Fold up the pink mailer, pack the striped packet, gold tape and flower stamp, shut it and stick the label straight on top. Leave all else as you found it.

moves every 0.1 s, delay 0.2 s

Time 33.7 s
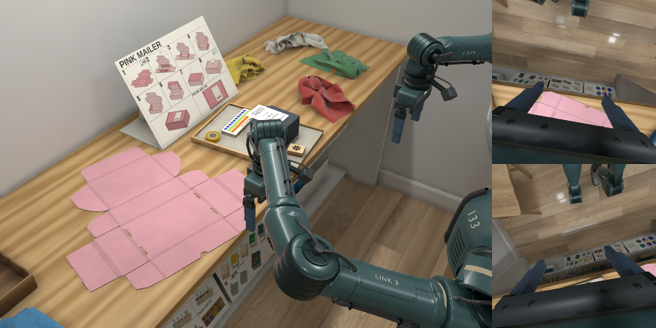C539 R601677504499600500438500421110e671637526 L511697450500600500438500422110e522653376

hold
B502501500
B507505500
B515511500
B523517499
B530521499
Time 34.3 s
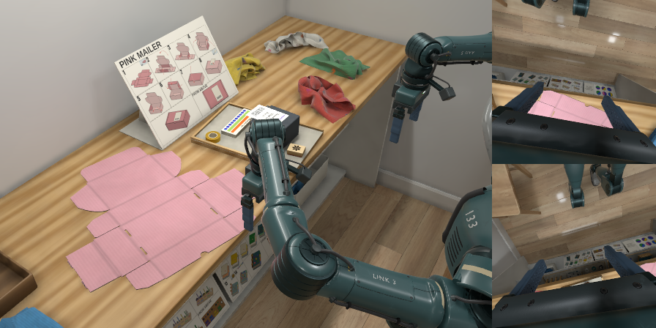C539 R597677504499600500438500421110e667637526 L508697450500600500438500422110e518653376

B536525499
B542529499
B546533499
B549535499
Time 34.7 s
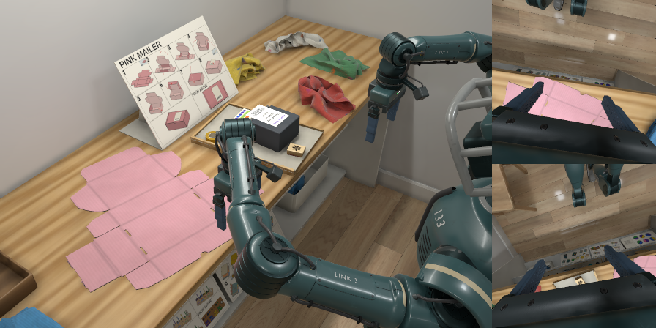C539 R579677506499600500438500422110e649637527 L489697451500600500438500422110e500653378

B551536499
B552537499
B552537499
B550535499
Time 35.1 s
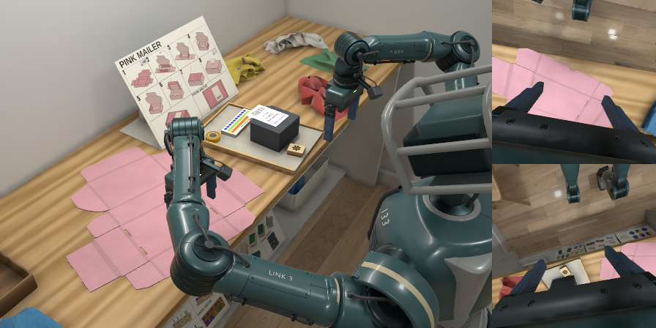C539 R549677507499600500438500422110e623637528 L459697453500600500437500422110e473653379

B548534499
B545532499
B540528499
B535524500
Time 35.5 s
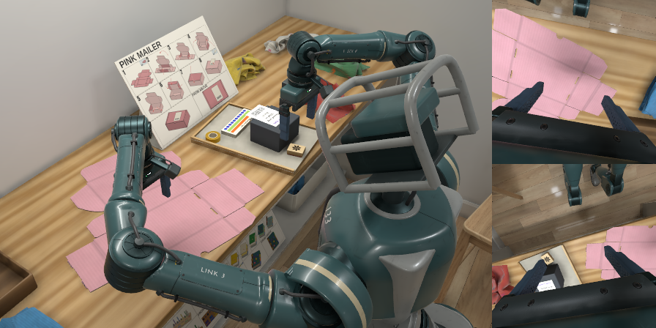C539 R527677508500600500437500422110e597637529 L437697455500600500437500422110e447653381

B528520500
B521515500
B514510499
hold
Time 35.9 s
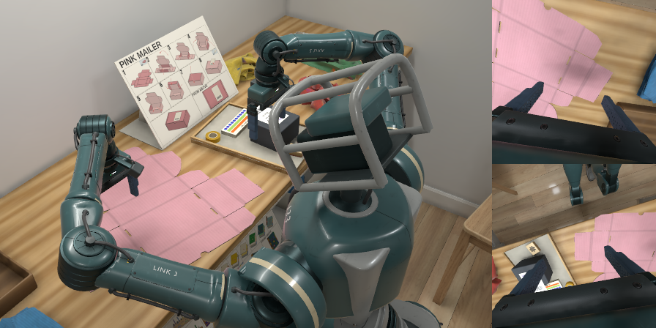C539 R512677509500600500437500422110e582637530 L421697456501600500437500422110e432653382

hold
hold
hold
hold
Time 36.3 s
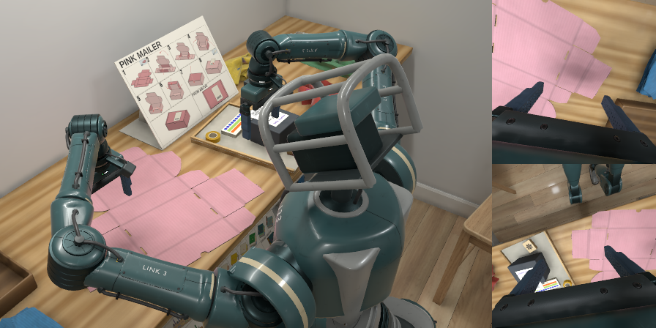C539 R510677510499600500437500422110e580637530 L420697456500600500437500422110e430653382

hold
hold
R490508503500501500460 L492509509501503499460
R480518506499503500460 L483518518501507499460
R471526509499505501460 L477525525501510499460
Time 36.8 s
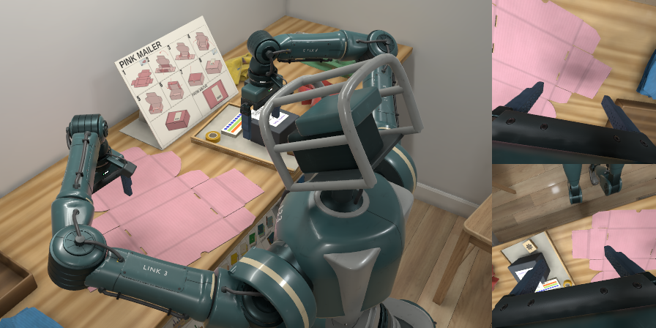C539 R510677510499600500437500422110e579637530 L419697456500600500437500423110e430654384

R467529510499505501461 L475526527502511499463
R464531510499505501500e470505501 L476525525503510499500
R463531510499505501500e469505500 L480522521502508499500
R464531510500505501500e469508500 L489512512501505499500
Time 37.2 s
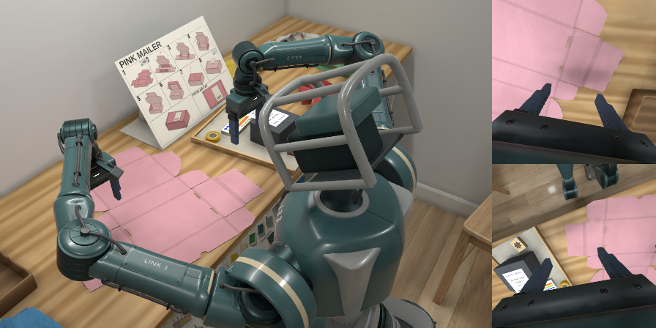C539 R495690514499600498431498427072e568639532 L409709468503600502425504434070e430661395

R464531510499505502500e468511499
R464531510499506502500 L499500500
R464530510499506501500
R469526509500504501500
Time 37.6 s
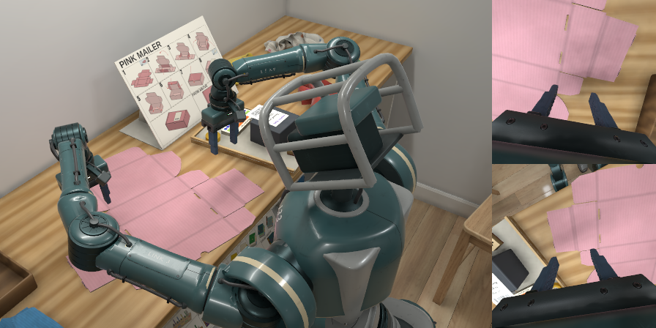C539 R481702518497600497427496432060e554644531 L406712471505600503422505437060e431663400

R475521507500503501500
R486512504500502501500
hold
hold
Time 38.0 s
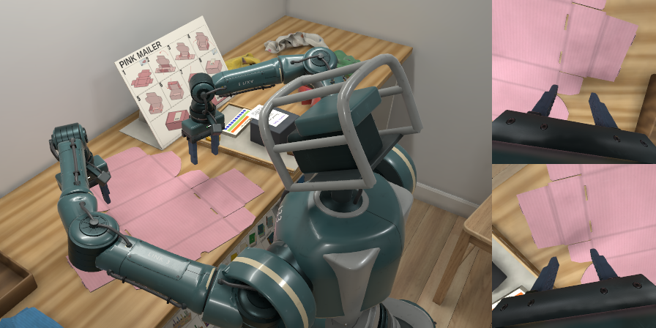C539 R469712522497600497422495437060e544649530 L406712471504600503422505437060e431663400

hold
hold
hold
R498512503 L498513502
R495525506 L496528504
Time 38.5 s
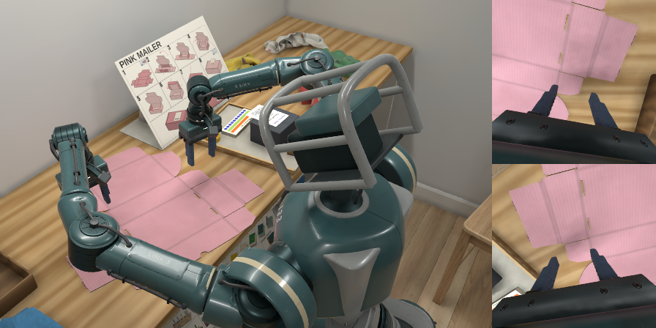C539 R469712522496600497422495437060e544649530 L406712471504600503422505437060e431663400

R493535508 L495537506e500515505
R494535508 L495538506e500516508
R496529507 L496531504e500514507
R496522505 L497524503
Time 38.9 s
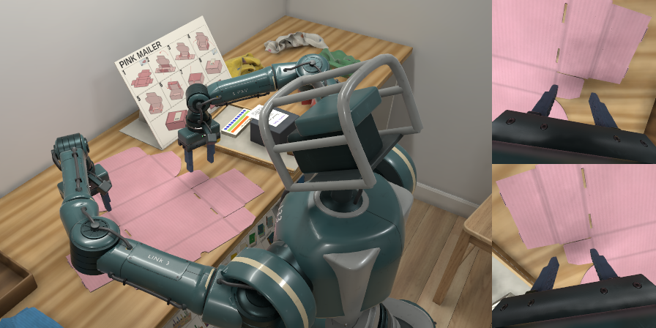C539 R467723525496600497422495437060e541655531 L404724473505600503422505437060e431669402

R498516502 L498518502
R499512500 L499513500
R500507500 L500507500
hold
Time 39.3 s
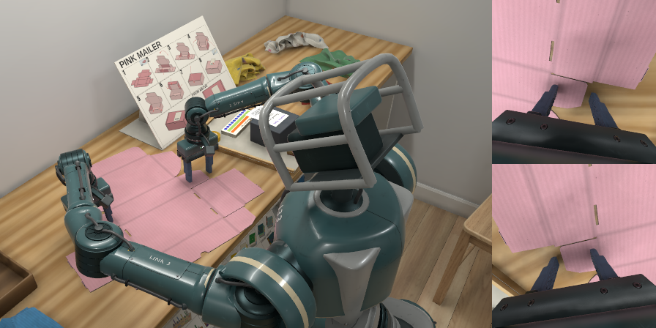C539 R466732527496600497422495437060e539659532 L403734474505600503422505437060e431673404

hold
R498504498 L503504502
R495503495 L506503505
R494503494 L508503506
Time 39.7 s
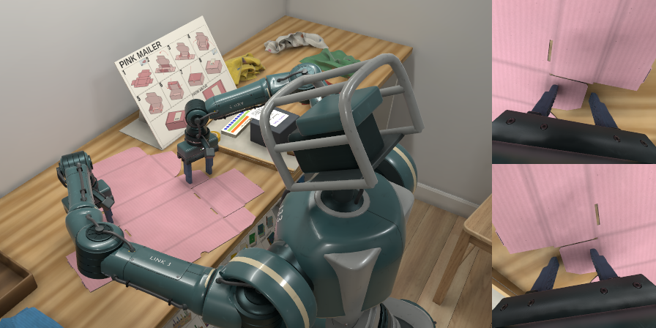C539 R466732527497600498422496437060e539659531 L403734474503600503422504437060e431673404

R494502494 L507502506
R496498496498500501500 L505498504501501499500
R497494497497500502500 L504494503502501498500
R497489497496500505500e508495503 L503488503504500495500
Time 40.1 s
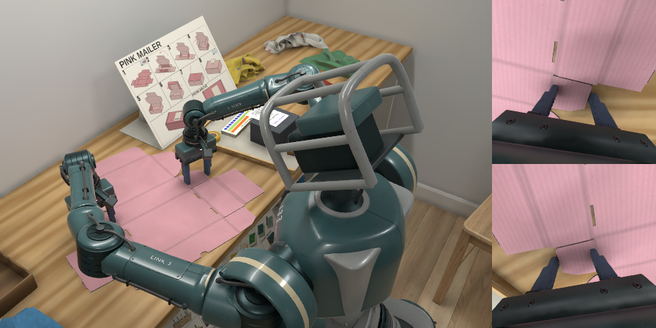C539 R464732525497600498422496437061e538659531 L405734475504600503422504437060e431673405

R497485497494500508500e513494505 L504485503507500493500
R496483496492500510500e519497508 L505483504509500490500
R496482496490500512500 L505483504510501487500
R495481495489500514500 L506483505511501486500
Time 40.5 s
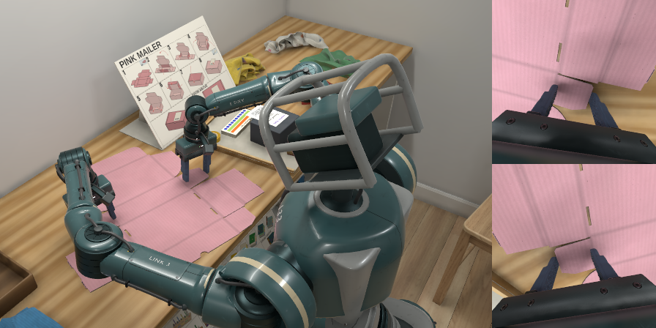C539 R463727525487599490423484439061e543658533 L405728476512599510423516438061e430673402

R494483495489500514500 L507484506511500486500
R492484493489500513500 L509485507511500487500
R490486492489500512494 L511487509510501488495
R488490490490500511500 L513491510509501488500
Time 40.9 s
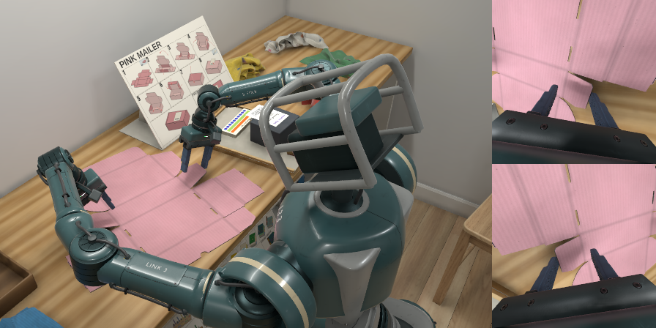C539 R462720524471593478427464442061e552661537 L407722477528593523428536441060e429674399

R486495488491500511489 L516495512509501489494
R485500487492499510500e502508502 L517501513508501489500e500507500
R483505485492499509484e499513502 L518506514506501490494
R482511485493499507500e493515501 L518512515505501491500
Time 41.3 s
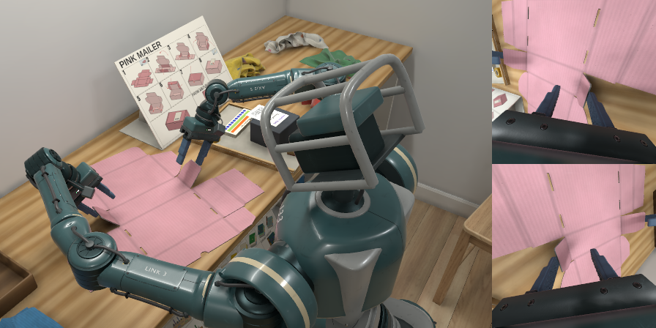C539 R459714521458584467434446448059e556663539 L410715480540585535434553447050e429675399

R483516486494500505496e491514500 L518517514504501492496
R484522486 L516523513
R483511487498500503500 L515510514
R487507487 L516507511
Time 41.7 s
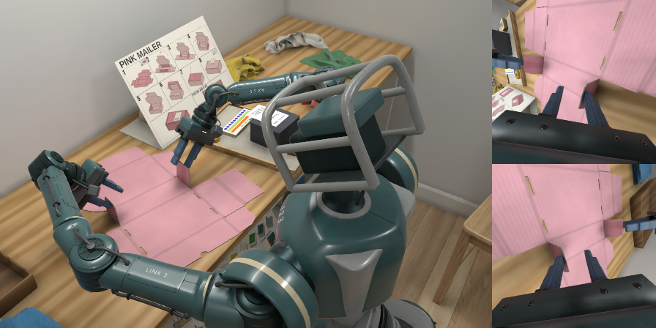C539 R452717516451578460439437452040e552668538 L417719485550578539440563451040e429680400

R487513489 L514513511
R489517491 L510517509
R492518494 L508517506
R495517496 L505517504
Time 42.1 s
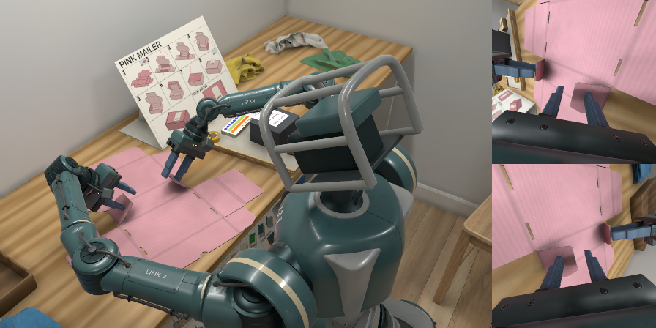C539 R445722510450576460440436452040e546670537 L423724490550577540440564452040e430682401

R497515498 L503516503
R499510498 L501511502
R499508499500500499520 L500509501500500499520
R503497502501500497500 L497497498498500501500
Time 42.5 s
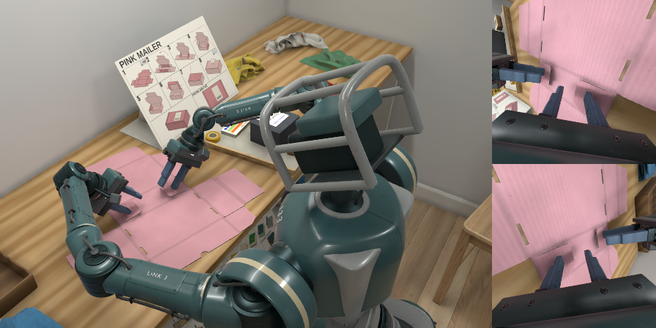C539 R444726509449576460441435452040e545672537 L425728491549577540439564452039e430684402

R509484507503500495500 L491484493496500503500
R515469511504500494500 L484470486495499505500
R519456509505500494500e511468499 L486457483495499507500e497469492
R528462505507500491500 L490462473493500509500e496470481
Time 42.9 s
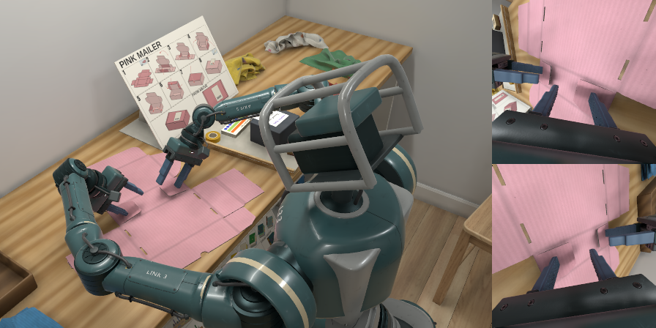C539 R447722511453580463438440450060e547667537 L423723490548580537438560450059e430680401

R537473499508500489500 L495473463492500510500e493474471
R544487491509499489500 L500487454491500510500
R547496486509499490500 L504496451491500510500
R547503483508500489500 L508504451491500510500
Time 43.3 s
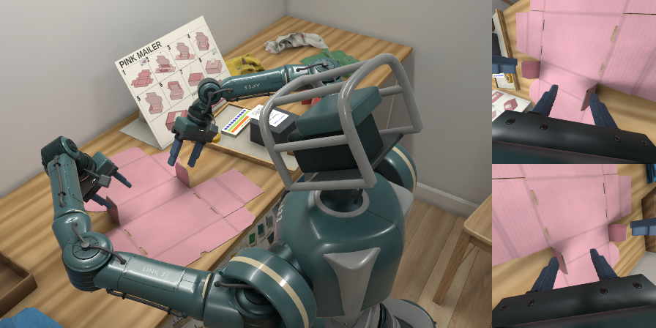C539 R460707512464589471431454445060e555654536 L419709476536589529431546444059e427669389

R545507480508500489500e515483496 L511508452492501510500
R543512476508500489500 L515513454492501510500
R540516474508500490500 L518516457492500509500e503497465
R537520471507500491500 L521520459492500508500e504498468
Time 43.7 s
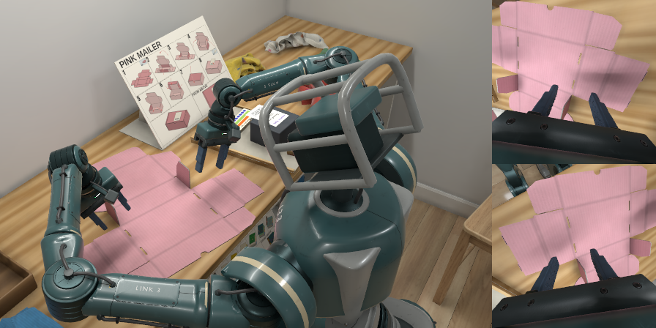C539 R479709504478596483425472440060e562647535 L423711456521596518425528440059e426667371

R533521470507500491500 L522521462492500508500
R528520473506499492500 L521520467493500507500
R523516478504499493500 L518517474495501506500
R514510487502500496500 L510510485497501503500
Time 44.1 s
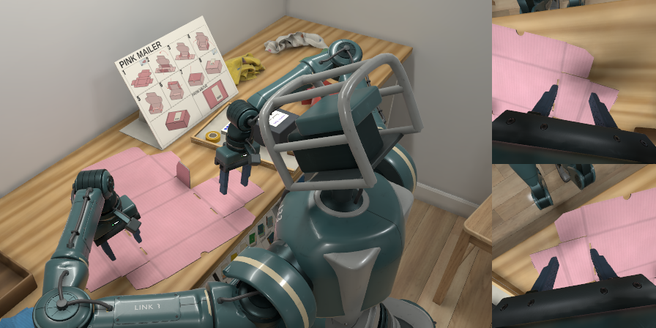C539 R494717491491599494422489438060e559643532 L431719438508599507423511437059e428667359

L503503494
hold
hold
R499511499 L501512501
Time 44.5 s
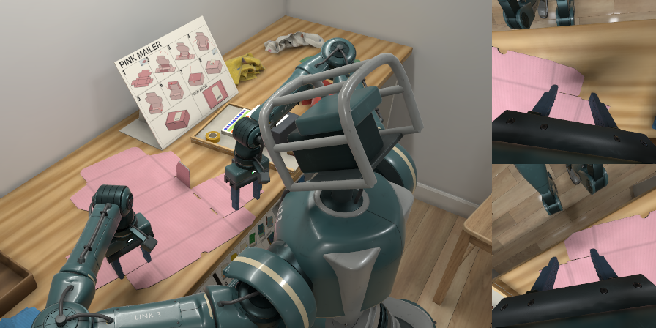C539 R499721487496600497422495438060e557642532 L435723433504600503422505438059e429668356

R498523499e489506499 L502523502500499500500
R498524499 L502525501
R499518500500499500500 L501518501
R500514500 L501514501
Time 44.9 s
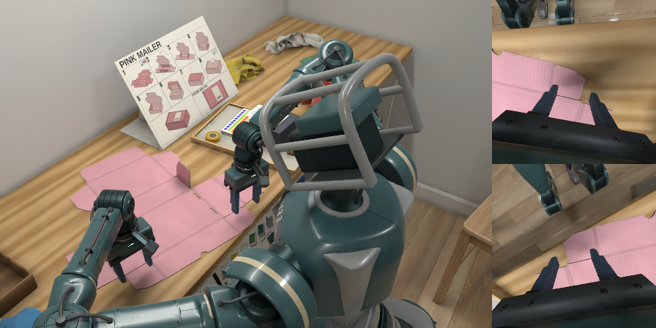C539 R499727486496600497422495438060e554644531 L435729433504600503422505437059e428671357

R500512499 L501512501
R497507497 L503507502e499498503
R494502495 L506504504
R493501495 L507504506
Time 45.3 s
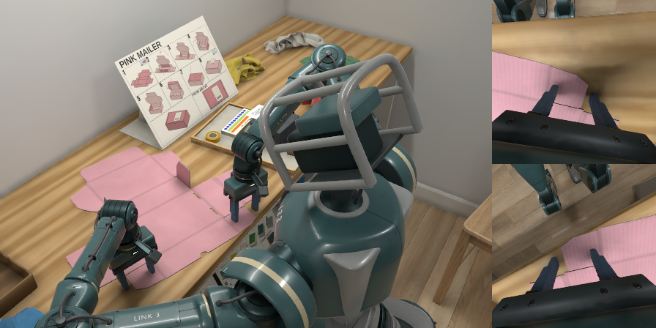C539 R498732486496600497422495437060e551646532 L436734433503600503423505437060e428672357

R494500495 L507503505
R495497497499500502500 L506499504501500498500
R496493498498500503500 L504495503502500497500
R497488499496500505500 L503490502504500495500
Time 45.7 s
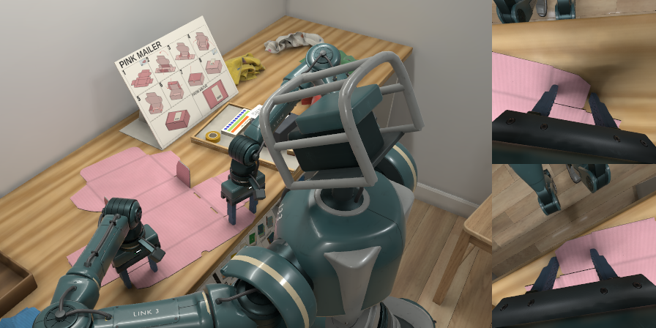C539 R496732484497600497422495437060e548645531 L438734435503600503422504437060e427671359

R497484498494500507500 L503486503506500493500
R496483497491500510500 L503483503509500490500
R495483497490500513500 L504482504511500488500
R495482496489500514500 L505483504512500487500
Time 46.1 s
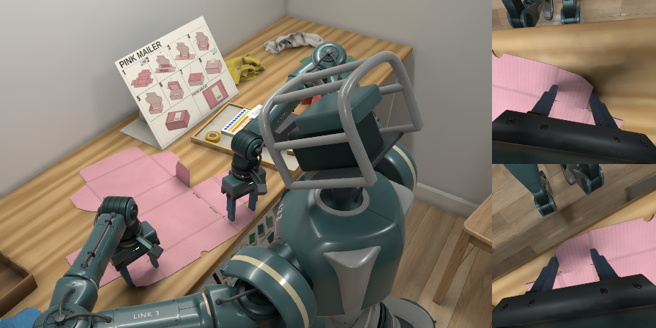C539 R496727484488599490423484438061e556646534 L438728435513599510424516437060e428672355

R494483496489500514500 L506483505511501486500
R492484494489500513500 L508485507511501487500
R490486493489500512494 L510487508510500488495
R488490491490500511500 L512490510510500488500
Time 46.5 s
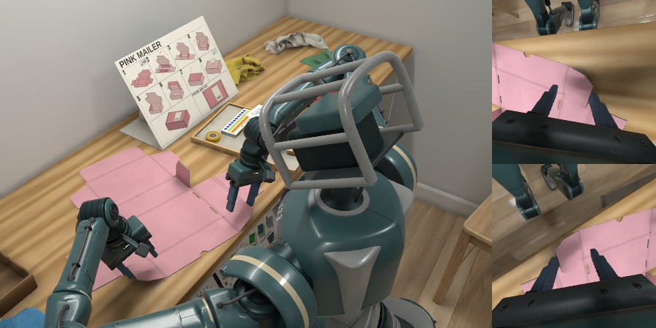C539 R495721483471593477428464441061e570651538 L440722436528593523428536441060e430673349

R486494489491500511493 L514495511509501488490
R484499488492500510500 L516501513508501489500
R484505487492500508494e496508501 L518506514507501490494
R483510487492500507500e491507500 L519511515506501491500e499507503
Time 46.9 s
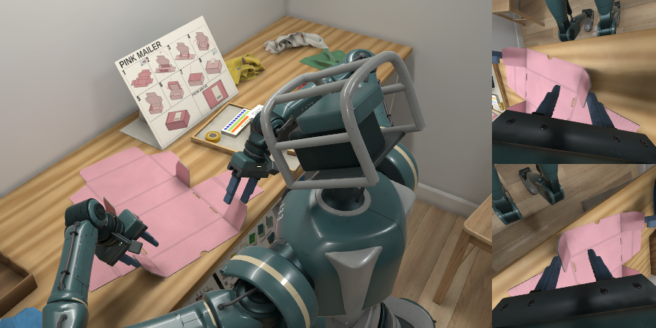C539 R491714480458585467435447446051e574654539 L443716439540585534434553446051e431674347

R483514487494500505497 L519516515505501492496
R484520487496500503500 L518522515
R483511487 L516515515
R487509488 L516509511
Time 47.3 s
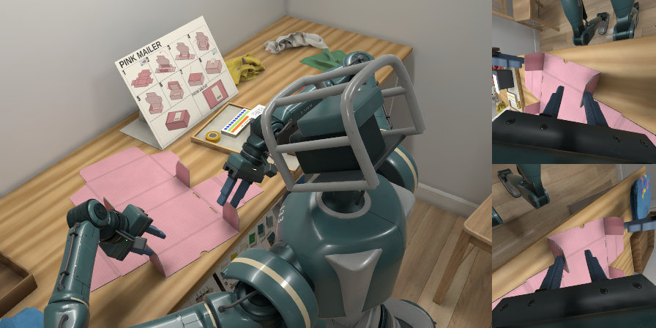C539 R484717475452578460439437451041e569656539 L449718444549578539440563451040e430677349

R487513489 L513513510501499499500
R489516491500500500500 L510516509
R492517493 L508517507
R495517496 L505517504
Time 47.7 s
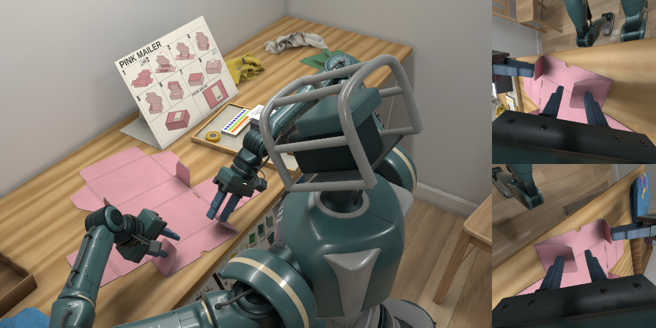C539 R478722470450577460440436452041e559657538 L456723449550577540441564451040e429679352

R497515498 L503515502
R499509499 L502512501
R499506500500500499520 L501509501499501500521
R503494504501500497500e504491498 L497496497498501501500
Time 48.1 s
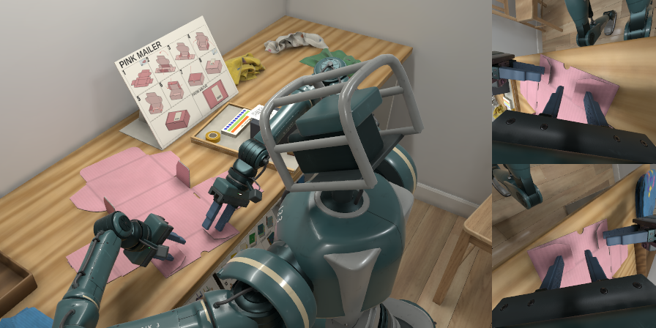C539 R477726469450577460441436451040e556658538 L457728451549577541440564452039e429680353

R509480509503500495500e513483498 L491481493496500503500
R513465514505500494500e523480499 L483468488494499505500
R516457519506500493500e527480498 L479457487495500507500
R519465529507500491500e527486499 L469465486493500509500
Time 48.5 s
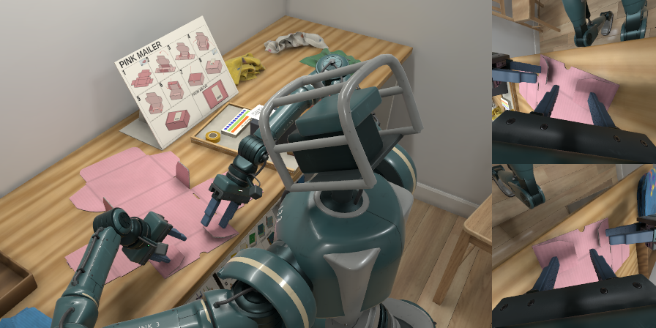C539 R479721471453580462438440450060e560653537 L455723449547580538438560449060e429676353

R520476538509500489500e525491500 L459476487491500511500
R520490545510500488500e521497501 L452489489490500512500
R520500548510500488500e518501501 L449500490490500511500
R518507550510500488500e514503502 L448507492490500511500
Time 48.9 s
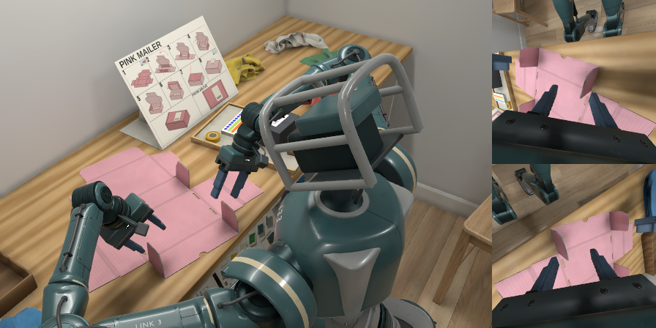C539 R489707487467591474429458443060e571649537 L438709443533591527430542443060e429669354

R517511549510499488505e508502501 L449511493490500512505
R513519547510500489500e502502501 L452519496491501512500
R510526544509500489500 L456526499491500512500
R507529538508500490500 L462529501492500510500
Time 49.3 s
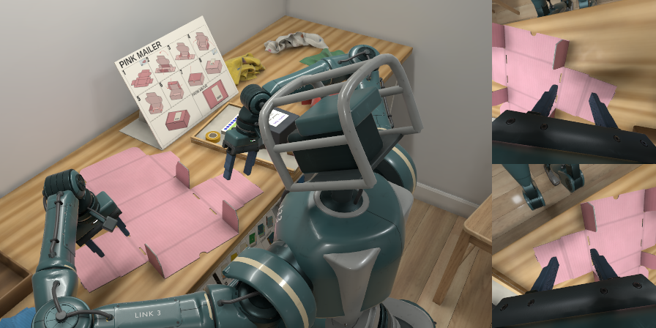C539 R496712507483598486424478439065e575650537 L416713440517598514424522439065e428667361

R504526529507500492500 L470526501493500508500
R502515516 L483516501496500505500e499500510
R501505506502500499500 L494506501
hold
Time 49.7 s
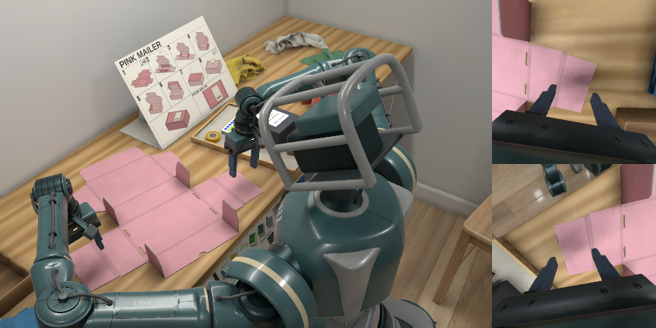C539 R498722519494600495422492437065e572653538 L404723440507600504423508437065e426669368

L500501500
hold
hold
L501500500
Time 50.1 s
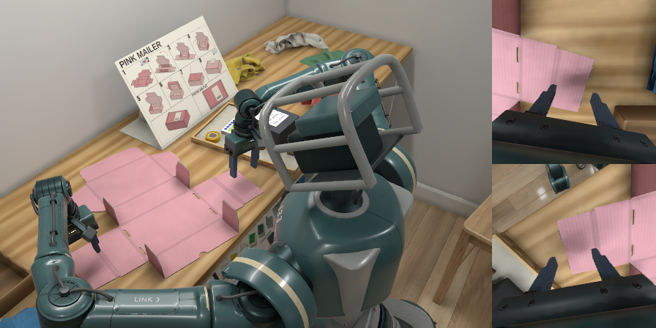C539 R498722520494600496423493437065e572653538 L403724440506600504423507437065e426669368

hold
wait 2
R499511499 L500511500
R498521498 L499522500
R499522498 L499523500
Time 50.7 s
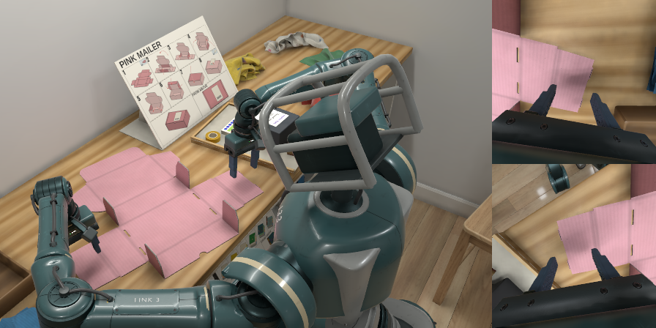C539 R498725519494600496423493437065e572653538 L403727440506600504423507437065e426669368

R499517499e494503501 L499517500
R500513499 L500512500
R500511500 L500511500
L500507500
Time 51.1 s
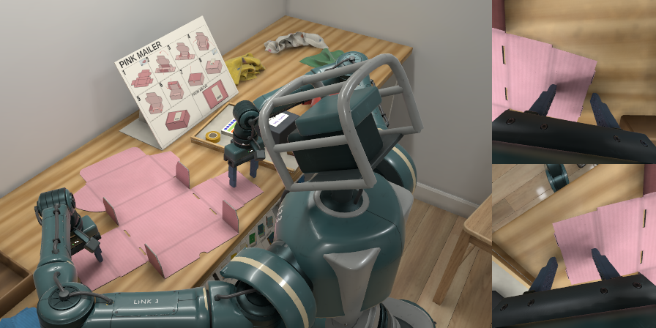C539 R498732519494600496423493437065e569655539 L403733440506600504423507437065e426672368

L500506500500501500500
hold
hold
R495503498 L503504503
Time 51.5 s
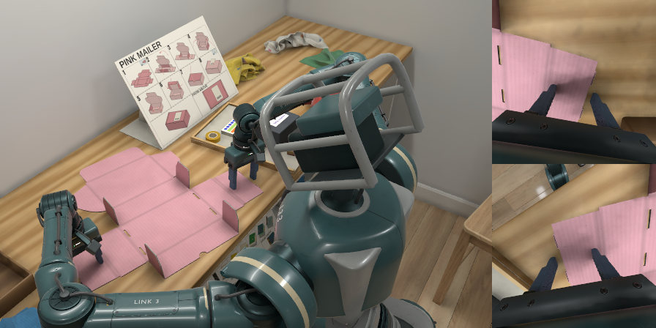C539 R498732519494600496423493437065e569655539 L403734440504600504422506437065e426672368

R491503495 L505503506
R490502494 L507502508
R493501495 L507501507
R495497497498499502500 L505498505502501498500
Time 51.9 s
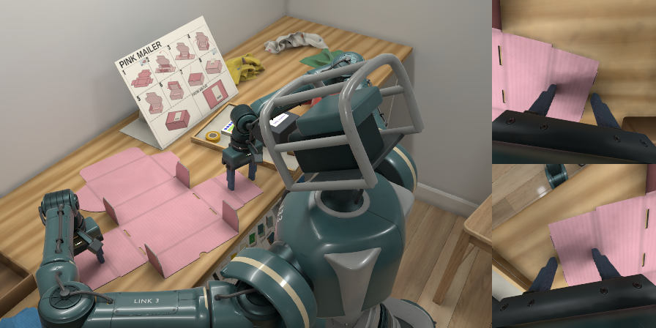C539 R495732518495600497422495437066e566655539 L404734442504600503422505437066e426672369

R497494498497499502500 L502494502503500497500
R497489498497500503500 L503489502503500497500
R497485497498500503500 L504485503502501497500
R496483497498500503500 L505484505502501497500
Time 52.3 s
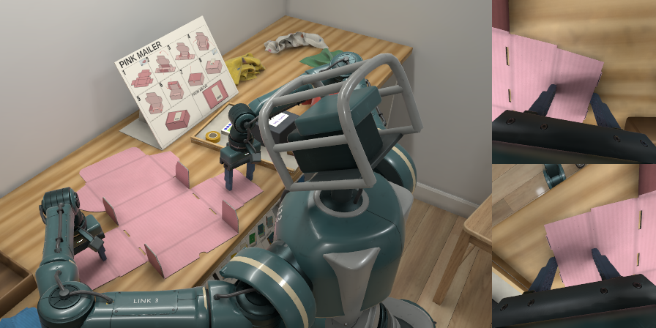C539 R495729517494600495422492437066e567655539 L405731442507600505422508437066e426672369

R494483495498500503500 L506483506503500497500
R491482493498500503500 L509482508
R489480491497500503500e497491496 L512481510502501497500
R487481490497499503500 L514482511502501497500e501491504
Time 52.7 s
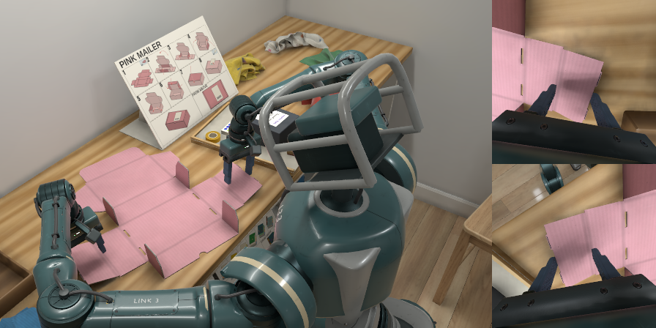C539 R493722516491599493423489438066e568653538 L407723444509599507423511437066e426670369

R488485490498499503500 L513485510503501497500
R500493500497500504500 L501493501503501496500
R513502511496500505500 L487503490504500495500
R518515516497500504500 L481516485
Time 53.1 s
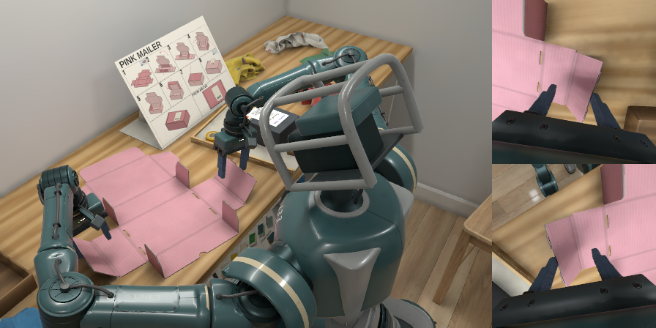C539 R492717515487599489423483438065e568651537 L408719445513599510423517439065e426668370

R516526513498500502500 L484526487502500498500
R508531506499500501500 L492530494
R500527499 L501526501
R494515495 L506516505
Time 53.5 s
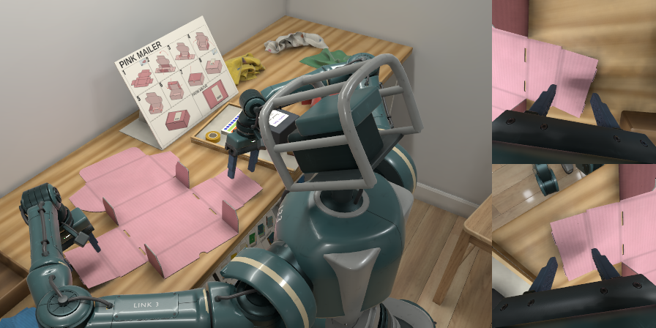C539 R497727519484598487424479438065e577658540 L403728441516598513424521439065e426673366

R492504493 L508504506e500498502
R493492494499500501500e493493498 L507492506501500499500e501494502
R494484495 L506484505502500498500
R492477494499500502500 L509478507
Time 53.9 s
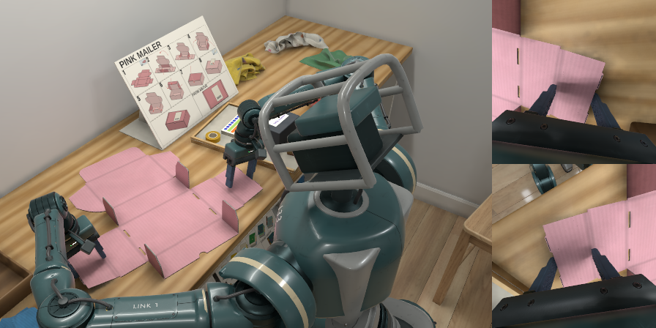C539 R494729517484598487424479438066e574658540 L405731443516598513424521439066e426673367

R490474492498500503500 L511474509502500498500
R488472491498500503500 L513472511502500497500
R486471489498500502500 L514471511
R483471486 L516471513501501498500
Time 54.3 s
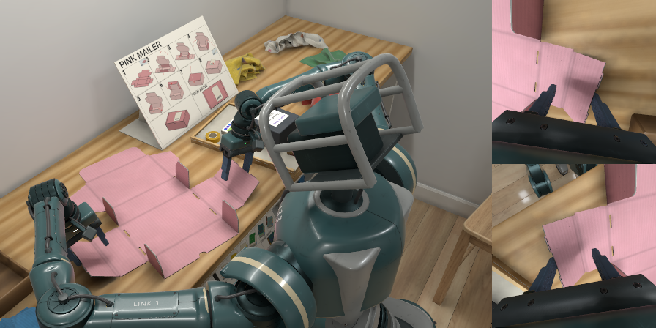C539 R491719514481597485425476439065e573654539 L409720446519597515424524439065e426670368

R481472485e482483492 L519472515e501486510
R480476483500500500500 L521476517500500500500
R483482486501500499500 L517482514499500502500
R499498499502500499500 L501498501499500502500
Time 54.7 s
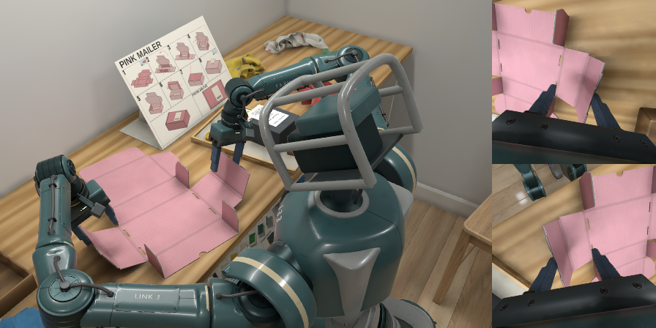C539 R482706507481597484425475439065e565648536 L418708453519597515424525439065e427665372

R516514513501500499500 L484514487499500501500
R524527521500500499500 L475528480499500500500
R524533521 L475533480
R522528518501500499500 L478529482499500501500
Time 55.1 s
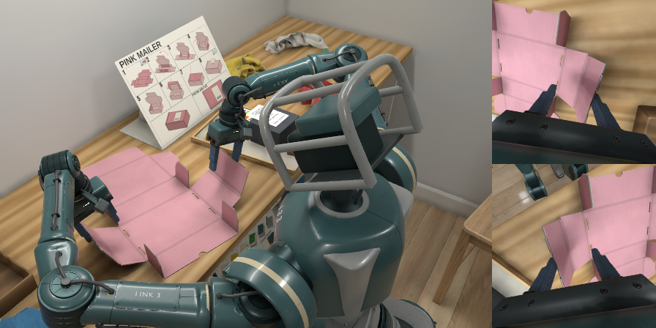C539 R487711511483597486424477439065e568650537 L413713449518597514424523439065e426667370

R520518515e518507503 L481518484499500502500e501504492
R513497511502500498500 L487497489499500502500
R505478505502500498500 L494478495499500502500
R496467497502500498500 L504467504498500502500
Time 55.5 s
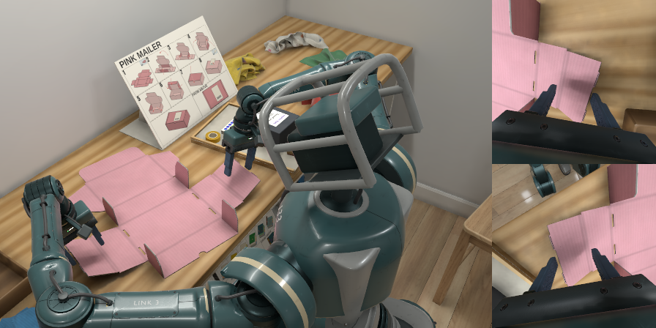C539 R495718518484598487424480438065e576654539 L405720442516598513423521439065e426669366

R490467492502500498500 L510467509498500502500
R492479493 L508479507
L503492502
hold
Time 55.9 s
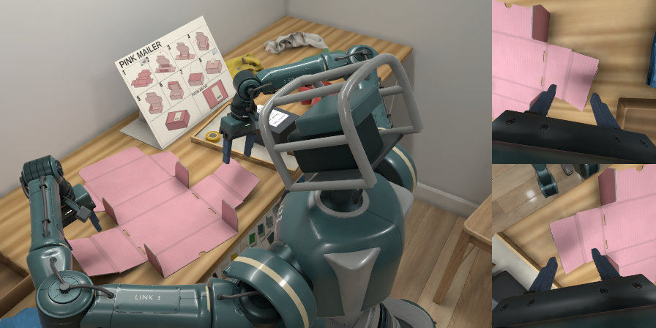C539 R493706516487599489424483438065e573649537 L407708444513599511423517439065e427664369

hold
hold
R500501488504500501465 L513501508500500500510
R500503474508501503500e495486494 L527502517
R501503462512501505500 L537502523499499501500e500494514
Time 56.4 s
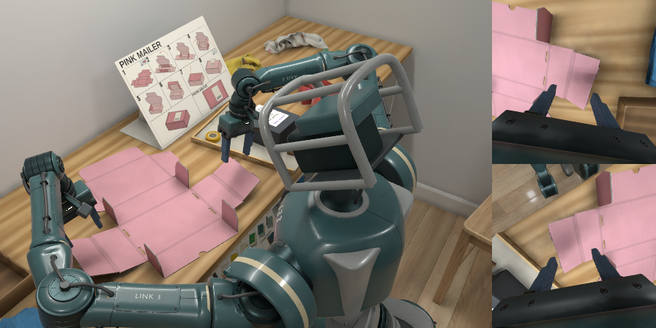C539 R493706514486599491423484438061e572648536 L409707445514598511423517439068e427664370

R502504456514501505500 L541503526e501492516
R502504454514501505500 L544503528499500501500
R501504454514501506500 L544504528499500501500
R502505454515501506500 L541508527499500502500
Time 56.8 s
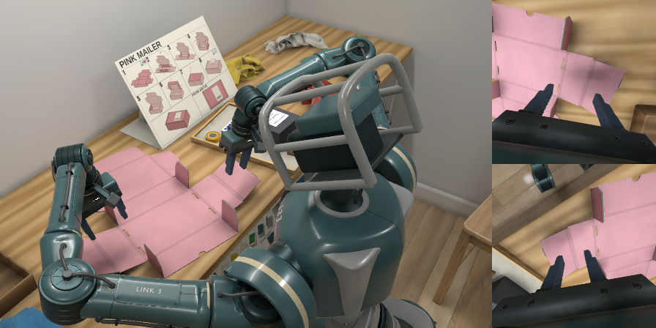C539 R493708499480598509423490437030e564638530 L424708454512599510423516438075e427662377

R502504454514501505500 L535515525498500503500
R501504460512502504500e459473455 L522526520497500504500
R501503468510501504500 L510536515495500506500e503506526
R501502482 L504540511494500507500e503509523
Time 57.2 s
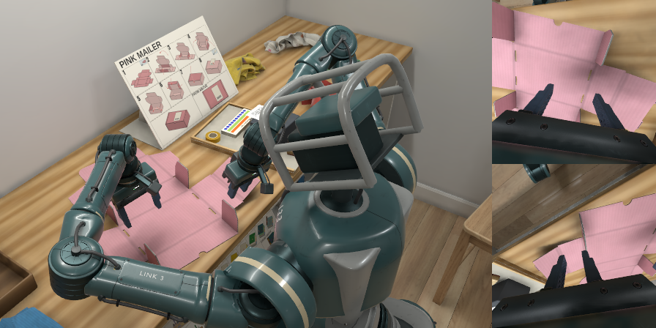C539 R493709477472591532423499437030e546625514 L441715466507600506423509437075e428662388

R500501494501500501500 L502538509495500506500e504508523
L500531507497500504500e502510514
L499522503499500502500e501508509
L500518501e500508504
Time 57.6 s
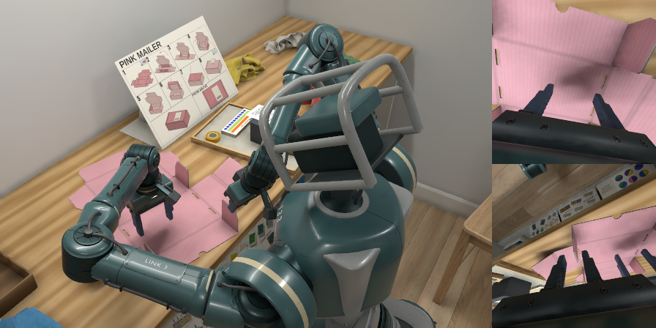C539 R493710473470588537422500437030e541622507 L442730470500600499422499437075e430666398

L500516500
R500500501 L500517500
hold
hold
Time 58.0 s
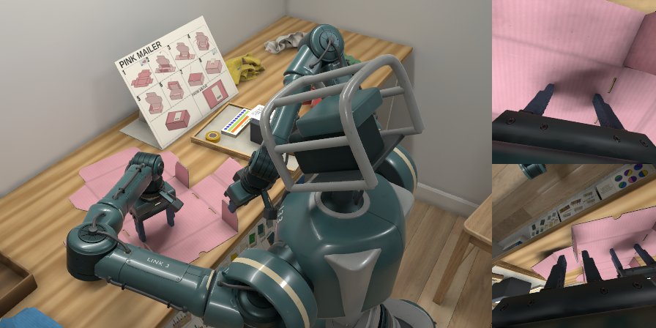C539 R494710472470588536423500437030e542622507 L442733471499600500422500437074e429667397

hold
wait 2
R497500502
hold
hold
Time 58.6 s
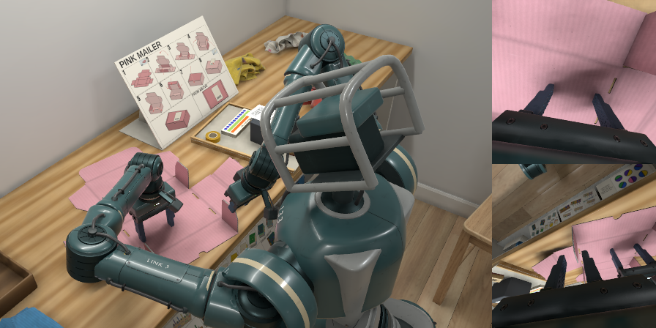C539 R493710473470588536423500437030e542623507 L442733471500600500422500437074e429668398

R499501502
hold
R498502502
R495511505
R491520508500501500495
R489525509
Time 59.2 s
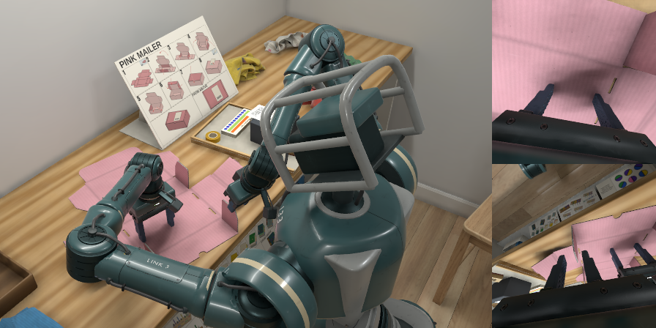C539 R493710473470588536423500437030e541624508 L442733471500600500422500437074e429668398

R490524509500500500495
R494515506500500500495
hold
R498501501499500500494
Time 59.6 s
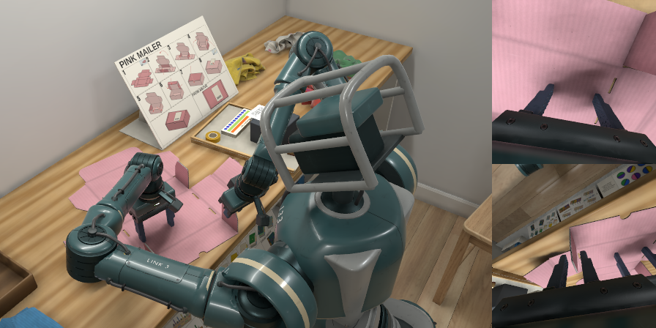C539 R489720477471588537422500437021e535628509 L442733471500600500422500437074e429667398

hold
R499500502500500499495
hold
R499501501500500500497
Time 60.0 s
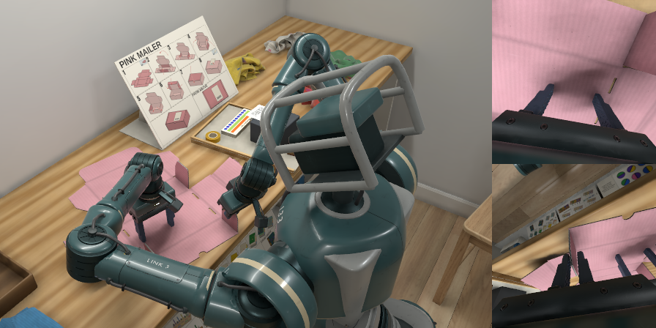C539 R489720477471588537422500438008e535628509 L442733471500600500422500437074e429667398

hold
R500501501500500500497
hold
hold
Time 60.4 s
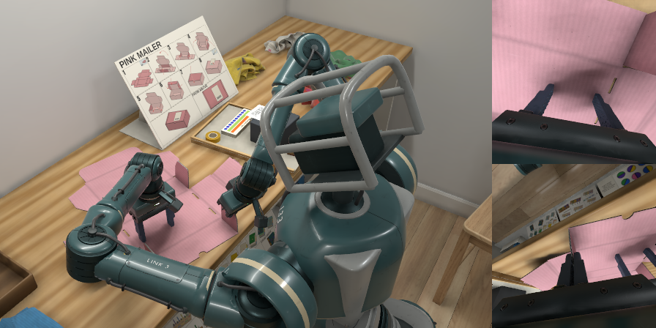C539 R489720477470588537422500437002e535628509 L442733471500600500422500437074e429667398

R499501502499500498504
R497498505496500495500
R494495508491500492500
R491494511488500490500
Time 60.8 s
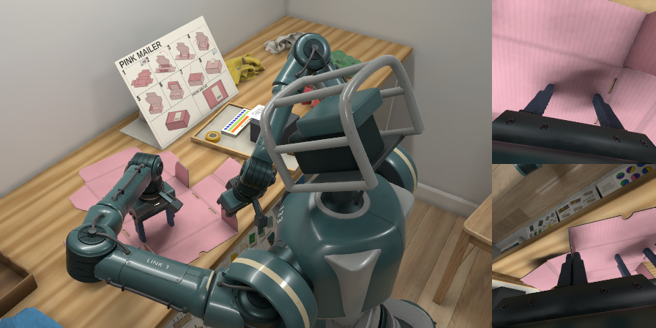C539 R489720477473590534422500437002e536629511 L442733471500600500422500437074e429667398

R489494513488501490500e512512520
R488495515487501490500e508514518
R486496516487501490500
R487497514489501492500
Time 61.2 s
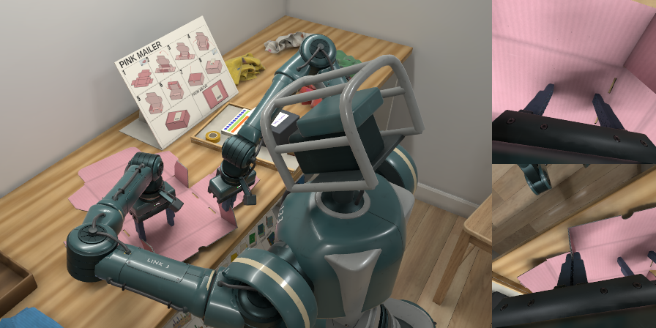C539 R486718481489598514423501437002e541635520 L442733471499600501423500436074e429667398

R488500512492501494500
R488501511494501495500
R487502512494502496500
R485505516495502497500
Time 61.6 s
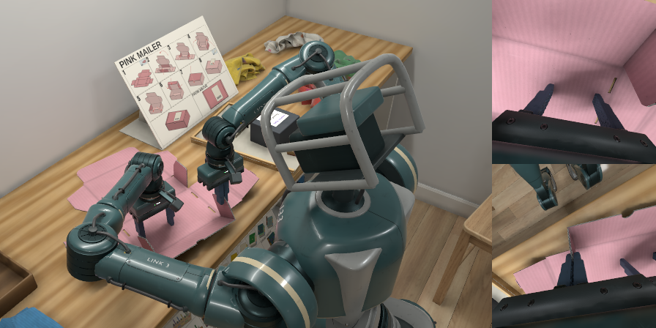C539 R483716485504600497423501436002e541642525 L442733471499600501423500436074e429667398

R483508519497501499500
R482513519498501499504
R483517517498502499500
R485521515498502498500
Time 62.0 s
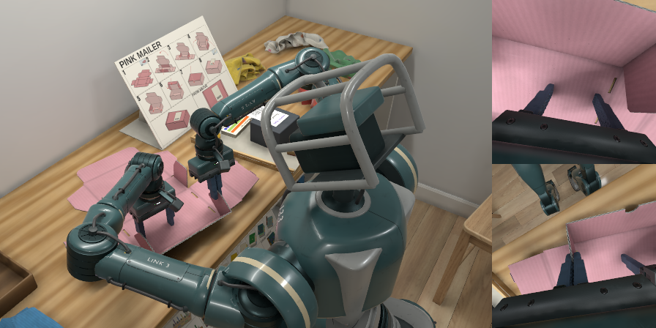C539 R479717490508599490423500436003e539648527 L442733471499600501423500436074e429667398

R487523513497502498504
R490526510497502497500
R492525507497501497527
R496520502
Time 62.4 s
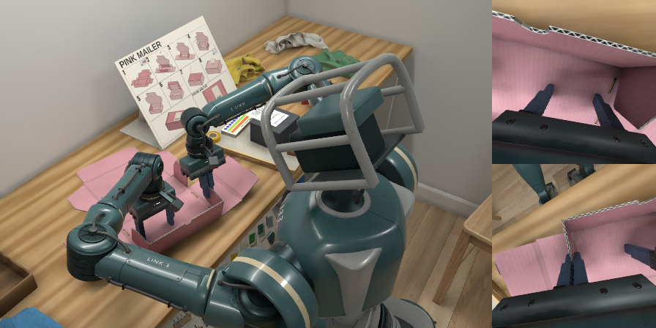C539 R474725496513598484423500437007e536654528 L442733471499600501423500436074e429667398

hold
R499501501
R497499503
R490492513e497495496
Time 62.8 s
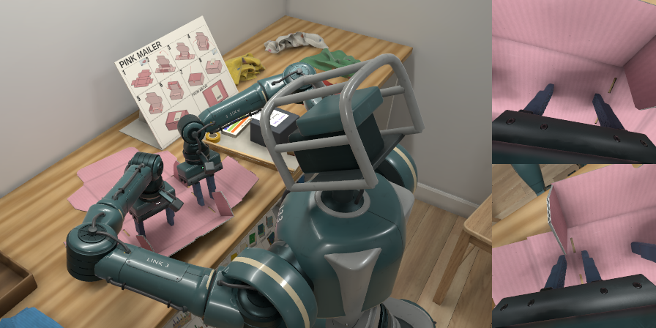C539 R473728497513598484422500437030e534657528 L442733471499600501423500436074e429667398

R481486523501501501500
R475486531504500504500
R473490533508500507500
R472494534512500510500
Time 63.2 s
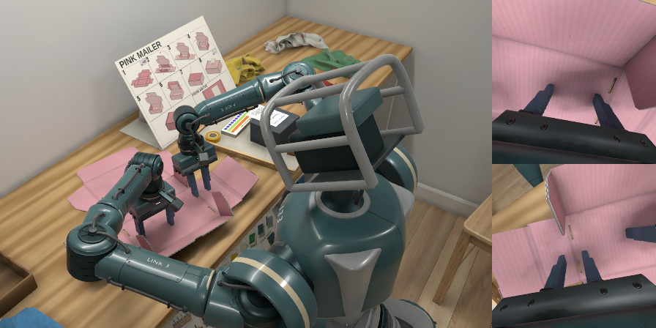C539 R467723505511598486422500437030e532655526 L442733471499600501423500436074e429667398

R472497533514500511500
R475499529514500510500
R479500525511500509500
R488500515506500506500
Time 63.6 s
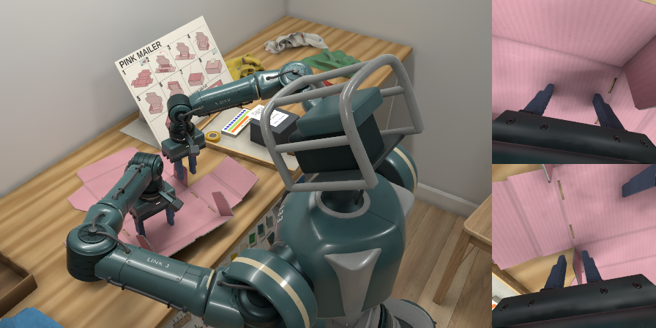C539 R456721519496600505422500437030e530654524 L442733471499600501423500436074e429667398

R495501506502500502500
hold
hold
hold
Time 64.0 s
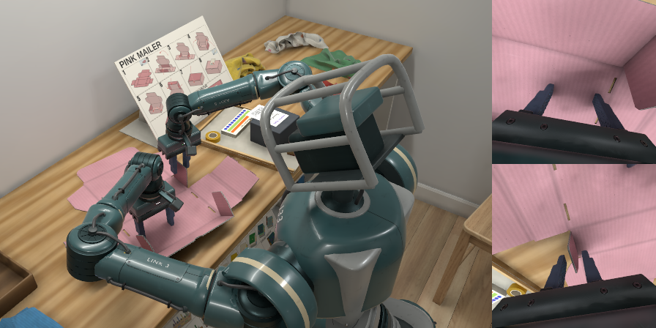C539 R453720522491599511422500437030e530654524 L442733471499600501423500436074e429667398

hold
R500502500
R500503500
Re500496498
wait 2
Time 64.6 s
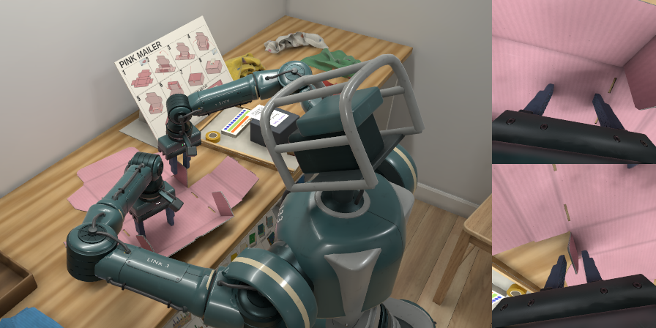C539 R453721522491599511422500437030e530653524 L442733471499600501423500436074e429667398

hold
R496502502500499500495
R494503504500498500500
R495503504500498500495
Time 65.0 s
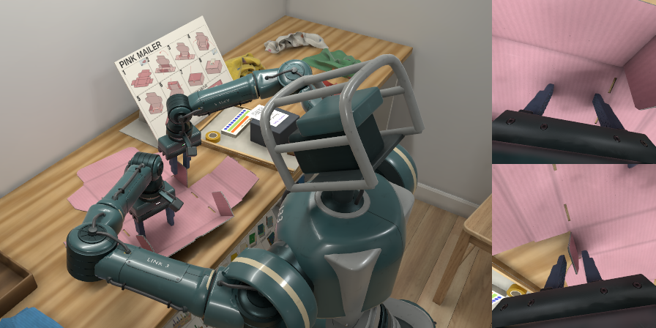C539 R453721522491599511422500437029e530653523 L442733471499600501423500436074e429667398

hold
R499501501500500500495
hold
R499501501500500500495
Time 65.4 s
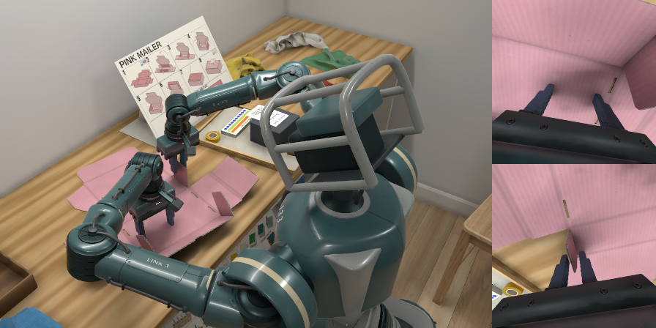C539 R452721523491599511423500436015e529654523 L442733471499600501423500436074e429667398

hold
R499501501500500499497
hold
R499502500500500500497
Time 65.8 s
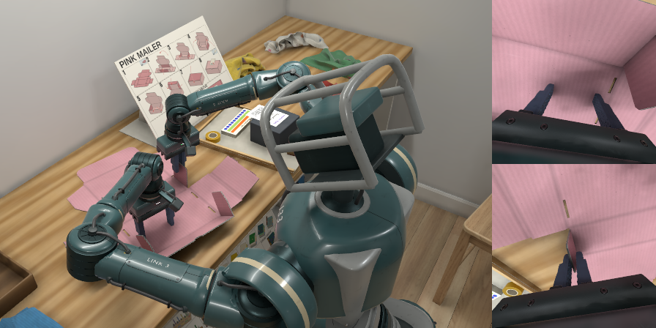C539 R452721523491599511423500436006e529654523 L442733471499600501423500436074e429667398

hold
R500502502
R500501501
R503499498
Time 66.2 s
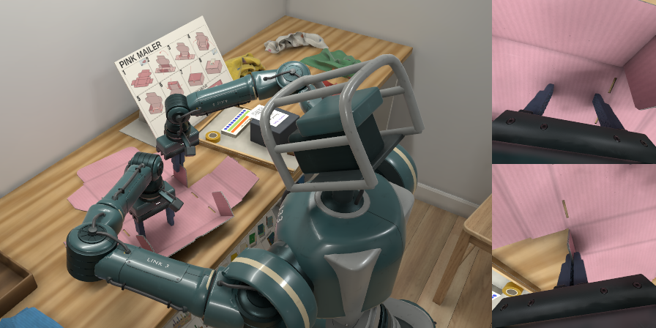C539 R452721523490599511423500436002e529654523 L442733471499600501423500436074e429667398

R506495494501500500504
R509493490502500501500
R510491487501499501500
R511492485500499500504
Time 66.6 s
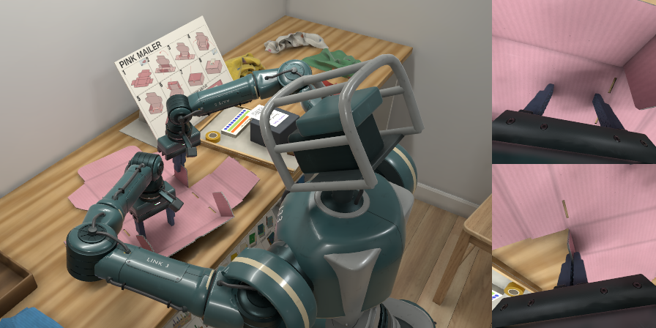C539 R454720521488598514423500436003e532651524 L442733471499600500422500437074e429667398

R512493484501499500500
R513496482501499501500
R514499481501498501500
R514502480501498500500
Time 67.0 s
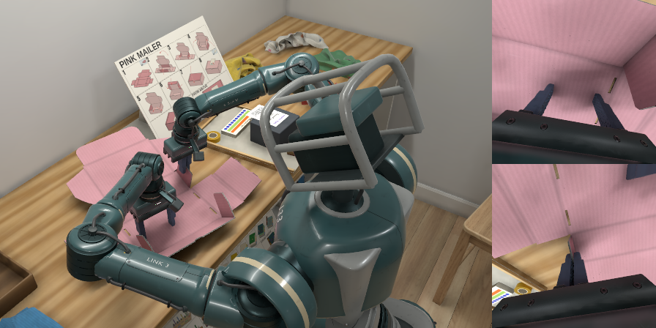C539 R458718517486597518422500437003e536647524 L442733471500600500421500438074e429667398

R515506480501498500500
R515511480501498500500
R514515481501498500500
R512519483501498499500
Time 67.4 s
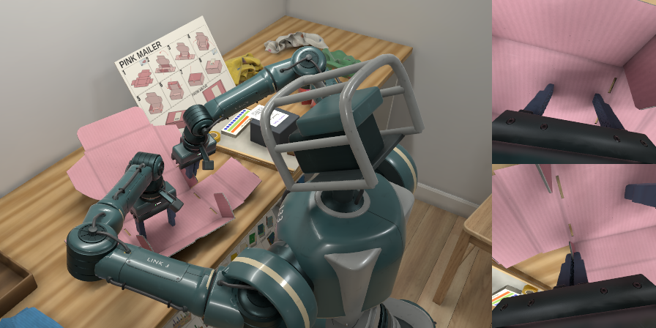C539 R463718511481596522422499437003e539643524 L442733471500600500421500438074e429667398

R511522485500498499500e496500498
R509525488500498500500
R507525490501498500527
R504520494
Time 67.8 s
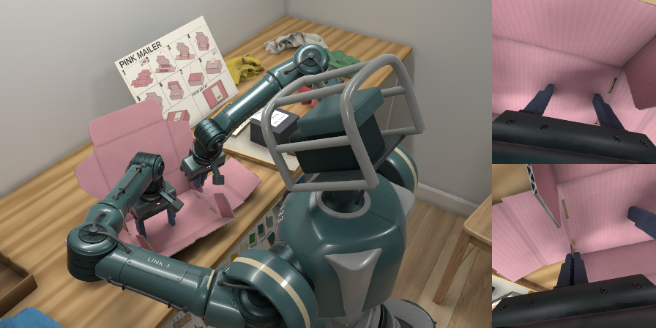C539 R468724504477594527423500437003e538642523 L442733471499600501421500438074e430667398

hold
hold
hold
hold
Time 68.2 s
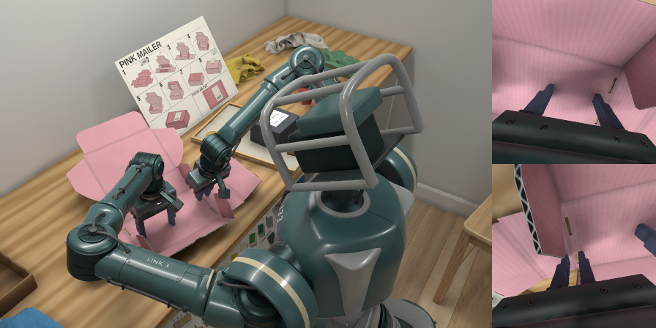C539 R469728502478594527423500436030e537643523 L442733471500600501421500438074e429667398

R498499501499501500530
R498491502497505500500
R497481503495510501500
R496473503493515501500
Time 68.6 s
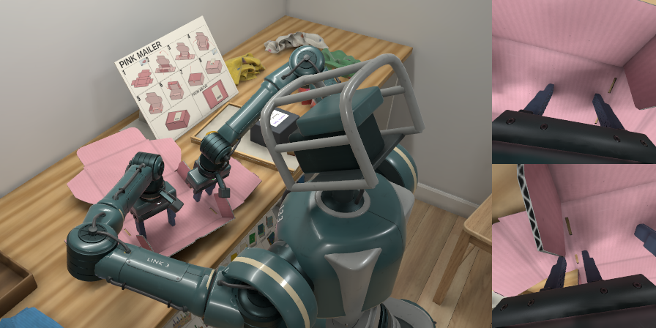C539 R469728502478594526423499437040e538643523 L442733471500600500421500438074e429667398

R497469504492517501500
R495468505492517502500
R494473506492517501540
R493483507492518500540e502495497
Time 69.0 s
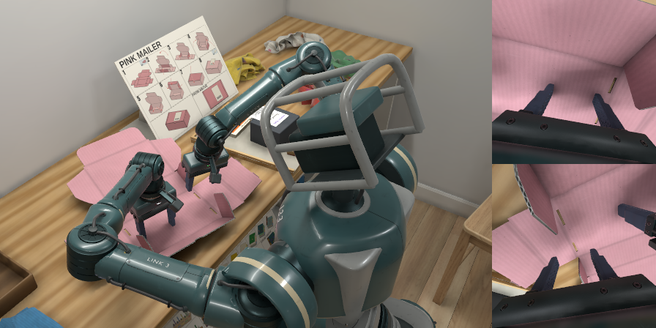C539 R468713504481596520410490458060e542640524 L442733471500600500421500438074e429667398

R494492506493519499540
R495497505494518499539
R495499505494518499500
R495500505494518498500
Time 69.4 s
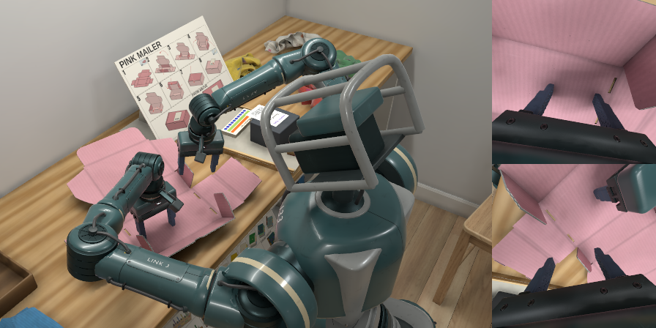C539 R466708506485598514402487485089e542638523 L442733471500600500421500438074e429667398

R495500504494518498500
R495500505494519499500
R495501506494519499500
R495501506494518498500
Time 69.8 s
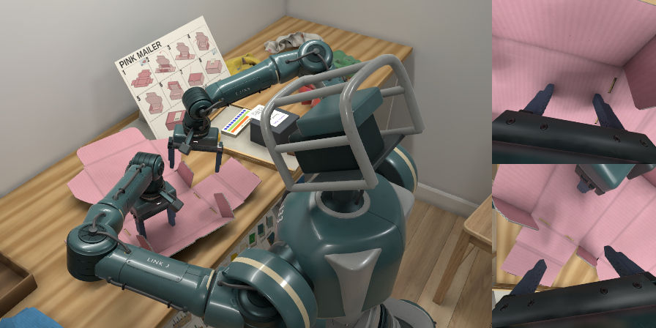C539 R465707508490599508402489514110e540640523 L442733471500600500421500438074e429667398

R494501506494518498500
R494501506494518499500e496501498
R494501506494518499500
R494501506494518498500
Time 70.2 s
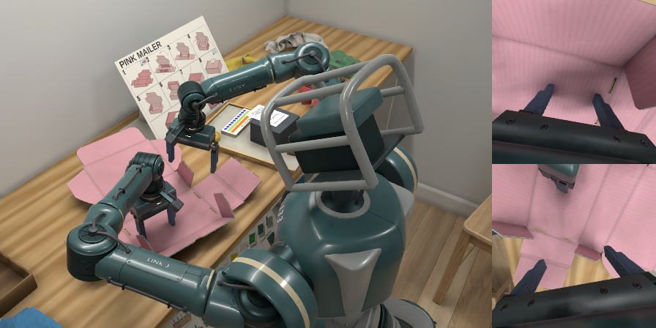C539 R463707510493600502408493538110e538641523 L442733471500600500421500438074e429667398

R494502506493518498500
R494501506494518499500
R494501506494518499500
R495501505495515499500
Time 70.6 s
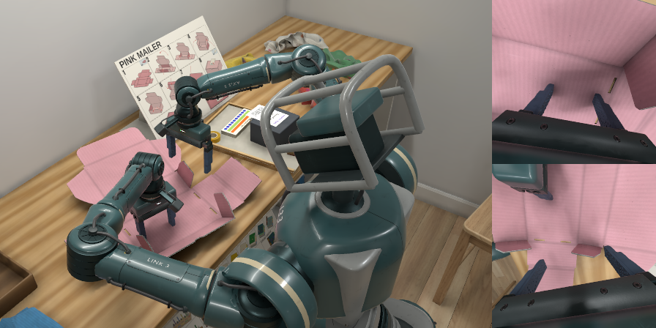C539 R461707512494600493423500564110e537643523 L442733471500600500421500438074e429667398

R496501505496512499500
hold
R498502502499502499500
hold
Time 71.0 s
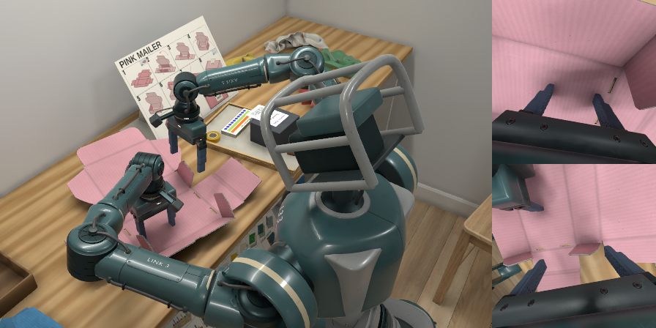C539 R460706514494599489436505577110e536644523 L442733471500600500421500438074e429667398

R499502500500500500500
hold
R499501501
hold
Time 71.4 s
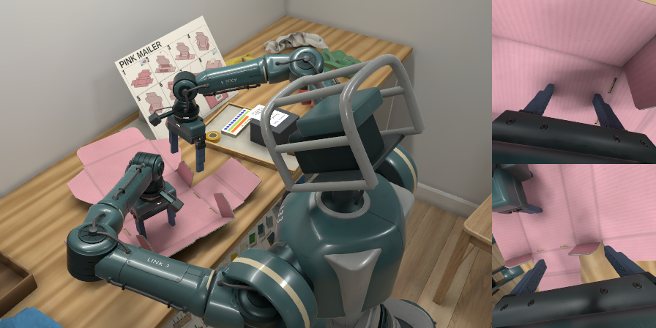C539 R460707513494599488436505577110e536644523 L442733471500600500421500438074e429667398

hold
R498501502
hold
R498501501
hold
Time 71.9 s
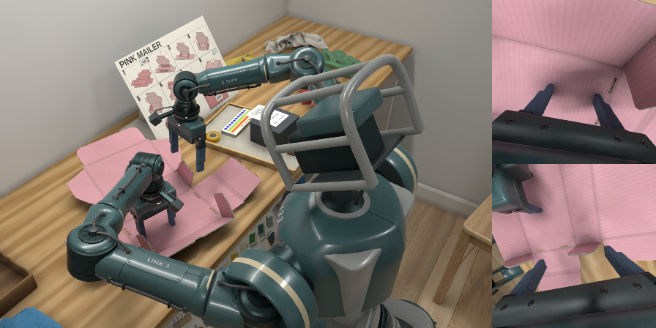C539 R460706514494599488436505577110e536644523 L442733471500600500421500438074e429667398

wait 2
R499502501501493500493 L498517498
R500502502503485501500 L498518498
R501501503505479501500 L498519498
R502501503505475501493e501497499
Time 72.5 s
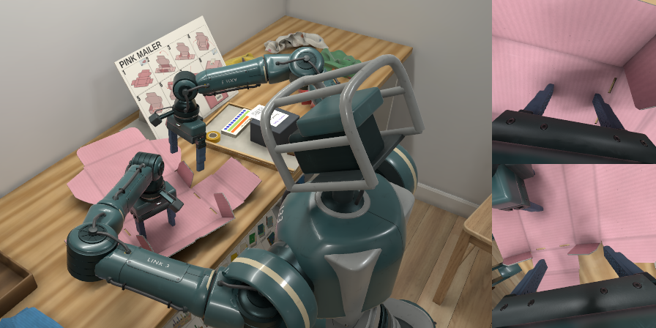C539 R460706514494599491426502567103e536644523 L442733471499600501421500438074e429667398

R501502503506473501500
R501501503506473501493
R501501503506474501500
R501501503505474501493
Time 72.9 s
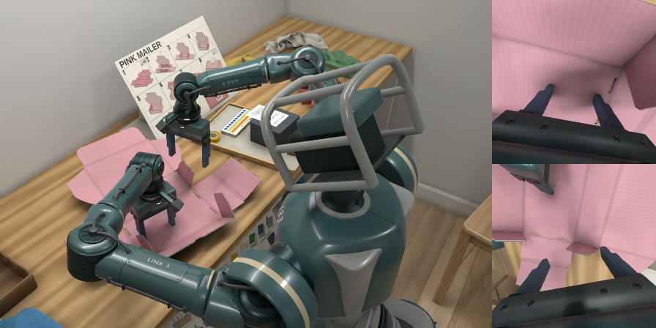C539 R461706515495600498406496533089e537644523 L442733471499600501421500438074e429667398

R500502502505473501500
R500502503506473502493
R499502504506474501500
R498502504506474500493e502499501
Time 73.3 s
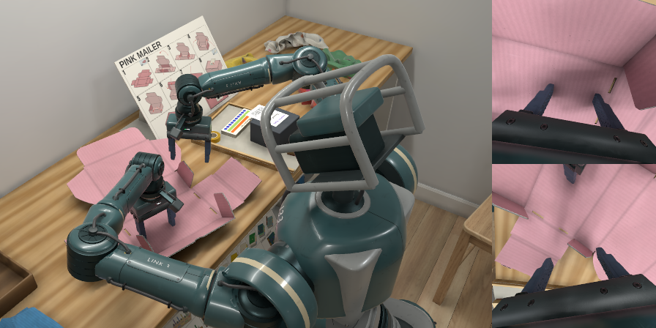C539 R462706515493600504400493498075e539644525 L442733471500600501421500438074e429667398

R495505505506473499500e498500499
R491506506506473499493
R490508505506474498500
R490509505506477498493
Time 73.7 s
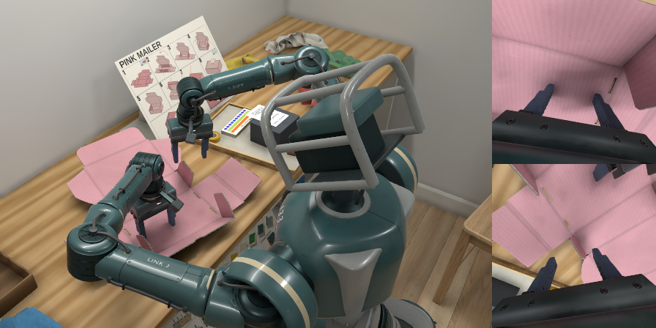C539 R461707517490599510409495459061e538645525 L442733471499600501421500438074e429667398

R491514505504484499500
R493519505501492499493
R495524505
R495524504500500500493
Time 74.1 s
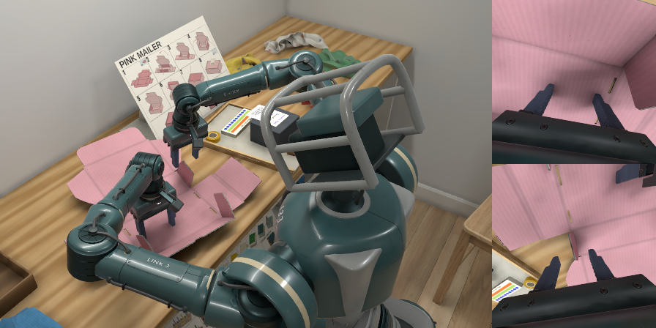C539 R457713519490599513422500438047e535648525 L442733471500600501421500438074e429667398

R496516502
R497507501500500500493
hold
R498501501500500500493
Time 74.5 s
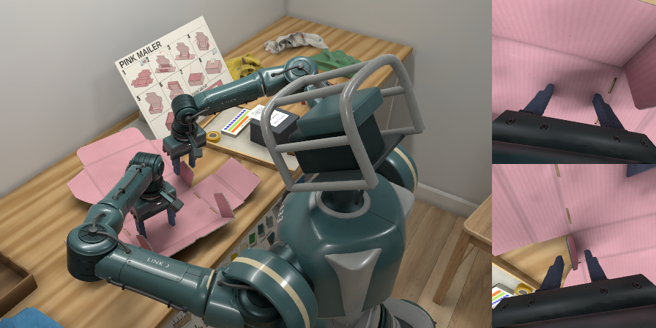C539 R456719520489599513422500438033e534651525 L442733471500600501421500438074e429667398

hold
R499501501500500500493
R499502501
R499502501500500500493
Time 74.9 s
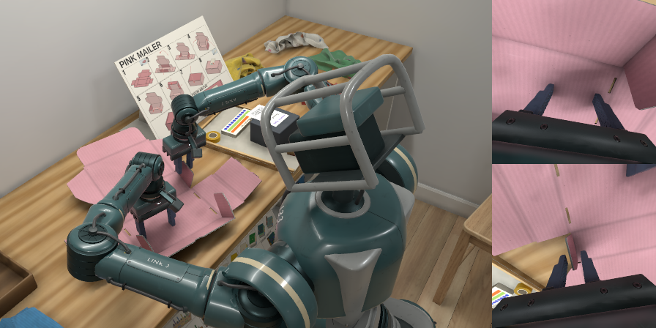C539 R456718520489598514422500438019e534651525 L442733471499600501421500438074e429667398

hold
R498502501499500499496
hold
R498502501500500500497
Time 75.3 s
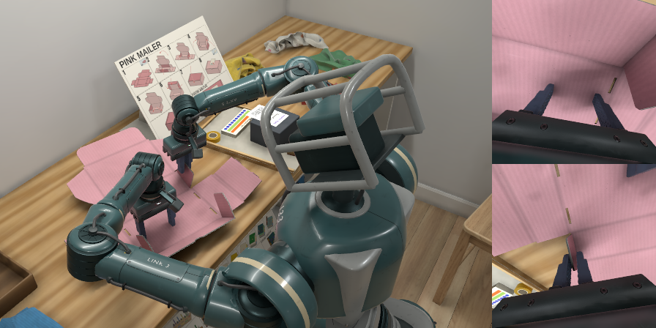C539 R456718520489598514422500438006e534651525 L442733471499600501421500438074e429667398

R499501501500500500500
R500501501
R502500498501500500500
R505498494501500500497
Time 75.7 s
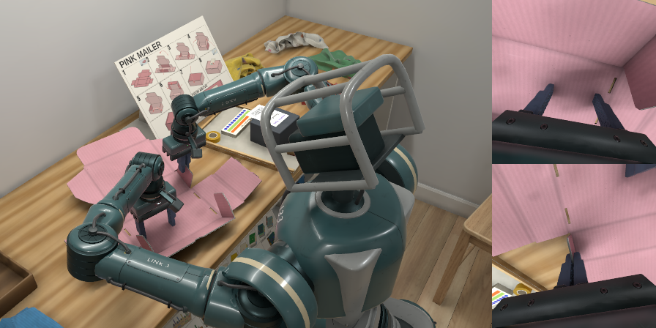C539 R456718519489598514422500438002e534651525 L442733471500600500421500438074e429667398

R508498491501500500500
R510498488501500500500e506489499
R511498486501500499504 L497519498
R512500486500500499500
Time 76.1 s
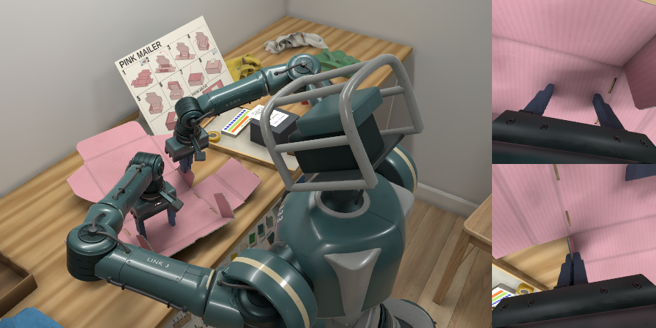C539 R458718517485597518422499438003e536648526 L442733471500600500421500439074e429667398

R512502486500500499500
R512504486500500499500
R512506486501500499500
R512508486501500499500
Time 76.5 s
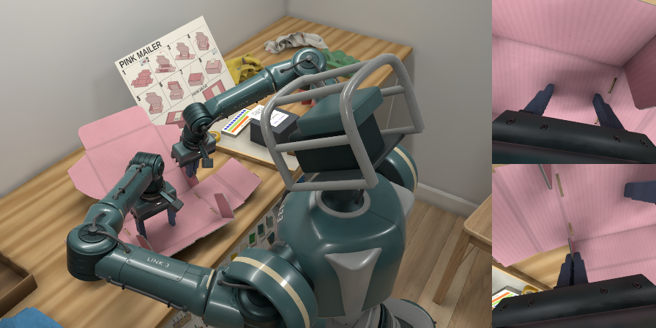C539 R462718512483596520422499438003e539645525 L442733471500600500421500439074e429667398

R511511487501500499500
R511512488500500499500
R508511491
hold
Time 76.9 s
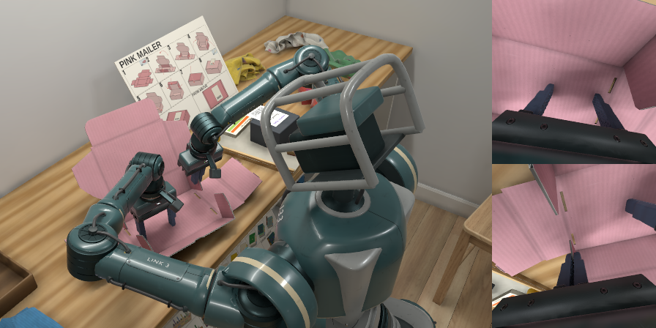C539 R467720506480595524422499437003e539644525 L442733471500600500421500439074e429667398

hold
hold
R504508496499500498500
R506512494500501499500
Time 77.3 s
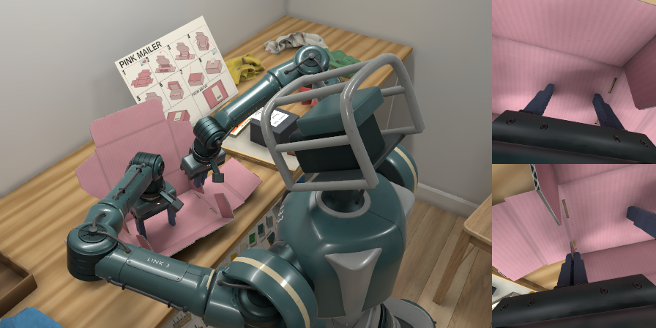C539 R467721506480595524422499438002e539644525 L442733471500600500421500439074e429667398

R508516492501501499500
R508519492500500499500
R507521494500500499500
R506522495500501499500
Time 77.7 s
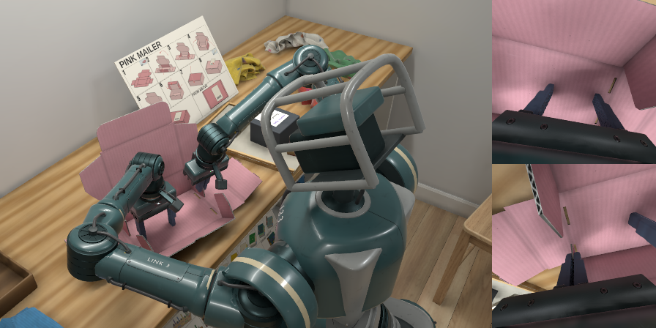C539 R469725503478594528422500437003e539644524 L442733471499600501421500439074e429667398

R504517498499501499500e496503499
R503513500
R501507502497500497500
R498500505496500496500
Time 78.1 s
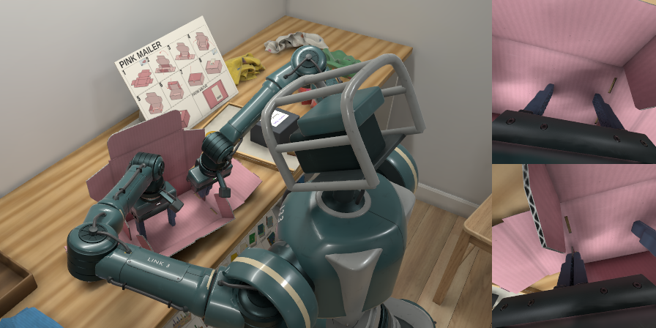C539 R470726502477593529422499438002e538643524 L442733471499600501421500439074e429667398

R494493509495501496500
R491488512496501497528
R490488513499501498500
R492491509499501499540
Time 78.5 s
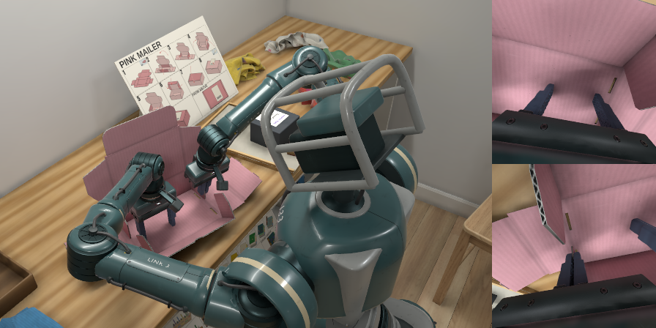C539 R469723504482596523422500438008e539644525 L442733471500600501421500438074e430667398

R496489504498506501540
R499484500496511502534
R501479498495515503500
R501478498494517503540
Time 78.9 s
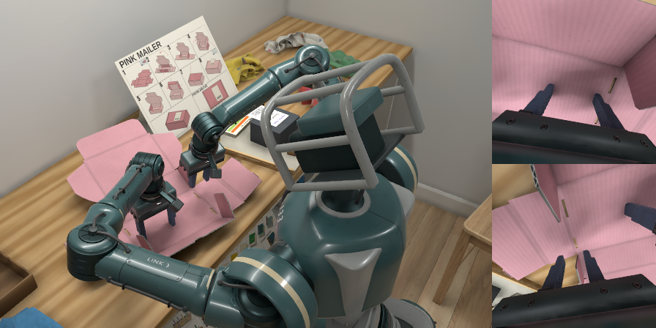C539 R468716506483596520415496447049e541643525 L442733471500600500421500438074e429667398

R499483501494518502540e506491497
R496489503494518501540
R496495503494518500539
R496498503494518499500
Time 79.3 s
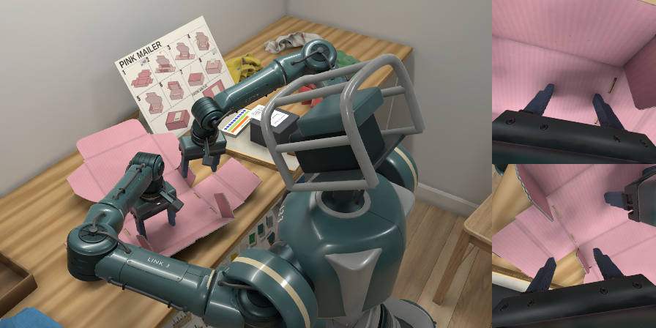C539 R468709506484597517406490469080e543639524 L442733471500600500421500438074e429667398

R496500504494518499500
R496500504494518499500
R496501504494519499500
R496501504494519499500
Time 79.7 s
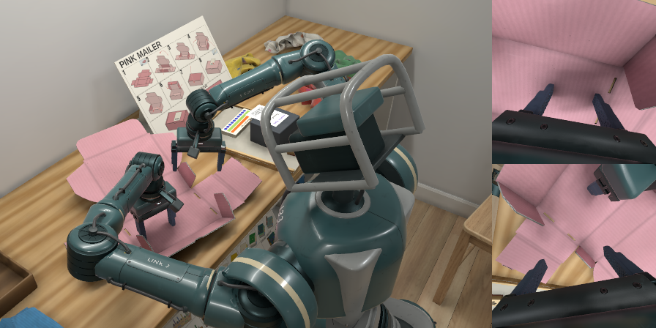C539 R467707507489599511401489499110e542640524 L442733471500600500421500438074e429667398

R495501505494518498500
R495501505494518498500e496500498
R495502505494518499500e497499498
R495501505494518499500
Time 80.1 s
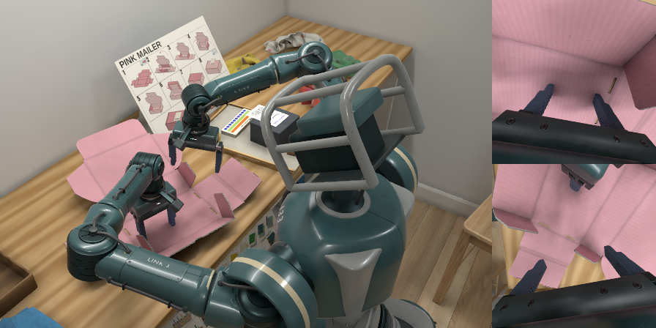C539 R465707508493600504404492528110e540641524 L442733471500600500421500438074e429667398

R495501505494518499500
R495502506494518499500
R495502506494518499500
R495501506494518498500
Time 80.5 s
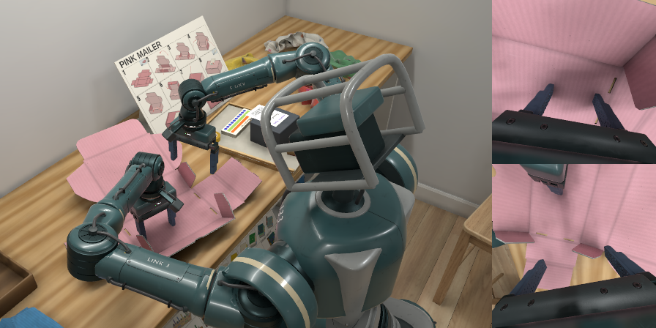C539 R464707510494600497415496553110e539642524 L442733471500600500421500438074e429667398

R495501505494518498500
R495502505495518499500
R496502505496515499500
R496501504496511499500
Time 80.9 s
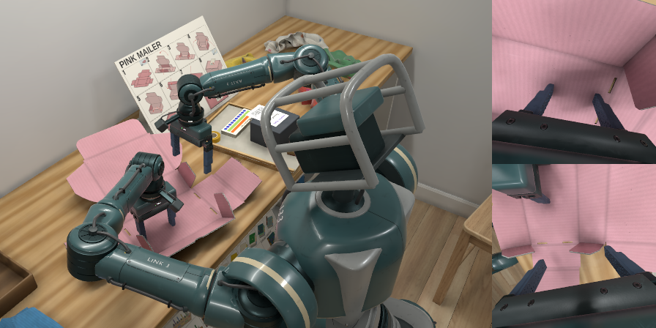C539 R463707512494599491432503573110e539643524 L442733471500600500421500438074e429667398

R497501502498506499500
hold
R498502501500500500500
hold
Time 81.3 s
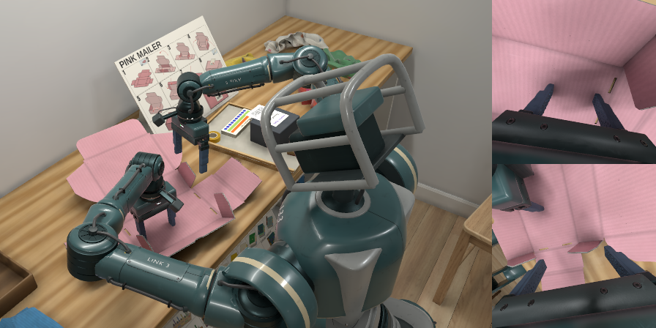C539 R462707513494599489438505578110e538644524 L442733471500600500421500438074e429667398

R498504502
R496513504
R494524507
R493530508
R493528507e493511501
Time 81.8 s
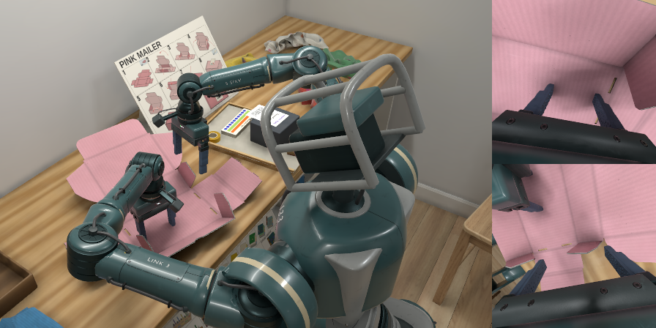C539 R461711514494599489438505578110e537646525 L442733471500600500421500438074e429667398

R499516501499500499500e498503500
R505501493498500499500
R508493490498500499500
R508490489498501498500
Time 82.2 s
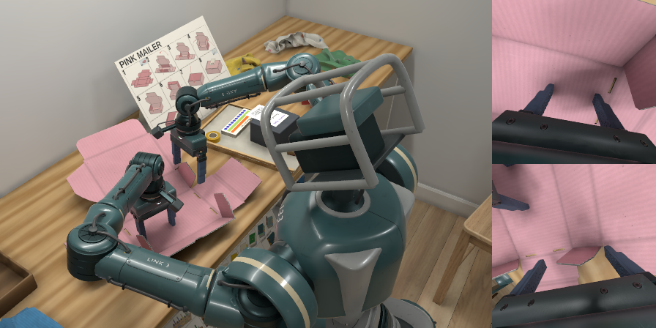C539 R461718514494599487438506578110e536648526 L442733471500600500421500438074e429667398

R509490488498500498500
R510491486498500498500
R512493485498500498500
R513495484497500498500
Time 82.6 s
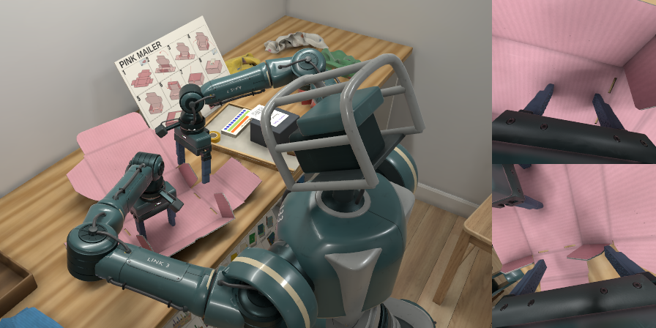C539 R466713508496599485438509578110e539645526 L442733471500600500421500438074e429667398

R513498483497500497500
R513500482496500496500
R512502483495500495500
R511504486494500495500
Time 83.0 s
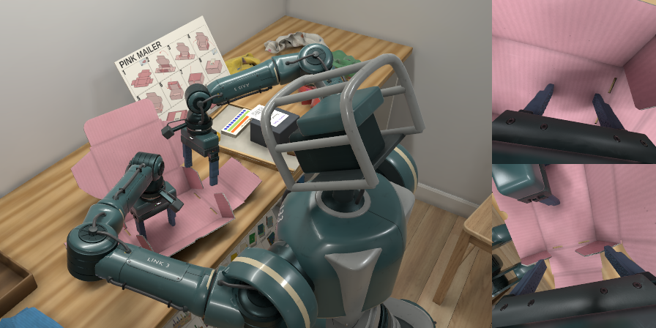C539 R472711501499598481439514578110e543643526 L442733471500600501421500438074e429667398

R510505488493500495500e500502501
R508505489493500495500
R506506492
R504507494501500500500
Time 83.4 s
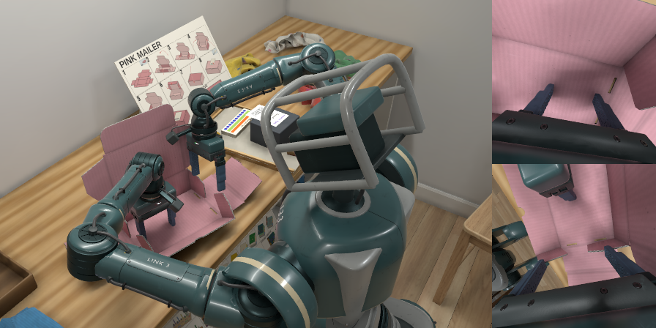C539 R476711495505596473440524576110e543643527 L442733471500600501421500438074e429667398

R504511495505500503500
R502511497508499505500
R498508502506499504500
R493503507504500503500
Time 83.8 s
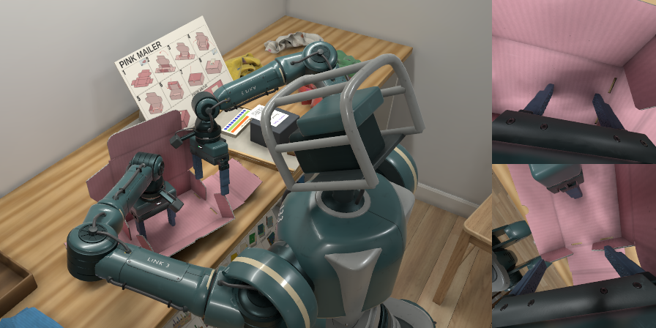C539 R477713493499598482439514578110e546641526 L442733471500600500421500438074e429667398

R490503512504500503500
R490503512505500503500
R490505512505500503500
R490506512504500503485
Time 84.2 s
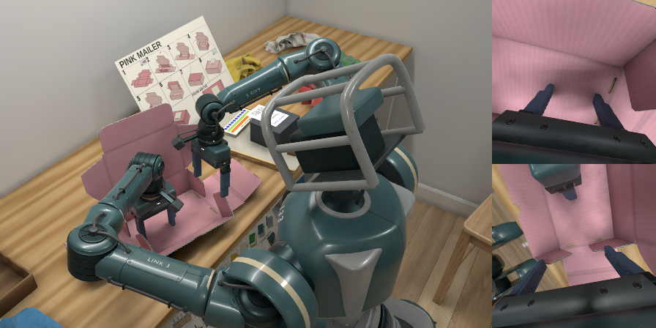C539 R475712496494599488438506578110e546639526 L442733471499600501421500438074e430667398

R493508509503500502500
R495508505503500502500
R497508502
R498509500501500500485
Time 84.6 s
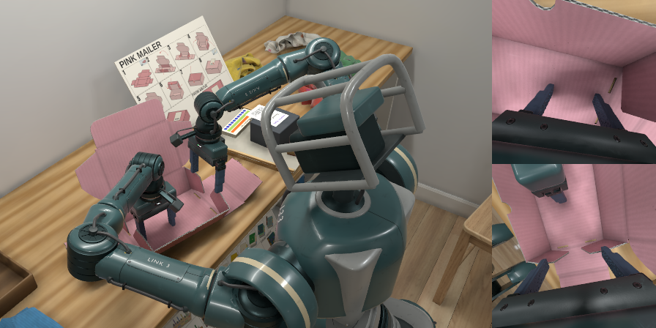C539 R473712499491599492438501579095e546639525 L442733471500600501421500438074e429667398

R497511500
R496512499501500500480
R495512499
R495513499501500500483
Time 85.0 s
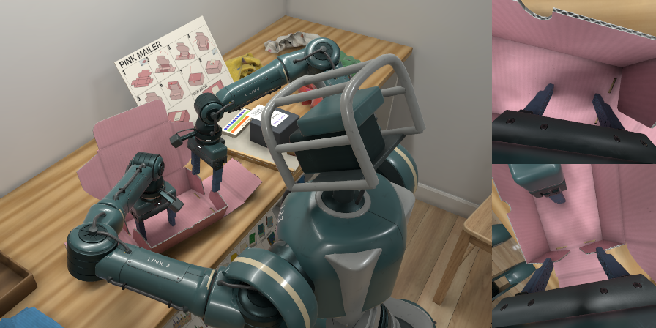C539 R472713499490599492438501579071e545639525 L442733471499600501421500438074e429667398

R495514498
R495513498501500500487
hold
hold
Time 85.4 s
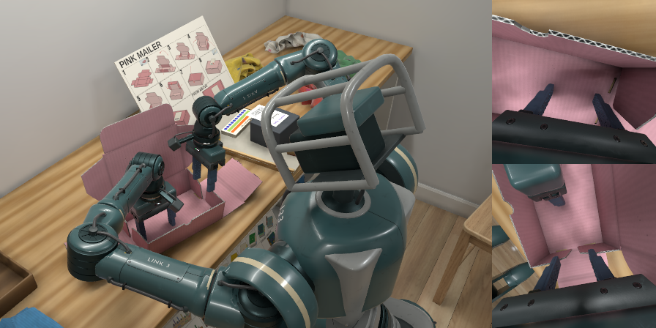C539 R471715498490599492438500579049e543640525 L442733471499600501421500438074e429667398

R499509501500500499500
hold
hold
R499511501502499501490
R499513501504499502500
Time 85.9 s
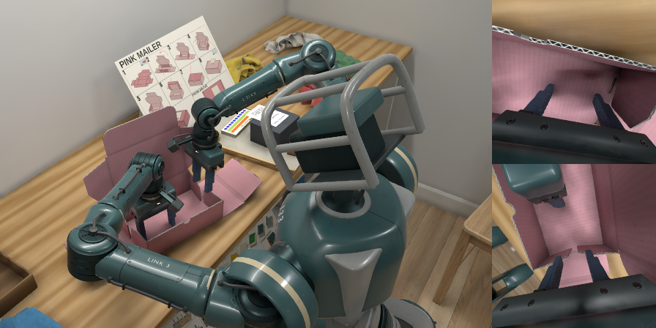C539 R470715498490599492438500579044e543640525 L442733471499600501421500438074e429667398

hold
hold
hold
L494504495498498501460
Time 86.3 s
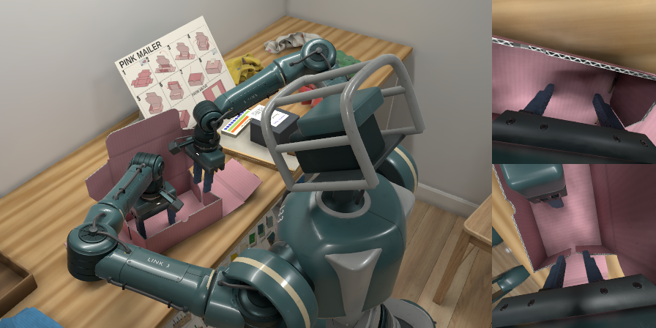C539 R470716498487599496438495578033e543639524 L442733471500600501421500438074e429667398

L491488492498498501460
R501509500 L487468490499498502460
L488453491500499501460
L486451490499500500465
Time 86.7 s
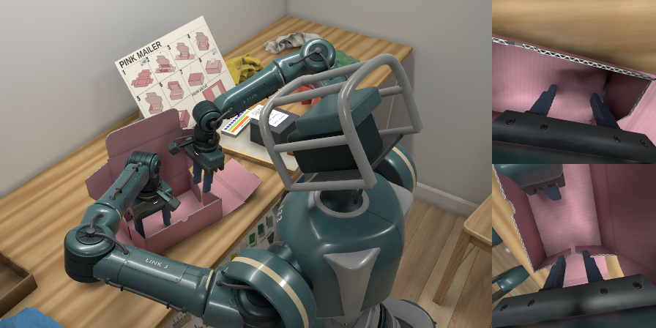C539 R470716498487599496438495578033e543639524 L439727469499600499422498437055e429665395

L482455487500500499500e502480485
L474468481503500496500e498489475
L466482476505500493500e495502466
L460494473507500492500e494510465
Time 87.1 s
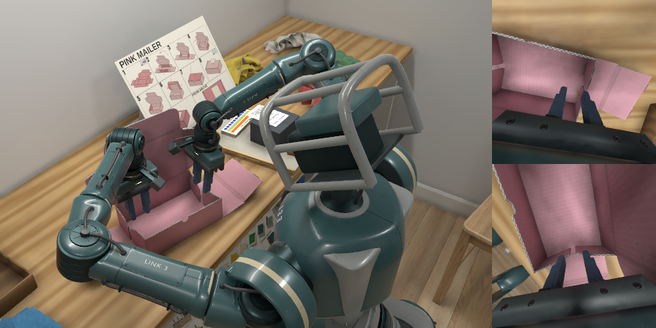C539 R470716498487599496438495578033e543639524 L429708461502600502422503437020e429657387

L459499473507500491500e495514468
L459501473507500491500e497512473
L459502473507501492500
L460503472507501492500
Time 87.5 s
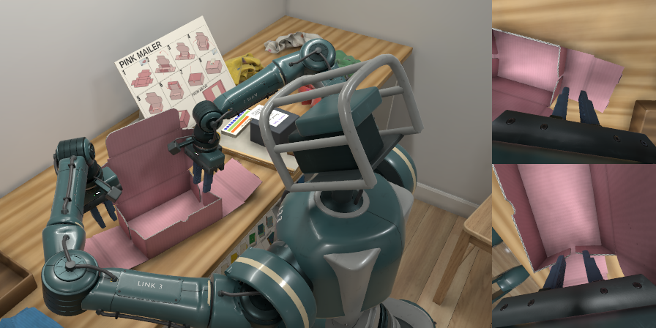C539 R470716498487599496438495578033e543639524 L414706451514598511423518438020e427662374

L461505473506500492500
L466518477505500494500
L472531481503500496500
L481537487
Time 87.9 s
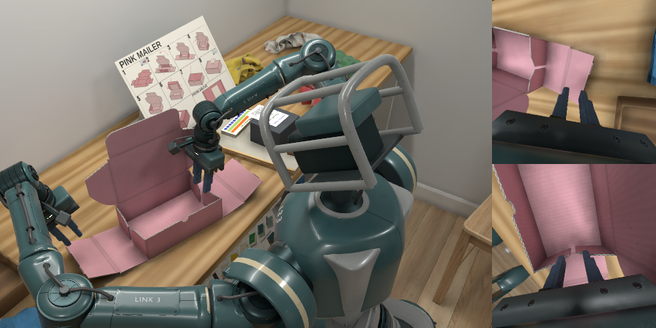C539 R470716498487599496438495578033e543639524 L396712439526594521426533441020e427668368

L488535492e499512498
L495522497e500505498
L498508499
hold
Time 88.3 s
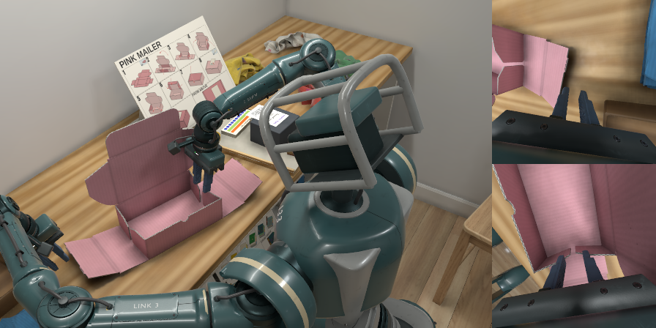C539 R470716498487599496438495578033e543639524 L392723435527594521427534441020e426673367

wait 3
L500501501
hold
hold
L500508502
L501515503
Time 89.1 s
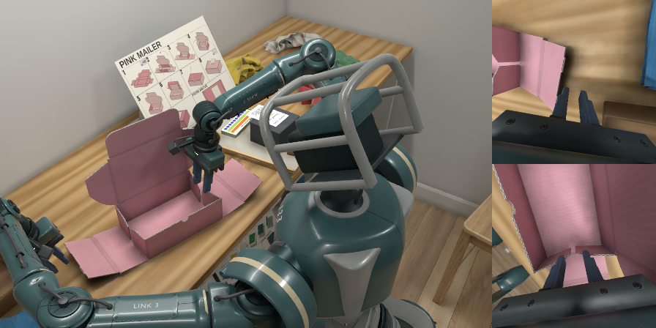C539 R470716498487599496438495578033e543639524 L392723435526594521426534441020e426673367

L502519504
L503517504
L507510507
L511499510500500500512
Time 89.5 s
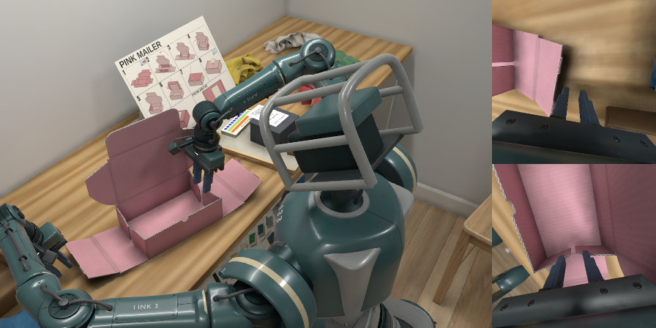C539 R470716498487599496438495578033e543639524 L393730437527594521426534441020e426676367

L513486511
L512476510
L513471511e501485502
L513471511500500499514
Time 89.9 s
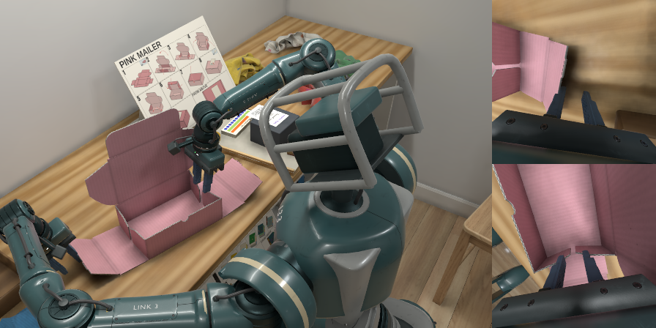C539 R470716498487599496438495578033e543639524 L398725441526594521426534441031e426674367

L513474511
L513477511500500500517
L515480513501500500500
L517483515501500498516
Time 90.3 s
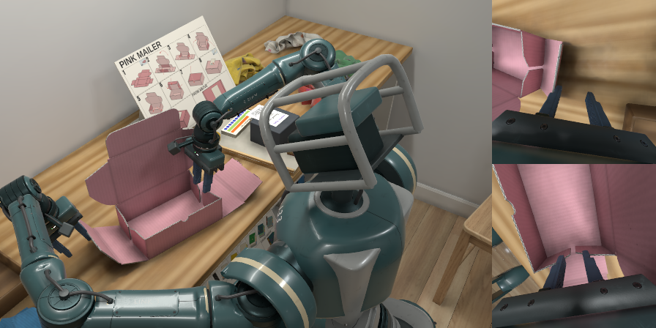C539 R470716498487599496438495578033e543639524 L403714445527594521427534441054e426669369

L519487516501500498500
L521490518502500498512
L523495520502500498500
L525500521501500498504e500497509
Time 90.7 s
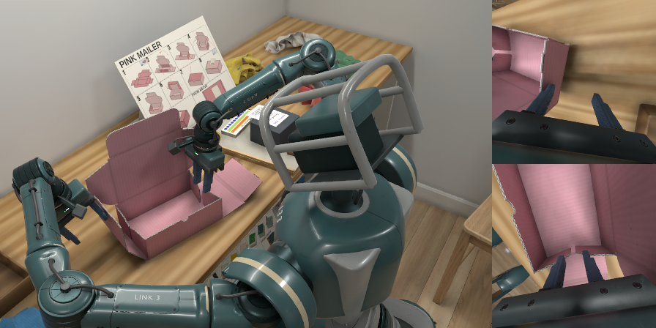C539 R470716498487599496438495578033e543639524 L413707453529593524427537442078e426667372

L527506522501500498500e500499509
L526511521502500498500e499503509
L519515519505500502500
L512515517509500507500
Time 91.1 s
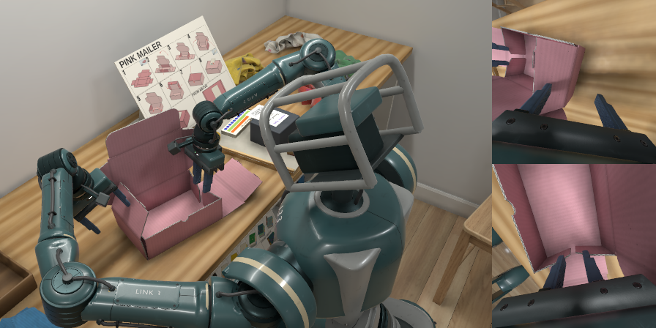C539 R470716498487599496438495578033e543639524 L423709461531592525428540443082e426667375

L509513516511500510500
L507512516511500511488
L505512515511499512500
L502512512510498514477
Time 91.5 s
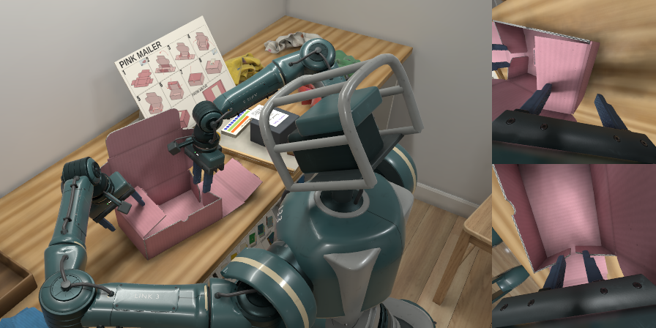C539 R470716498487599496438495578033e543639524 L427714468519590539423538449081e426670372

L498513508507497515500
L495513505505496516488e501495496
L493513503503495517500e501493500
L493512502501494517489e500497503
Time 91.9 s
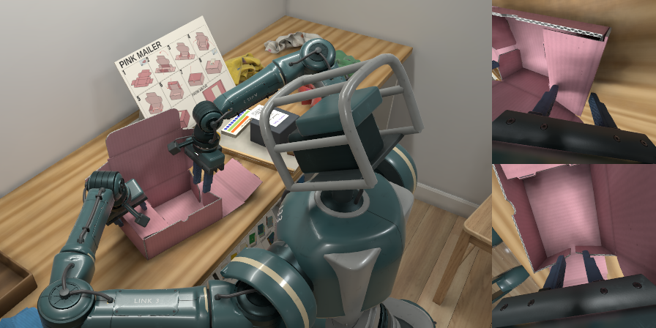C539 R470716498487599496438495578033e543639524 L427720471495586550417524449051e426670369

L493511500500493516500e500498507
L494510499498493514490e500497510
Re498500499 L494512498496493511488e499500512
L496513499496494507491e499503513
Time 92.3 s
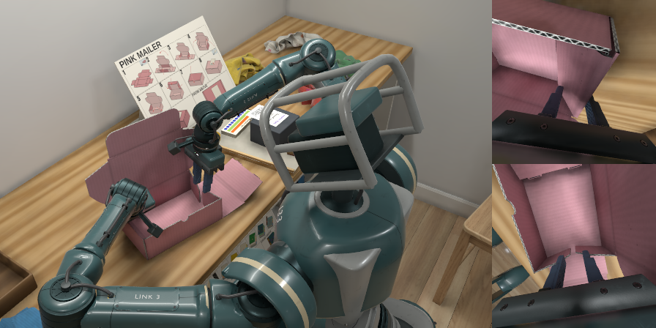C539 R470716498487599496438495578033e543639524 L425723471473583549419508442033e426668371

L498514499497497503500e499504508
L499513500498499501503e500502506
L497509498e500502501
L495504497498500499490
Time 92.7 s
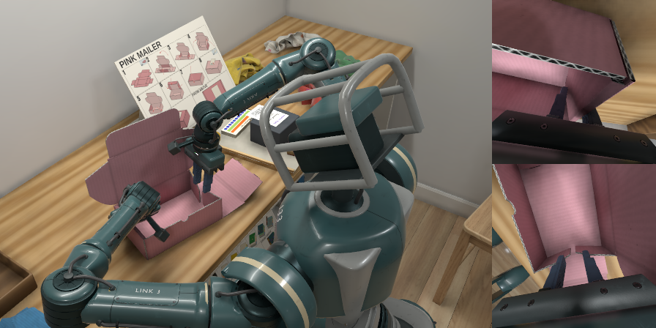C539 R470716498487599496438495578033e543638524 L424728471465582545422500438028e426669375

L493497496499500500487
L492496496
L494498497
L495499498499499501496
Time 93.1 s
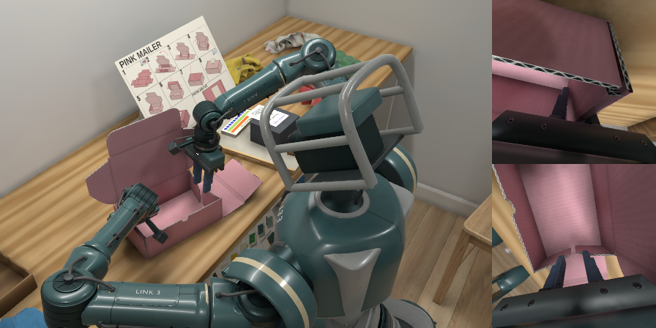C539 R470716498487599496438495578033e543639524 L423727470466583545421501438018e426669373

hold
L496500499499499501492
L496499499499499501492
L498499500499500500495
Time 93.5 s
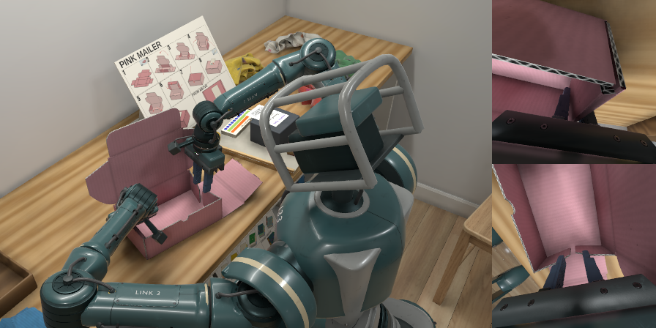C539 R470716498487599496438495578033e543638524 L423727470466583544422501438009e426669373

L498499500499500500495
hold
hold
L498502500494514507509
L498505500488528515500
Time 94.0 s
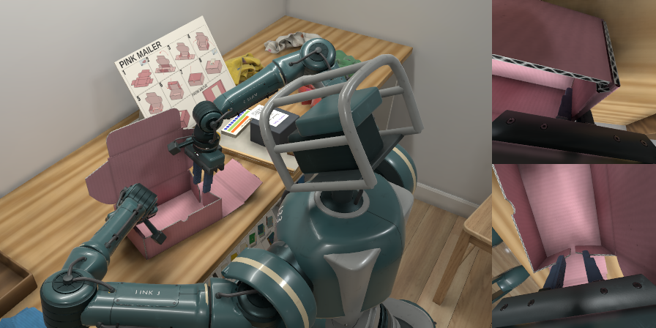C539 R470716498487599496438495578033e543638524 L422727470465583544421500438009e426669373

L498506500484536519509
L499506500485533517509e501491503
L498509500489522512509
L498513500494511506509
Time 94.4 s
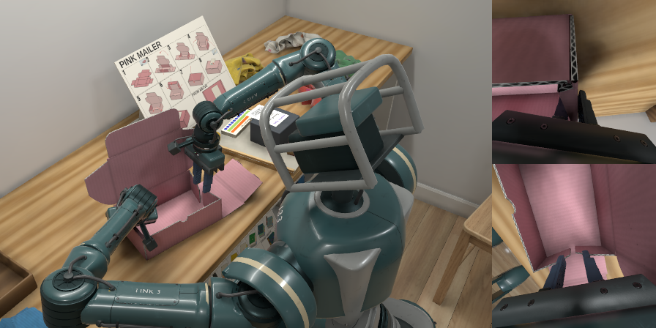C539 R470716497487599496438495578032e543638524 L422728470465582545407476471019e426667374

L498517500496505502509
L498521501496502501509
L497524501497501501509
L496526502498501501509
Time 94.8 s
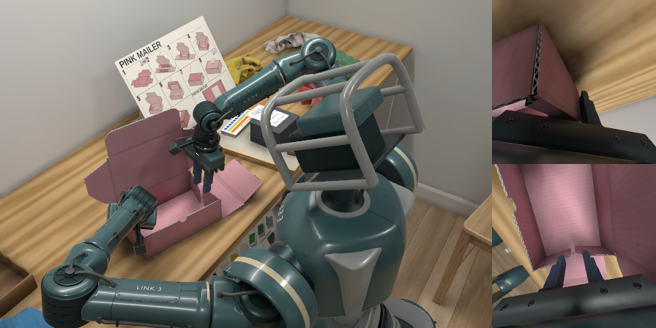C539 R470716497487599496438495578033e543638524 L422729470465582545406469484024e426667374

hold
hold
L497515502
L497509501
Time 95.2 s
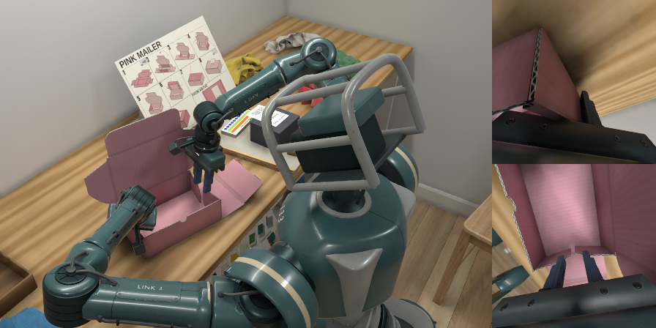C539 R470716497486599496438494578033e543638524 L422730470466584543406469486024e426667375

L498507501
hold
hold
R506493506500500499488
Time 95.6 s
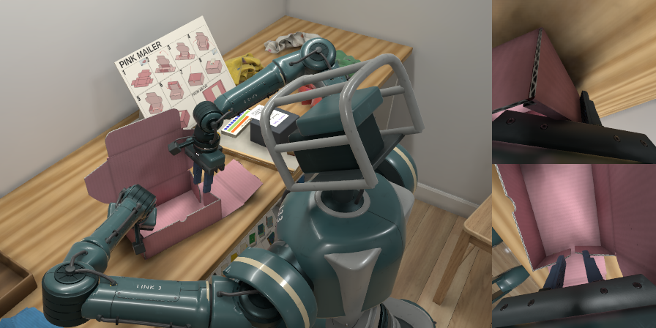C539 R470716498487599496438495578033e543638524 L422730470466584542406469486024e426667375

R511479510500499499500
R512473512501495501500
R512478513501490502500
R512487513502485503500
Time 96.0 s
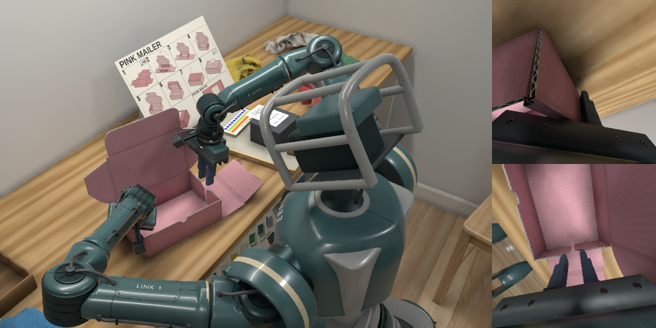C539 R474709500487599496436495576021e549636525 L422730470466584542406469486024e426667375

R511494512502483503500
R510498511502482504500
R510500512502481504500e519507509
R511501512502481504500e519507508
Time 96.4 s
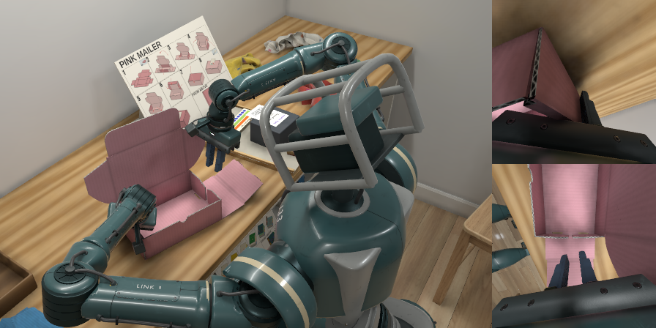C539 R480705506482598495418488556021e558638530 L422730470466584542406469486024e426666375

R511501511502481503500
R511501511502481503500
R511501511502481504500
R511500512502482504500
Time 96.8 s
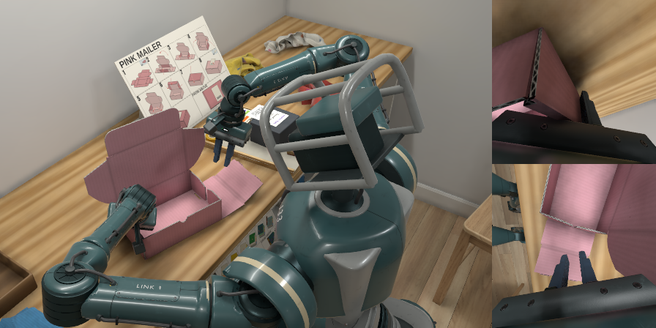C539 R485705511479597493406482530021e567642533 L422730470466584542406469486024e426667375

R511500512502482503500
R511501512502481503500
R511501511501481504500
R511501511501481504500
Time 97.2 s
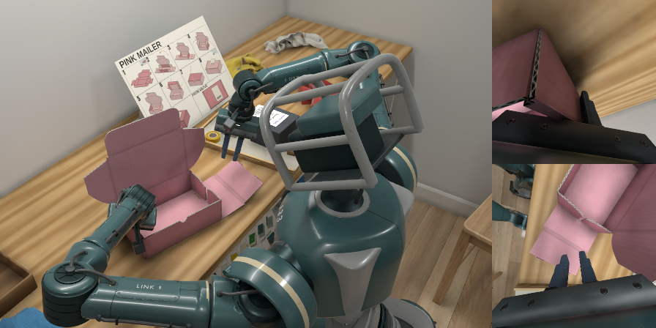C539 R490705515476597490403476506021e575647536 L422730470466584542406469486024e426667375

R511501512502481503500e517509502
R511501512502481503500e516507501
R511500511502481504500
R511501511502482504500
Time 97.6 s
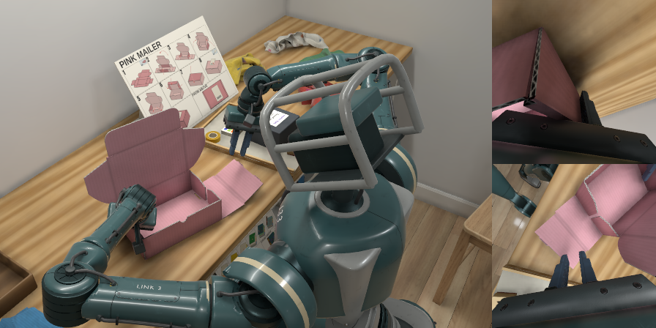C539 R495705520474595485407471478021e583652538 L422730470466584542406469486024e426667375

R510504510502482504500
R508505509502481504500
R509508509502482503500
R512519511502487502500
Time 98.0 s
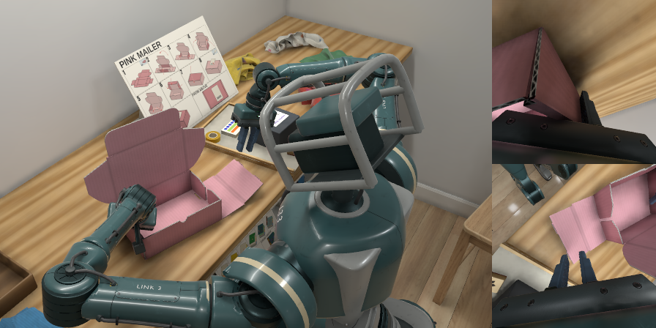C539 R500706524473594481419467452021e589657538 L422730470466584542406469486024e426667375

R514532513501493501500
R512539511500497500500
R508537508500499500500e509510500
R504523504
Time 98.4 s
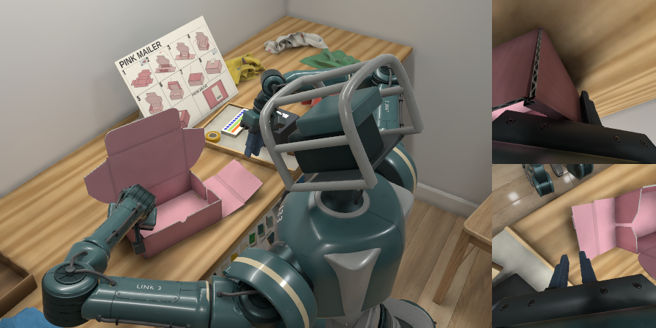C539 R505718528473594479426466442021e594664539 L422730470466584542406469486024e426667375

R501508502
hold
hold
hold
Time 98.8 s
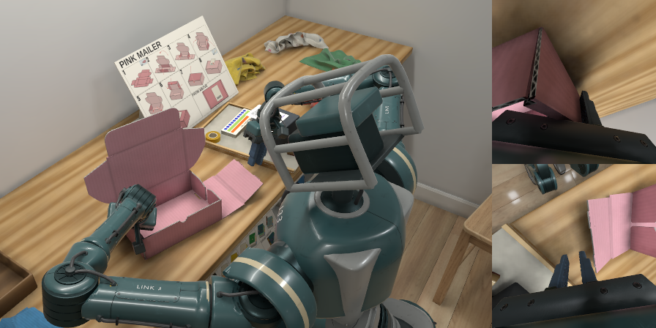C539 R506724529473594479427466441021e595665539 L422730470466584542406469486024e426667375

hold
R499500499
R500500499
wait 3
R500511493500502500500
R499519486500504500500
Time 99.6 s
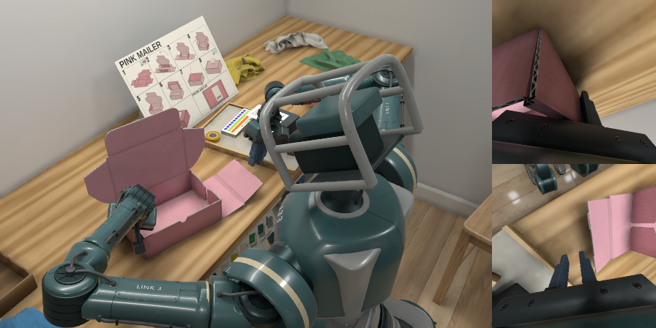C539 R506723529473594479427466441021e595665539 L422730470466584542406469486024e426667375

R493514485500504500500
R487501487500502500512
R486487490
R486476491
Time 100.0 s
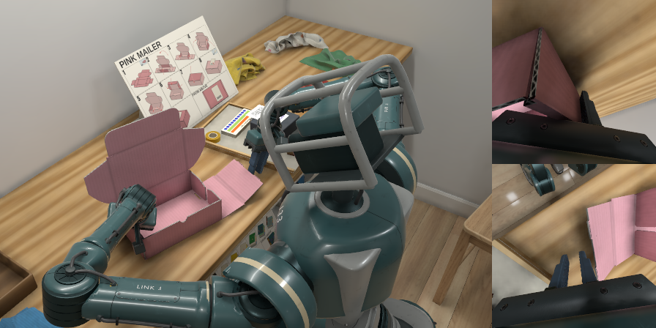C539 R505728524472594480424466445021e592665539 L422730470466584542406469486024e426667375

R486472491
R486472491500500500513
R486474491e487483498
R485477490499500500517
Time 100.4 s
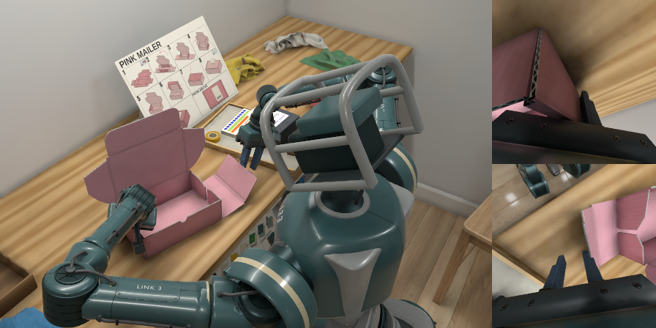C539 R499718520472594480424466445037e587661540 L422730470466584542406469486024e426667375

R483480489
R481483487499500501516
R479487485499500502500
R477492484498500503511
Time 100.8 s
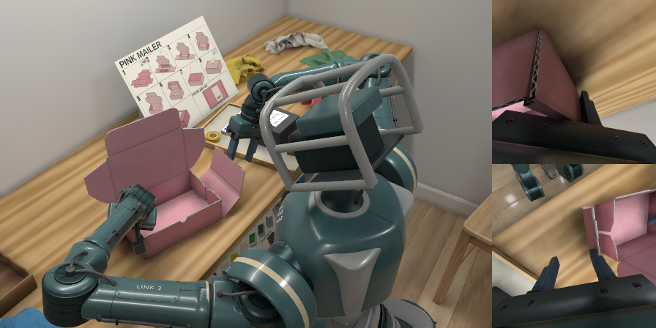C539 R492708514472594479424465445067e580655539 L422730470466584542406469486024e426667375

R475496483
R473500481498500502504
R472506480498500502500e472494496
R473511480499500502500
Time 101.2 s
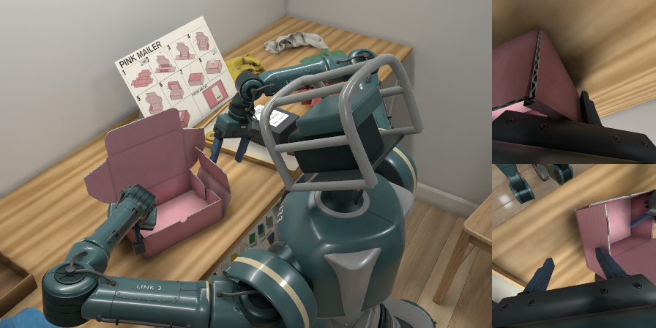C539 R483705508469593478425462445081e570652538 L422730470466584542406469486024e426667375

R476514486504500505500
R480516492509500507500
R482514495512500508500
R482512496514500508488
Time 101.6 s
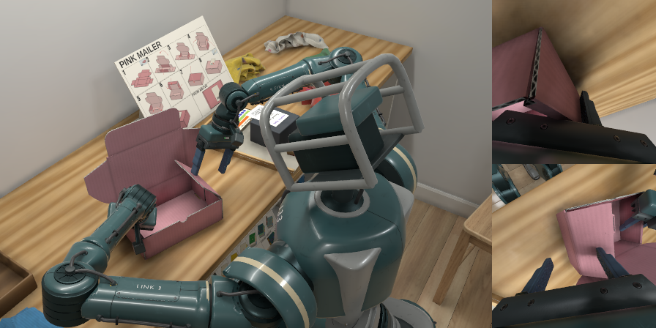C539 R472710501463591483428460444082e561650536 L422730470466584542406469486024e426667375

R484512498515500507500
R488512500516501506478
R492513504516503503500e480484485
R496514507517504500489
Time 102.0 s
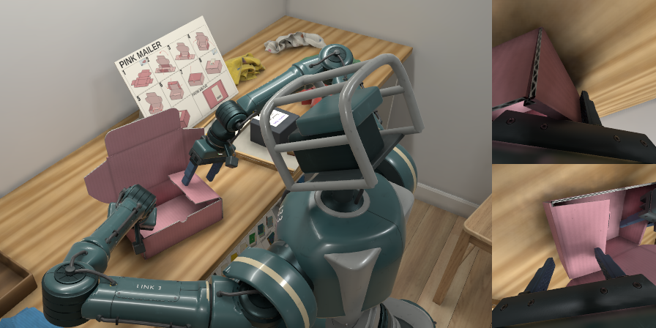C539 R465714500454589500432464436067e553645532 L422730470466584542406469486024e426667375

R499513508517505498500
R500512507517506497489
R501511506516507496500
R502510506513507495490
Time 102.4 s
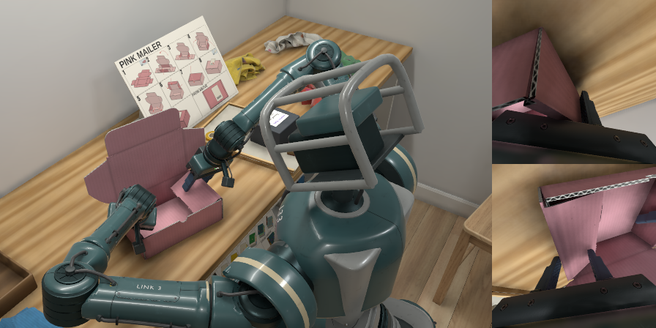C539 R464720503455585528427483434043e543640525 L422730470466584542406469486024e426667375

R503513505509507494489
R502515504506506494492
R501515502503503495500
R500512501
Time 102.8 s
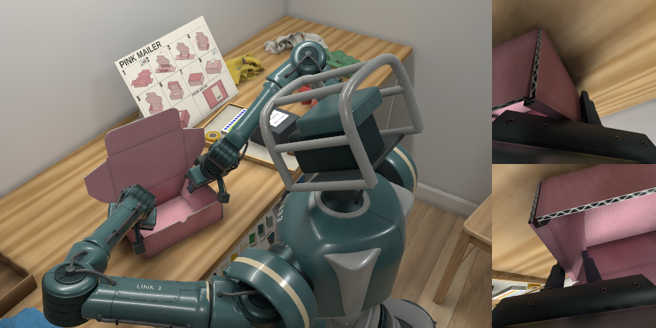C539 R465723504464582544420497440026e534639518 L422730470466584542406469486024e426667375

R502506502
R505503503499500499490
R506501504
R506500505
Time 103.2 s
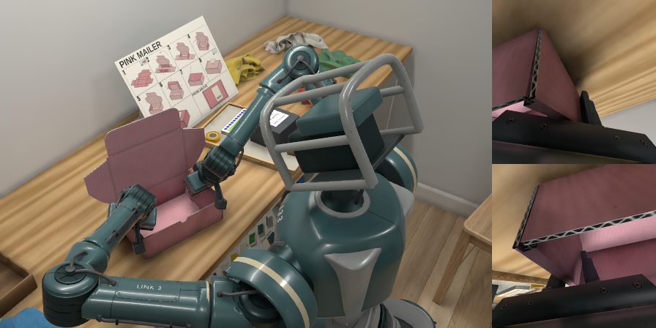C539 R465725504466582545419499441025e533640518 L422730470466584542406469486024e426667375

R504500504501500497492
R503500504501501498491
R502501503501500498492
R501501502501500498494
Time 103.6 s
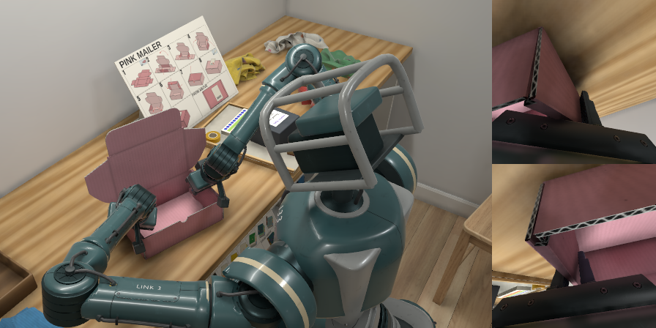C539 R467725505466583545419498441013e535639519 L422730470466584543406469487024e426667375

R500501501500500499495
hold
hold
R500504501505485492509
R500507501511471484500e497495494
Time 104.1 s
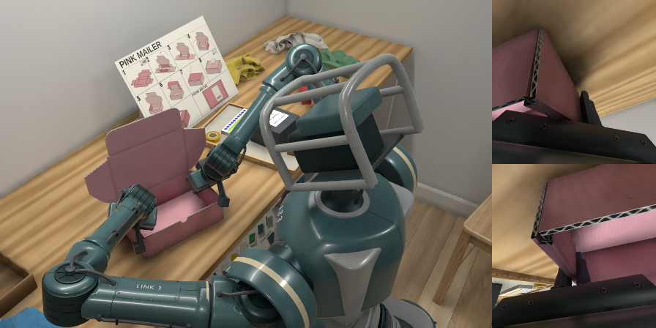C539 R467725506467583546419500441009e534639519 L422730470466584543406469487024e426667375

R500508501514464480509
R500509501513466481509e498501499
R499512502508476487509e499510507
R499515503503487493509e498514509
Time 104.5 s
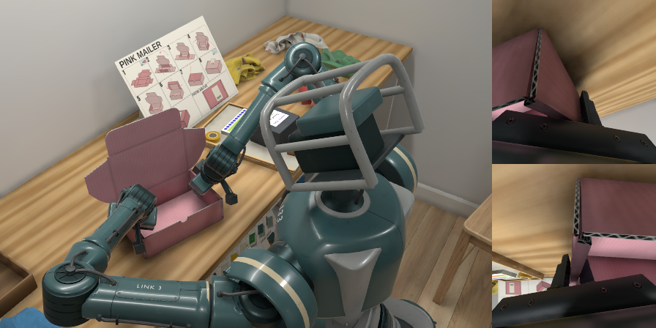C539 R467725506467582546451527417021e533638517 L422730470466584543406469486024e426667375

R499519503501494496509e496513507
R499522504500497497509
R498522504500497499509
R498523505
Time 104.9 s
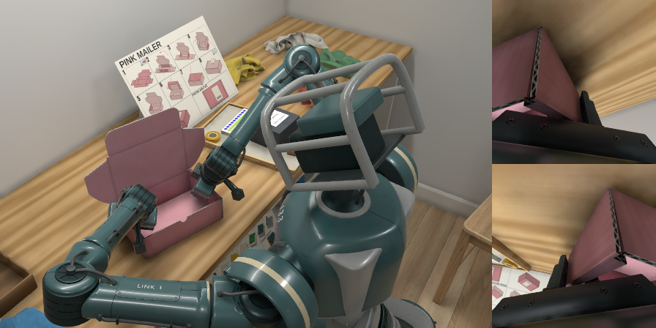C539 R467728506468583545460531414025e533641519 L422730470466584542406469486024e426667375

hold
hold
R498513505
R499506504
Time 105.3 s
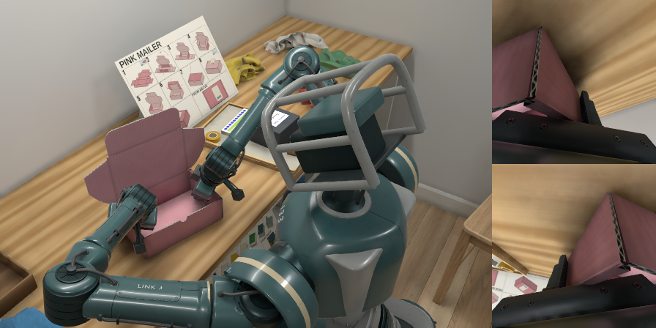C539 R467728505468584543461530413025e533642520 L422730470466584542406469486024e426667375

R499505504
R498505503
R498505503
hold
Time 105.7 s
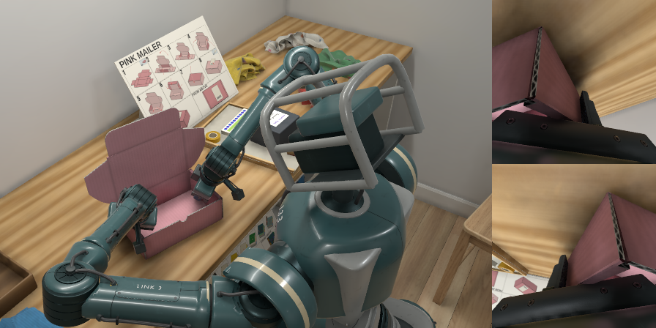C539 R467728505468584543461530413025e533641519 L422730470466584542406469486024e426667375

R498505503503499501519 L497508500501501502520
hold
hold
hold
R500504502 L498506500
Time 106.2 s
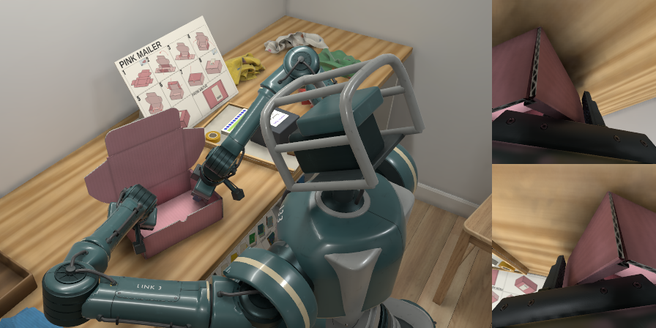C539 R467728506468584544461531413044e533641519 L422729470465584543406468486044e426667375

R501491500 L500493497
R503474497 L503476494e503486490
R505457494 L506458492
R508450492500500501527 L507451491501500499521
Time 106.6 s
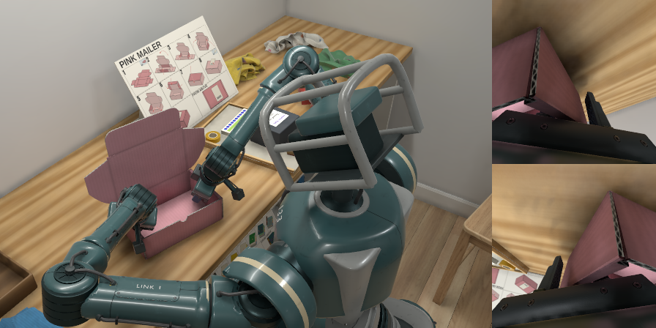C539 R467723505468583545461532413044e535638519 L422725469465583543406468486044e427664373

R513454496498503501500e527477498 L499458489498500492500
R520463500495507501500e531482503 L490468487494500485500
R527477507489513503500e536493512 L483477487492500479500
R532490514485519504500 L479482488491500475500
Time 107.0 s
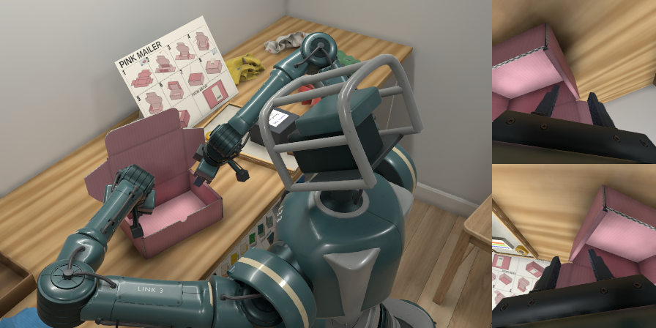C539 R473704503468584543457528414066e547629518 L422707464474588540403478487065e429657367

R532498519482521505500 L478486489491500474500
R529500524483522505500 L478486490491500474500
R522501530487524503500 L479488495494502477500
R514501537492527501500e518508507 L478489499499504482500
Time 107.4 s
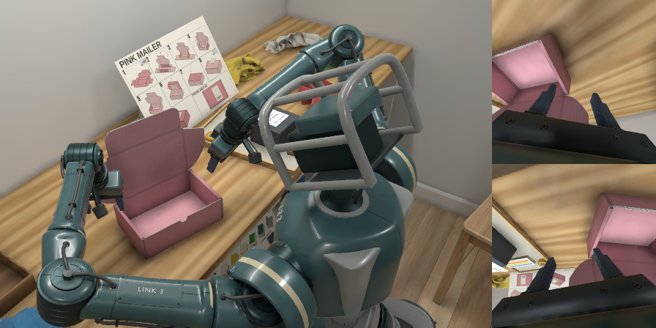C539 R485701509472591532435507424071e566633528 L414701459505596529401509488065e428658373

R505501544495528499500e506504503 L477492504510507491500
R500500548496528499500e498506503 L478494509520511499500
R497500549497528499500e493514508 L478495513524512503500
R496501549497528499500 L479496516525512504500
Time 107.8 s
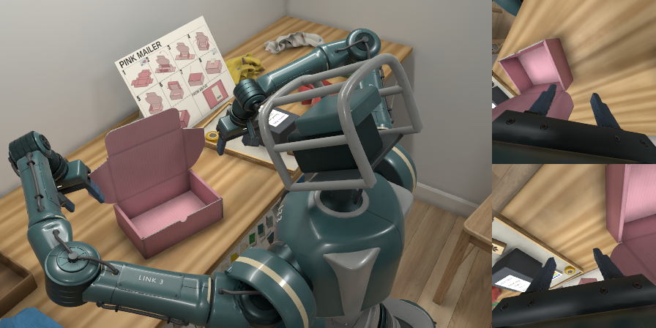C539 R491701528484594530409497460071e570636530 L404696461528589536405530502065e427662378

R496501550496528499500 L479496518525512505500
R497500549496528500500 L479497518525513505500
R497500549497528500500e482514505 L479497519525513504500
R496501549497527499500e478516504 L480497518524512504500
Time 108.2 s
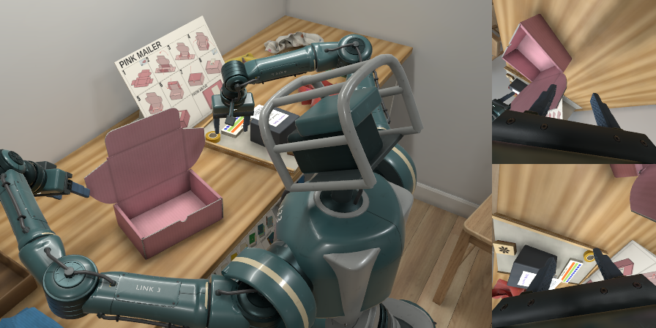C539 R489701547496596528400497496071e565641532 L396694467532575558406520526065e426669380

R496501548497526499500 L483497515521510503500
R496501545497526500500 L486497512517509503500
R497510534498520500500 L491498508510505502500
R499520521499511500500 L497499503504502501500
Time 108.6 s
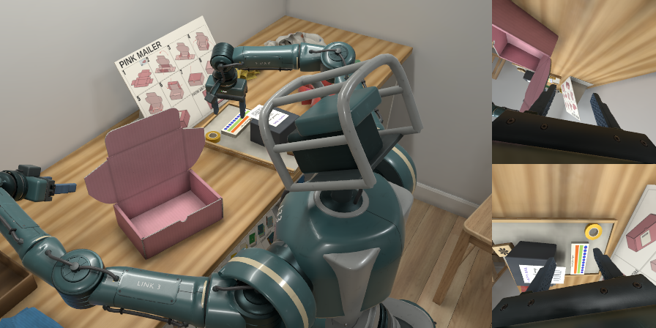C539 R488701570509598520408500540071e553648533 L387693474541553574412503547065e428674394

R500517510500505500500
R499507503
R499501501
hold
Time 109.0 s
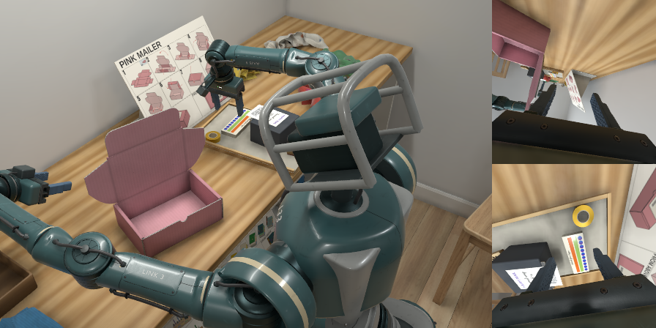C539 R488707576511598518414501550071e549652533 L387692475543550575413500549065e429674398

hold
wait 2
R501500499
hold
hold
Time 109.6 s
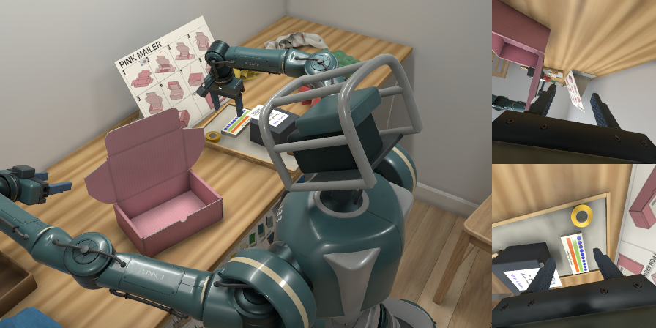C539 R488707575511598518413500550071e549652534 L387692475542550575413500549065e429674398

hold
R502513503
R504527505
R506534506
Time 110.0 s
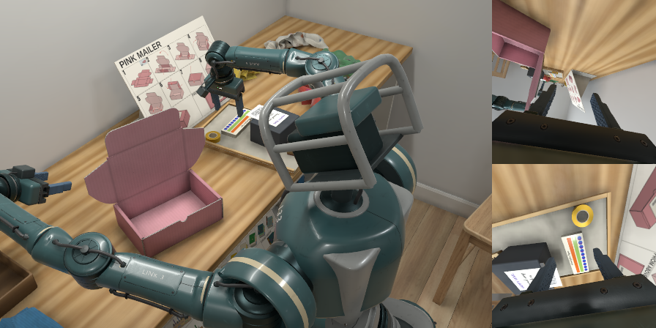C539 R489711576511598518413500550071e550653534 L387692475542550575413500549065e429674398

R505532506
R504526505
R502520503e502513504
R502515503
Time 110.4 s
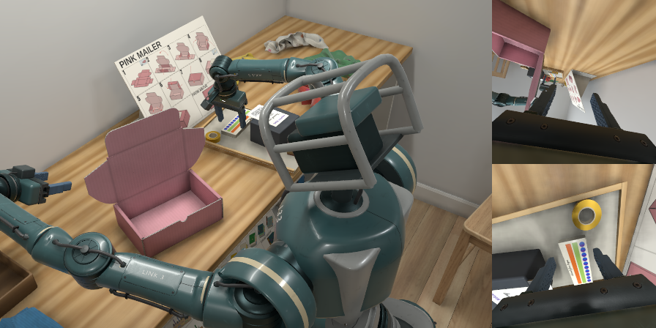C539 R491723578511598518413500550071e551659536 L387692475542550575413500549065e429674398

R502514503
R501509502
hold
hold
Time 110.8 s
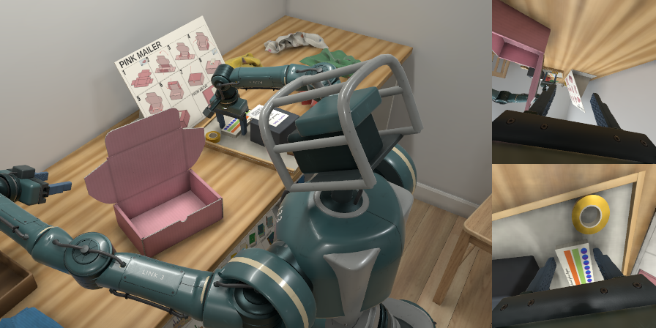C539 R491728579511598518413500550071e551662537 L387692475542550575413500549065e429674398

R500500500500500500497
hold
R500500500500500500497
hold
R500500500500500500497
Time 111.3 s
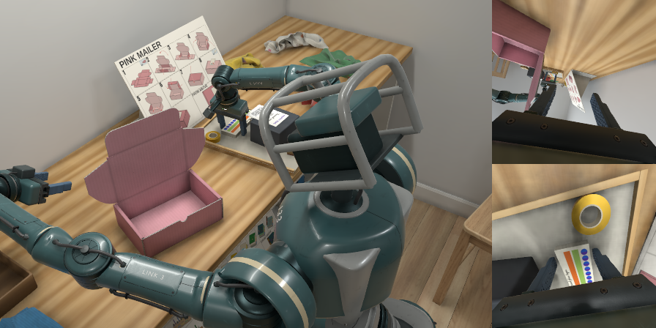C539 R491728579511598518413500550066e551662537 L387692475542550575413500549065e429674398

hold
R500500500500500500497
hold
R500500500500500500497
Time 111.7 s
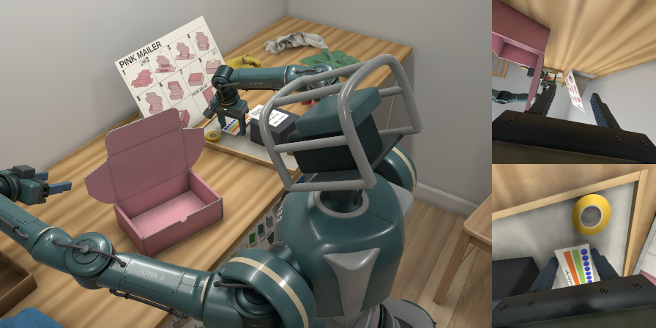C539 R491728579511598518413500550060e551662537 L387692475542550575413500549065e429674398

hold
R500500500500500500497
hold
R500500500500500500497
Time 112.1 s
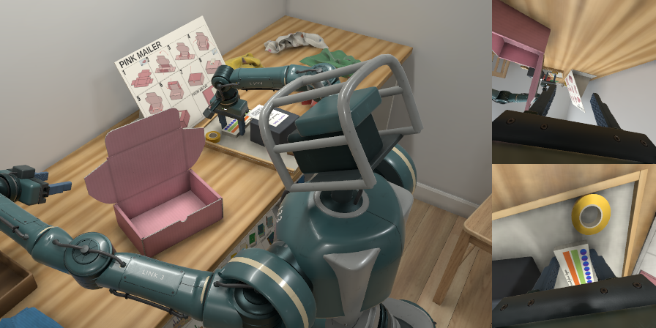C539 R491728579511598518413500550055e551662537 L387692475542550575413500549065e429674398

hold
R500497500
R497485499
R495472498
R493465497
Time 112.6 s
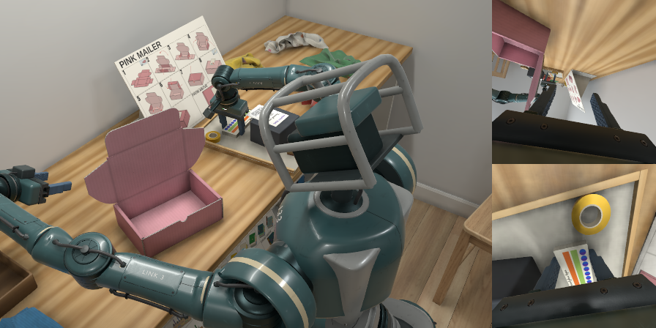C539 R491726579511598518413500550054e551661537 L387692475542550575413500549065e429674398

R494467497
R496480498
R499493500
L500500500
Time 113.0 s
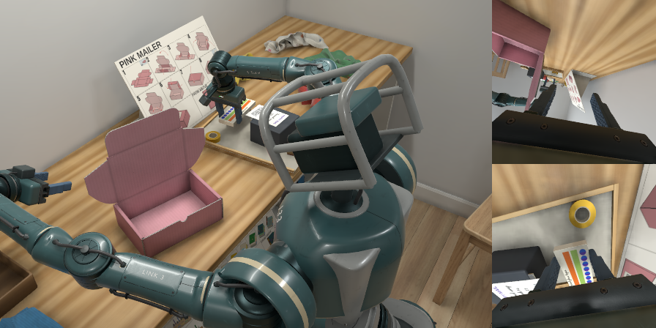C539 R489714578511598518413500550054e549657535 L387692475542550575413500549065e429674398

hold
R500498500
R500484500
R500468498
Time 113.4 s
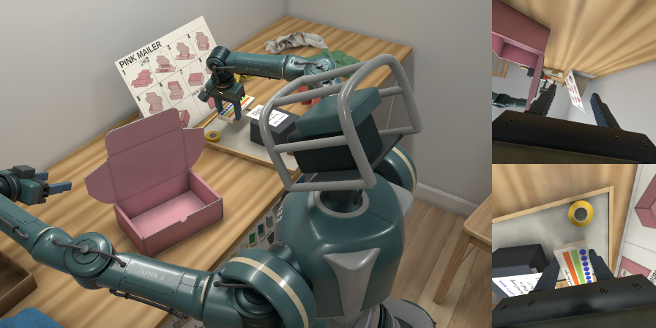C539 R489713578511598518413500550054e549657535 L387692475542550575413500549065e429674398

R504460489500501500500
R509463478500502500500
R516477466500503500500
R521491456500503500500
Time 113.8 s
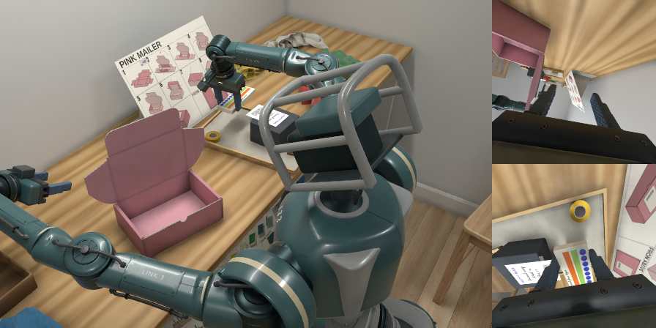C539 R490700575511598518414500551054e552650534 L386692475542550575413500549065e429674398

R523499452500503500500e534488502
R523500450500503500500
R523501450499504499500
R522501450499504499500
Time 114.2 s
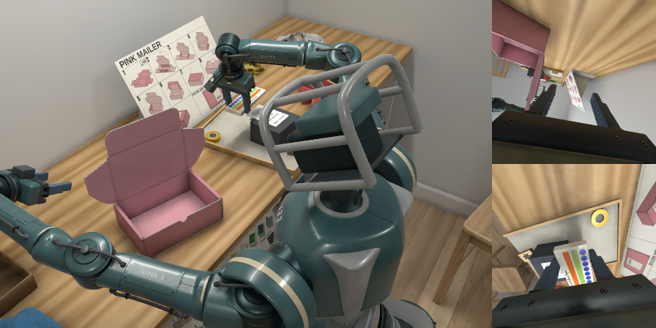C539 R498696557511598518416499554054e567645534 L387692475542550575413500549065e429674398

R519500449499504500500
R514500448499504500500e508491496
R502500448499504499500e492487493
R487501450499505499500e475485490
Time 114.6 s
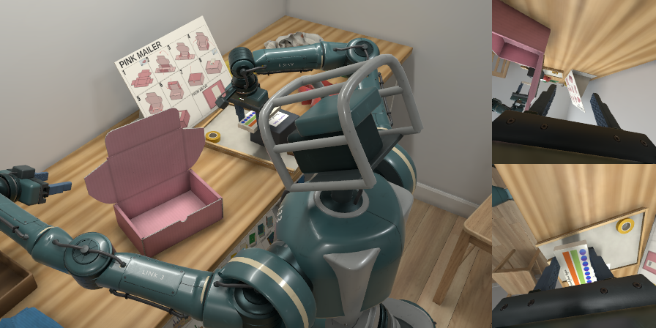C539 R506696535512598518419499559054e574642534 L387692475542550575413500549065e429674398

R472501455499506500500e462486487
R464501461499506500500e454488484
R459501465499505500500e451492482
R458502466500505500500e452495479
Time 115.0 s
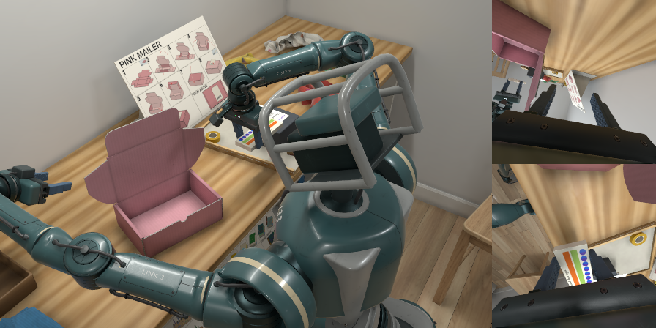C539 R499696515514598516424500565054e559636528 L387692475542550575413500549065e429674398

R457501466500505500500e453497476
R458501466500505500500e455500474
R458501467500505501500e457502472
R458500467500505501500e459505469
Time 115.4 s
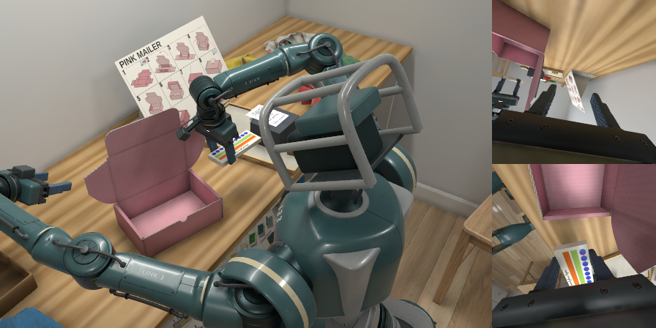C539 R481696501515598515429500570054e538635518 L387692475542550575413500549065e429674398

R458500467499505500500e460508466
R458501467500505500500
R458502467500505501500
R460506468500505501500
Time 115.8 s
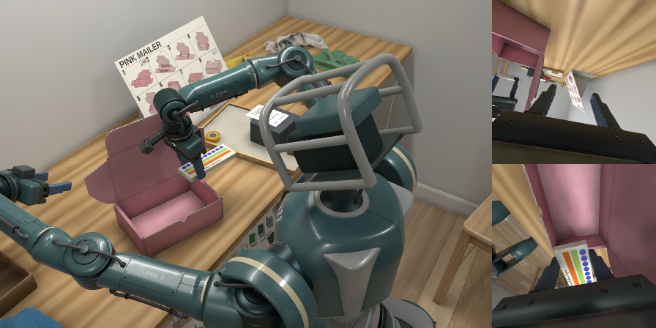C539 R462696487517598513435501576054e520638503 L387692475542550575413500549065e429674398

R469519476500504501500
R480532485
R491540494
R498543498
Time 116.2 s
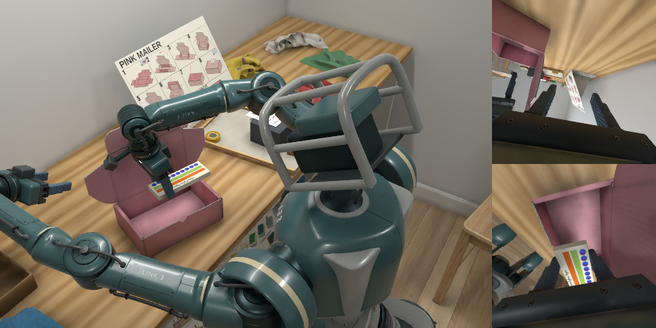C539 R447702475517598512440500580054e508647490 L386692475542550575413500549065e429674398

R501543500
R501538500
R500530500
R500522500
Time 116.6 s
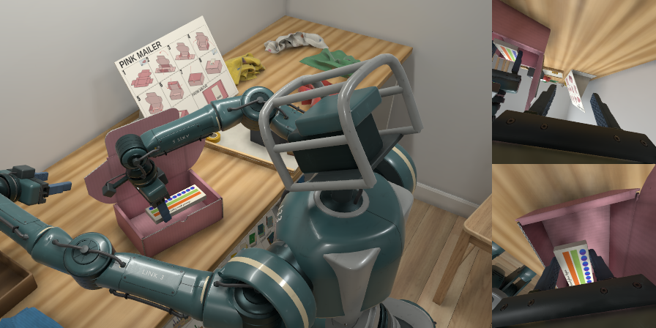C539 R446722474517598513440500580054e506655492 L387692475542550575413500549065e429674398

R500518500e498506499
R500516500e498505498
R500510500
R500503500500500500513
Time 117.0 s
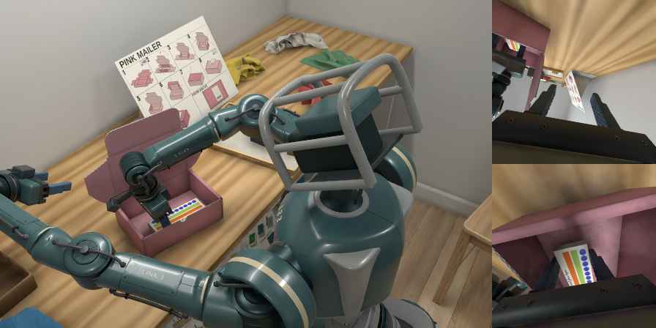C539 R446730474517598513440500580054e504659492 L387692475542550575413500549065e429674398

hold
hold
hold
hold
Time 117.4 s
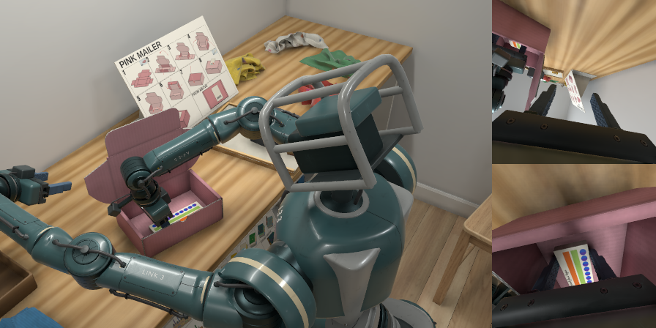C539 R446731474517598513440500580067e504659492 L387692475542550575413500549065e429674398

hold
R500485501
R500468501
R499454500
R500449500
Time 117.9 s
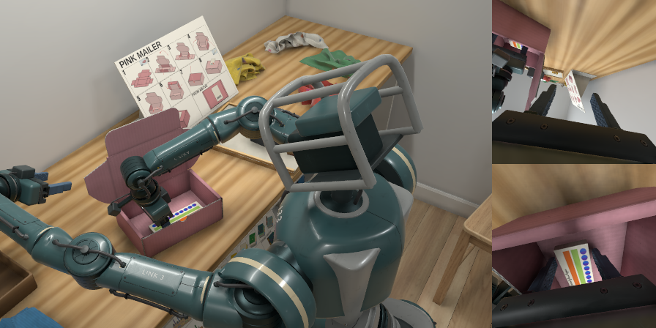C539 R446727474517598513440500580067e505656492 L386693475542550575413500549065e429674398

R501447502
R505449504500500500497
R519463512500498499500
R533477521500495499500e528473529
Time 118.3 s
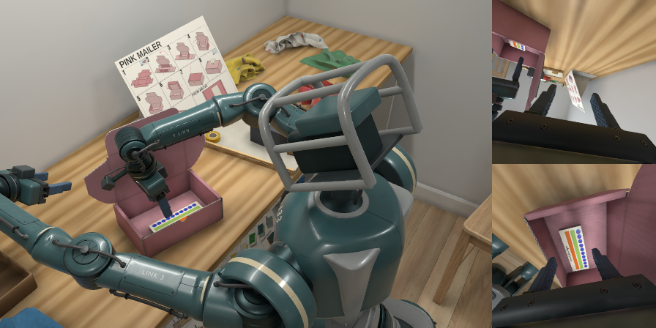C539 R447702475516598513440500580067e509647491 L387692475542550575413500549065e429674398

R542489527500494499500
R545496528501494499500
R546500529501493499500
R545500529501493499500
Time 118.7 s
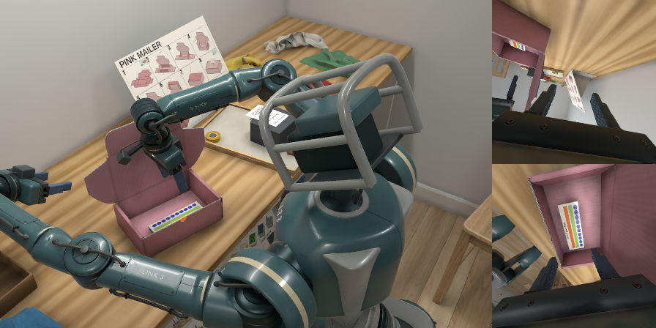C539 R463696485516598515434500575064e523637505 L387692475542550575413500549065e429674398

R546500529500494499500e542492530
R545500529500494499500
R545500530501493499500
R544500532501493498500
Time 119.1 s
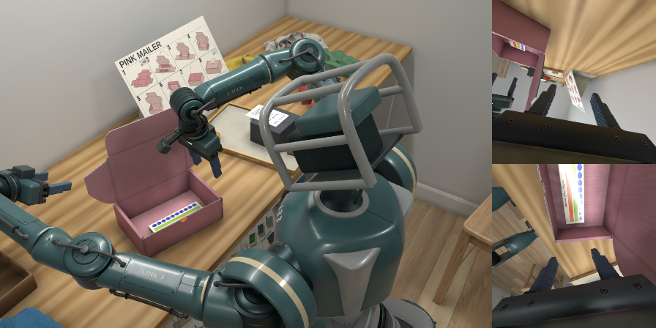C539 R481696495515597517427500569064e541633519 L387692475542550575413500549065e429674398

R536499537501493498500
R524500544501494499500e536509517
R506500549501495499500e521509512
R491500551500496499500e505510508
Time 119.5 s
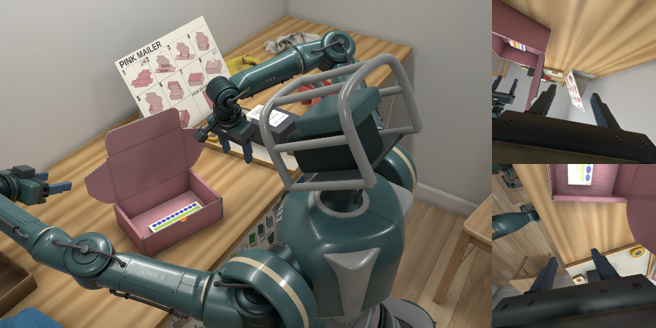C539 R499696512514597520420500560064e560636528 L387692475542550575413500549065e429674398

R481501550500497499500e493509504
R476501549501497500500
R474500548501497500500
R474500548501497500500
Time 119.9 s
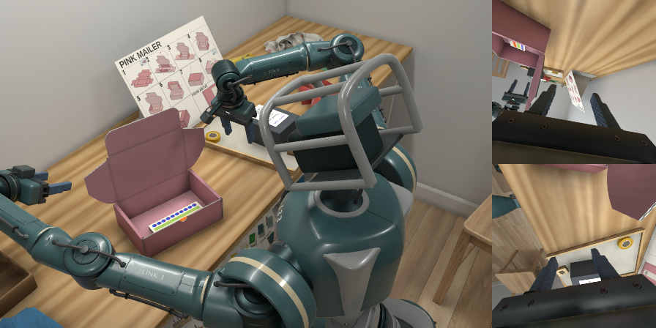C539 R494696531514597520417501556064e559640531 L387693475542550575413500549065e429674398

R474501548501497500500
R474501548501497500500
R474503547501497500500
R475507544501497501500
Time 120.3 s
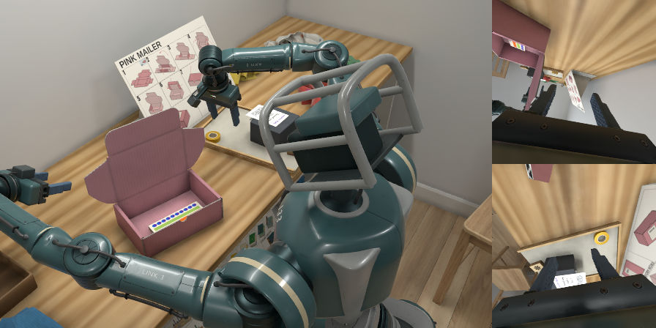C539 R483696555514597521415501552064e548646530 L387692475542550575413500549065e429674398

R481521532501497501500
R489534518
R495540507
R498536501
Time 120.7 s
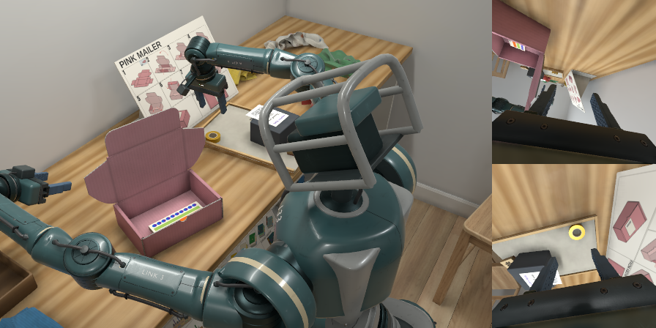C539 R476702568513597521413501549064e537654528 L386692475542550575413500549065e429674398

R499522499
hold
hold
hold
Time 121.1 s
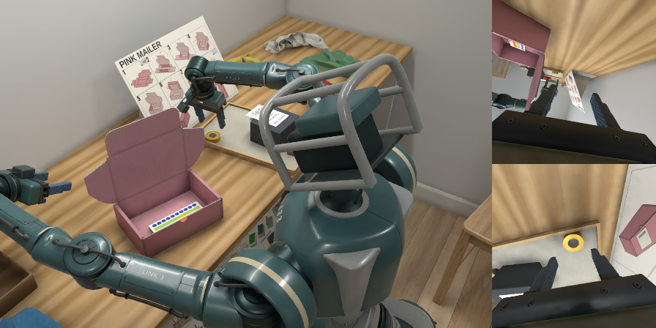C539 R475714569513597522413500549064e537658530 L387692475542550575413500549065e429674398

R501512501e500502501
R502524502e501506502
R503526502
R502520501
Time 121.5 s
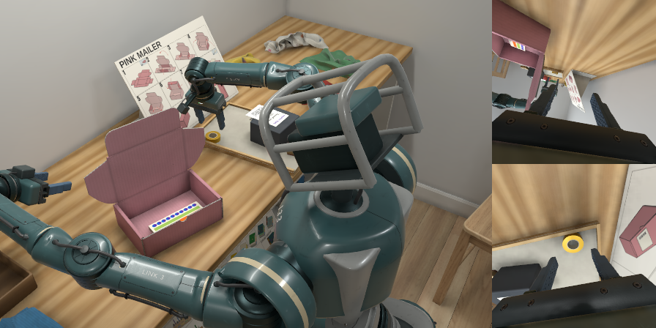C539 R475719570513597522413500549064e537659530 L387692475542550575413500549065e429674398

R501517500
R500516500
R499509500
R500503500
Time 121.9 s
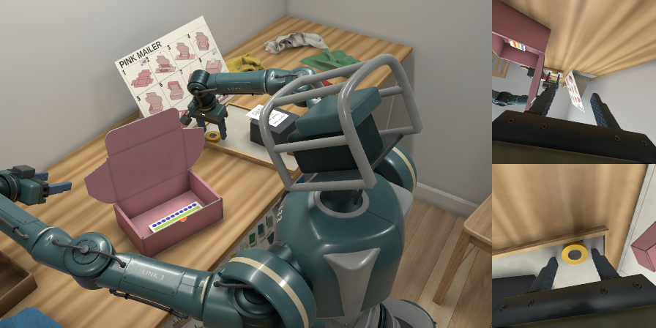C539 R476727570513597522413500549064e537663531 L387692475542550575413500549065e429674398

hold
R500500500500500500497
hold
R500500500500500500497
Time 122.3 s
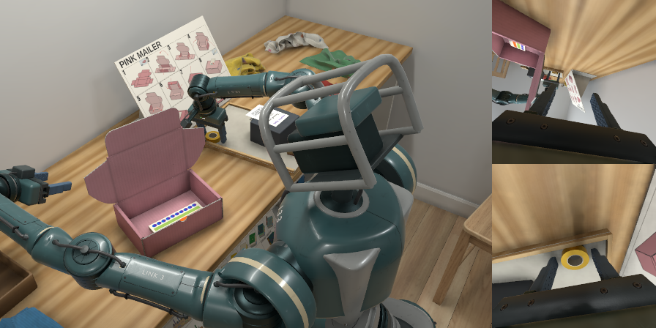C539 R476728570513597522413500549063e537663531 L387692475542550575413500549065e429674398

hold
R500500500500500500497
hold
R500500500500500500497
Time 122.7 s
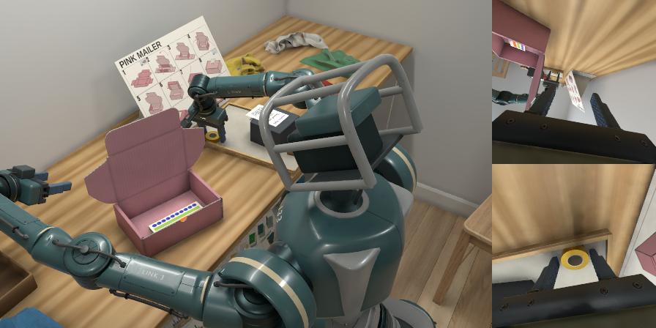C539 R476728570513597522413500549055e537663531 L387692475542550575413500549065e429674398

hold
R500500500500500500497
hold
R500500500500500500497
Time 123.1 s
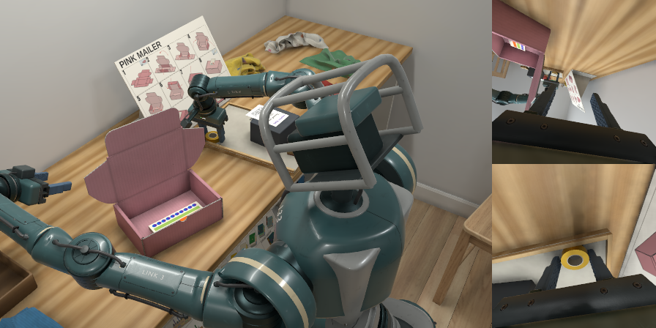C539 R476728570513597522413500549049e537663531 L387692475542550575413500549065e429674398

hold
hold
R500500500500500500497
R500492500
R500478500
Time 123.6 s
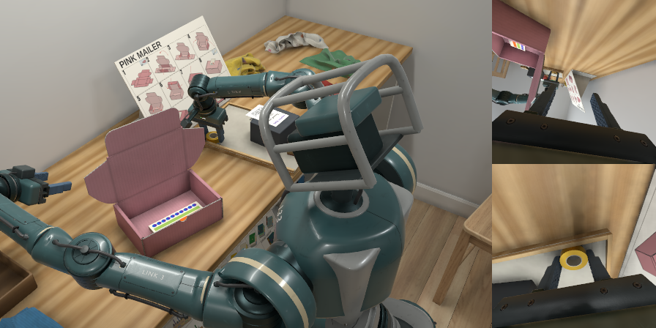C539 R476728570513597522413500549047e537663531 L387692475542550575413500549065e429674398

R500468500
R500465501
R500473501
R500486500
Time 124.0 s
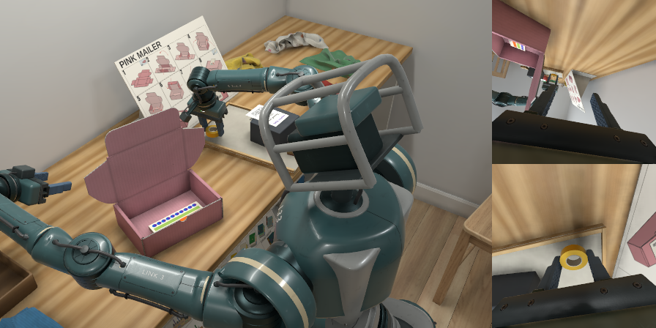C539 R476716570512597522413500549047e538658530 L387692475542550575413500549065e429674398

hold
hold
hold
R499483500
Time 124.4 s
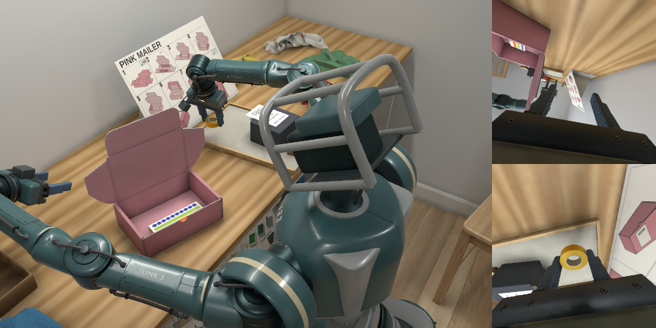C539 R476713570513597522413500549047e538657530 L387692475542550575413500549065e429674398

R500466498500499500500
R504459488500495500500
R510465477500489499500
R516478465500482500500
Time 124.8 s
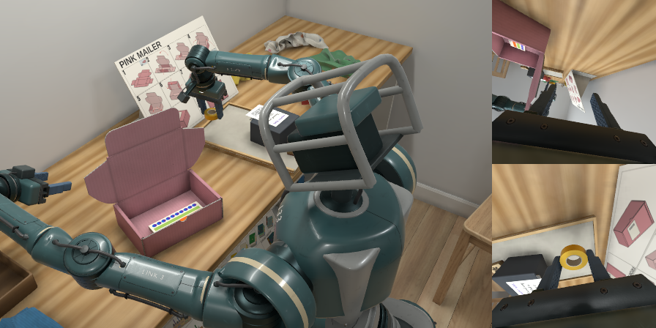C539 R476702568512597523411500546047e539652529 L387692475542550575413500549065e429674398

R520492455500478500500e542482509
R522499450500476500500e540486507
R522500448499476499500
R521501448499475499500
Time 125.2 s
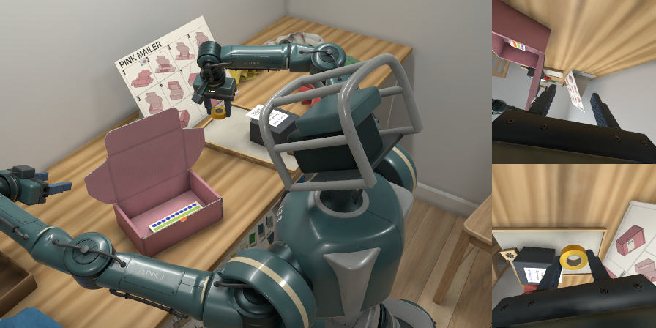C539 R485696547503596526401500513047e555644532 L387692475542550575413500549065e429674398

R518501448499475500500
R509501447499475500500
R497500447499477499500e494492495
R480501451499483499500e475490490
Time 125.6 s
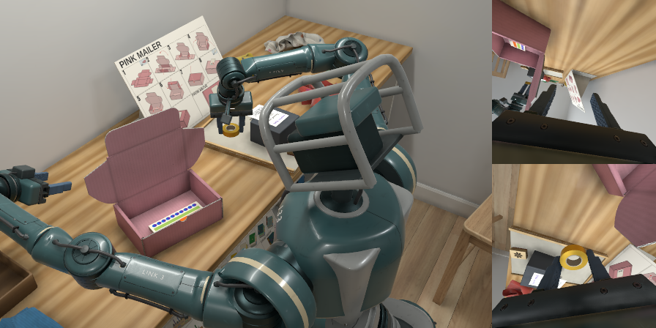C539 R491696528495596526402500481047e565642533 L387692475542550575413500549065e429674398

R467501457499489500500e462491485
R459502462499492500500e456494482
R457501465499492500500e454497480
R456500466499492500500e456500478
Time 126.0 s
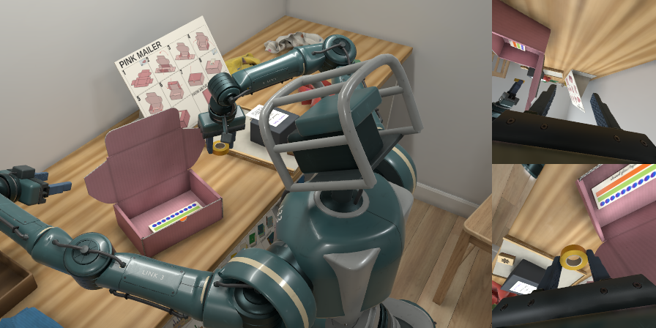C539 R476696507490597524408501460047e550638527 L387692475542550575413500549065e429674398

R456501466500492500500e457502475
R455501465500492501500e458504472
R455500466500492501500e460505469
R456501467500492501500e462508467
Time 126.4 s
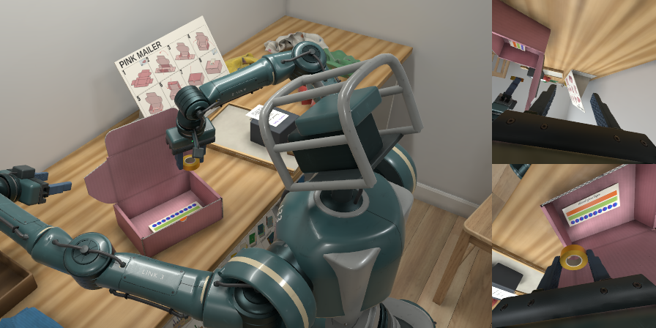C539 R456696493488597523413501450047e531639516 L387692475542550575413500549065e429673398

R457504469500492501500e465511467
R464517477500494501500
R472530488500496501500
R483539499
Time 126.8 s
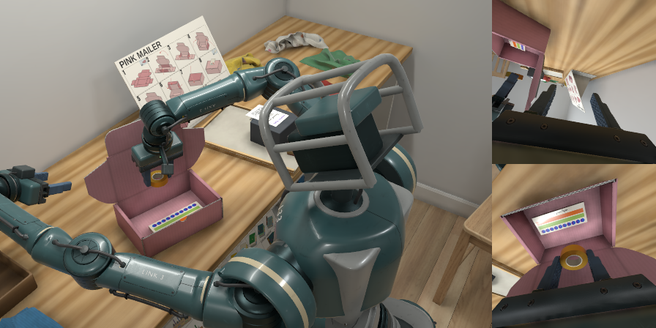C539 R441699482485597521418500442047e516644502 L387692475542550575413500549065e429673398

R490543506
R494543508
R495540507
R497532505
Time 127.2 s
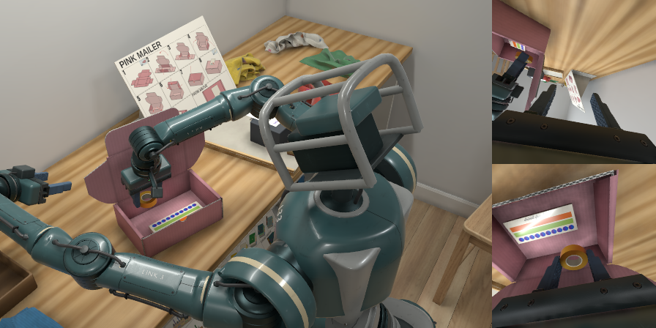C539 R435719483485597521419500441047e511654502 L387692475542550575413500549065e429674398

R499523502
R500518501
R500517499
R500511500
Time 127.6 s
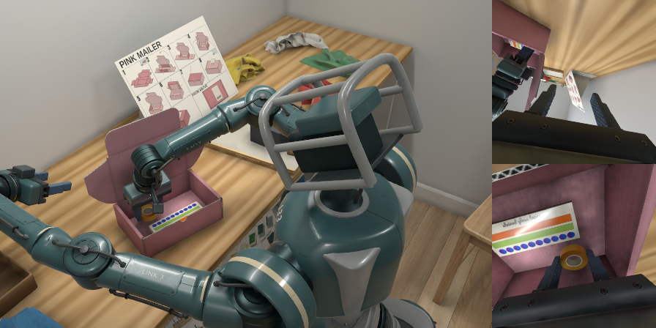C539 R435729484485597521419500441047e509660502 L387692475542550575413500549065e429674398

R501504500500499500513
hold
R500500500
hold
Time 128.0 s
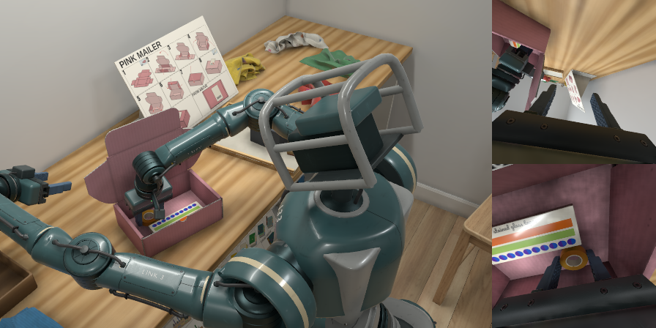C539 R435731484484596521420500440057e509661503 L387692475542550575413500549065e429674398

hold
R500500500
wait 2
R500484500
R501467498
R505455494
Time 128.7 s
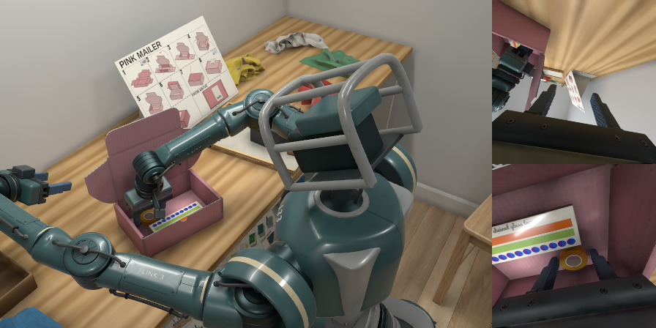C539 R435729484485597521420500440060e509660503 L386693475542550575413500549065e429674398

R511452491500500499494e510472498
R522457496e518470507
R533467505500499500500e526473519
R542481515500497500500e535479531
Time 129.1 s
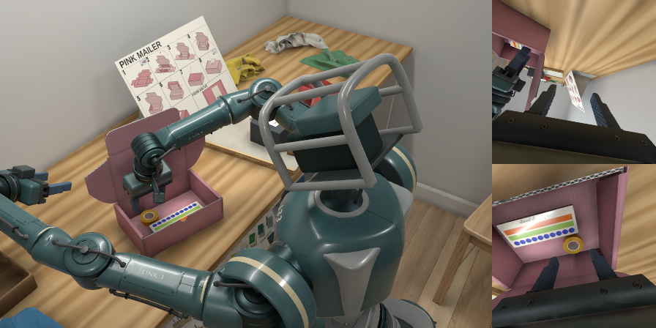C539 R440710482485597521420500440054e514649503 L387692475542550575413500549065e429674398

R548493521500496500500e539486535
R550500524499497499500e542492536
R550501524499497499500e544495533
R550501525500497499500
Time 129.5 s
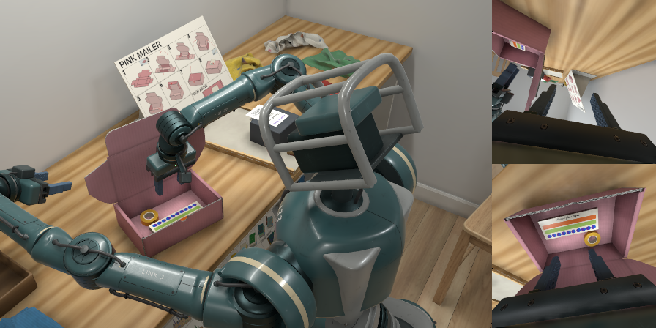C539 R459705489483597520423500436054e530642517 L387692475542550575413500549065e429674398

R550500525500496500500
R549500524500496500500
R549501524500497499500
R549501526500497499500e555509518
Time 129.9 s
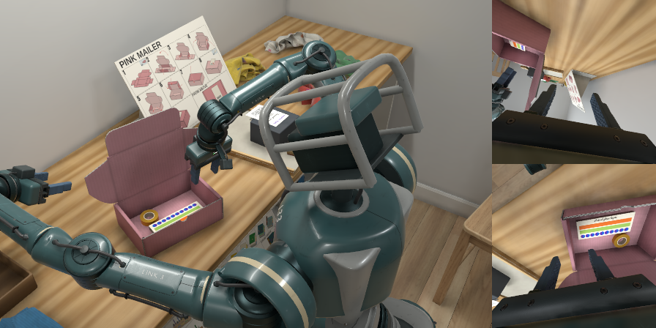C539 R478704498482596519426499433054e552642530 L387692475542550575413500549065e429674398

R549500527500496499500e558512514
R547500529500495499500e560518512
R544500532500493499500e560524508
R541500537500491499500e562529504
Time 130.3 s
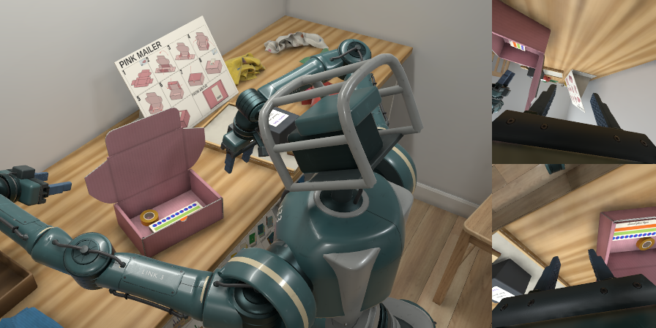C539 R499705508481597518430499429054e576647536 L387692475542550575413500549065e429674398

R539501539501490499500e557533499
R537501541501489500500e553535494
R535500541500489500500e547533490
R535500542500489499500
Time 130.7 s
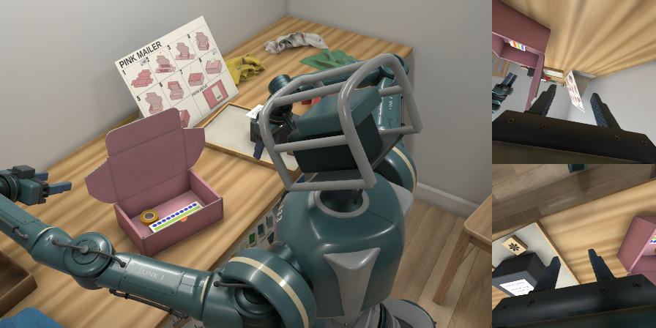C539 R516705523479597515440500420054e601661536 L387692475542550575413500549065e429674398

R535500543501489499500
R535502542501489499500
R533507538500489500500
R522519525500493500500
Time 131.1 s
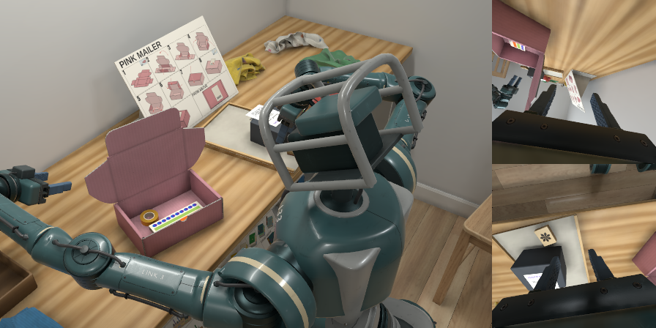C539 R532705541477597511455500411054e617674530 L387692475542550575413500549065e429674398

R510528511
R502521503501500499500
R500508501
hold
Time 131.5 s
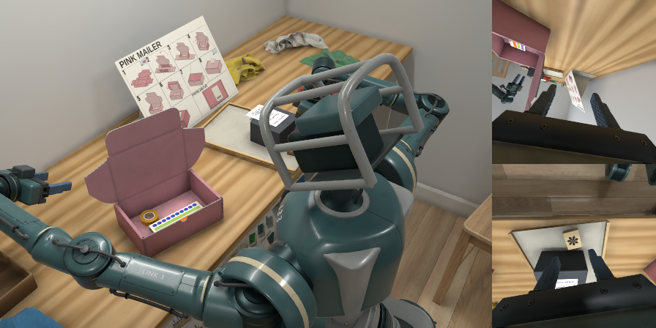C539 R540713550476597509463499407054e622680526 L387692475542550575413500549065e429674398

hold
R500512499500499500500
R500524498500498500500
R500526498
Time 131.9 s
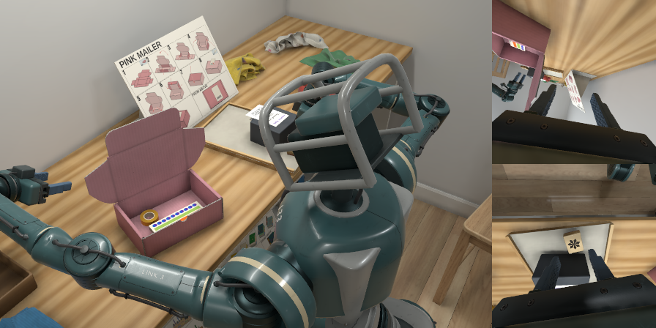C539 R539716550476597510463500407054e623680526 L387692475542550575413500549065e429674398

R500520499
R500518500
R500517500
R500510500
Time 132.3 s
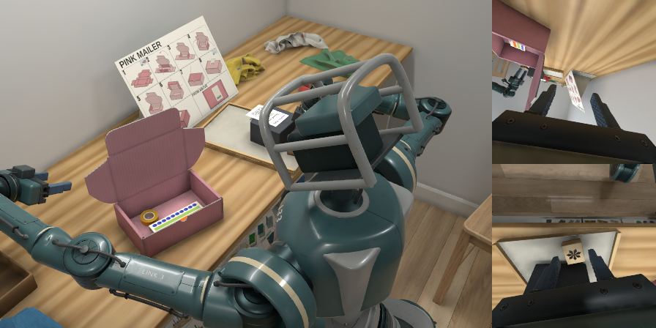C539 R539726549476597509464500407054e624682525 L387692475542550575413500549065e429674398

hold
R500500500
R500500500500500500497
R500500500500500500496
hold
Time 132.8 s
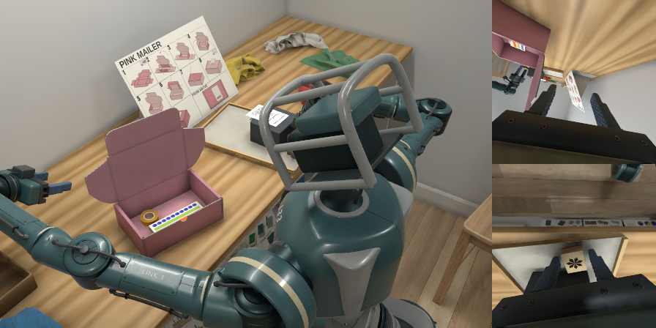C539 R539728549476597509464500407054e624682525 L387692475542550575413500549065e429674398

R500500500500500500497
hold
R500500500500500500497
hold
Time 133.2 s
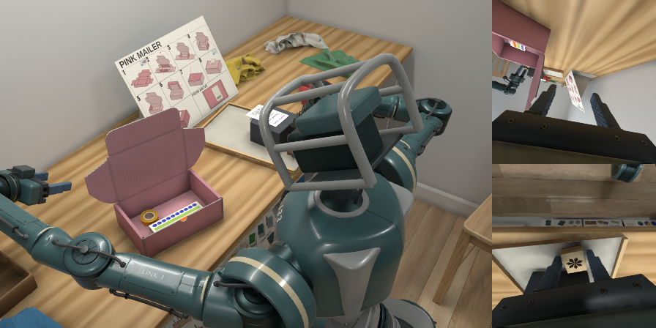C539 R539728549476597509464500407047e624682525 L387692475542550575413500549065e429674398

R500500500500500500497
hold
R500500500500500500497
hold
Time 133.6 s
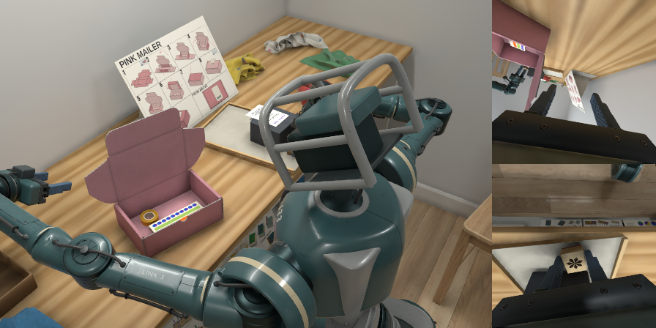C539 R539728549476597509464500407041e624682525 L387692475542550575413500549065e429674398

R500500500500500500497
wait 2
R500498500
R500485500
R500472500
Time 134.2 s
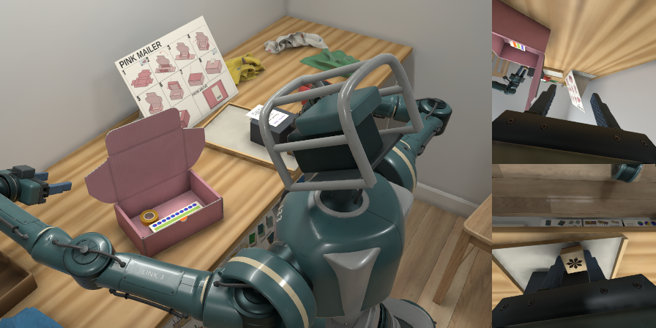C539 R539728549476597509464500407037e624682525 L387692475542550575413500549065e429674398

R499465500
R499467500
R500479500
hold
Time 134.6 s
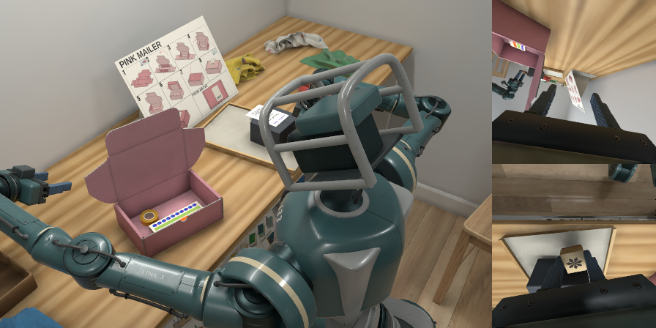C539 R539715549476597509464500407037e622680526 L387692475542550575413500549065e429674398

hold
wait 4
R499501500
hold
R500500500
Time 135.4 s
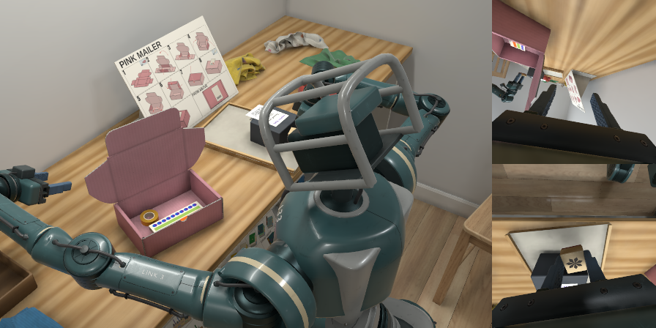C539 R539713549476597509464500407037e622679526 L387692475542550575413500549065e429674398

hold
R500497499
R496485496501501500500
R490473491501504500500
R477479480500509500500
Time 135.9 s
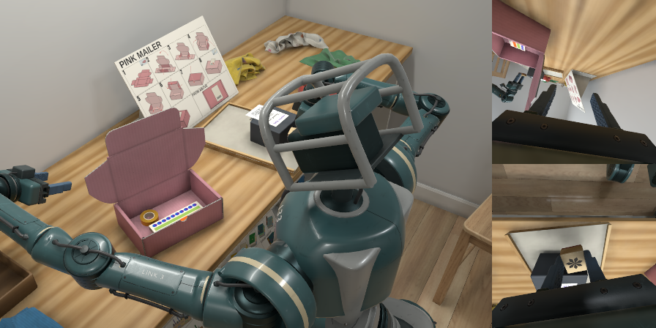C539 R538709548476597510463501407037e621679527 L387692475542550575413500549065e429674398

R466492469499514500500
R460500464500517500500
R459501464500517500500e457471517
R458501464500516500500e451469515
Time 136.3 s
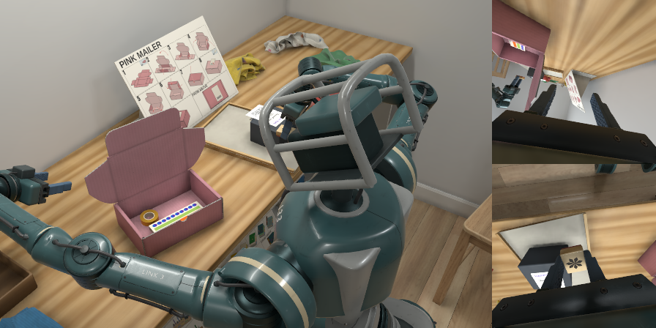C539 R523705535479597515444501417037e610670534 L387692475542550575413500549065e429674398

R457500465500515501500e445468510
R455501467499511501500
R455501469499507501500
R454501470499505501500
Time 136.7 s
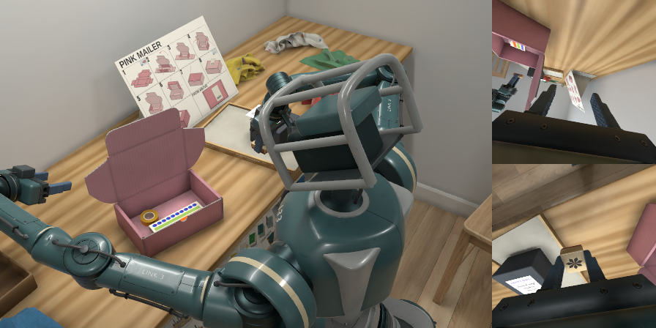C539 R505706521482597519430501429037e586657539 L387692475542550575413500549065e429674398

R453500471500504500500
R452500471500504500500e442484487
R452500471500504501500e445486483
R453500472500504501500e447491480
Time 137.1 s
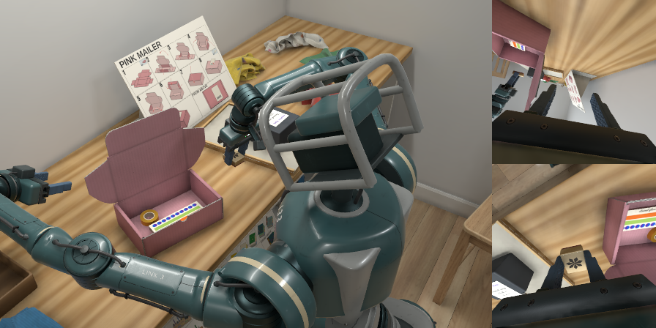C539 R487706510484597520426501433037e560649536 L387692475542550575413500549065e429674398

R453501472500504501500e449495477
R452503472500504501500e450499474
R454507475500504500500e454503473
R463519486500503500500
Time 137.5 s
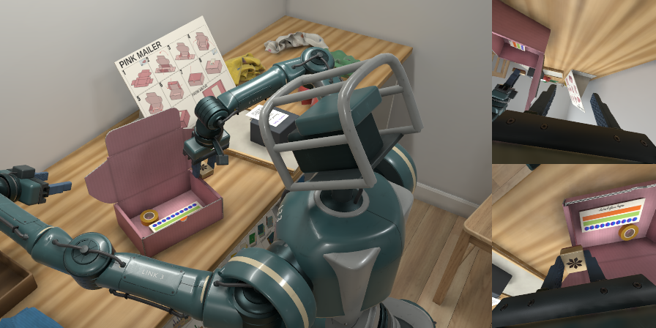C539 R464706497485597521421501439037e538647526 L387692475542550575413500549065e429673397

R474532498
R484538507
R491538509500500501500
R495531507
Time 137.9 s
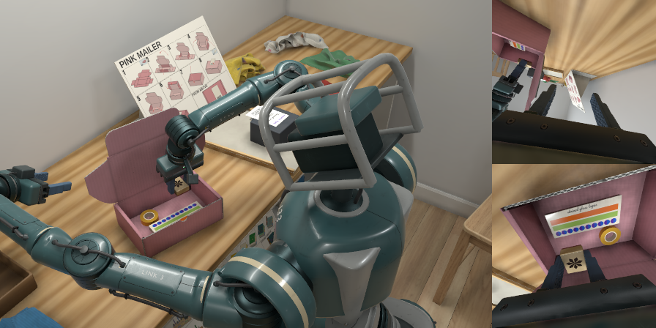C539 R453720496485597521420501440037e526653520 L387692475542550575413500549065e429673397

R498523504
R500518501
R501517500
R500511500
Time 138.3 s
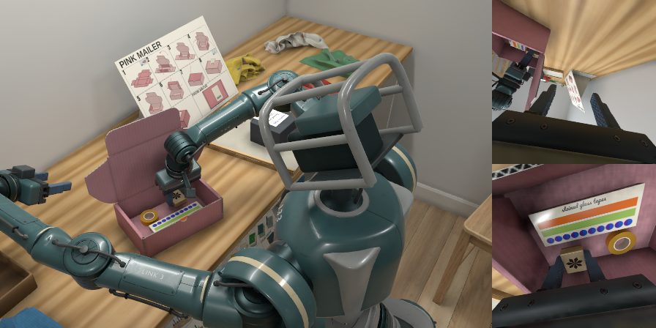C539 R452729498485597521420501441037e524659521 L387692475542550575413500549065e429673397

R500504500499500500512
R500504500
R500502501500500500500
hold
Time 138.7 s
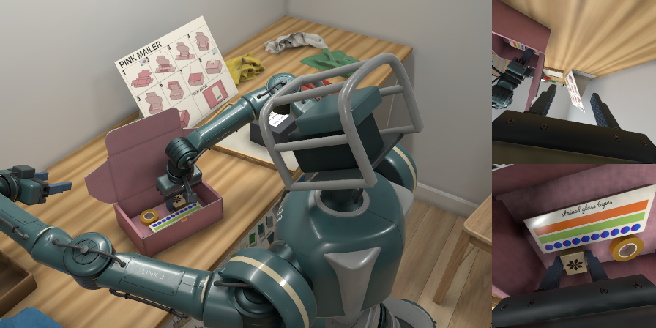C539 R452731498485597521420500440050e524661521 L387692475542550575413500549065e429673397

hold
hold
R500506500
R500509500
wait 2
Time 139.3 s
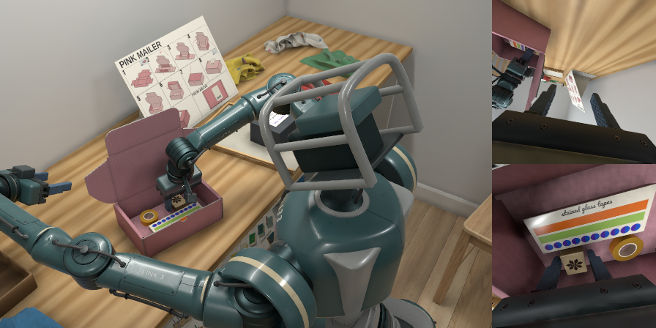C539 R452731498484596522420500440050e524661521 L387692475542550575413500549065e429673398

L506501507
L514501513
L518501515
L518500512
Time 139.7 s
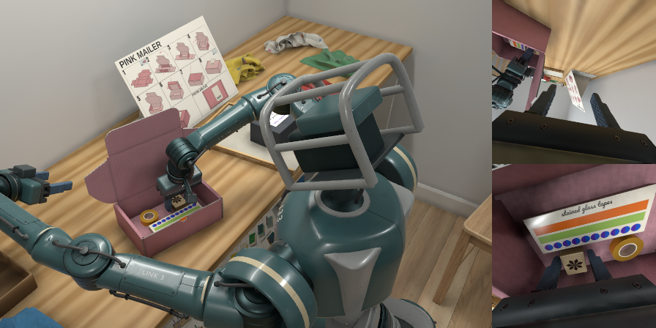C539 R452731498484596522420500440050e524661521 L389692477542550575413500549065e428675394

L517500499
L516501486
L515501482
L516501486
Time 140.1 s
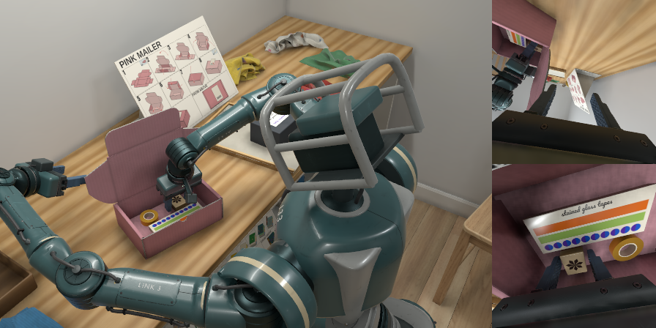C539 R452731498484596522420500440050e524661521 L398692477542550575413500549065e426678383

L517501491500503499500e500500480
L519500495500505499500
L520500500500507500500
L521500504500509500503
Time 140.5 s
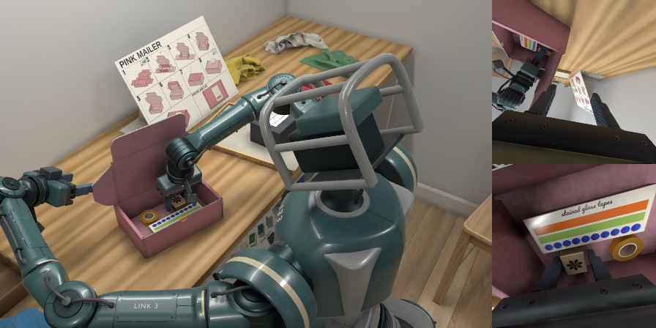C539 R452731498484596522420500440050e524661521 L405692472544550574414500551065e425679373

L521500509500511499500
L520500513500512499500
L521500513500512500500
L522501512500511500500
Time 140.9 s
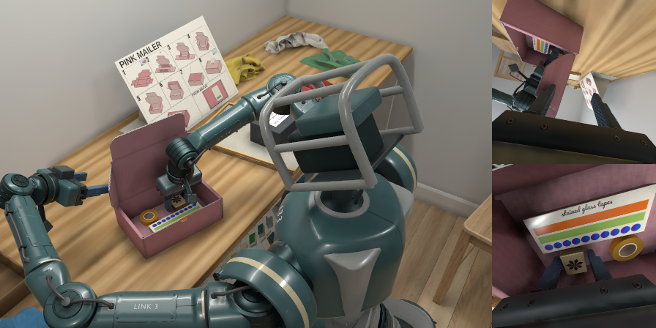C539 R452731498484596522420500440050e524661521 L412692474553550568421500562068e425680378

L519500513500511500500
L513500515500510500493
L508501515500509500500
L506501513500508499487
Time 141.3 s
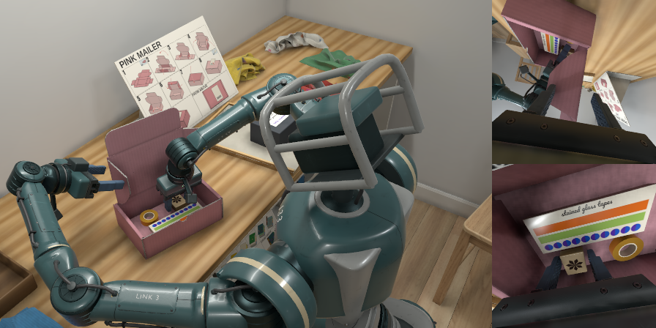C539 R452731498484596522420500440050e524661521 L421692479564550558433500574067e426679387

L504501511500505499500
L502501509500502500485
L501501506
L501502505500500500477
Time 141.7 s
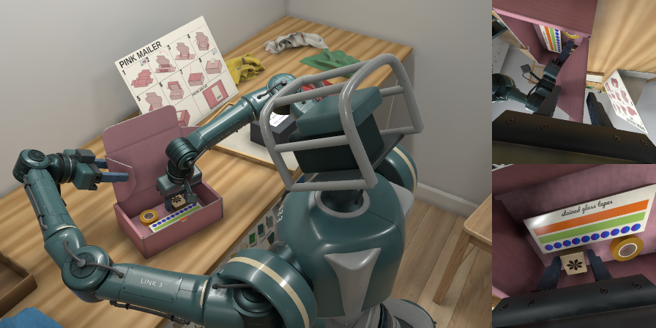C539 R452731498484596522420500440050e524661521 L423692484570550552440500580041e428679396

L501502503
L501501501500499500490
L501501499500499500490
L501501499500500500491
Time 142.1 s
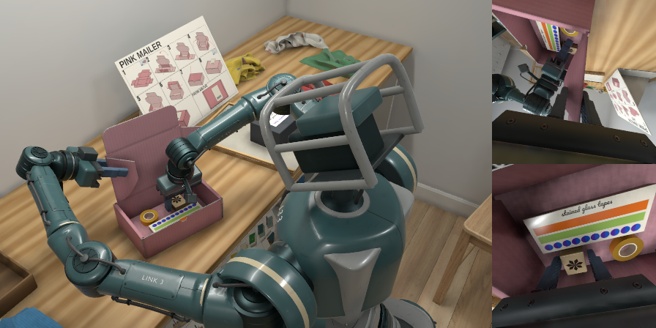C539 R452731498484596522420500440050e524661521 L424692485570550551441500580018e428679396

L500501499500500500492
L499501500500500500495e499497498
L499501500500500500495
L498501501
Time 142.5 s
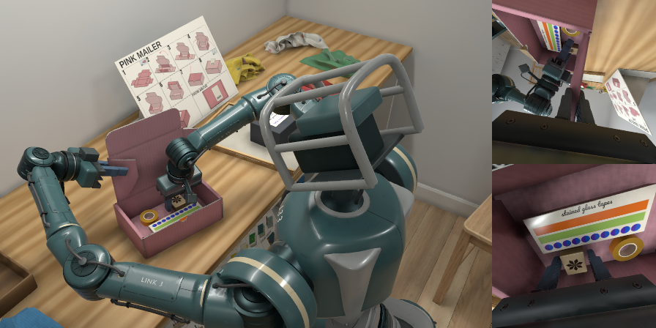C539 R452731498484596522420500440050e524661521 L425692484569550552440499580008e428679395

hold
hold
hold
hold
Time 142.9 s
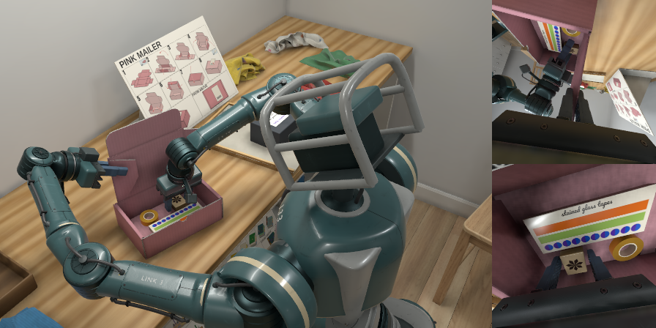C539 R452731498484596522420500440050e524661521 L425692484570550551441500581007e428678396

hold
hold
L497502501
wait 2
R501493500 L497502501
R502476499
R506457496
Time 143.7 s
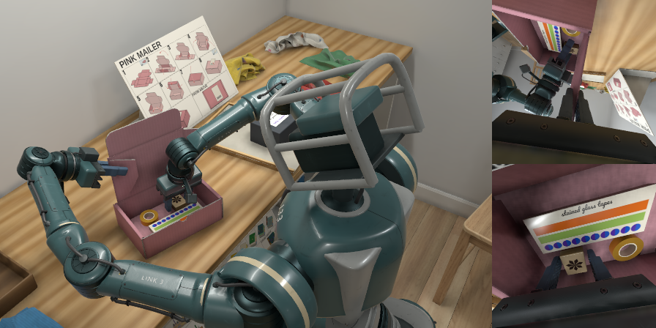C539 R452731498484596522420500440050e524660521 L425692484570550551441500581007e428678396

R513451493500501500515e514471500
R519454496498503501500
R522460500494506502500
R524472507489513503500
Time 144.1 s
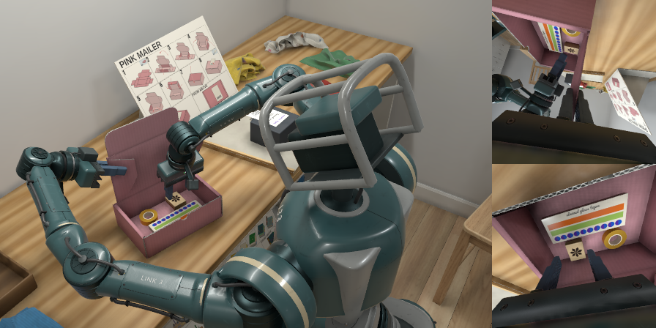C539 R456714495484597521419500441058e530650522 L424692485570550552440500580007e428678396

R524482512484519505500
R525489515482521506500 L500502500499500500500
R527491517482521506500
R527491517482521506500
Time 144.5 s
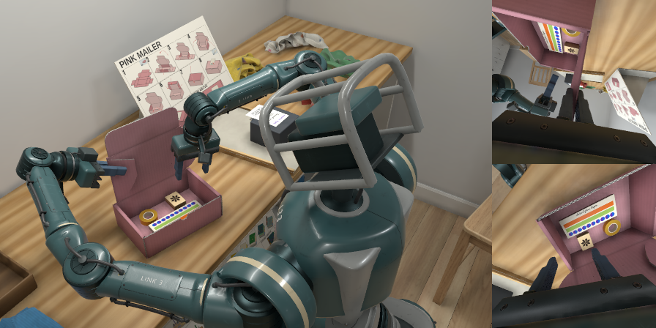C539 R469702499480598504408482465065e546650531 L424692485570550552440500580007e428678396

R527491518481522506500 L500502500
R524492518481522506500e551513513
R522492519482521506500
R517492521482521507500
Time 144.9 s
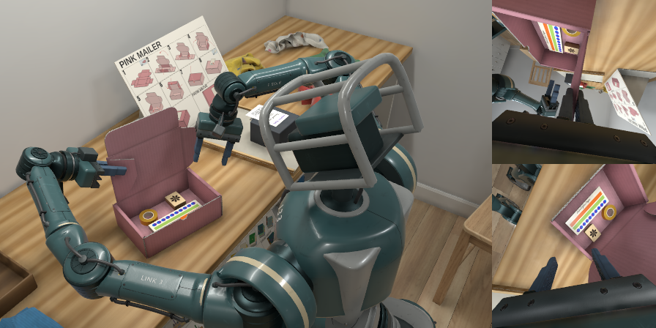C539 R480698507468594486405468503065e567655539 L424692485570550552440500580007e428678396

R513493523482521507500
R508494525482521506500
R504495526482521506500
R500496528482522506500
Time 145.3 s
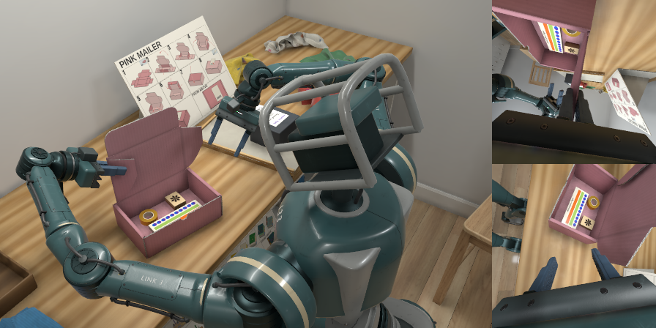C539 R486696515454585475414464536065e585663540 L424692485570550552440500580007e428678396

R496496529482522506500
R493496530481521507500
R491496531481521507500
R491496532482522507500
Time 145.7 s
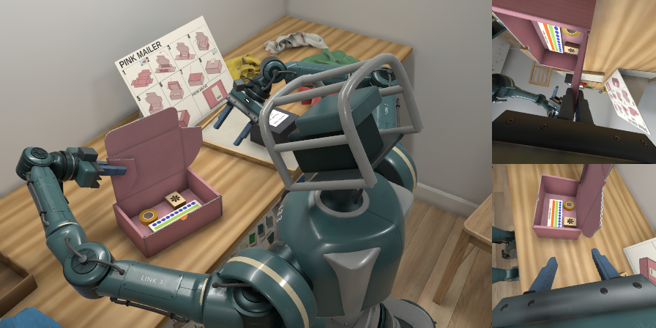C539 R485693528435570470438473573065e594668540 L424692485570550552440500580007e428678396

R491496531482522507500
R490497528482521506500e507501498
R487497522484520506500e503499499
R478498506490513504500
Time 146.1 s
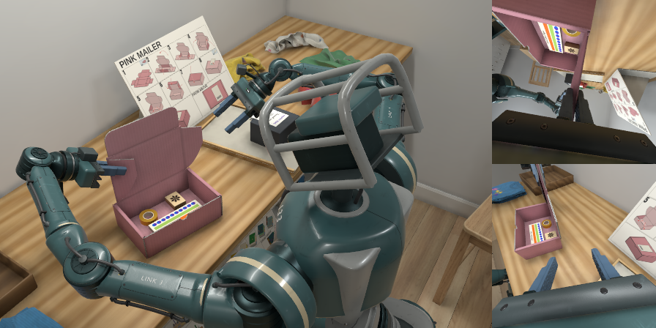C539 R482692541420555476467492594065e597671539 L424692485570550552440500580007e428678396

R473500491
R480500489
R493500495500500500500
hold
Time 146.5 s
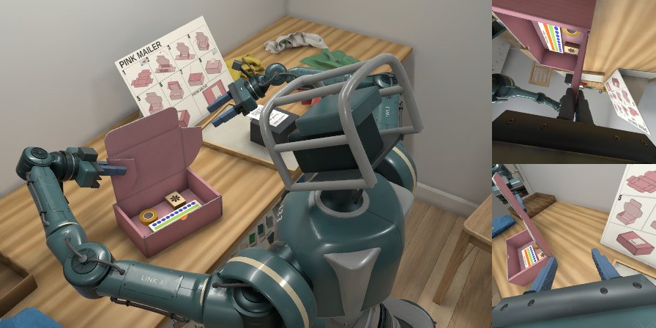C539 R473691541416551481478500597065e592670540 L424692485570550552440500580007e428678396

hold
R490501495
R480501490500498500500
R476502487
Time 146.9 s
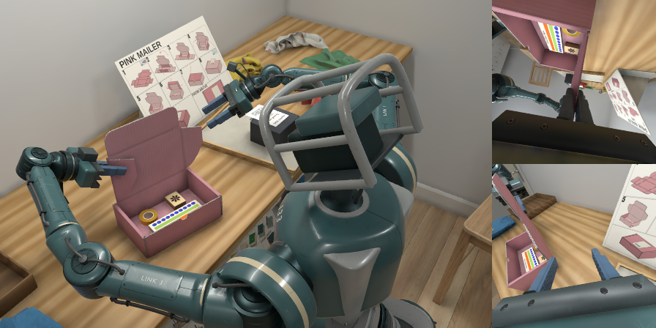C539 R471691540416550481478500598065e591669541 L424692485570550552440500580007e428678396

R480501487500498500500
R494500484
R509500480
R514500480
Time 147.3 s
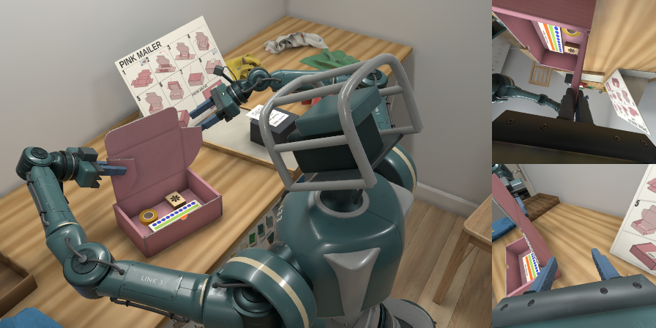C539 R464691534416551478475500597065e584668541 L424692485570550552440500580007e428678396

R510500481
R505500481500498500500
R501500480500495500500
R496500479500493500500
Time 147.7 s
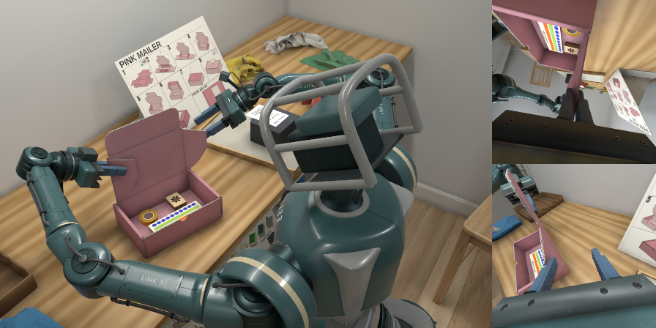C539 R468691526416550478475499597065e588667541 L424692484570550551441500581007e428678396

R491500479500491500503
R486501481499489500500
R484501483499489500500e476499502
R484500482500489500500e477501502
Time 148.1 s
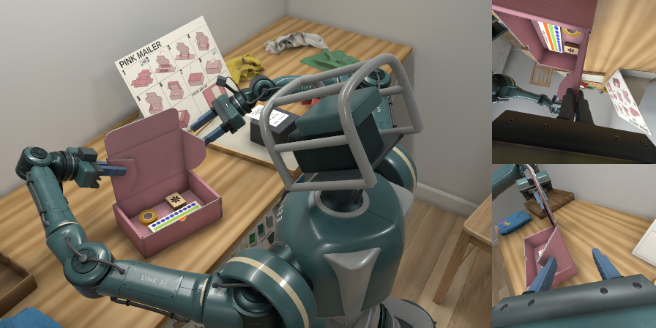C539 R464691517421550466460500592068e583668542 L424692484570550551441500581007e428678396

R484500481500488500500e474502501
R484501484500489500500e476505501
R483501490500491500493e477506500
R484501495500491500500e477505499
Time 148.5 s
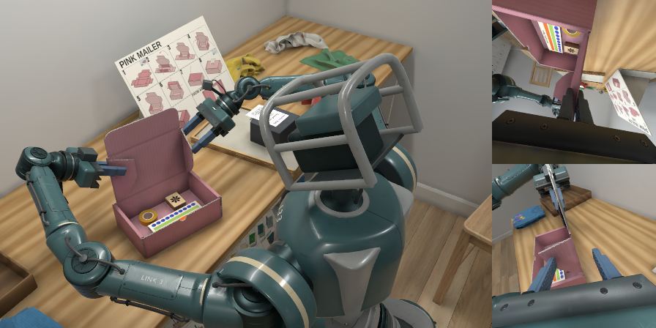C539 R459691511427551455447500585068e573669542 L424692485570550551441500581007e428678396

R486500497500492500488
R489500498500495501500
R492500499500498501485
R494500500
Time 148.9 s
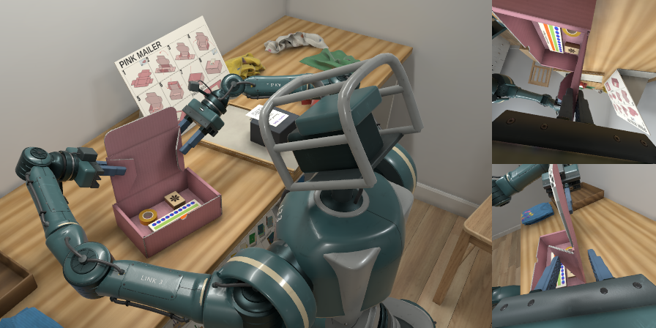C539 R453691509432550446437499578046e564671542 L424692485569550552440500580007e428678396

R495500500500501500476
R498500499
R500500498500501500472
hold
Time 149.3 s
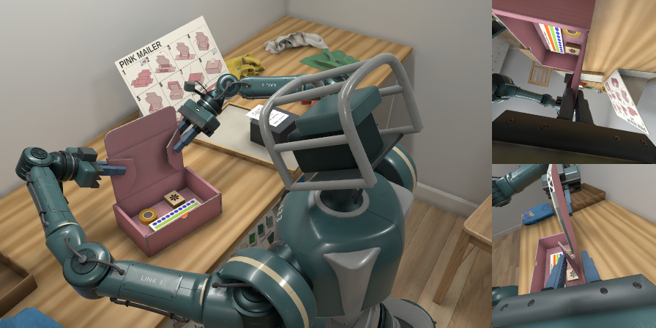C539 R451691509432550446438499578020e562671541 L424692485569550552440500580007e428678396

R501500498
hold
hold
hold
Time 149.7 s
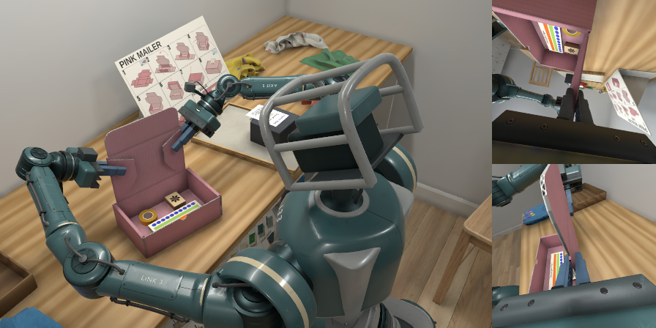C539 R452691508433550446437499578007e563671541 L424692485570550551441500581007e428678396

L500502498500499500513
L498501494500499500539
L490498483
L482497473
R500500500500500500500 L480504465
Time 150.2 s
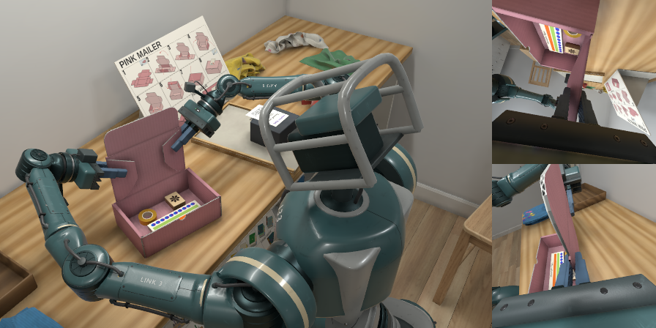C539 R451691508432550447438499578007e563671541 L422692481569550552440500580029e427679393

L485514462499500500540e495504470
L494524465498500502540
L504529471497500504533
L509527481494500508500
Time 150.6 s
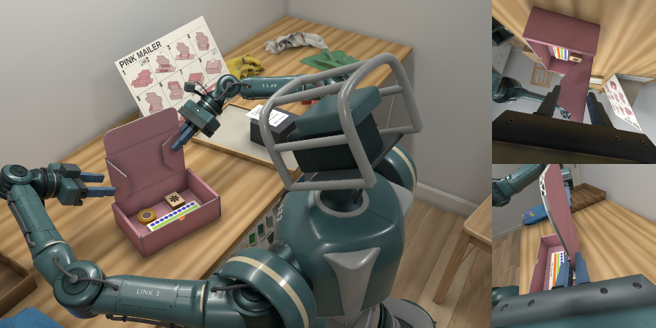C539 R451691508432550446438499578007e563671541 L416696468569551552440500580059e426681381

L511518490490499513500
L513513497488499515500
L513512498488499515500
L511512499490499512500
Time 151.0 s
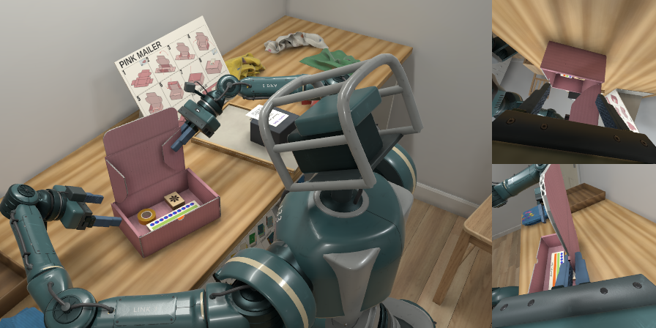C539 R451691508432550447438499578007e563671541 L420706461560565546439500579088e425681372

R500500500500500500513 L509512500493499509500
R503500499 L507514503496500505500
R507500500500500500538 L506516504e500501500
R517498506 L506517505
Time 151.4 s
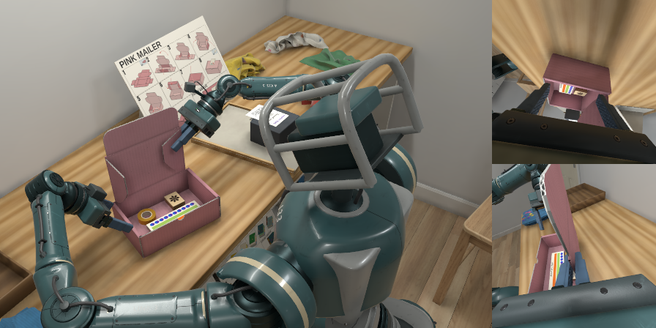C539 R452691508432550446438499578013e563671541 L425711461547580538438500578088e426679371

R527495511 L505515505
R530489512503500500500 L503510503
R526486509507501500500
R518481505512502500500
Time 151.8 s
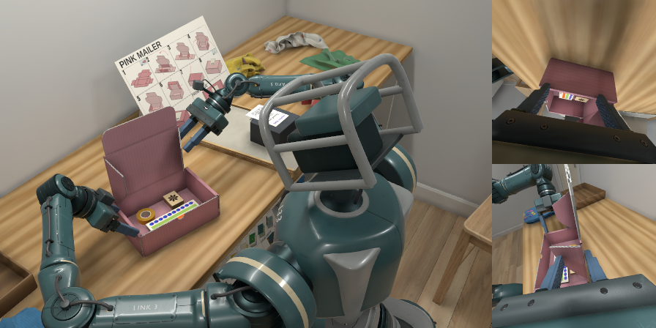C539 R460690511432551447438499578046e573671542 L426715462548580537438500579088e425680372

R512477502516503501500
R507474500518503501500
R506474500518503501500e505474494
R506474500518503501500
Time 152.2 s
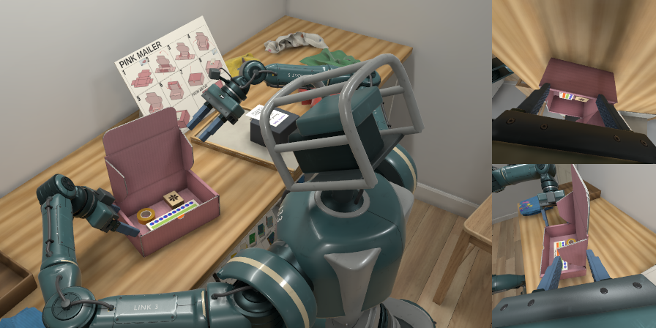C539 R468679512429560463442480579046e579663541 L427715462548579537438500579088e425680372

R506473500518503501500
R504475499518503501500
R502477499517503501500
R499479498518504501500
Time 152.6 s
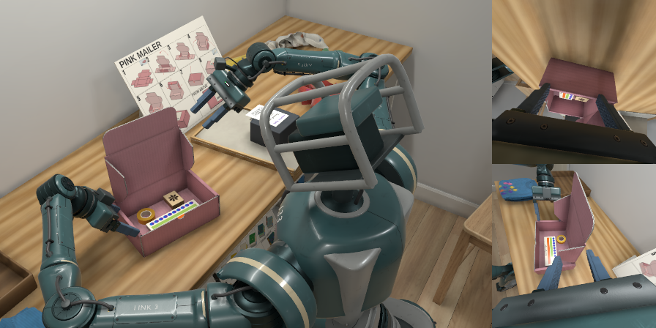C539 R471669512427566481445461574046e580653538 L427715462548579537438500579088e425680372

R494482497518504501500
R488484496517506501500
R483486495515508502500
R478489494515510502500
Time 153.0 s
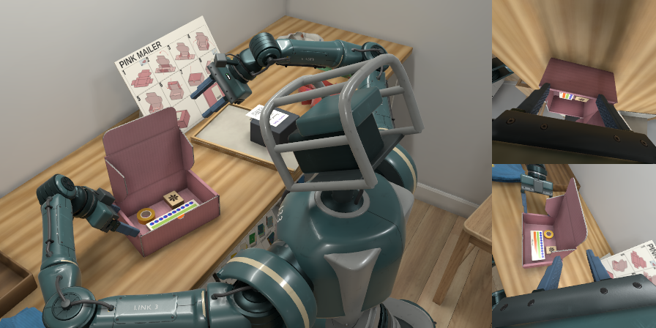C539 R469659510426566506451440563046e576643534 L427715462548579537438500579088e425680372

R473492493515510502500
R469495493515510503500
R468496493515510503500e464475474
R468496492515510503500
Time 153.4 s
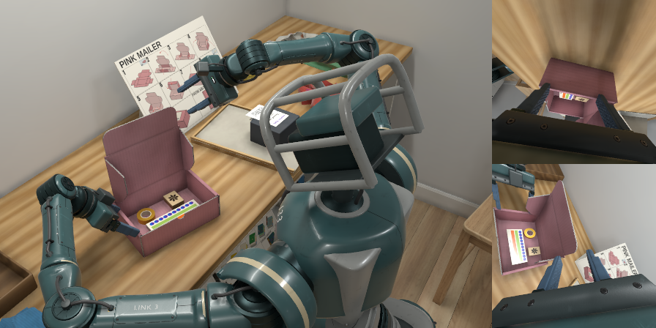C539 R460655508426561528461427556046e563633527 L427715462548579537438500579088e425680372

R468495492515510503500
R468496493515510503500
R467496492515510503500
R468496492514510503500
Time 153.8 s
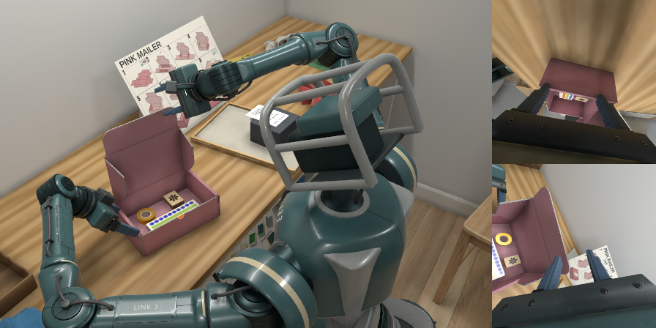C539 R446653504430549552472414543046e546625513 L427715462548579537438500579088e425680372

R469496493514510502500
R473497494513508502500
R478498495510506502500
R488499498505504501500
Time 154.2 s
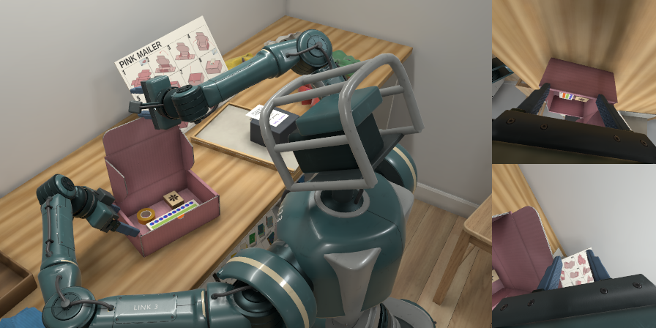C539 R432650501439532572481405525046e529624498 L427715462548579537438500579088e425680372

R496500500502501500500
hold
hold
hold
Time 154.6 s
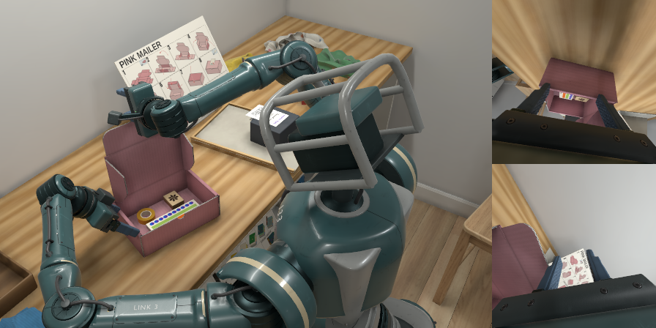C539 R429650500441527576482404521046e526625494 L427715462548579537438500579088e425680372

R499501500
R498505502
R495511504
R495515505
R497513502
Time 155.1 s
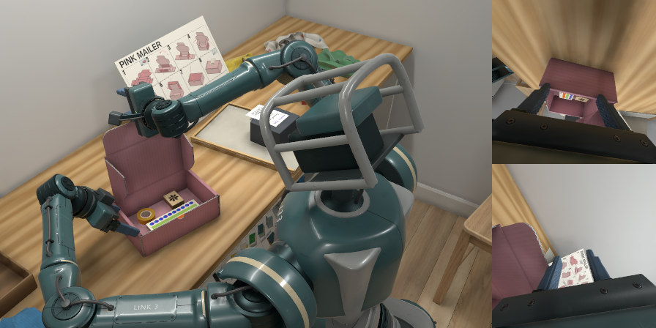C539 R429651500441527576483404521046e525626494 L427715462548579537438500579088e425680372

R502509497
R506508491
R510509486
R513512483e503494493
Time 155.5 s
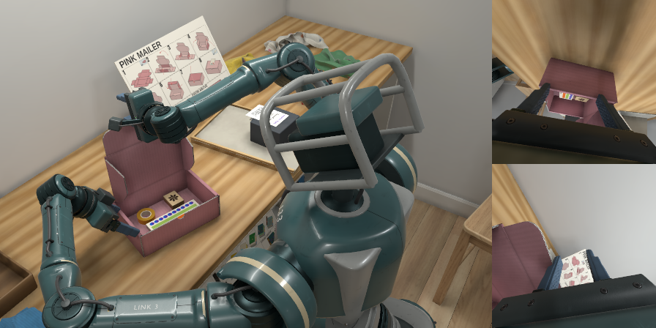C539 R429654499440526576484404521045e525626494 L427715462548579537438500579088e425680372

R516516480
R517521479
R516526480498500497500
R514531483496500495500
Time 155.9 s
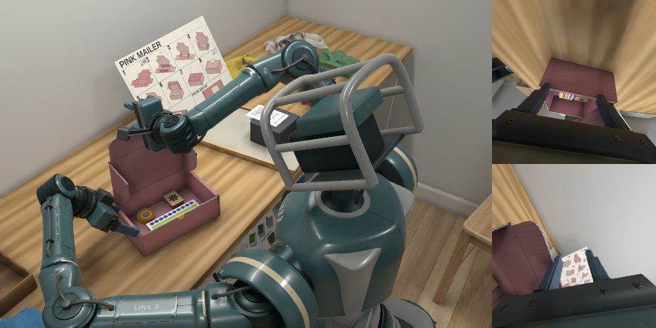C539 R436657490440526576485403521044e526624491 L427715462548579537438500579088e425680372

R511532487493500493500
R509526489491500492500
R508524491489501490500
R508527492487501488500
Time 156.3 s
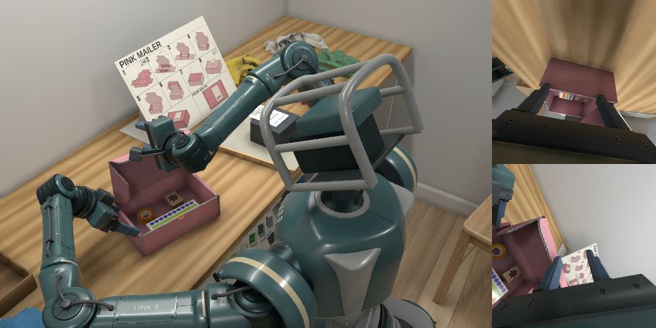C539 R441667483442537573477407529046e525625492 L427715462548579537438500579088e425680372

R507528493485500487500
R507529493485500487500
R507531493485500487500
R507532494485500487500
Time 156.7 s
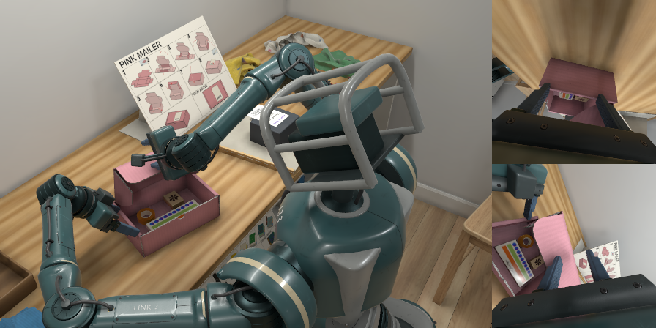C539 R444678479450560563463420547046e523629496 L427715462548579537438500579088e425680372

R507532494485500488500
R507531494486501488500
R507532495488501489500
R505533496489500490500
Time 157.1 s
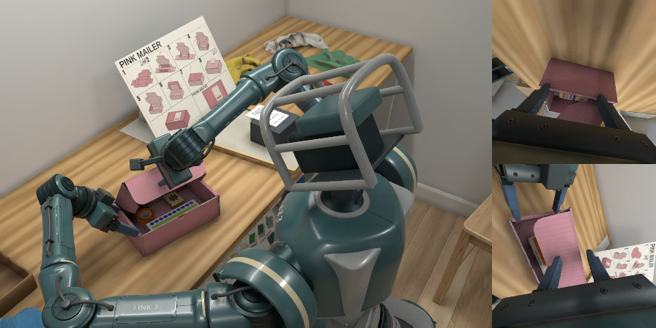C539 R447690476462579548451439562046e520636501 L427715462548579537438500579088e425680372

R503527498491500492500
hold
R499505502499500499497
R499503502500500500496
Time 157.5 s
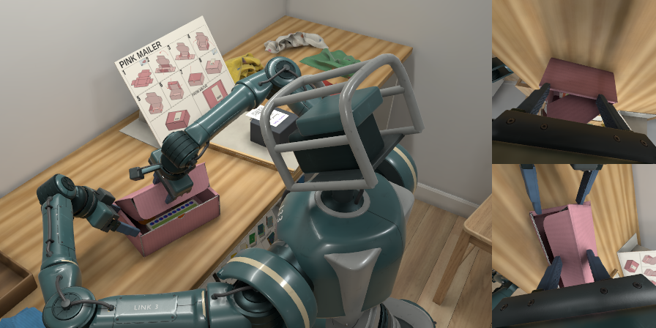C539 R449699474471588537446453569047e518642504 L427715463548579537438500579088e425680372

hold
hold
hold
R500508501497500497500
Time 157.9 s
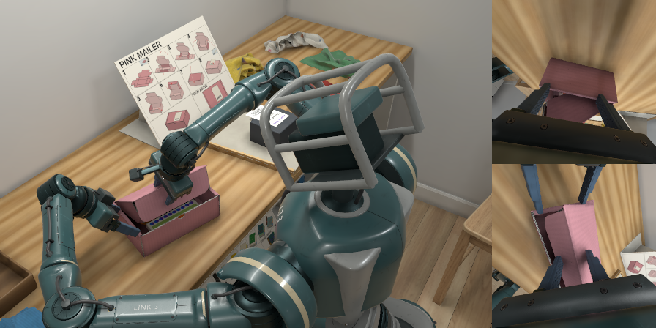C539 R449699474471588537446453569044e518642504 L427715463548579537438500579088e425680372

R500514500494500494500
R500515500490500492503
R501513500488500490500
R501512499487500490500
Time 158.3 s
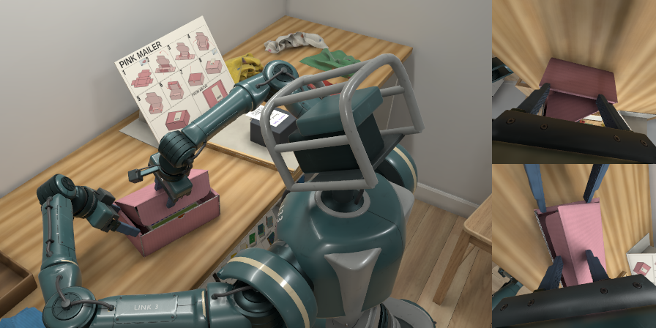C539 R450704473478594528442465574048e518645506 L427715463548579538438500578088e425680372

R503512497487500490509
R507512492489500491500
R510511488492500492500
R510512487494500494500
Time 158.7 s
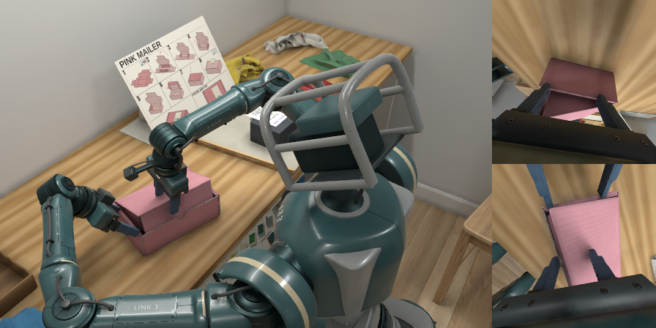C539 R451707472489599513439483578057e516651509 L427715463548579538438500578088e425680372

R507512490495500496500
R504515494496500497500e499506502
R502516498497500498500
R501511499
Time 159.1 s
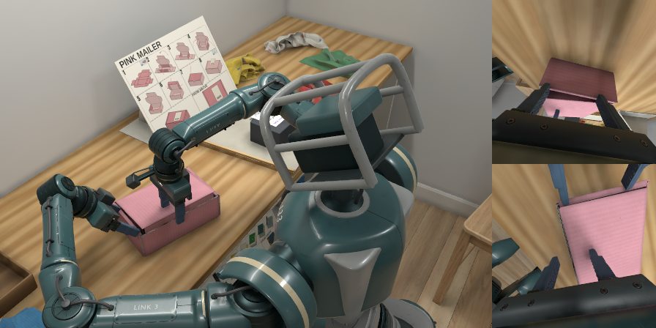C539 R454713467496600506439493579057e515654509 L427715463548579537438500579088e425680372

hold
hold
R501485502 L498497499
R505470506501500500478 L495485496499500502460
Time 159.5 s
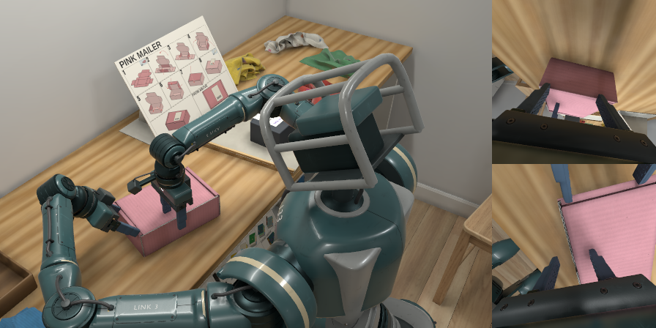C539 R455715467497600505438494579057e515655510 L427715463548579537438501579088e425680372

R516467515506504501500 L495473490499497503460
R528473523512508503500 L496472483497494504460
R536480529517510504500 L499480477492489506460
R539485532519511504500 L502489473488485509460
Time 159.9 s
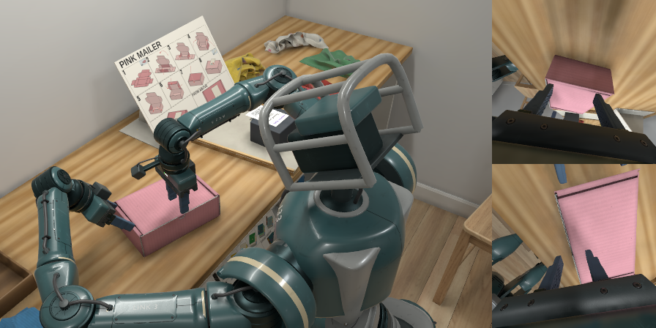C539 R461703473495599514443486581035e522647512 L425707458544582537435500576067e426676369

R536489530517510504500 L504494470487483511460
R530491526515508503500 L504495469487482511460e507483475
R518495515509505501500 L504496472489484509460
R506498505 L503497477491487507500
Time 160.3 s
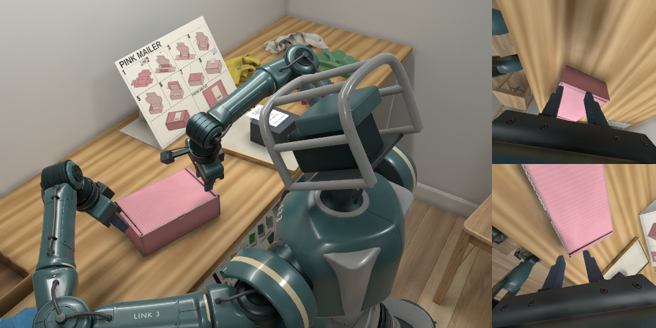C539 R478697485493591540457461581035e532637516 L426703445519594528417501555026e428669358

L502499487494493504500
hold
R500501500 L500501500499500500500
hold
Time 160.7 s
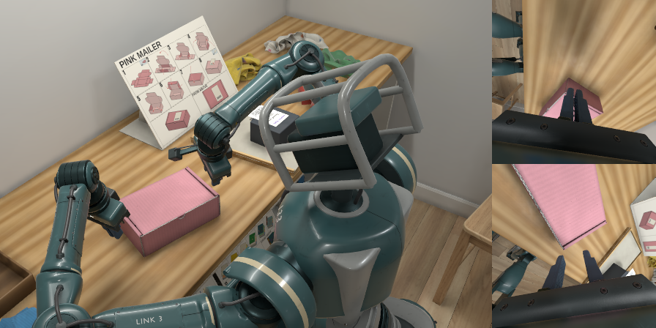C539 R478697486493591541458460581035e533637516 L427702440512597523412500547000e429667355

B500500499
B500502491
B502507477
B504512461
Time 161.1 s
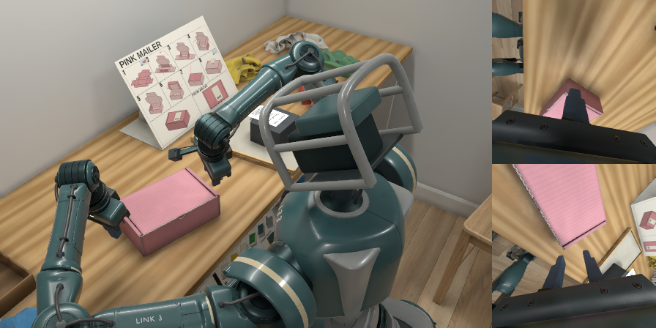C539 R479697487494591541459460582035e534637516 L427702442512597523413500549000e428667356

B506517447
B507519437
B508521431
B508521431
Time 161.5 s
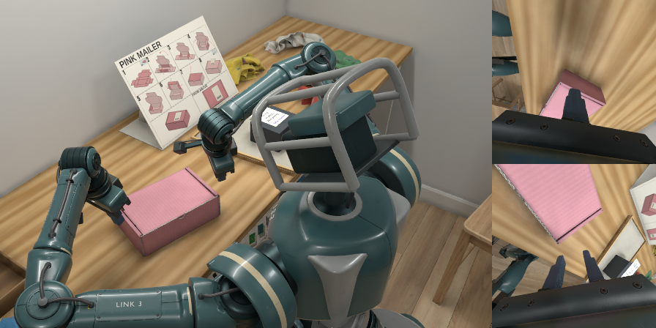C539 R484697492500591541471460587035e544637513 L427702455516597521420500560000e416667371

B507520435
B506517443
B505513454
B504509468
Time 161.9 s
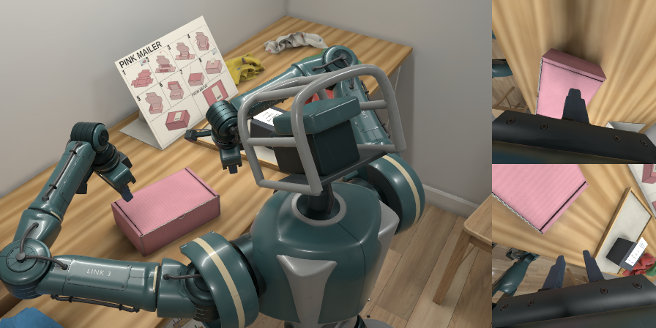C539 R494697499509591540490460591035e555637508 L430702475520597517435500576000e402667393

B502504485
hold
hold
R500500517507503500500 B500500499
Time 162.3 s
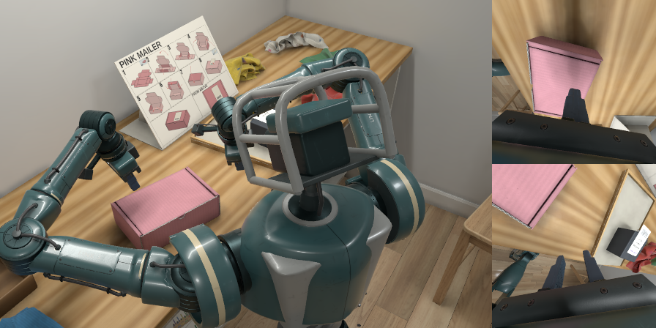C539 R496697501510591540494460592035e559637506 L431702479520597516438500579000e399667400

R498500535514506499500
R498500548518507498500
R499501553521508498500
R500502555523509497500
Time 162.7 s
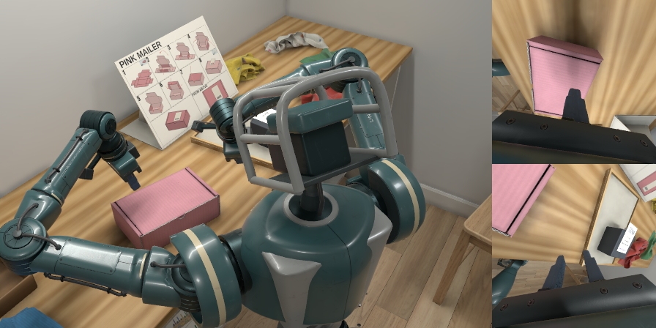C539 R496697513515583554499446584035e557636505 L431702479520597516438500579000e399667401

R500502555524509495500
R500504555525509494500
R501505554526510494500
R502507554526510493500
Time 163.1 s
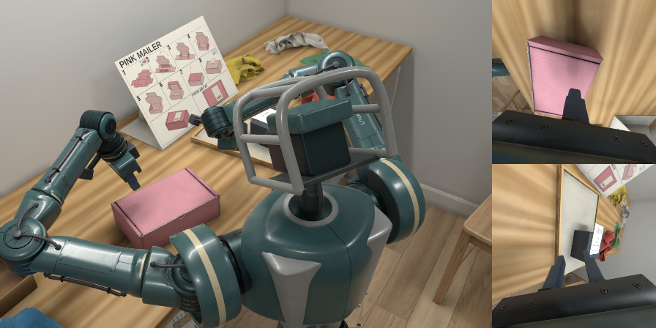C539 R497698540532555577505418557035e549639504 L431702479520597516438500579000e399667401

R503508553526511494500
R503508545525514497500
R502507537523516500500
R502506531521516502500e474546498
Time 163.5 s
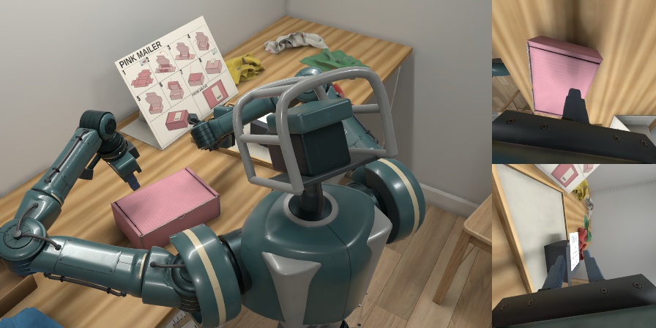C539 R498700559548526584505404526035e536651503 L431702479520597516438500579000e399667401

R502506528519515503500e478554499
R502512522515512503500e482555497
R502519514510508502500e486550493 Le500501500
R502518507506505501500e492537493
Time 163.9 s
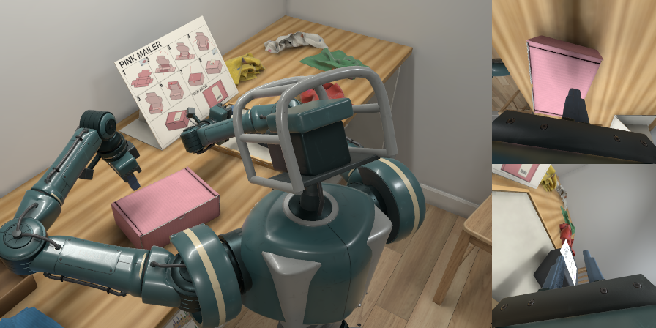C539 R499704571567504574511401496035e526672502 L431702479520597516438500579000e399666401

R501511503e496519496
Re499504499
hold
hold
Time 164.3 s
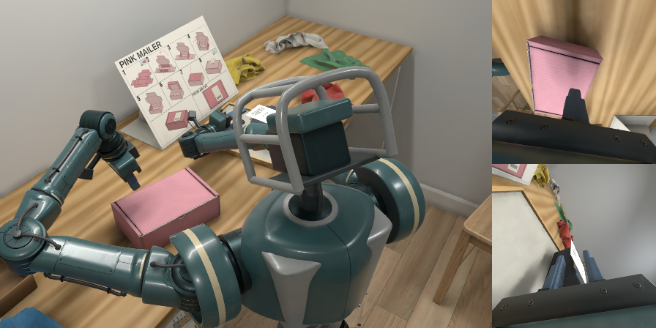C539 R500708573569502572511401491035e523682500 L431702479520597516438500579000e399667401

hold
R507501505
R513501510e513498511
R514500512e514498511
R511500510e509500508
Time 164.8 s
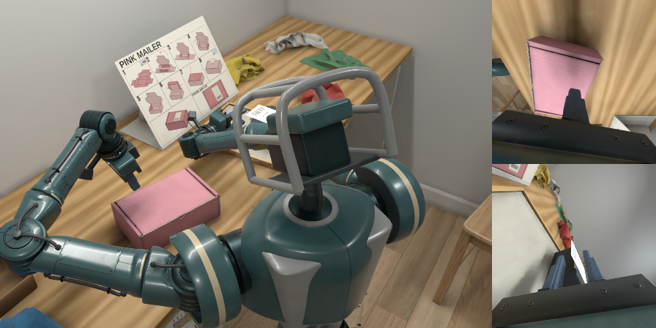C539 R501708574569502572511401492035e526681502 L431702479520597516438500579000e399667401

hold
R502500502
hold
R500500500500500500496
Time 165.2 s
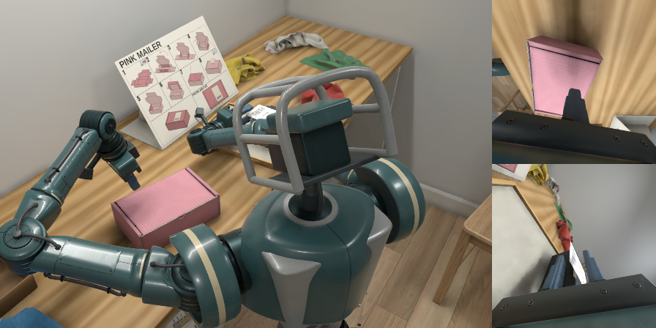C539 R505708577569502572511401492035e528681504 L431702479520597516438500579000e399666401

hold
R500500500500500500496
hold
R500500500500500500496
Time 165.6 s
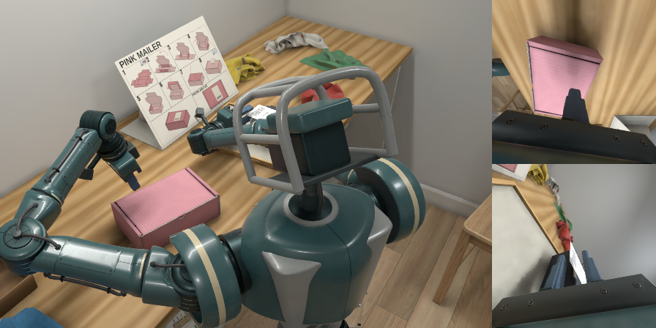C539 R505708577569502572511401492027e529681504 L431702479520597516438500579000e399666401

hold
R500500500500500500496
hold
R500500500500500500496
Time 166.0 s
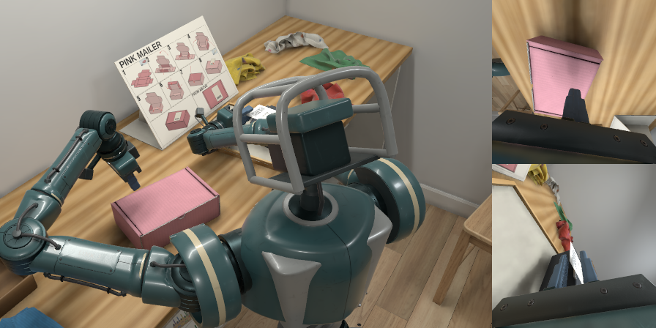C539 R505708577569502572511401492019e529681504 L431702479520597516438500579000e399666401

hold
R500500500500500500496
hold
R500500500500500500497
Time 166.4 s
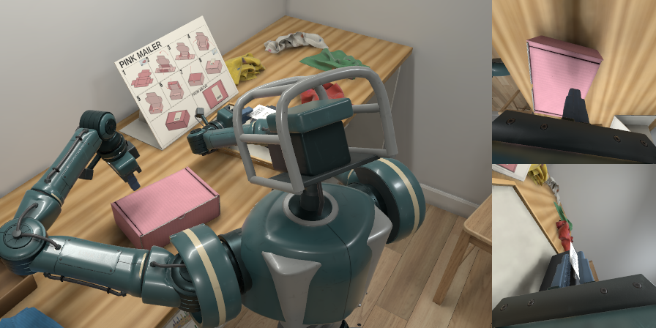C539 R505708577569502572511401492012e529681504 L431702479520597516438500579000e399666401

hold
R500500500500500500497
hold
R500499500
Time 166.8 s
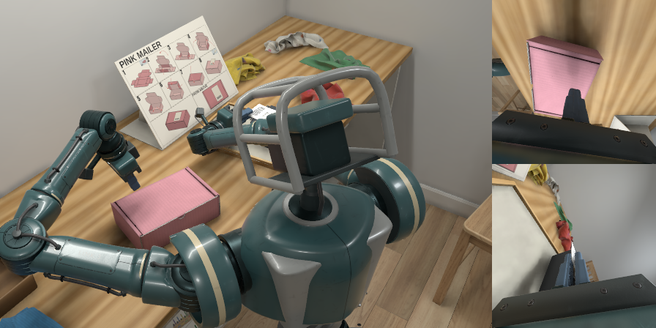C539 R505708577569502572511401492000e529681504 L431702479520597516438500579000e399666401

R498493501
R496486503
R493480504
R493477505
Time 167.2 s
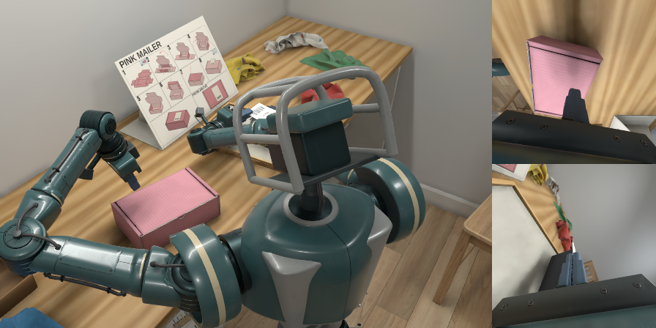C539 R505707578569502572511401492000e528680504 L431702479520597516438500579000e399666401

R493474505
R493474505
R496483504
hold
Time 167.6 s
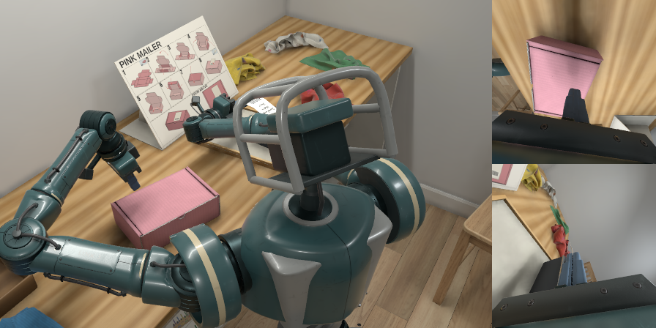C539 R502696580569502572512401492000e525677502 L431702479520597516438500579000e399666401

R500500500
hold
R500500500
hold
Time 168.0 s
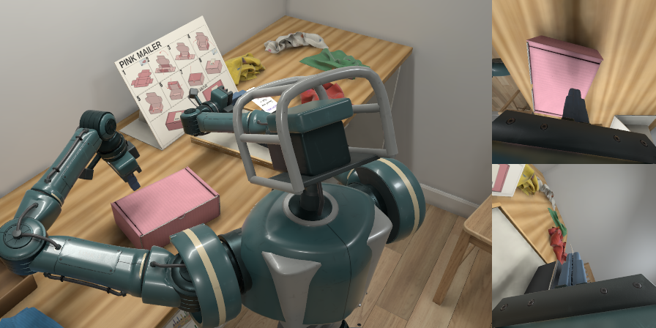C539 R501693580569502572512401492000e525676501 L431702479520597516438500579000e399666401

hold
R497499498498494494500
R494499496495488489500
R494497495493484486500
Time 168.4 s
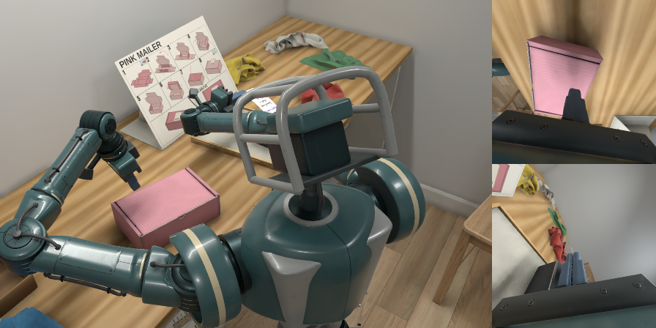C539 R501693580568502573511401492000e526674502 L431702479520597516438500579000e399666401

R492498494492481484500
R492498493492480483500
R492499493491480483500
R491498492491480484500
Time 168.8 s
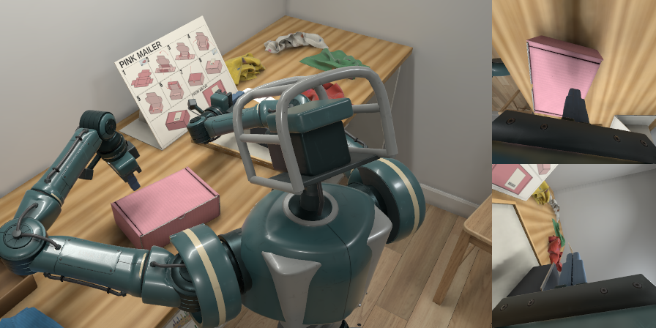C539 R497692577544497590486401504000e537662508 L431702479520597516438500579000e399666401

R490498491490480486500
R487498488487480492500
R485498485483480498500
R483497482481479502500
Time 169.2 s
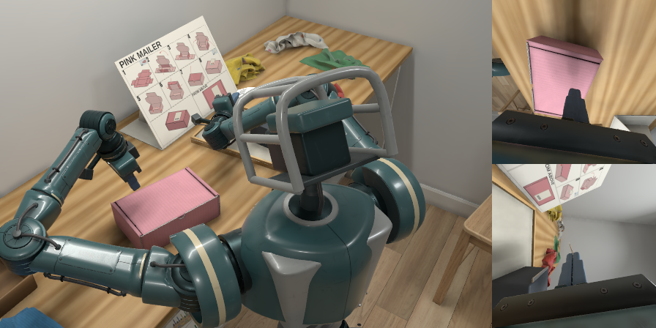C539 R493692574516506599465407511000e547650509 L431702479520597516438500579000e399666401

R483497480482479503500
R484497479483478503500
R484497477484478504500
R484498475485477505500
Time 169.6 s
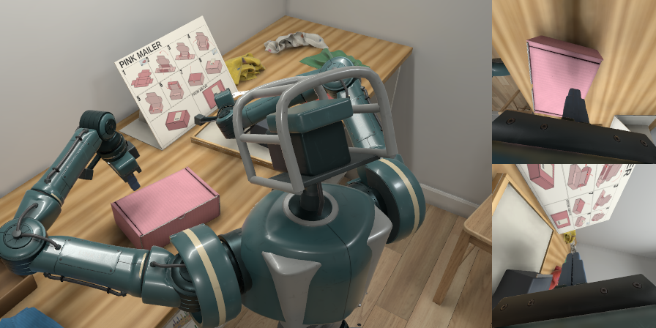C539 R486690565484532593462411524000e562642510 L431702479520597516438500579000e399666401

R483498473487476506500e534498502
R484499471488475506500e531500501
R485499469489475507500
R486500467491475507500
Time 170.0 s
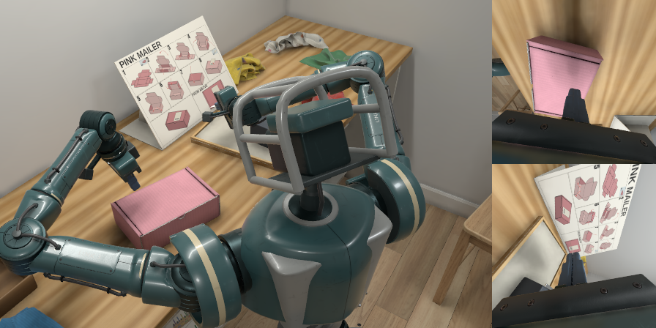C539 R479690555455545577460412528000e576641511 L431702479520597516438500579000e399667401

R486501465492474507500
R487501462493474508500
R488501461494474509500e516509502
R489502458495473509500e511508502
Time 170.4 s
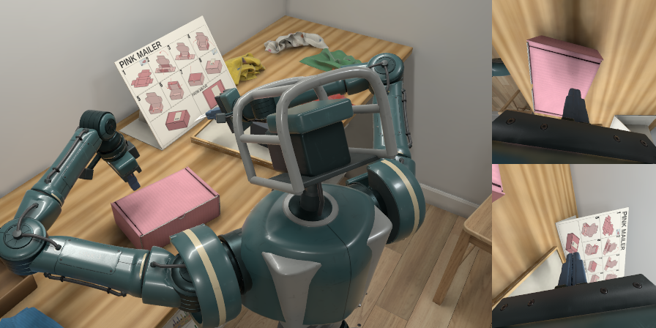C539 R473690541426547548459412523000e586645512 L431702479520597516438500579000e399667401

R490502456496473509500
R491503454496474510500
R492504452495475512500
R494504451495475513500
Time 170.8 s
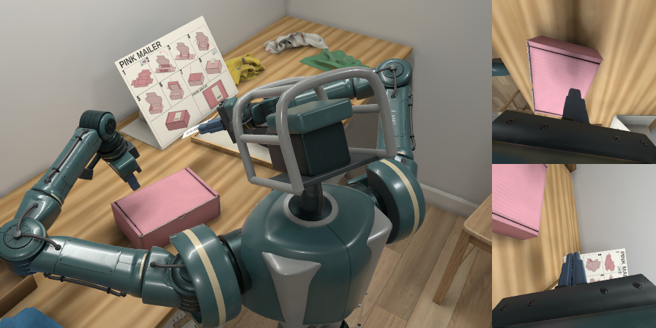C539 R468691520407536507465407513000e590650514 L431702479520597516438500579000e399667401

R495504451495476513500
R496504449495476513500
R497505449495477513500
R498505453495480513500
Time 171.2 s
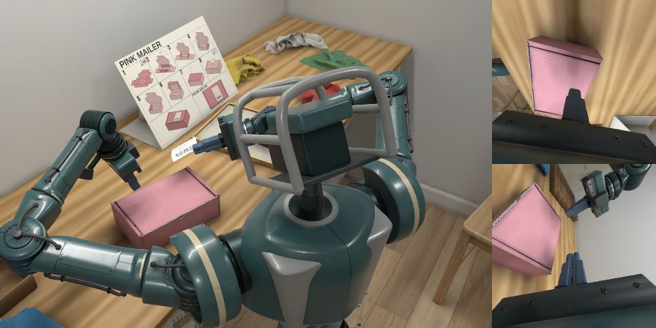C539 R465693499406517471479403509000e588662518 L431702479520597516438500579000e399667401

R498504461496483511500
R499502477498490506500
R500501492
hold
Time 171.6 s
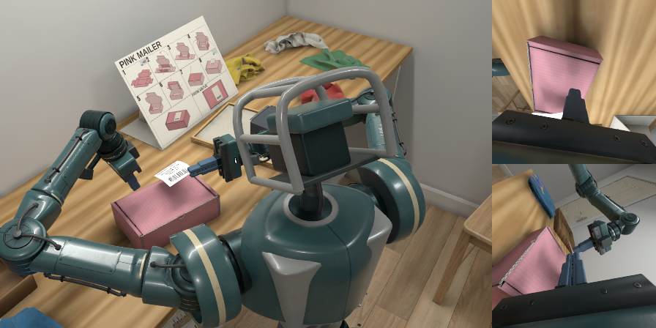C539 R464695483414502449491401511000e581671520 L431702479520597516438500579000e399667401

hold
hold
hold
hold
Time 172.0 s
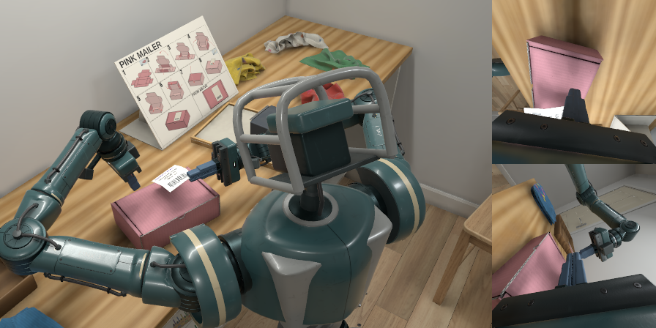C539 R464695483414502449491401511000e581671520 L431702479520597516438500579000e399667401

R499500501
hold
hold
hold
R497511500
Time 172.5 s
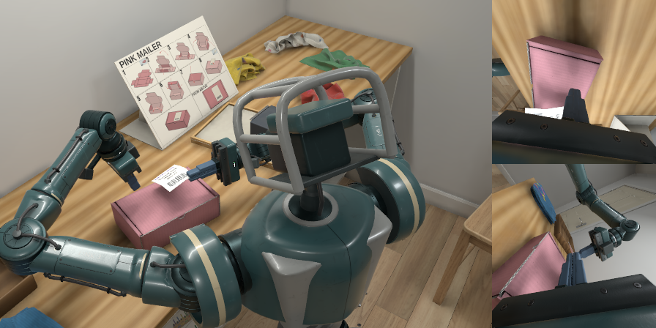C539 R464695483414502449491401511000e581671520 L431702479520597516438500579000e399667401

R494522500 L502501501
R496523500 L510504509
R499517500 L519507517
R502514499 L525509522
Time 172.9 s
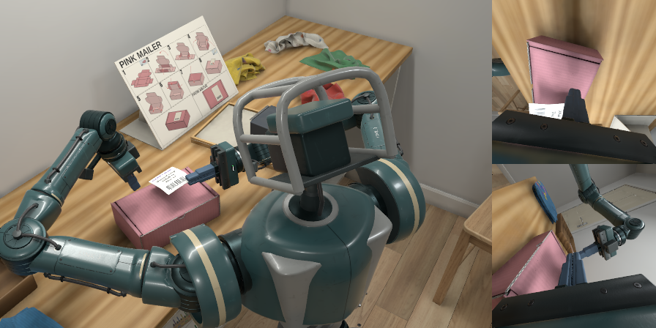C539 R462701483414502449491401511000e579676521 L433703481520597516438500579000e399667402

R502512497 L527510523500501500500
R502510497 L525512522
R501506498 L520513518
R501504500 L512514511e504501512
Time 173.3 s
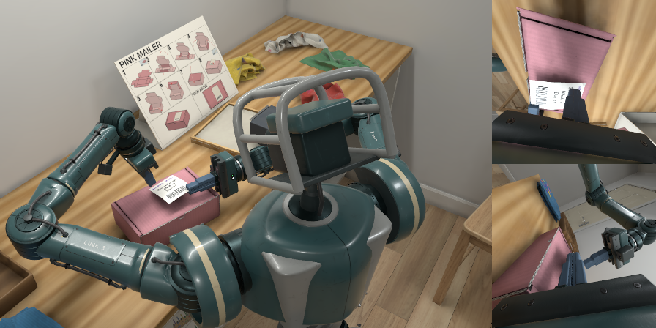C539 R463707482414502449491401511000e579680521 L443707490520597515439500579000e402667414

R500502500 L505514505
R500501500 L501515501
L501515500
R500500500 L500509500
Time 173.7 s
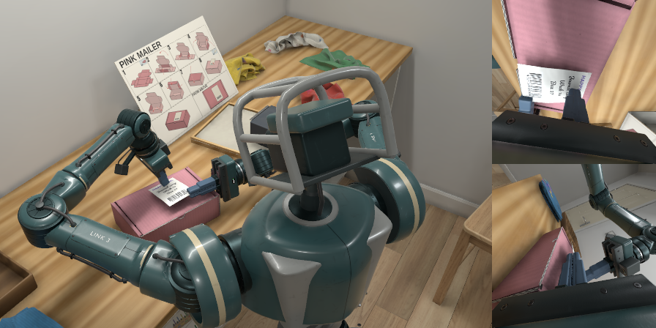C539 R463708482414502449491401511000e579681521 L447713493520597516439500579000e403668418

hold
hold
hold
R500496499499499501513
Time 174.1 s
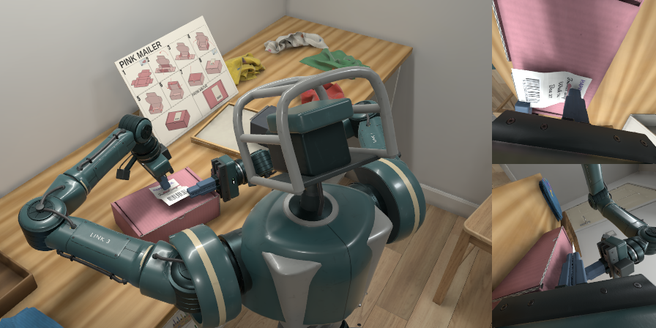C539 R463708482414503449491401511000e579681521 L447715493520597516439500579000e403669417

R500493499
hold
R501498498500500500500
R508499490
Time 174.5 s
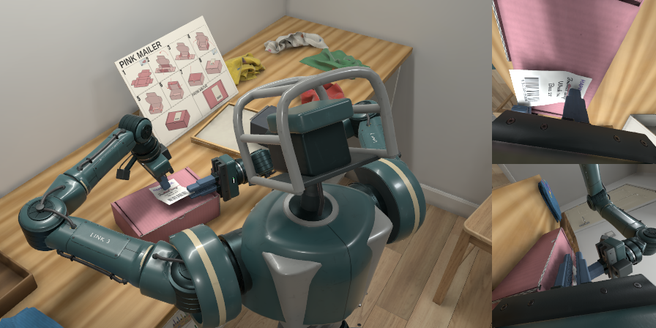C539 R463706482414502449492401511013e579680521 L447715493520597516439500579000e403669417

R514499483
R519499482
R523497487
R532491501
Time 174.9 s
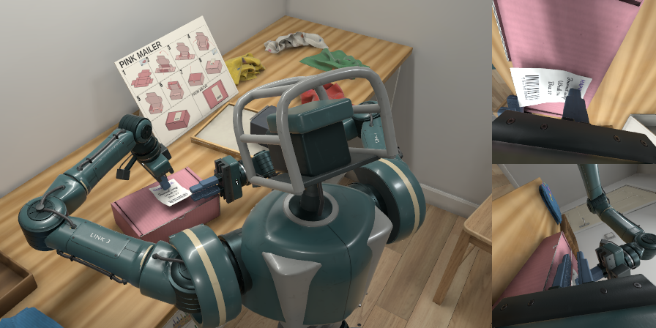C539 R468706476414502449491401511013e584682520 L447715493520597516439500579000e403669417

R539485513 L500503500
R540485517 L500496499
R534487515 L502489497
R520492509 L510487487
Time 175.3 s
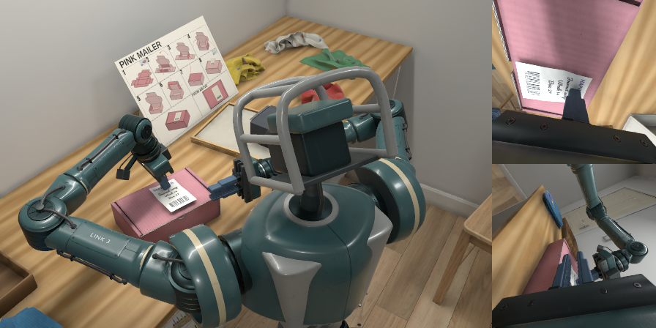C539 R484701479414501449492401511013e600675517 L447714493520597516439500579000e403669417

R507497503 L517493478
L514503482
L507510491
L502513497
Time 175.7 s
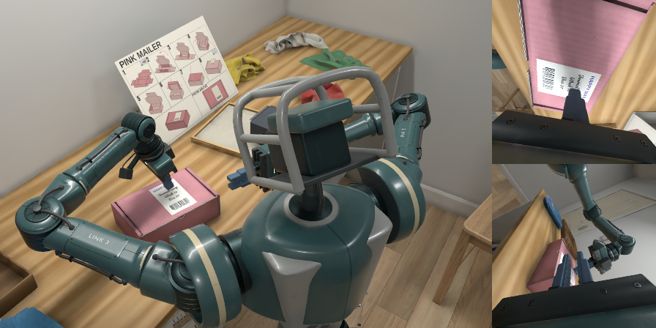C539 R489699481414501449492401511013e605672515 L452711486520597516439500579000e402668414

L500512499e499502498
L500508500
L500504500
L501496499
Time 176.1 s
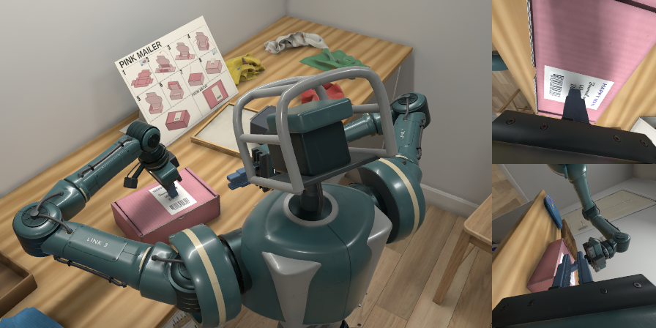C539 R489699481414501449492401511013e605672515 L453715486520597517439499579000e401669413

L503488496
L510486487
L516492479
L514503482
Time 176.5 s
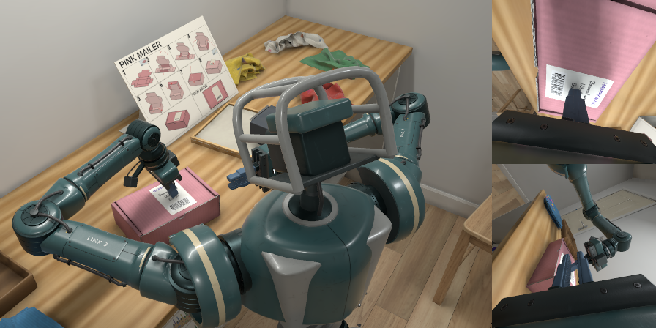C539 R489699481414501449492401511013e605672515 L455711483520597516439500579000e401667413

L508510491
L503513497
L500512500
L499508500
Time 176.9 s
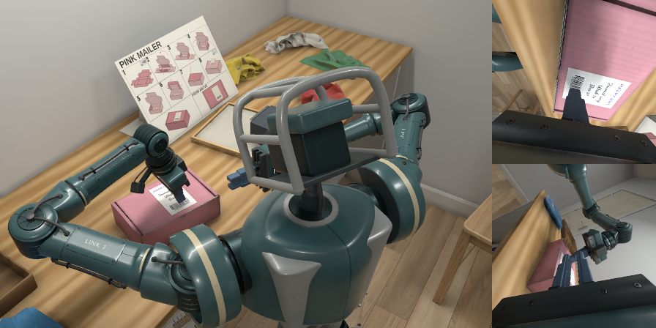C539 R489699481414501449492401511013e605672515 L459713478520597516439500579000e401668411

hold
hold
R510493507500500500540 L499489499e501492499
R522485513500500500540 L496474497500500500540e502486497
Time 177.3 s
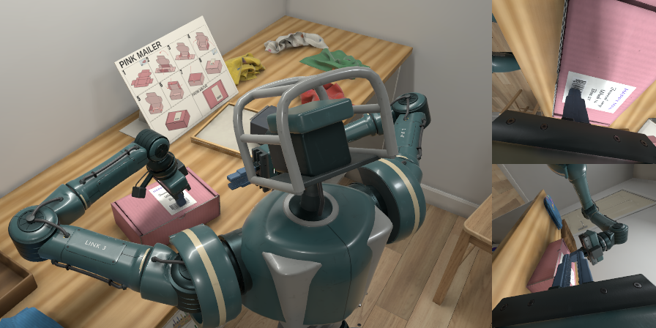C539 R489699481414501449492401511013e605672515 L458715478520597516439500579000e401669411

R529479515501500500540 L487466488500500500540
R530479515501500499540 L475470477500500500540
R528480515500500499535 L466476470500500500540
R525483513 L464479468500500500540
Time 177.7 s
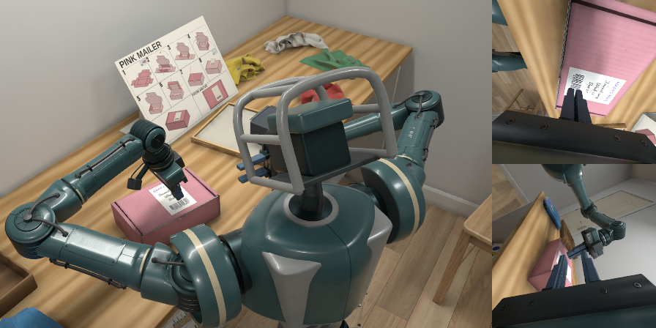C539 R499692486414502449492401511036e617665508 L454705475520597516439500579012e400665404

R515490508 L463480468500500500540
L463481467
L462481467
L464481468
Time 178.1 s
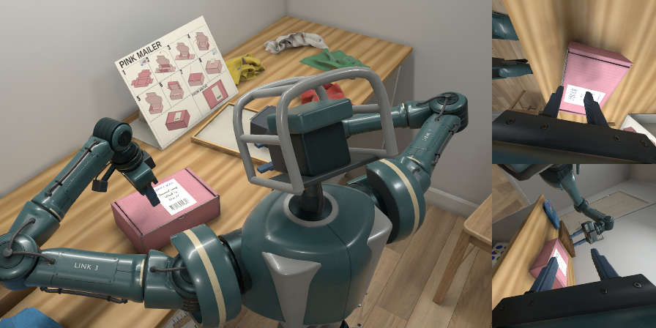C539 R507686490414502449491401511066e624664503 L439696461521596517439500579048e398668385

L468482472
L474486477
L485493487
L495498496
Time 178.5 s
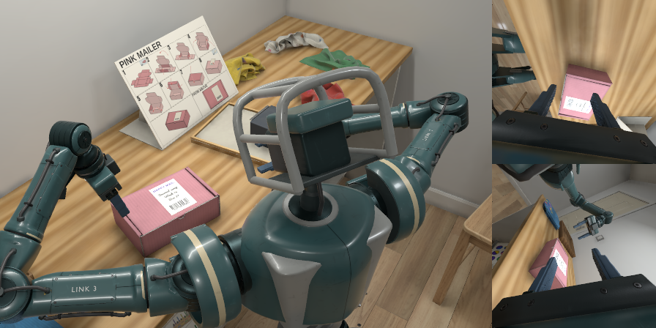C539 R507686490414502449491401511066e624664503 L423687447521596516439500579066e399670373

hold
hold
hold
hold
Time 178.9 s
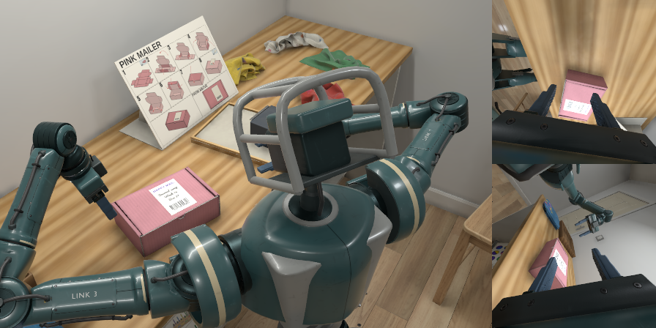C539 R507686490414502449491401511066e624664503 L422687446520597516439500579066e400670372

L501499500
hold
hold
hold
hold
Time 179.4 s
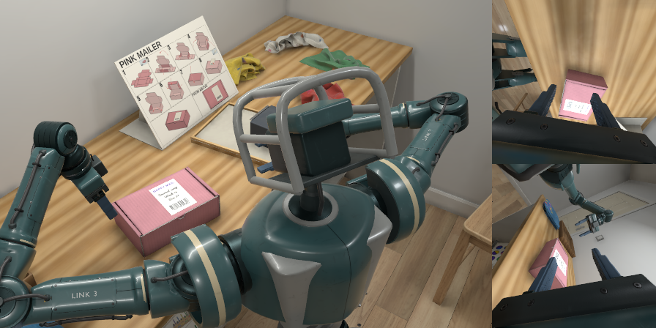C539 R507686490414502449491401511066e624664503 L422686446520597516439500579066e400670373

hold
hold
hold
hold
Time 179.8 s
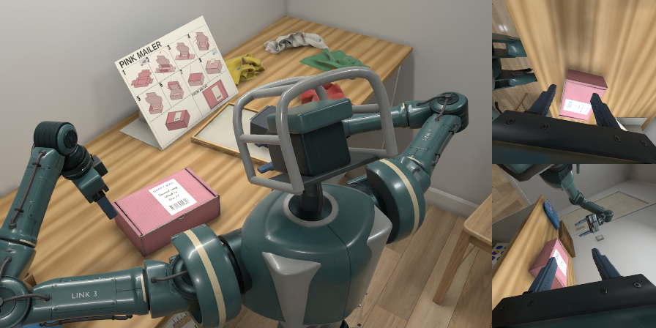C539 R507686490414502449491401511066e624664503 L422686446520597516439500579066e400670373

hold
hold
hold
hold
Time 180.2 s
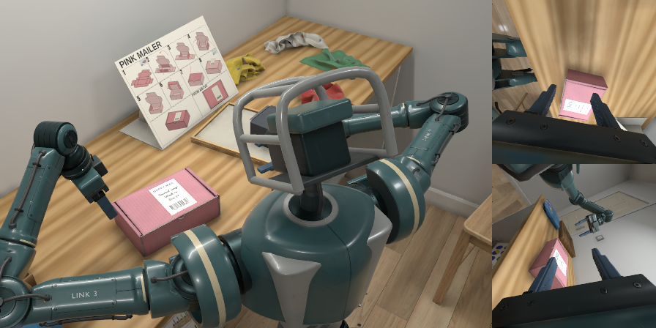C539 R507686490414502449491401511066e624664503 L422686446520597516439500579066e400670373

done
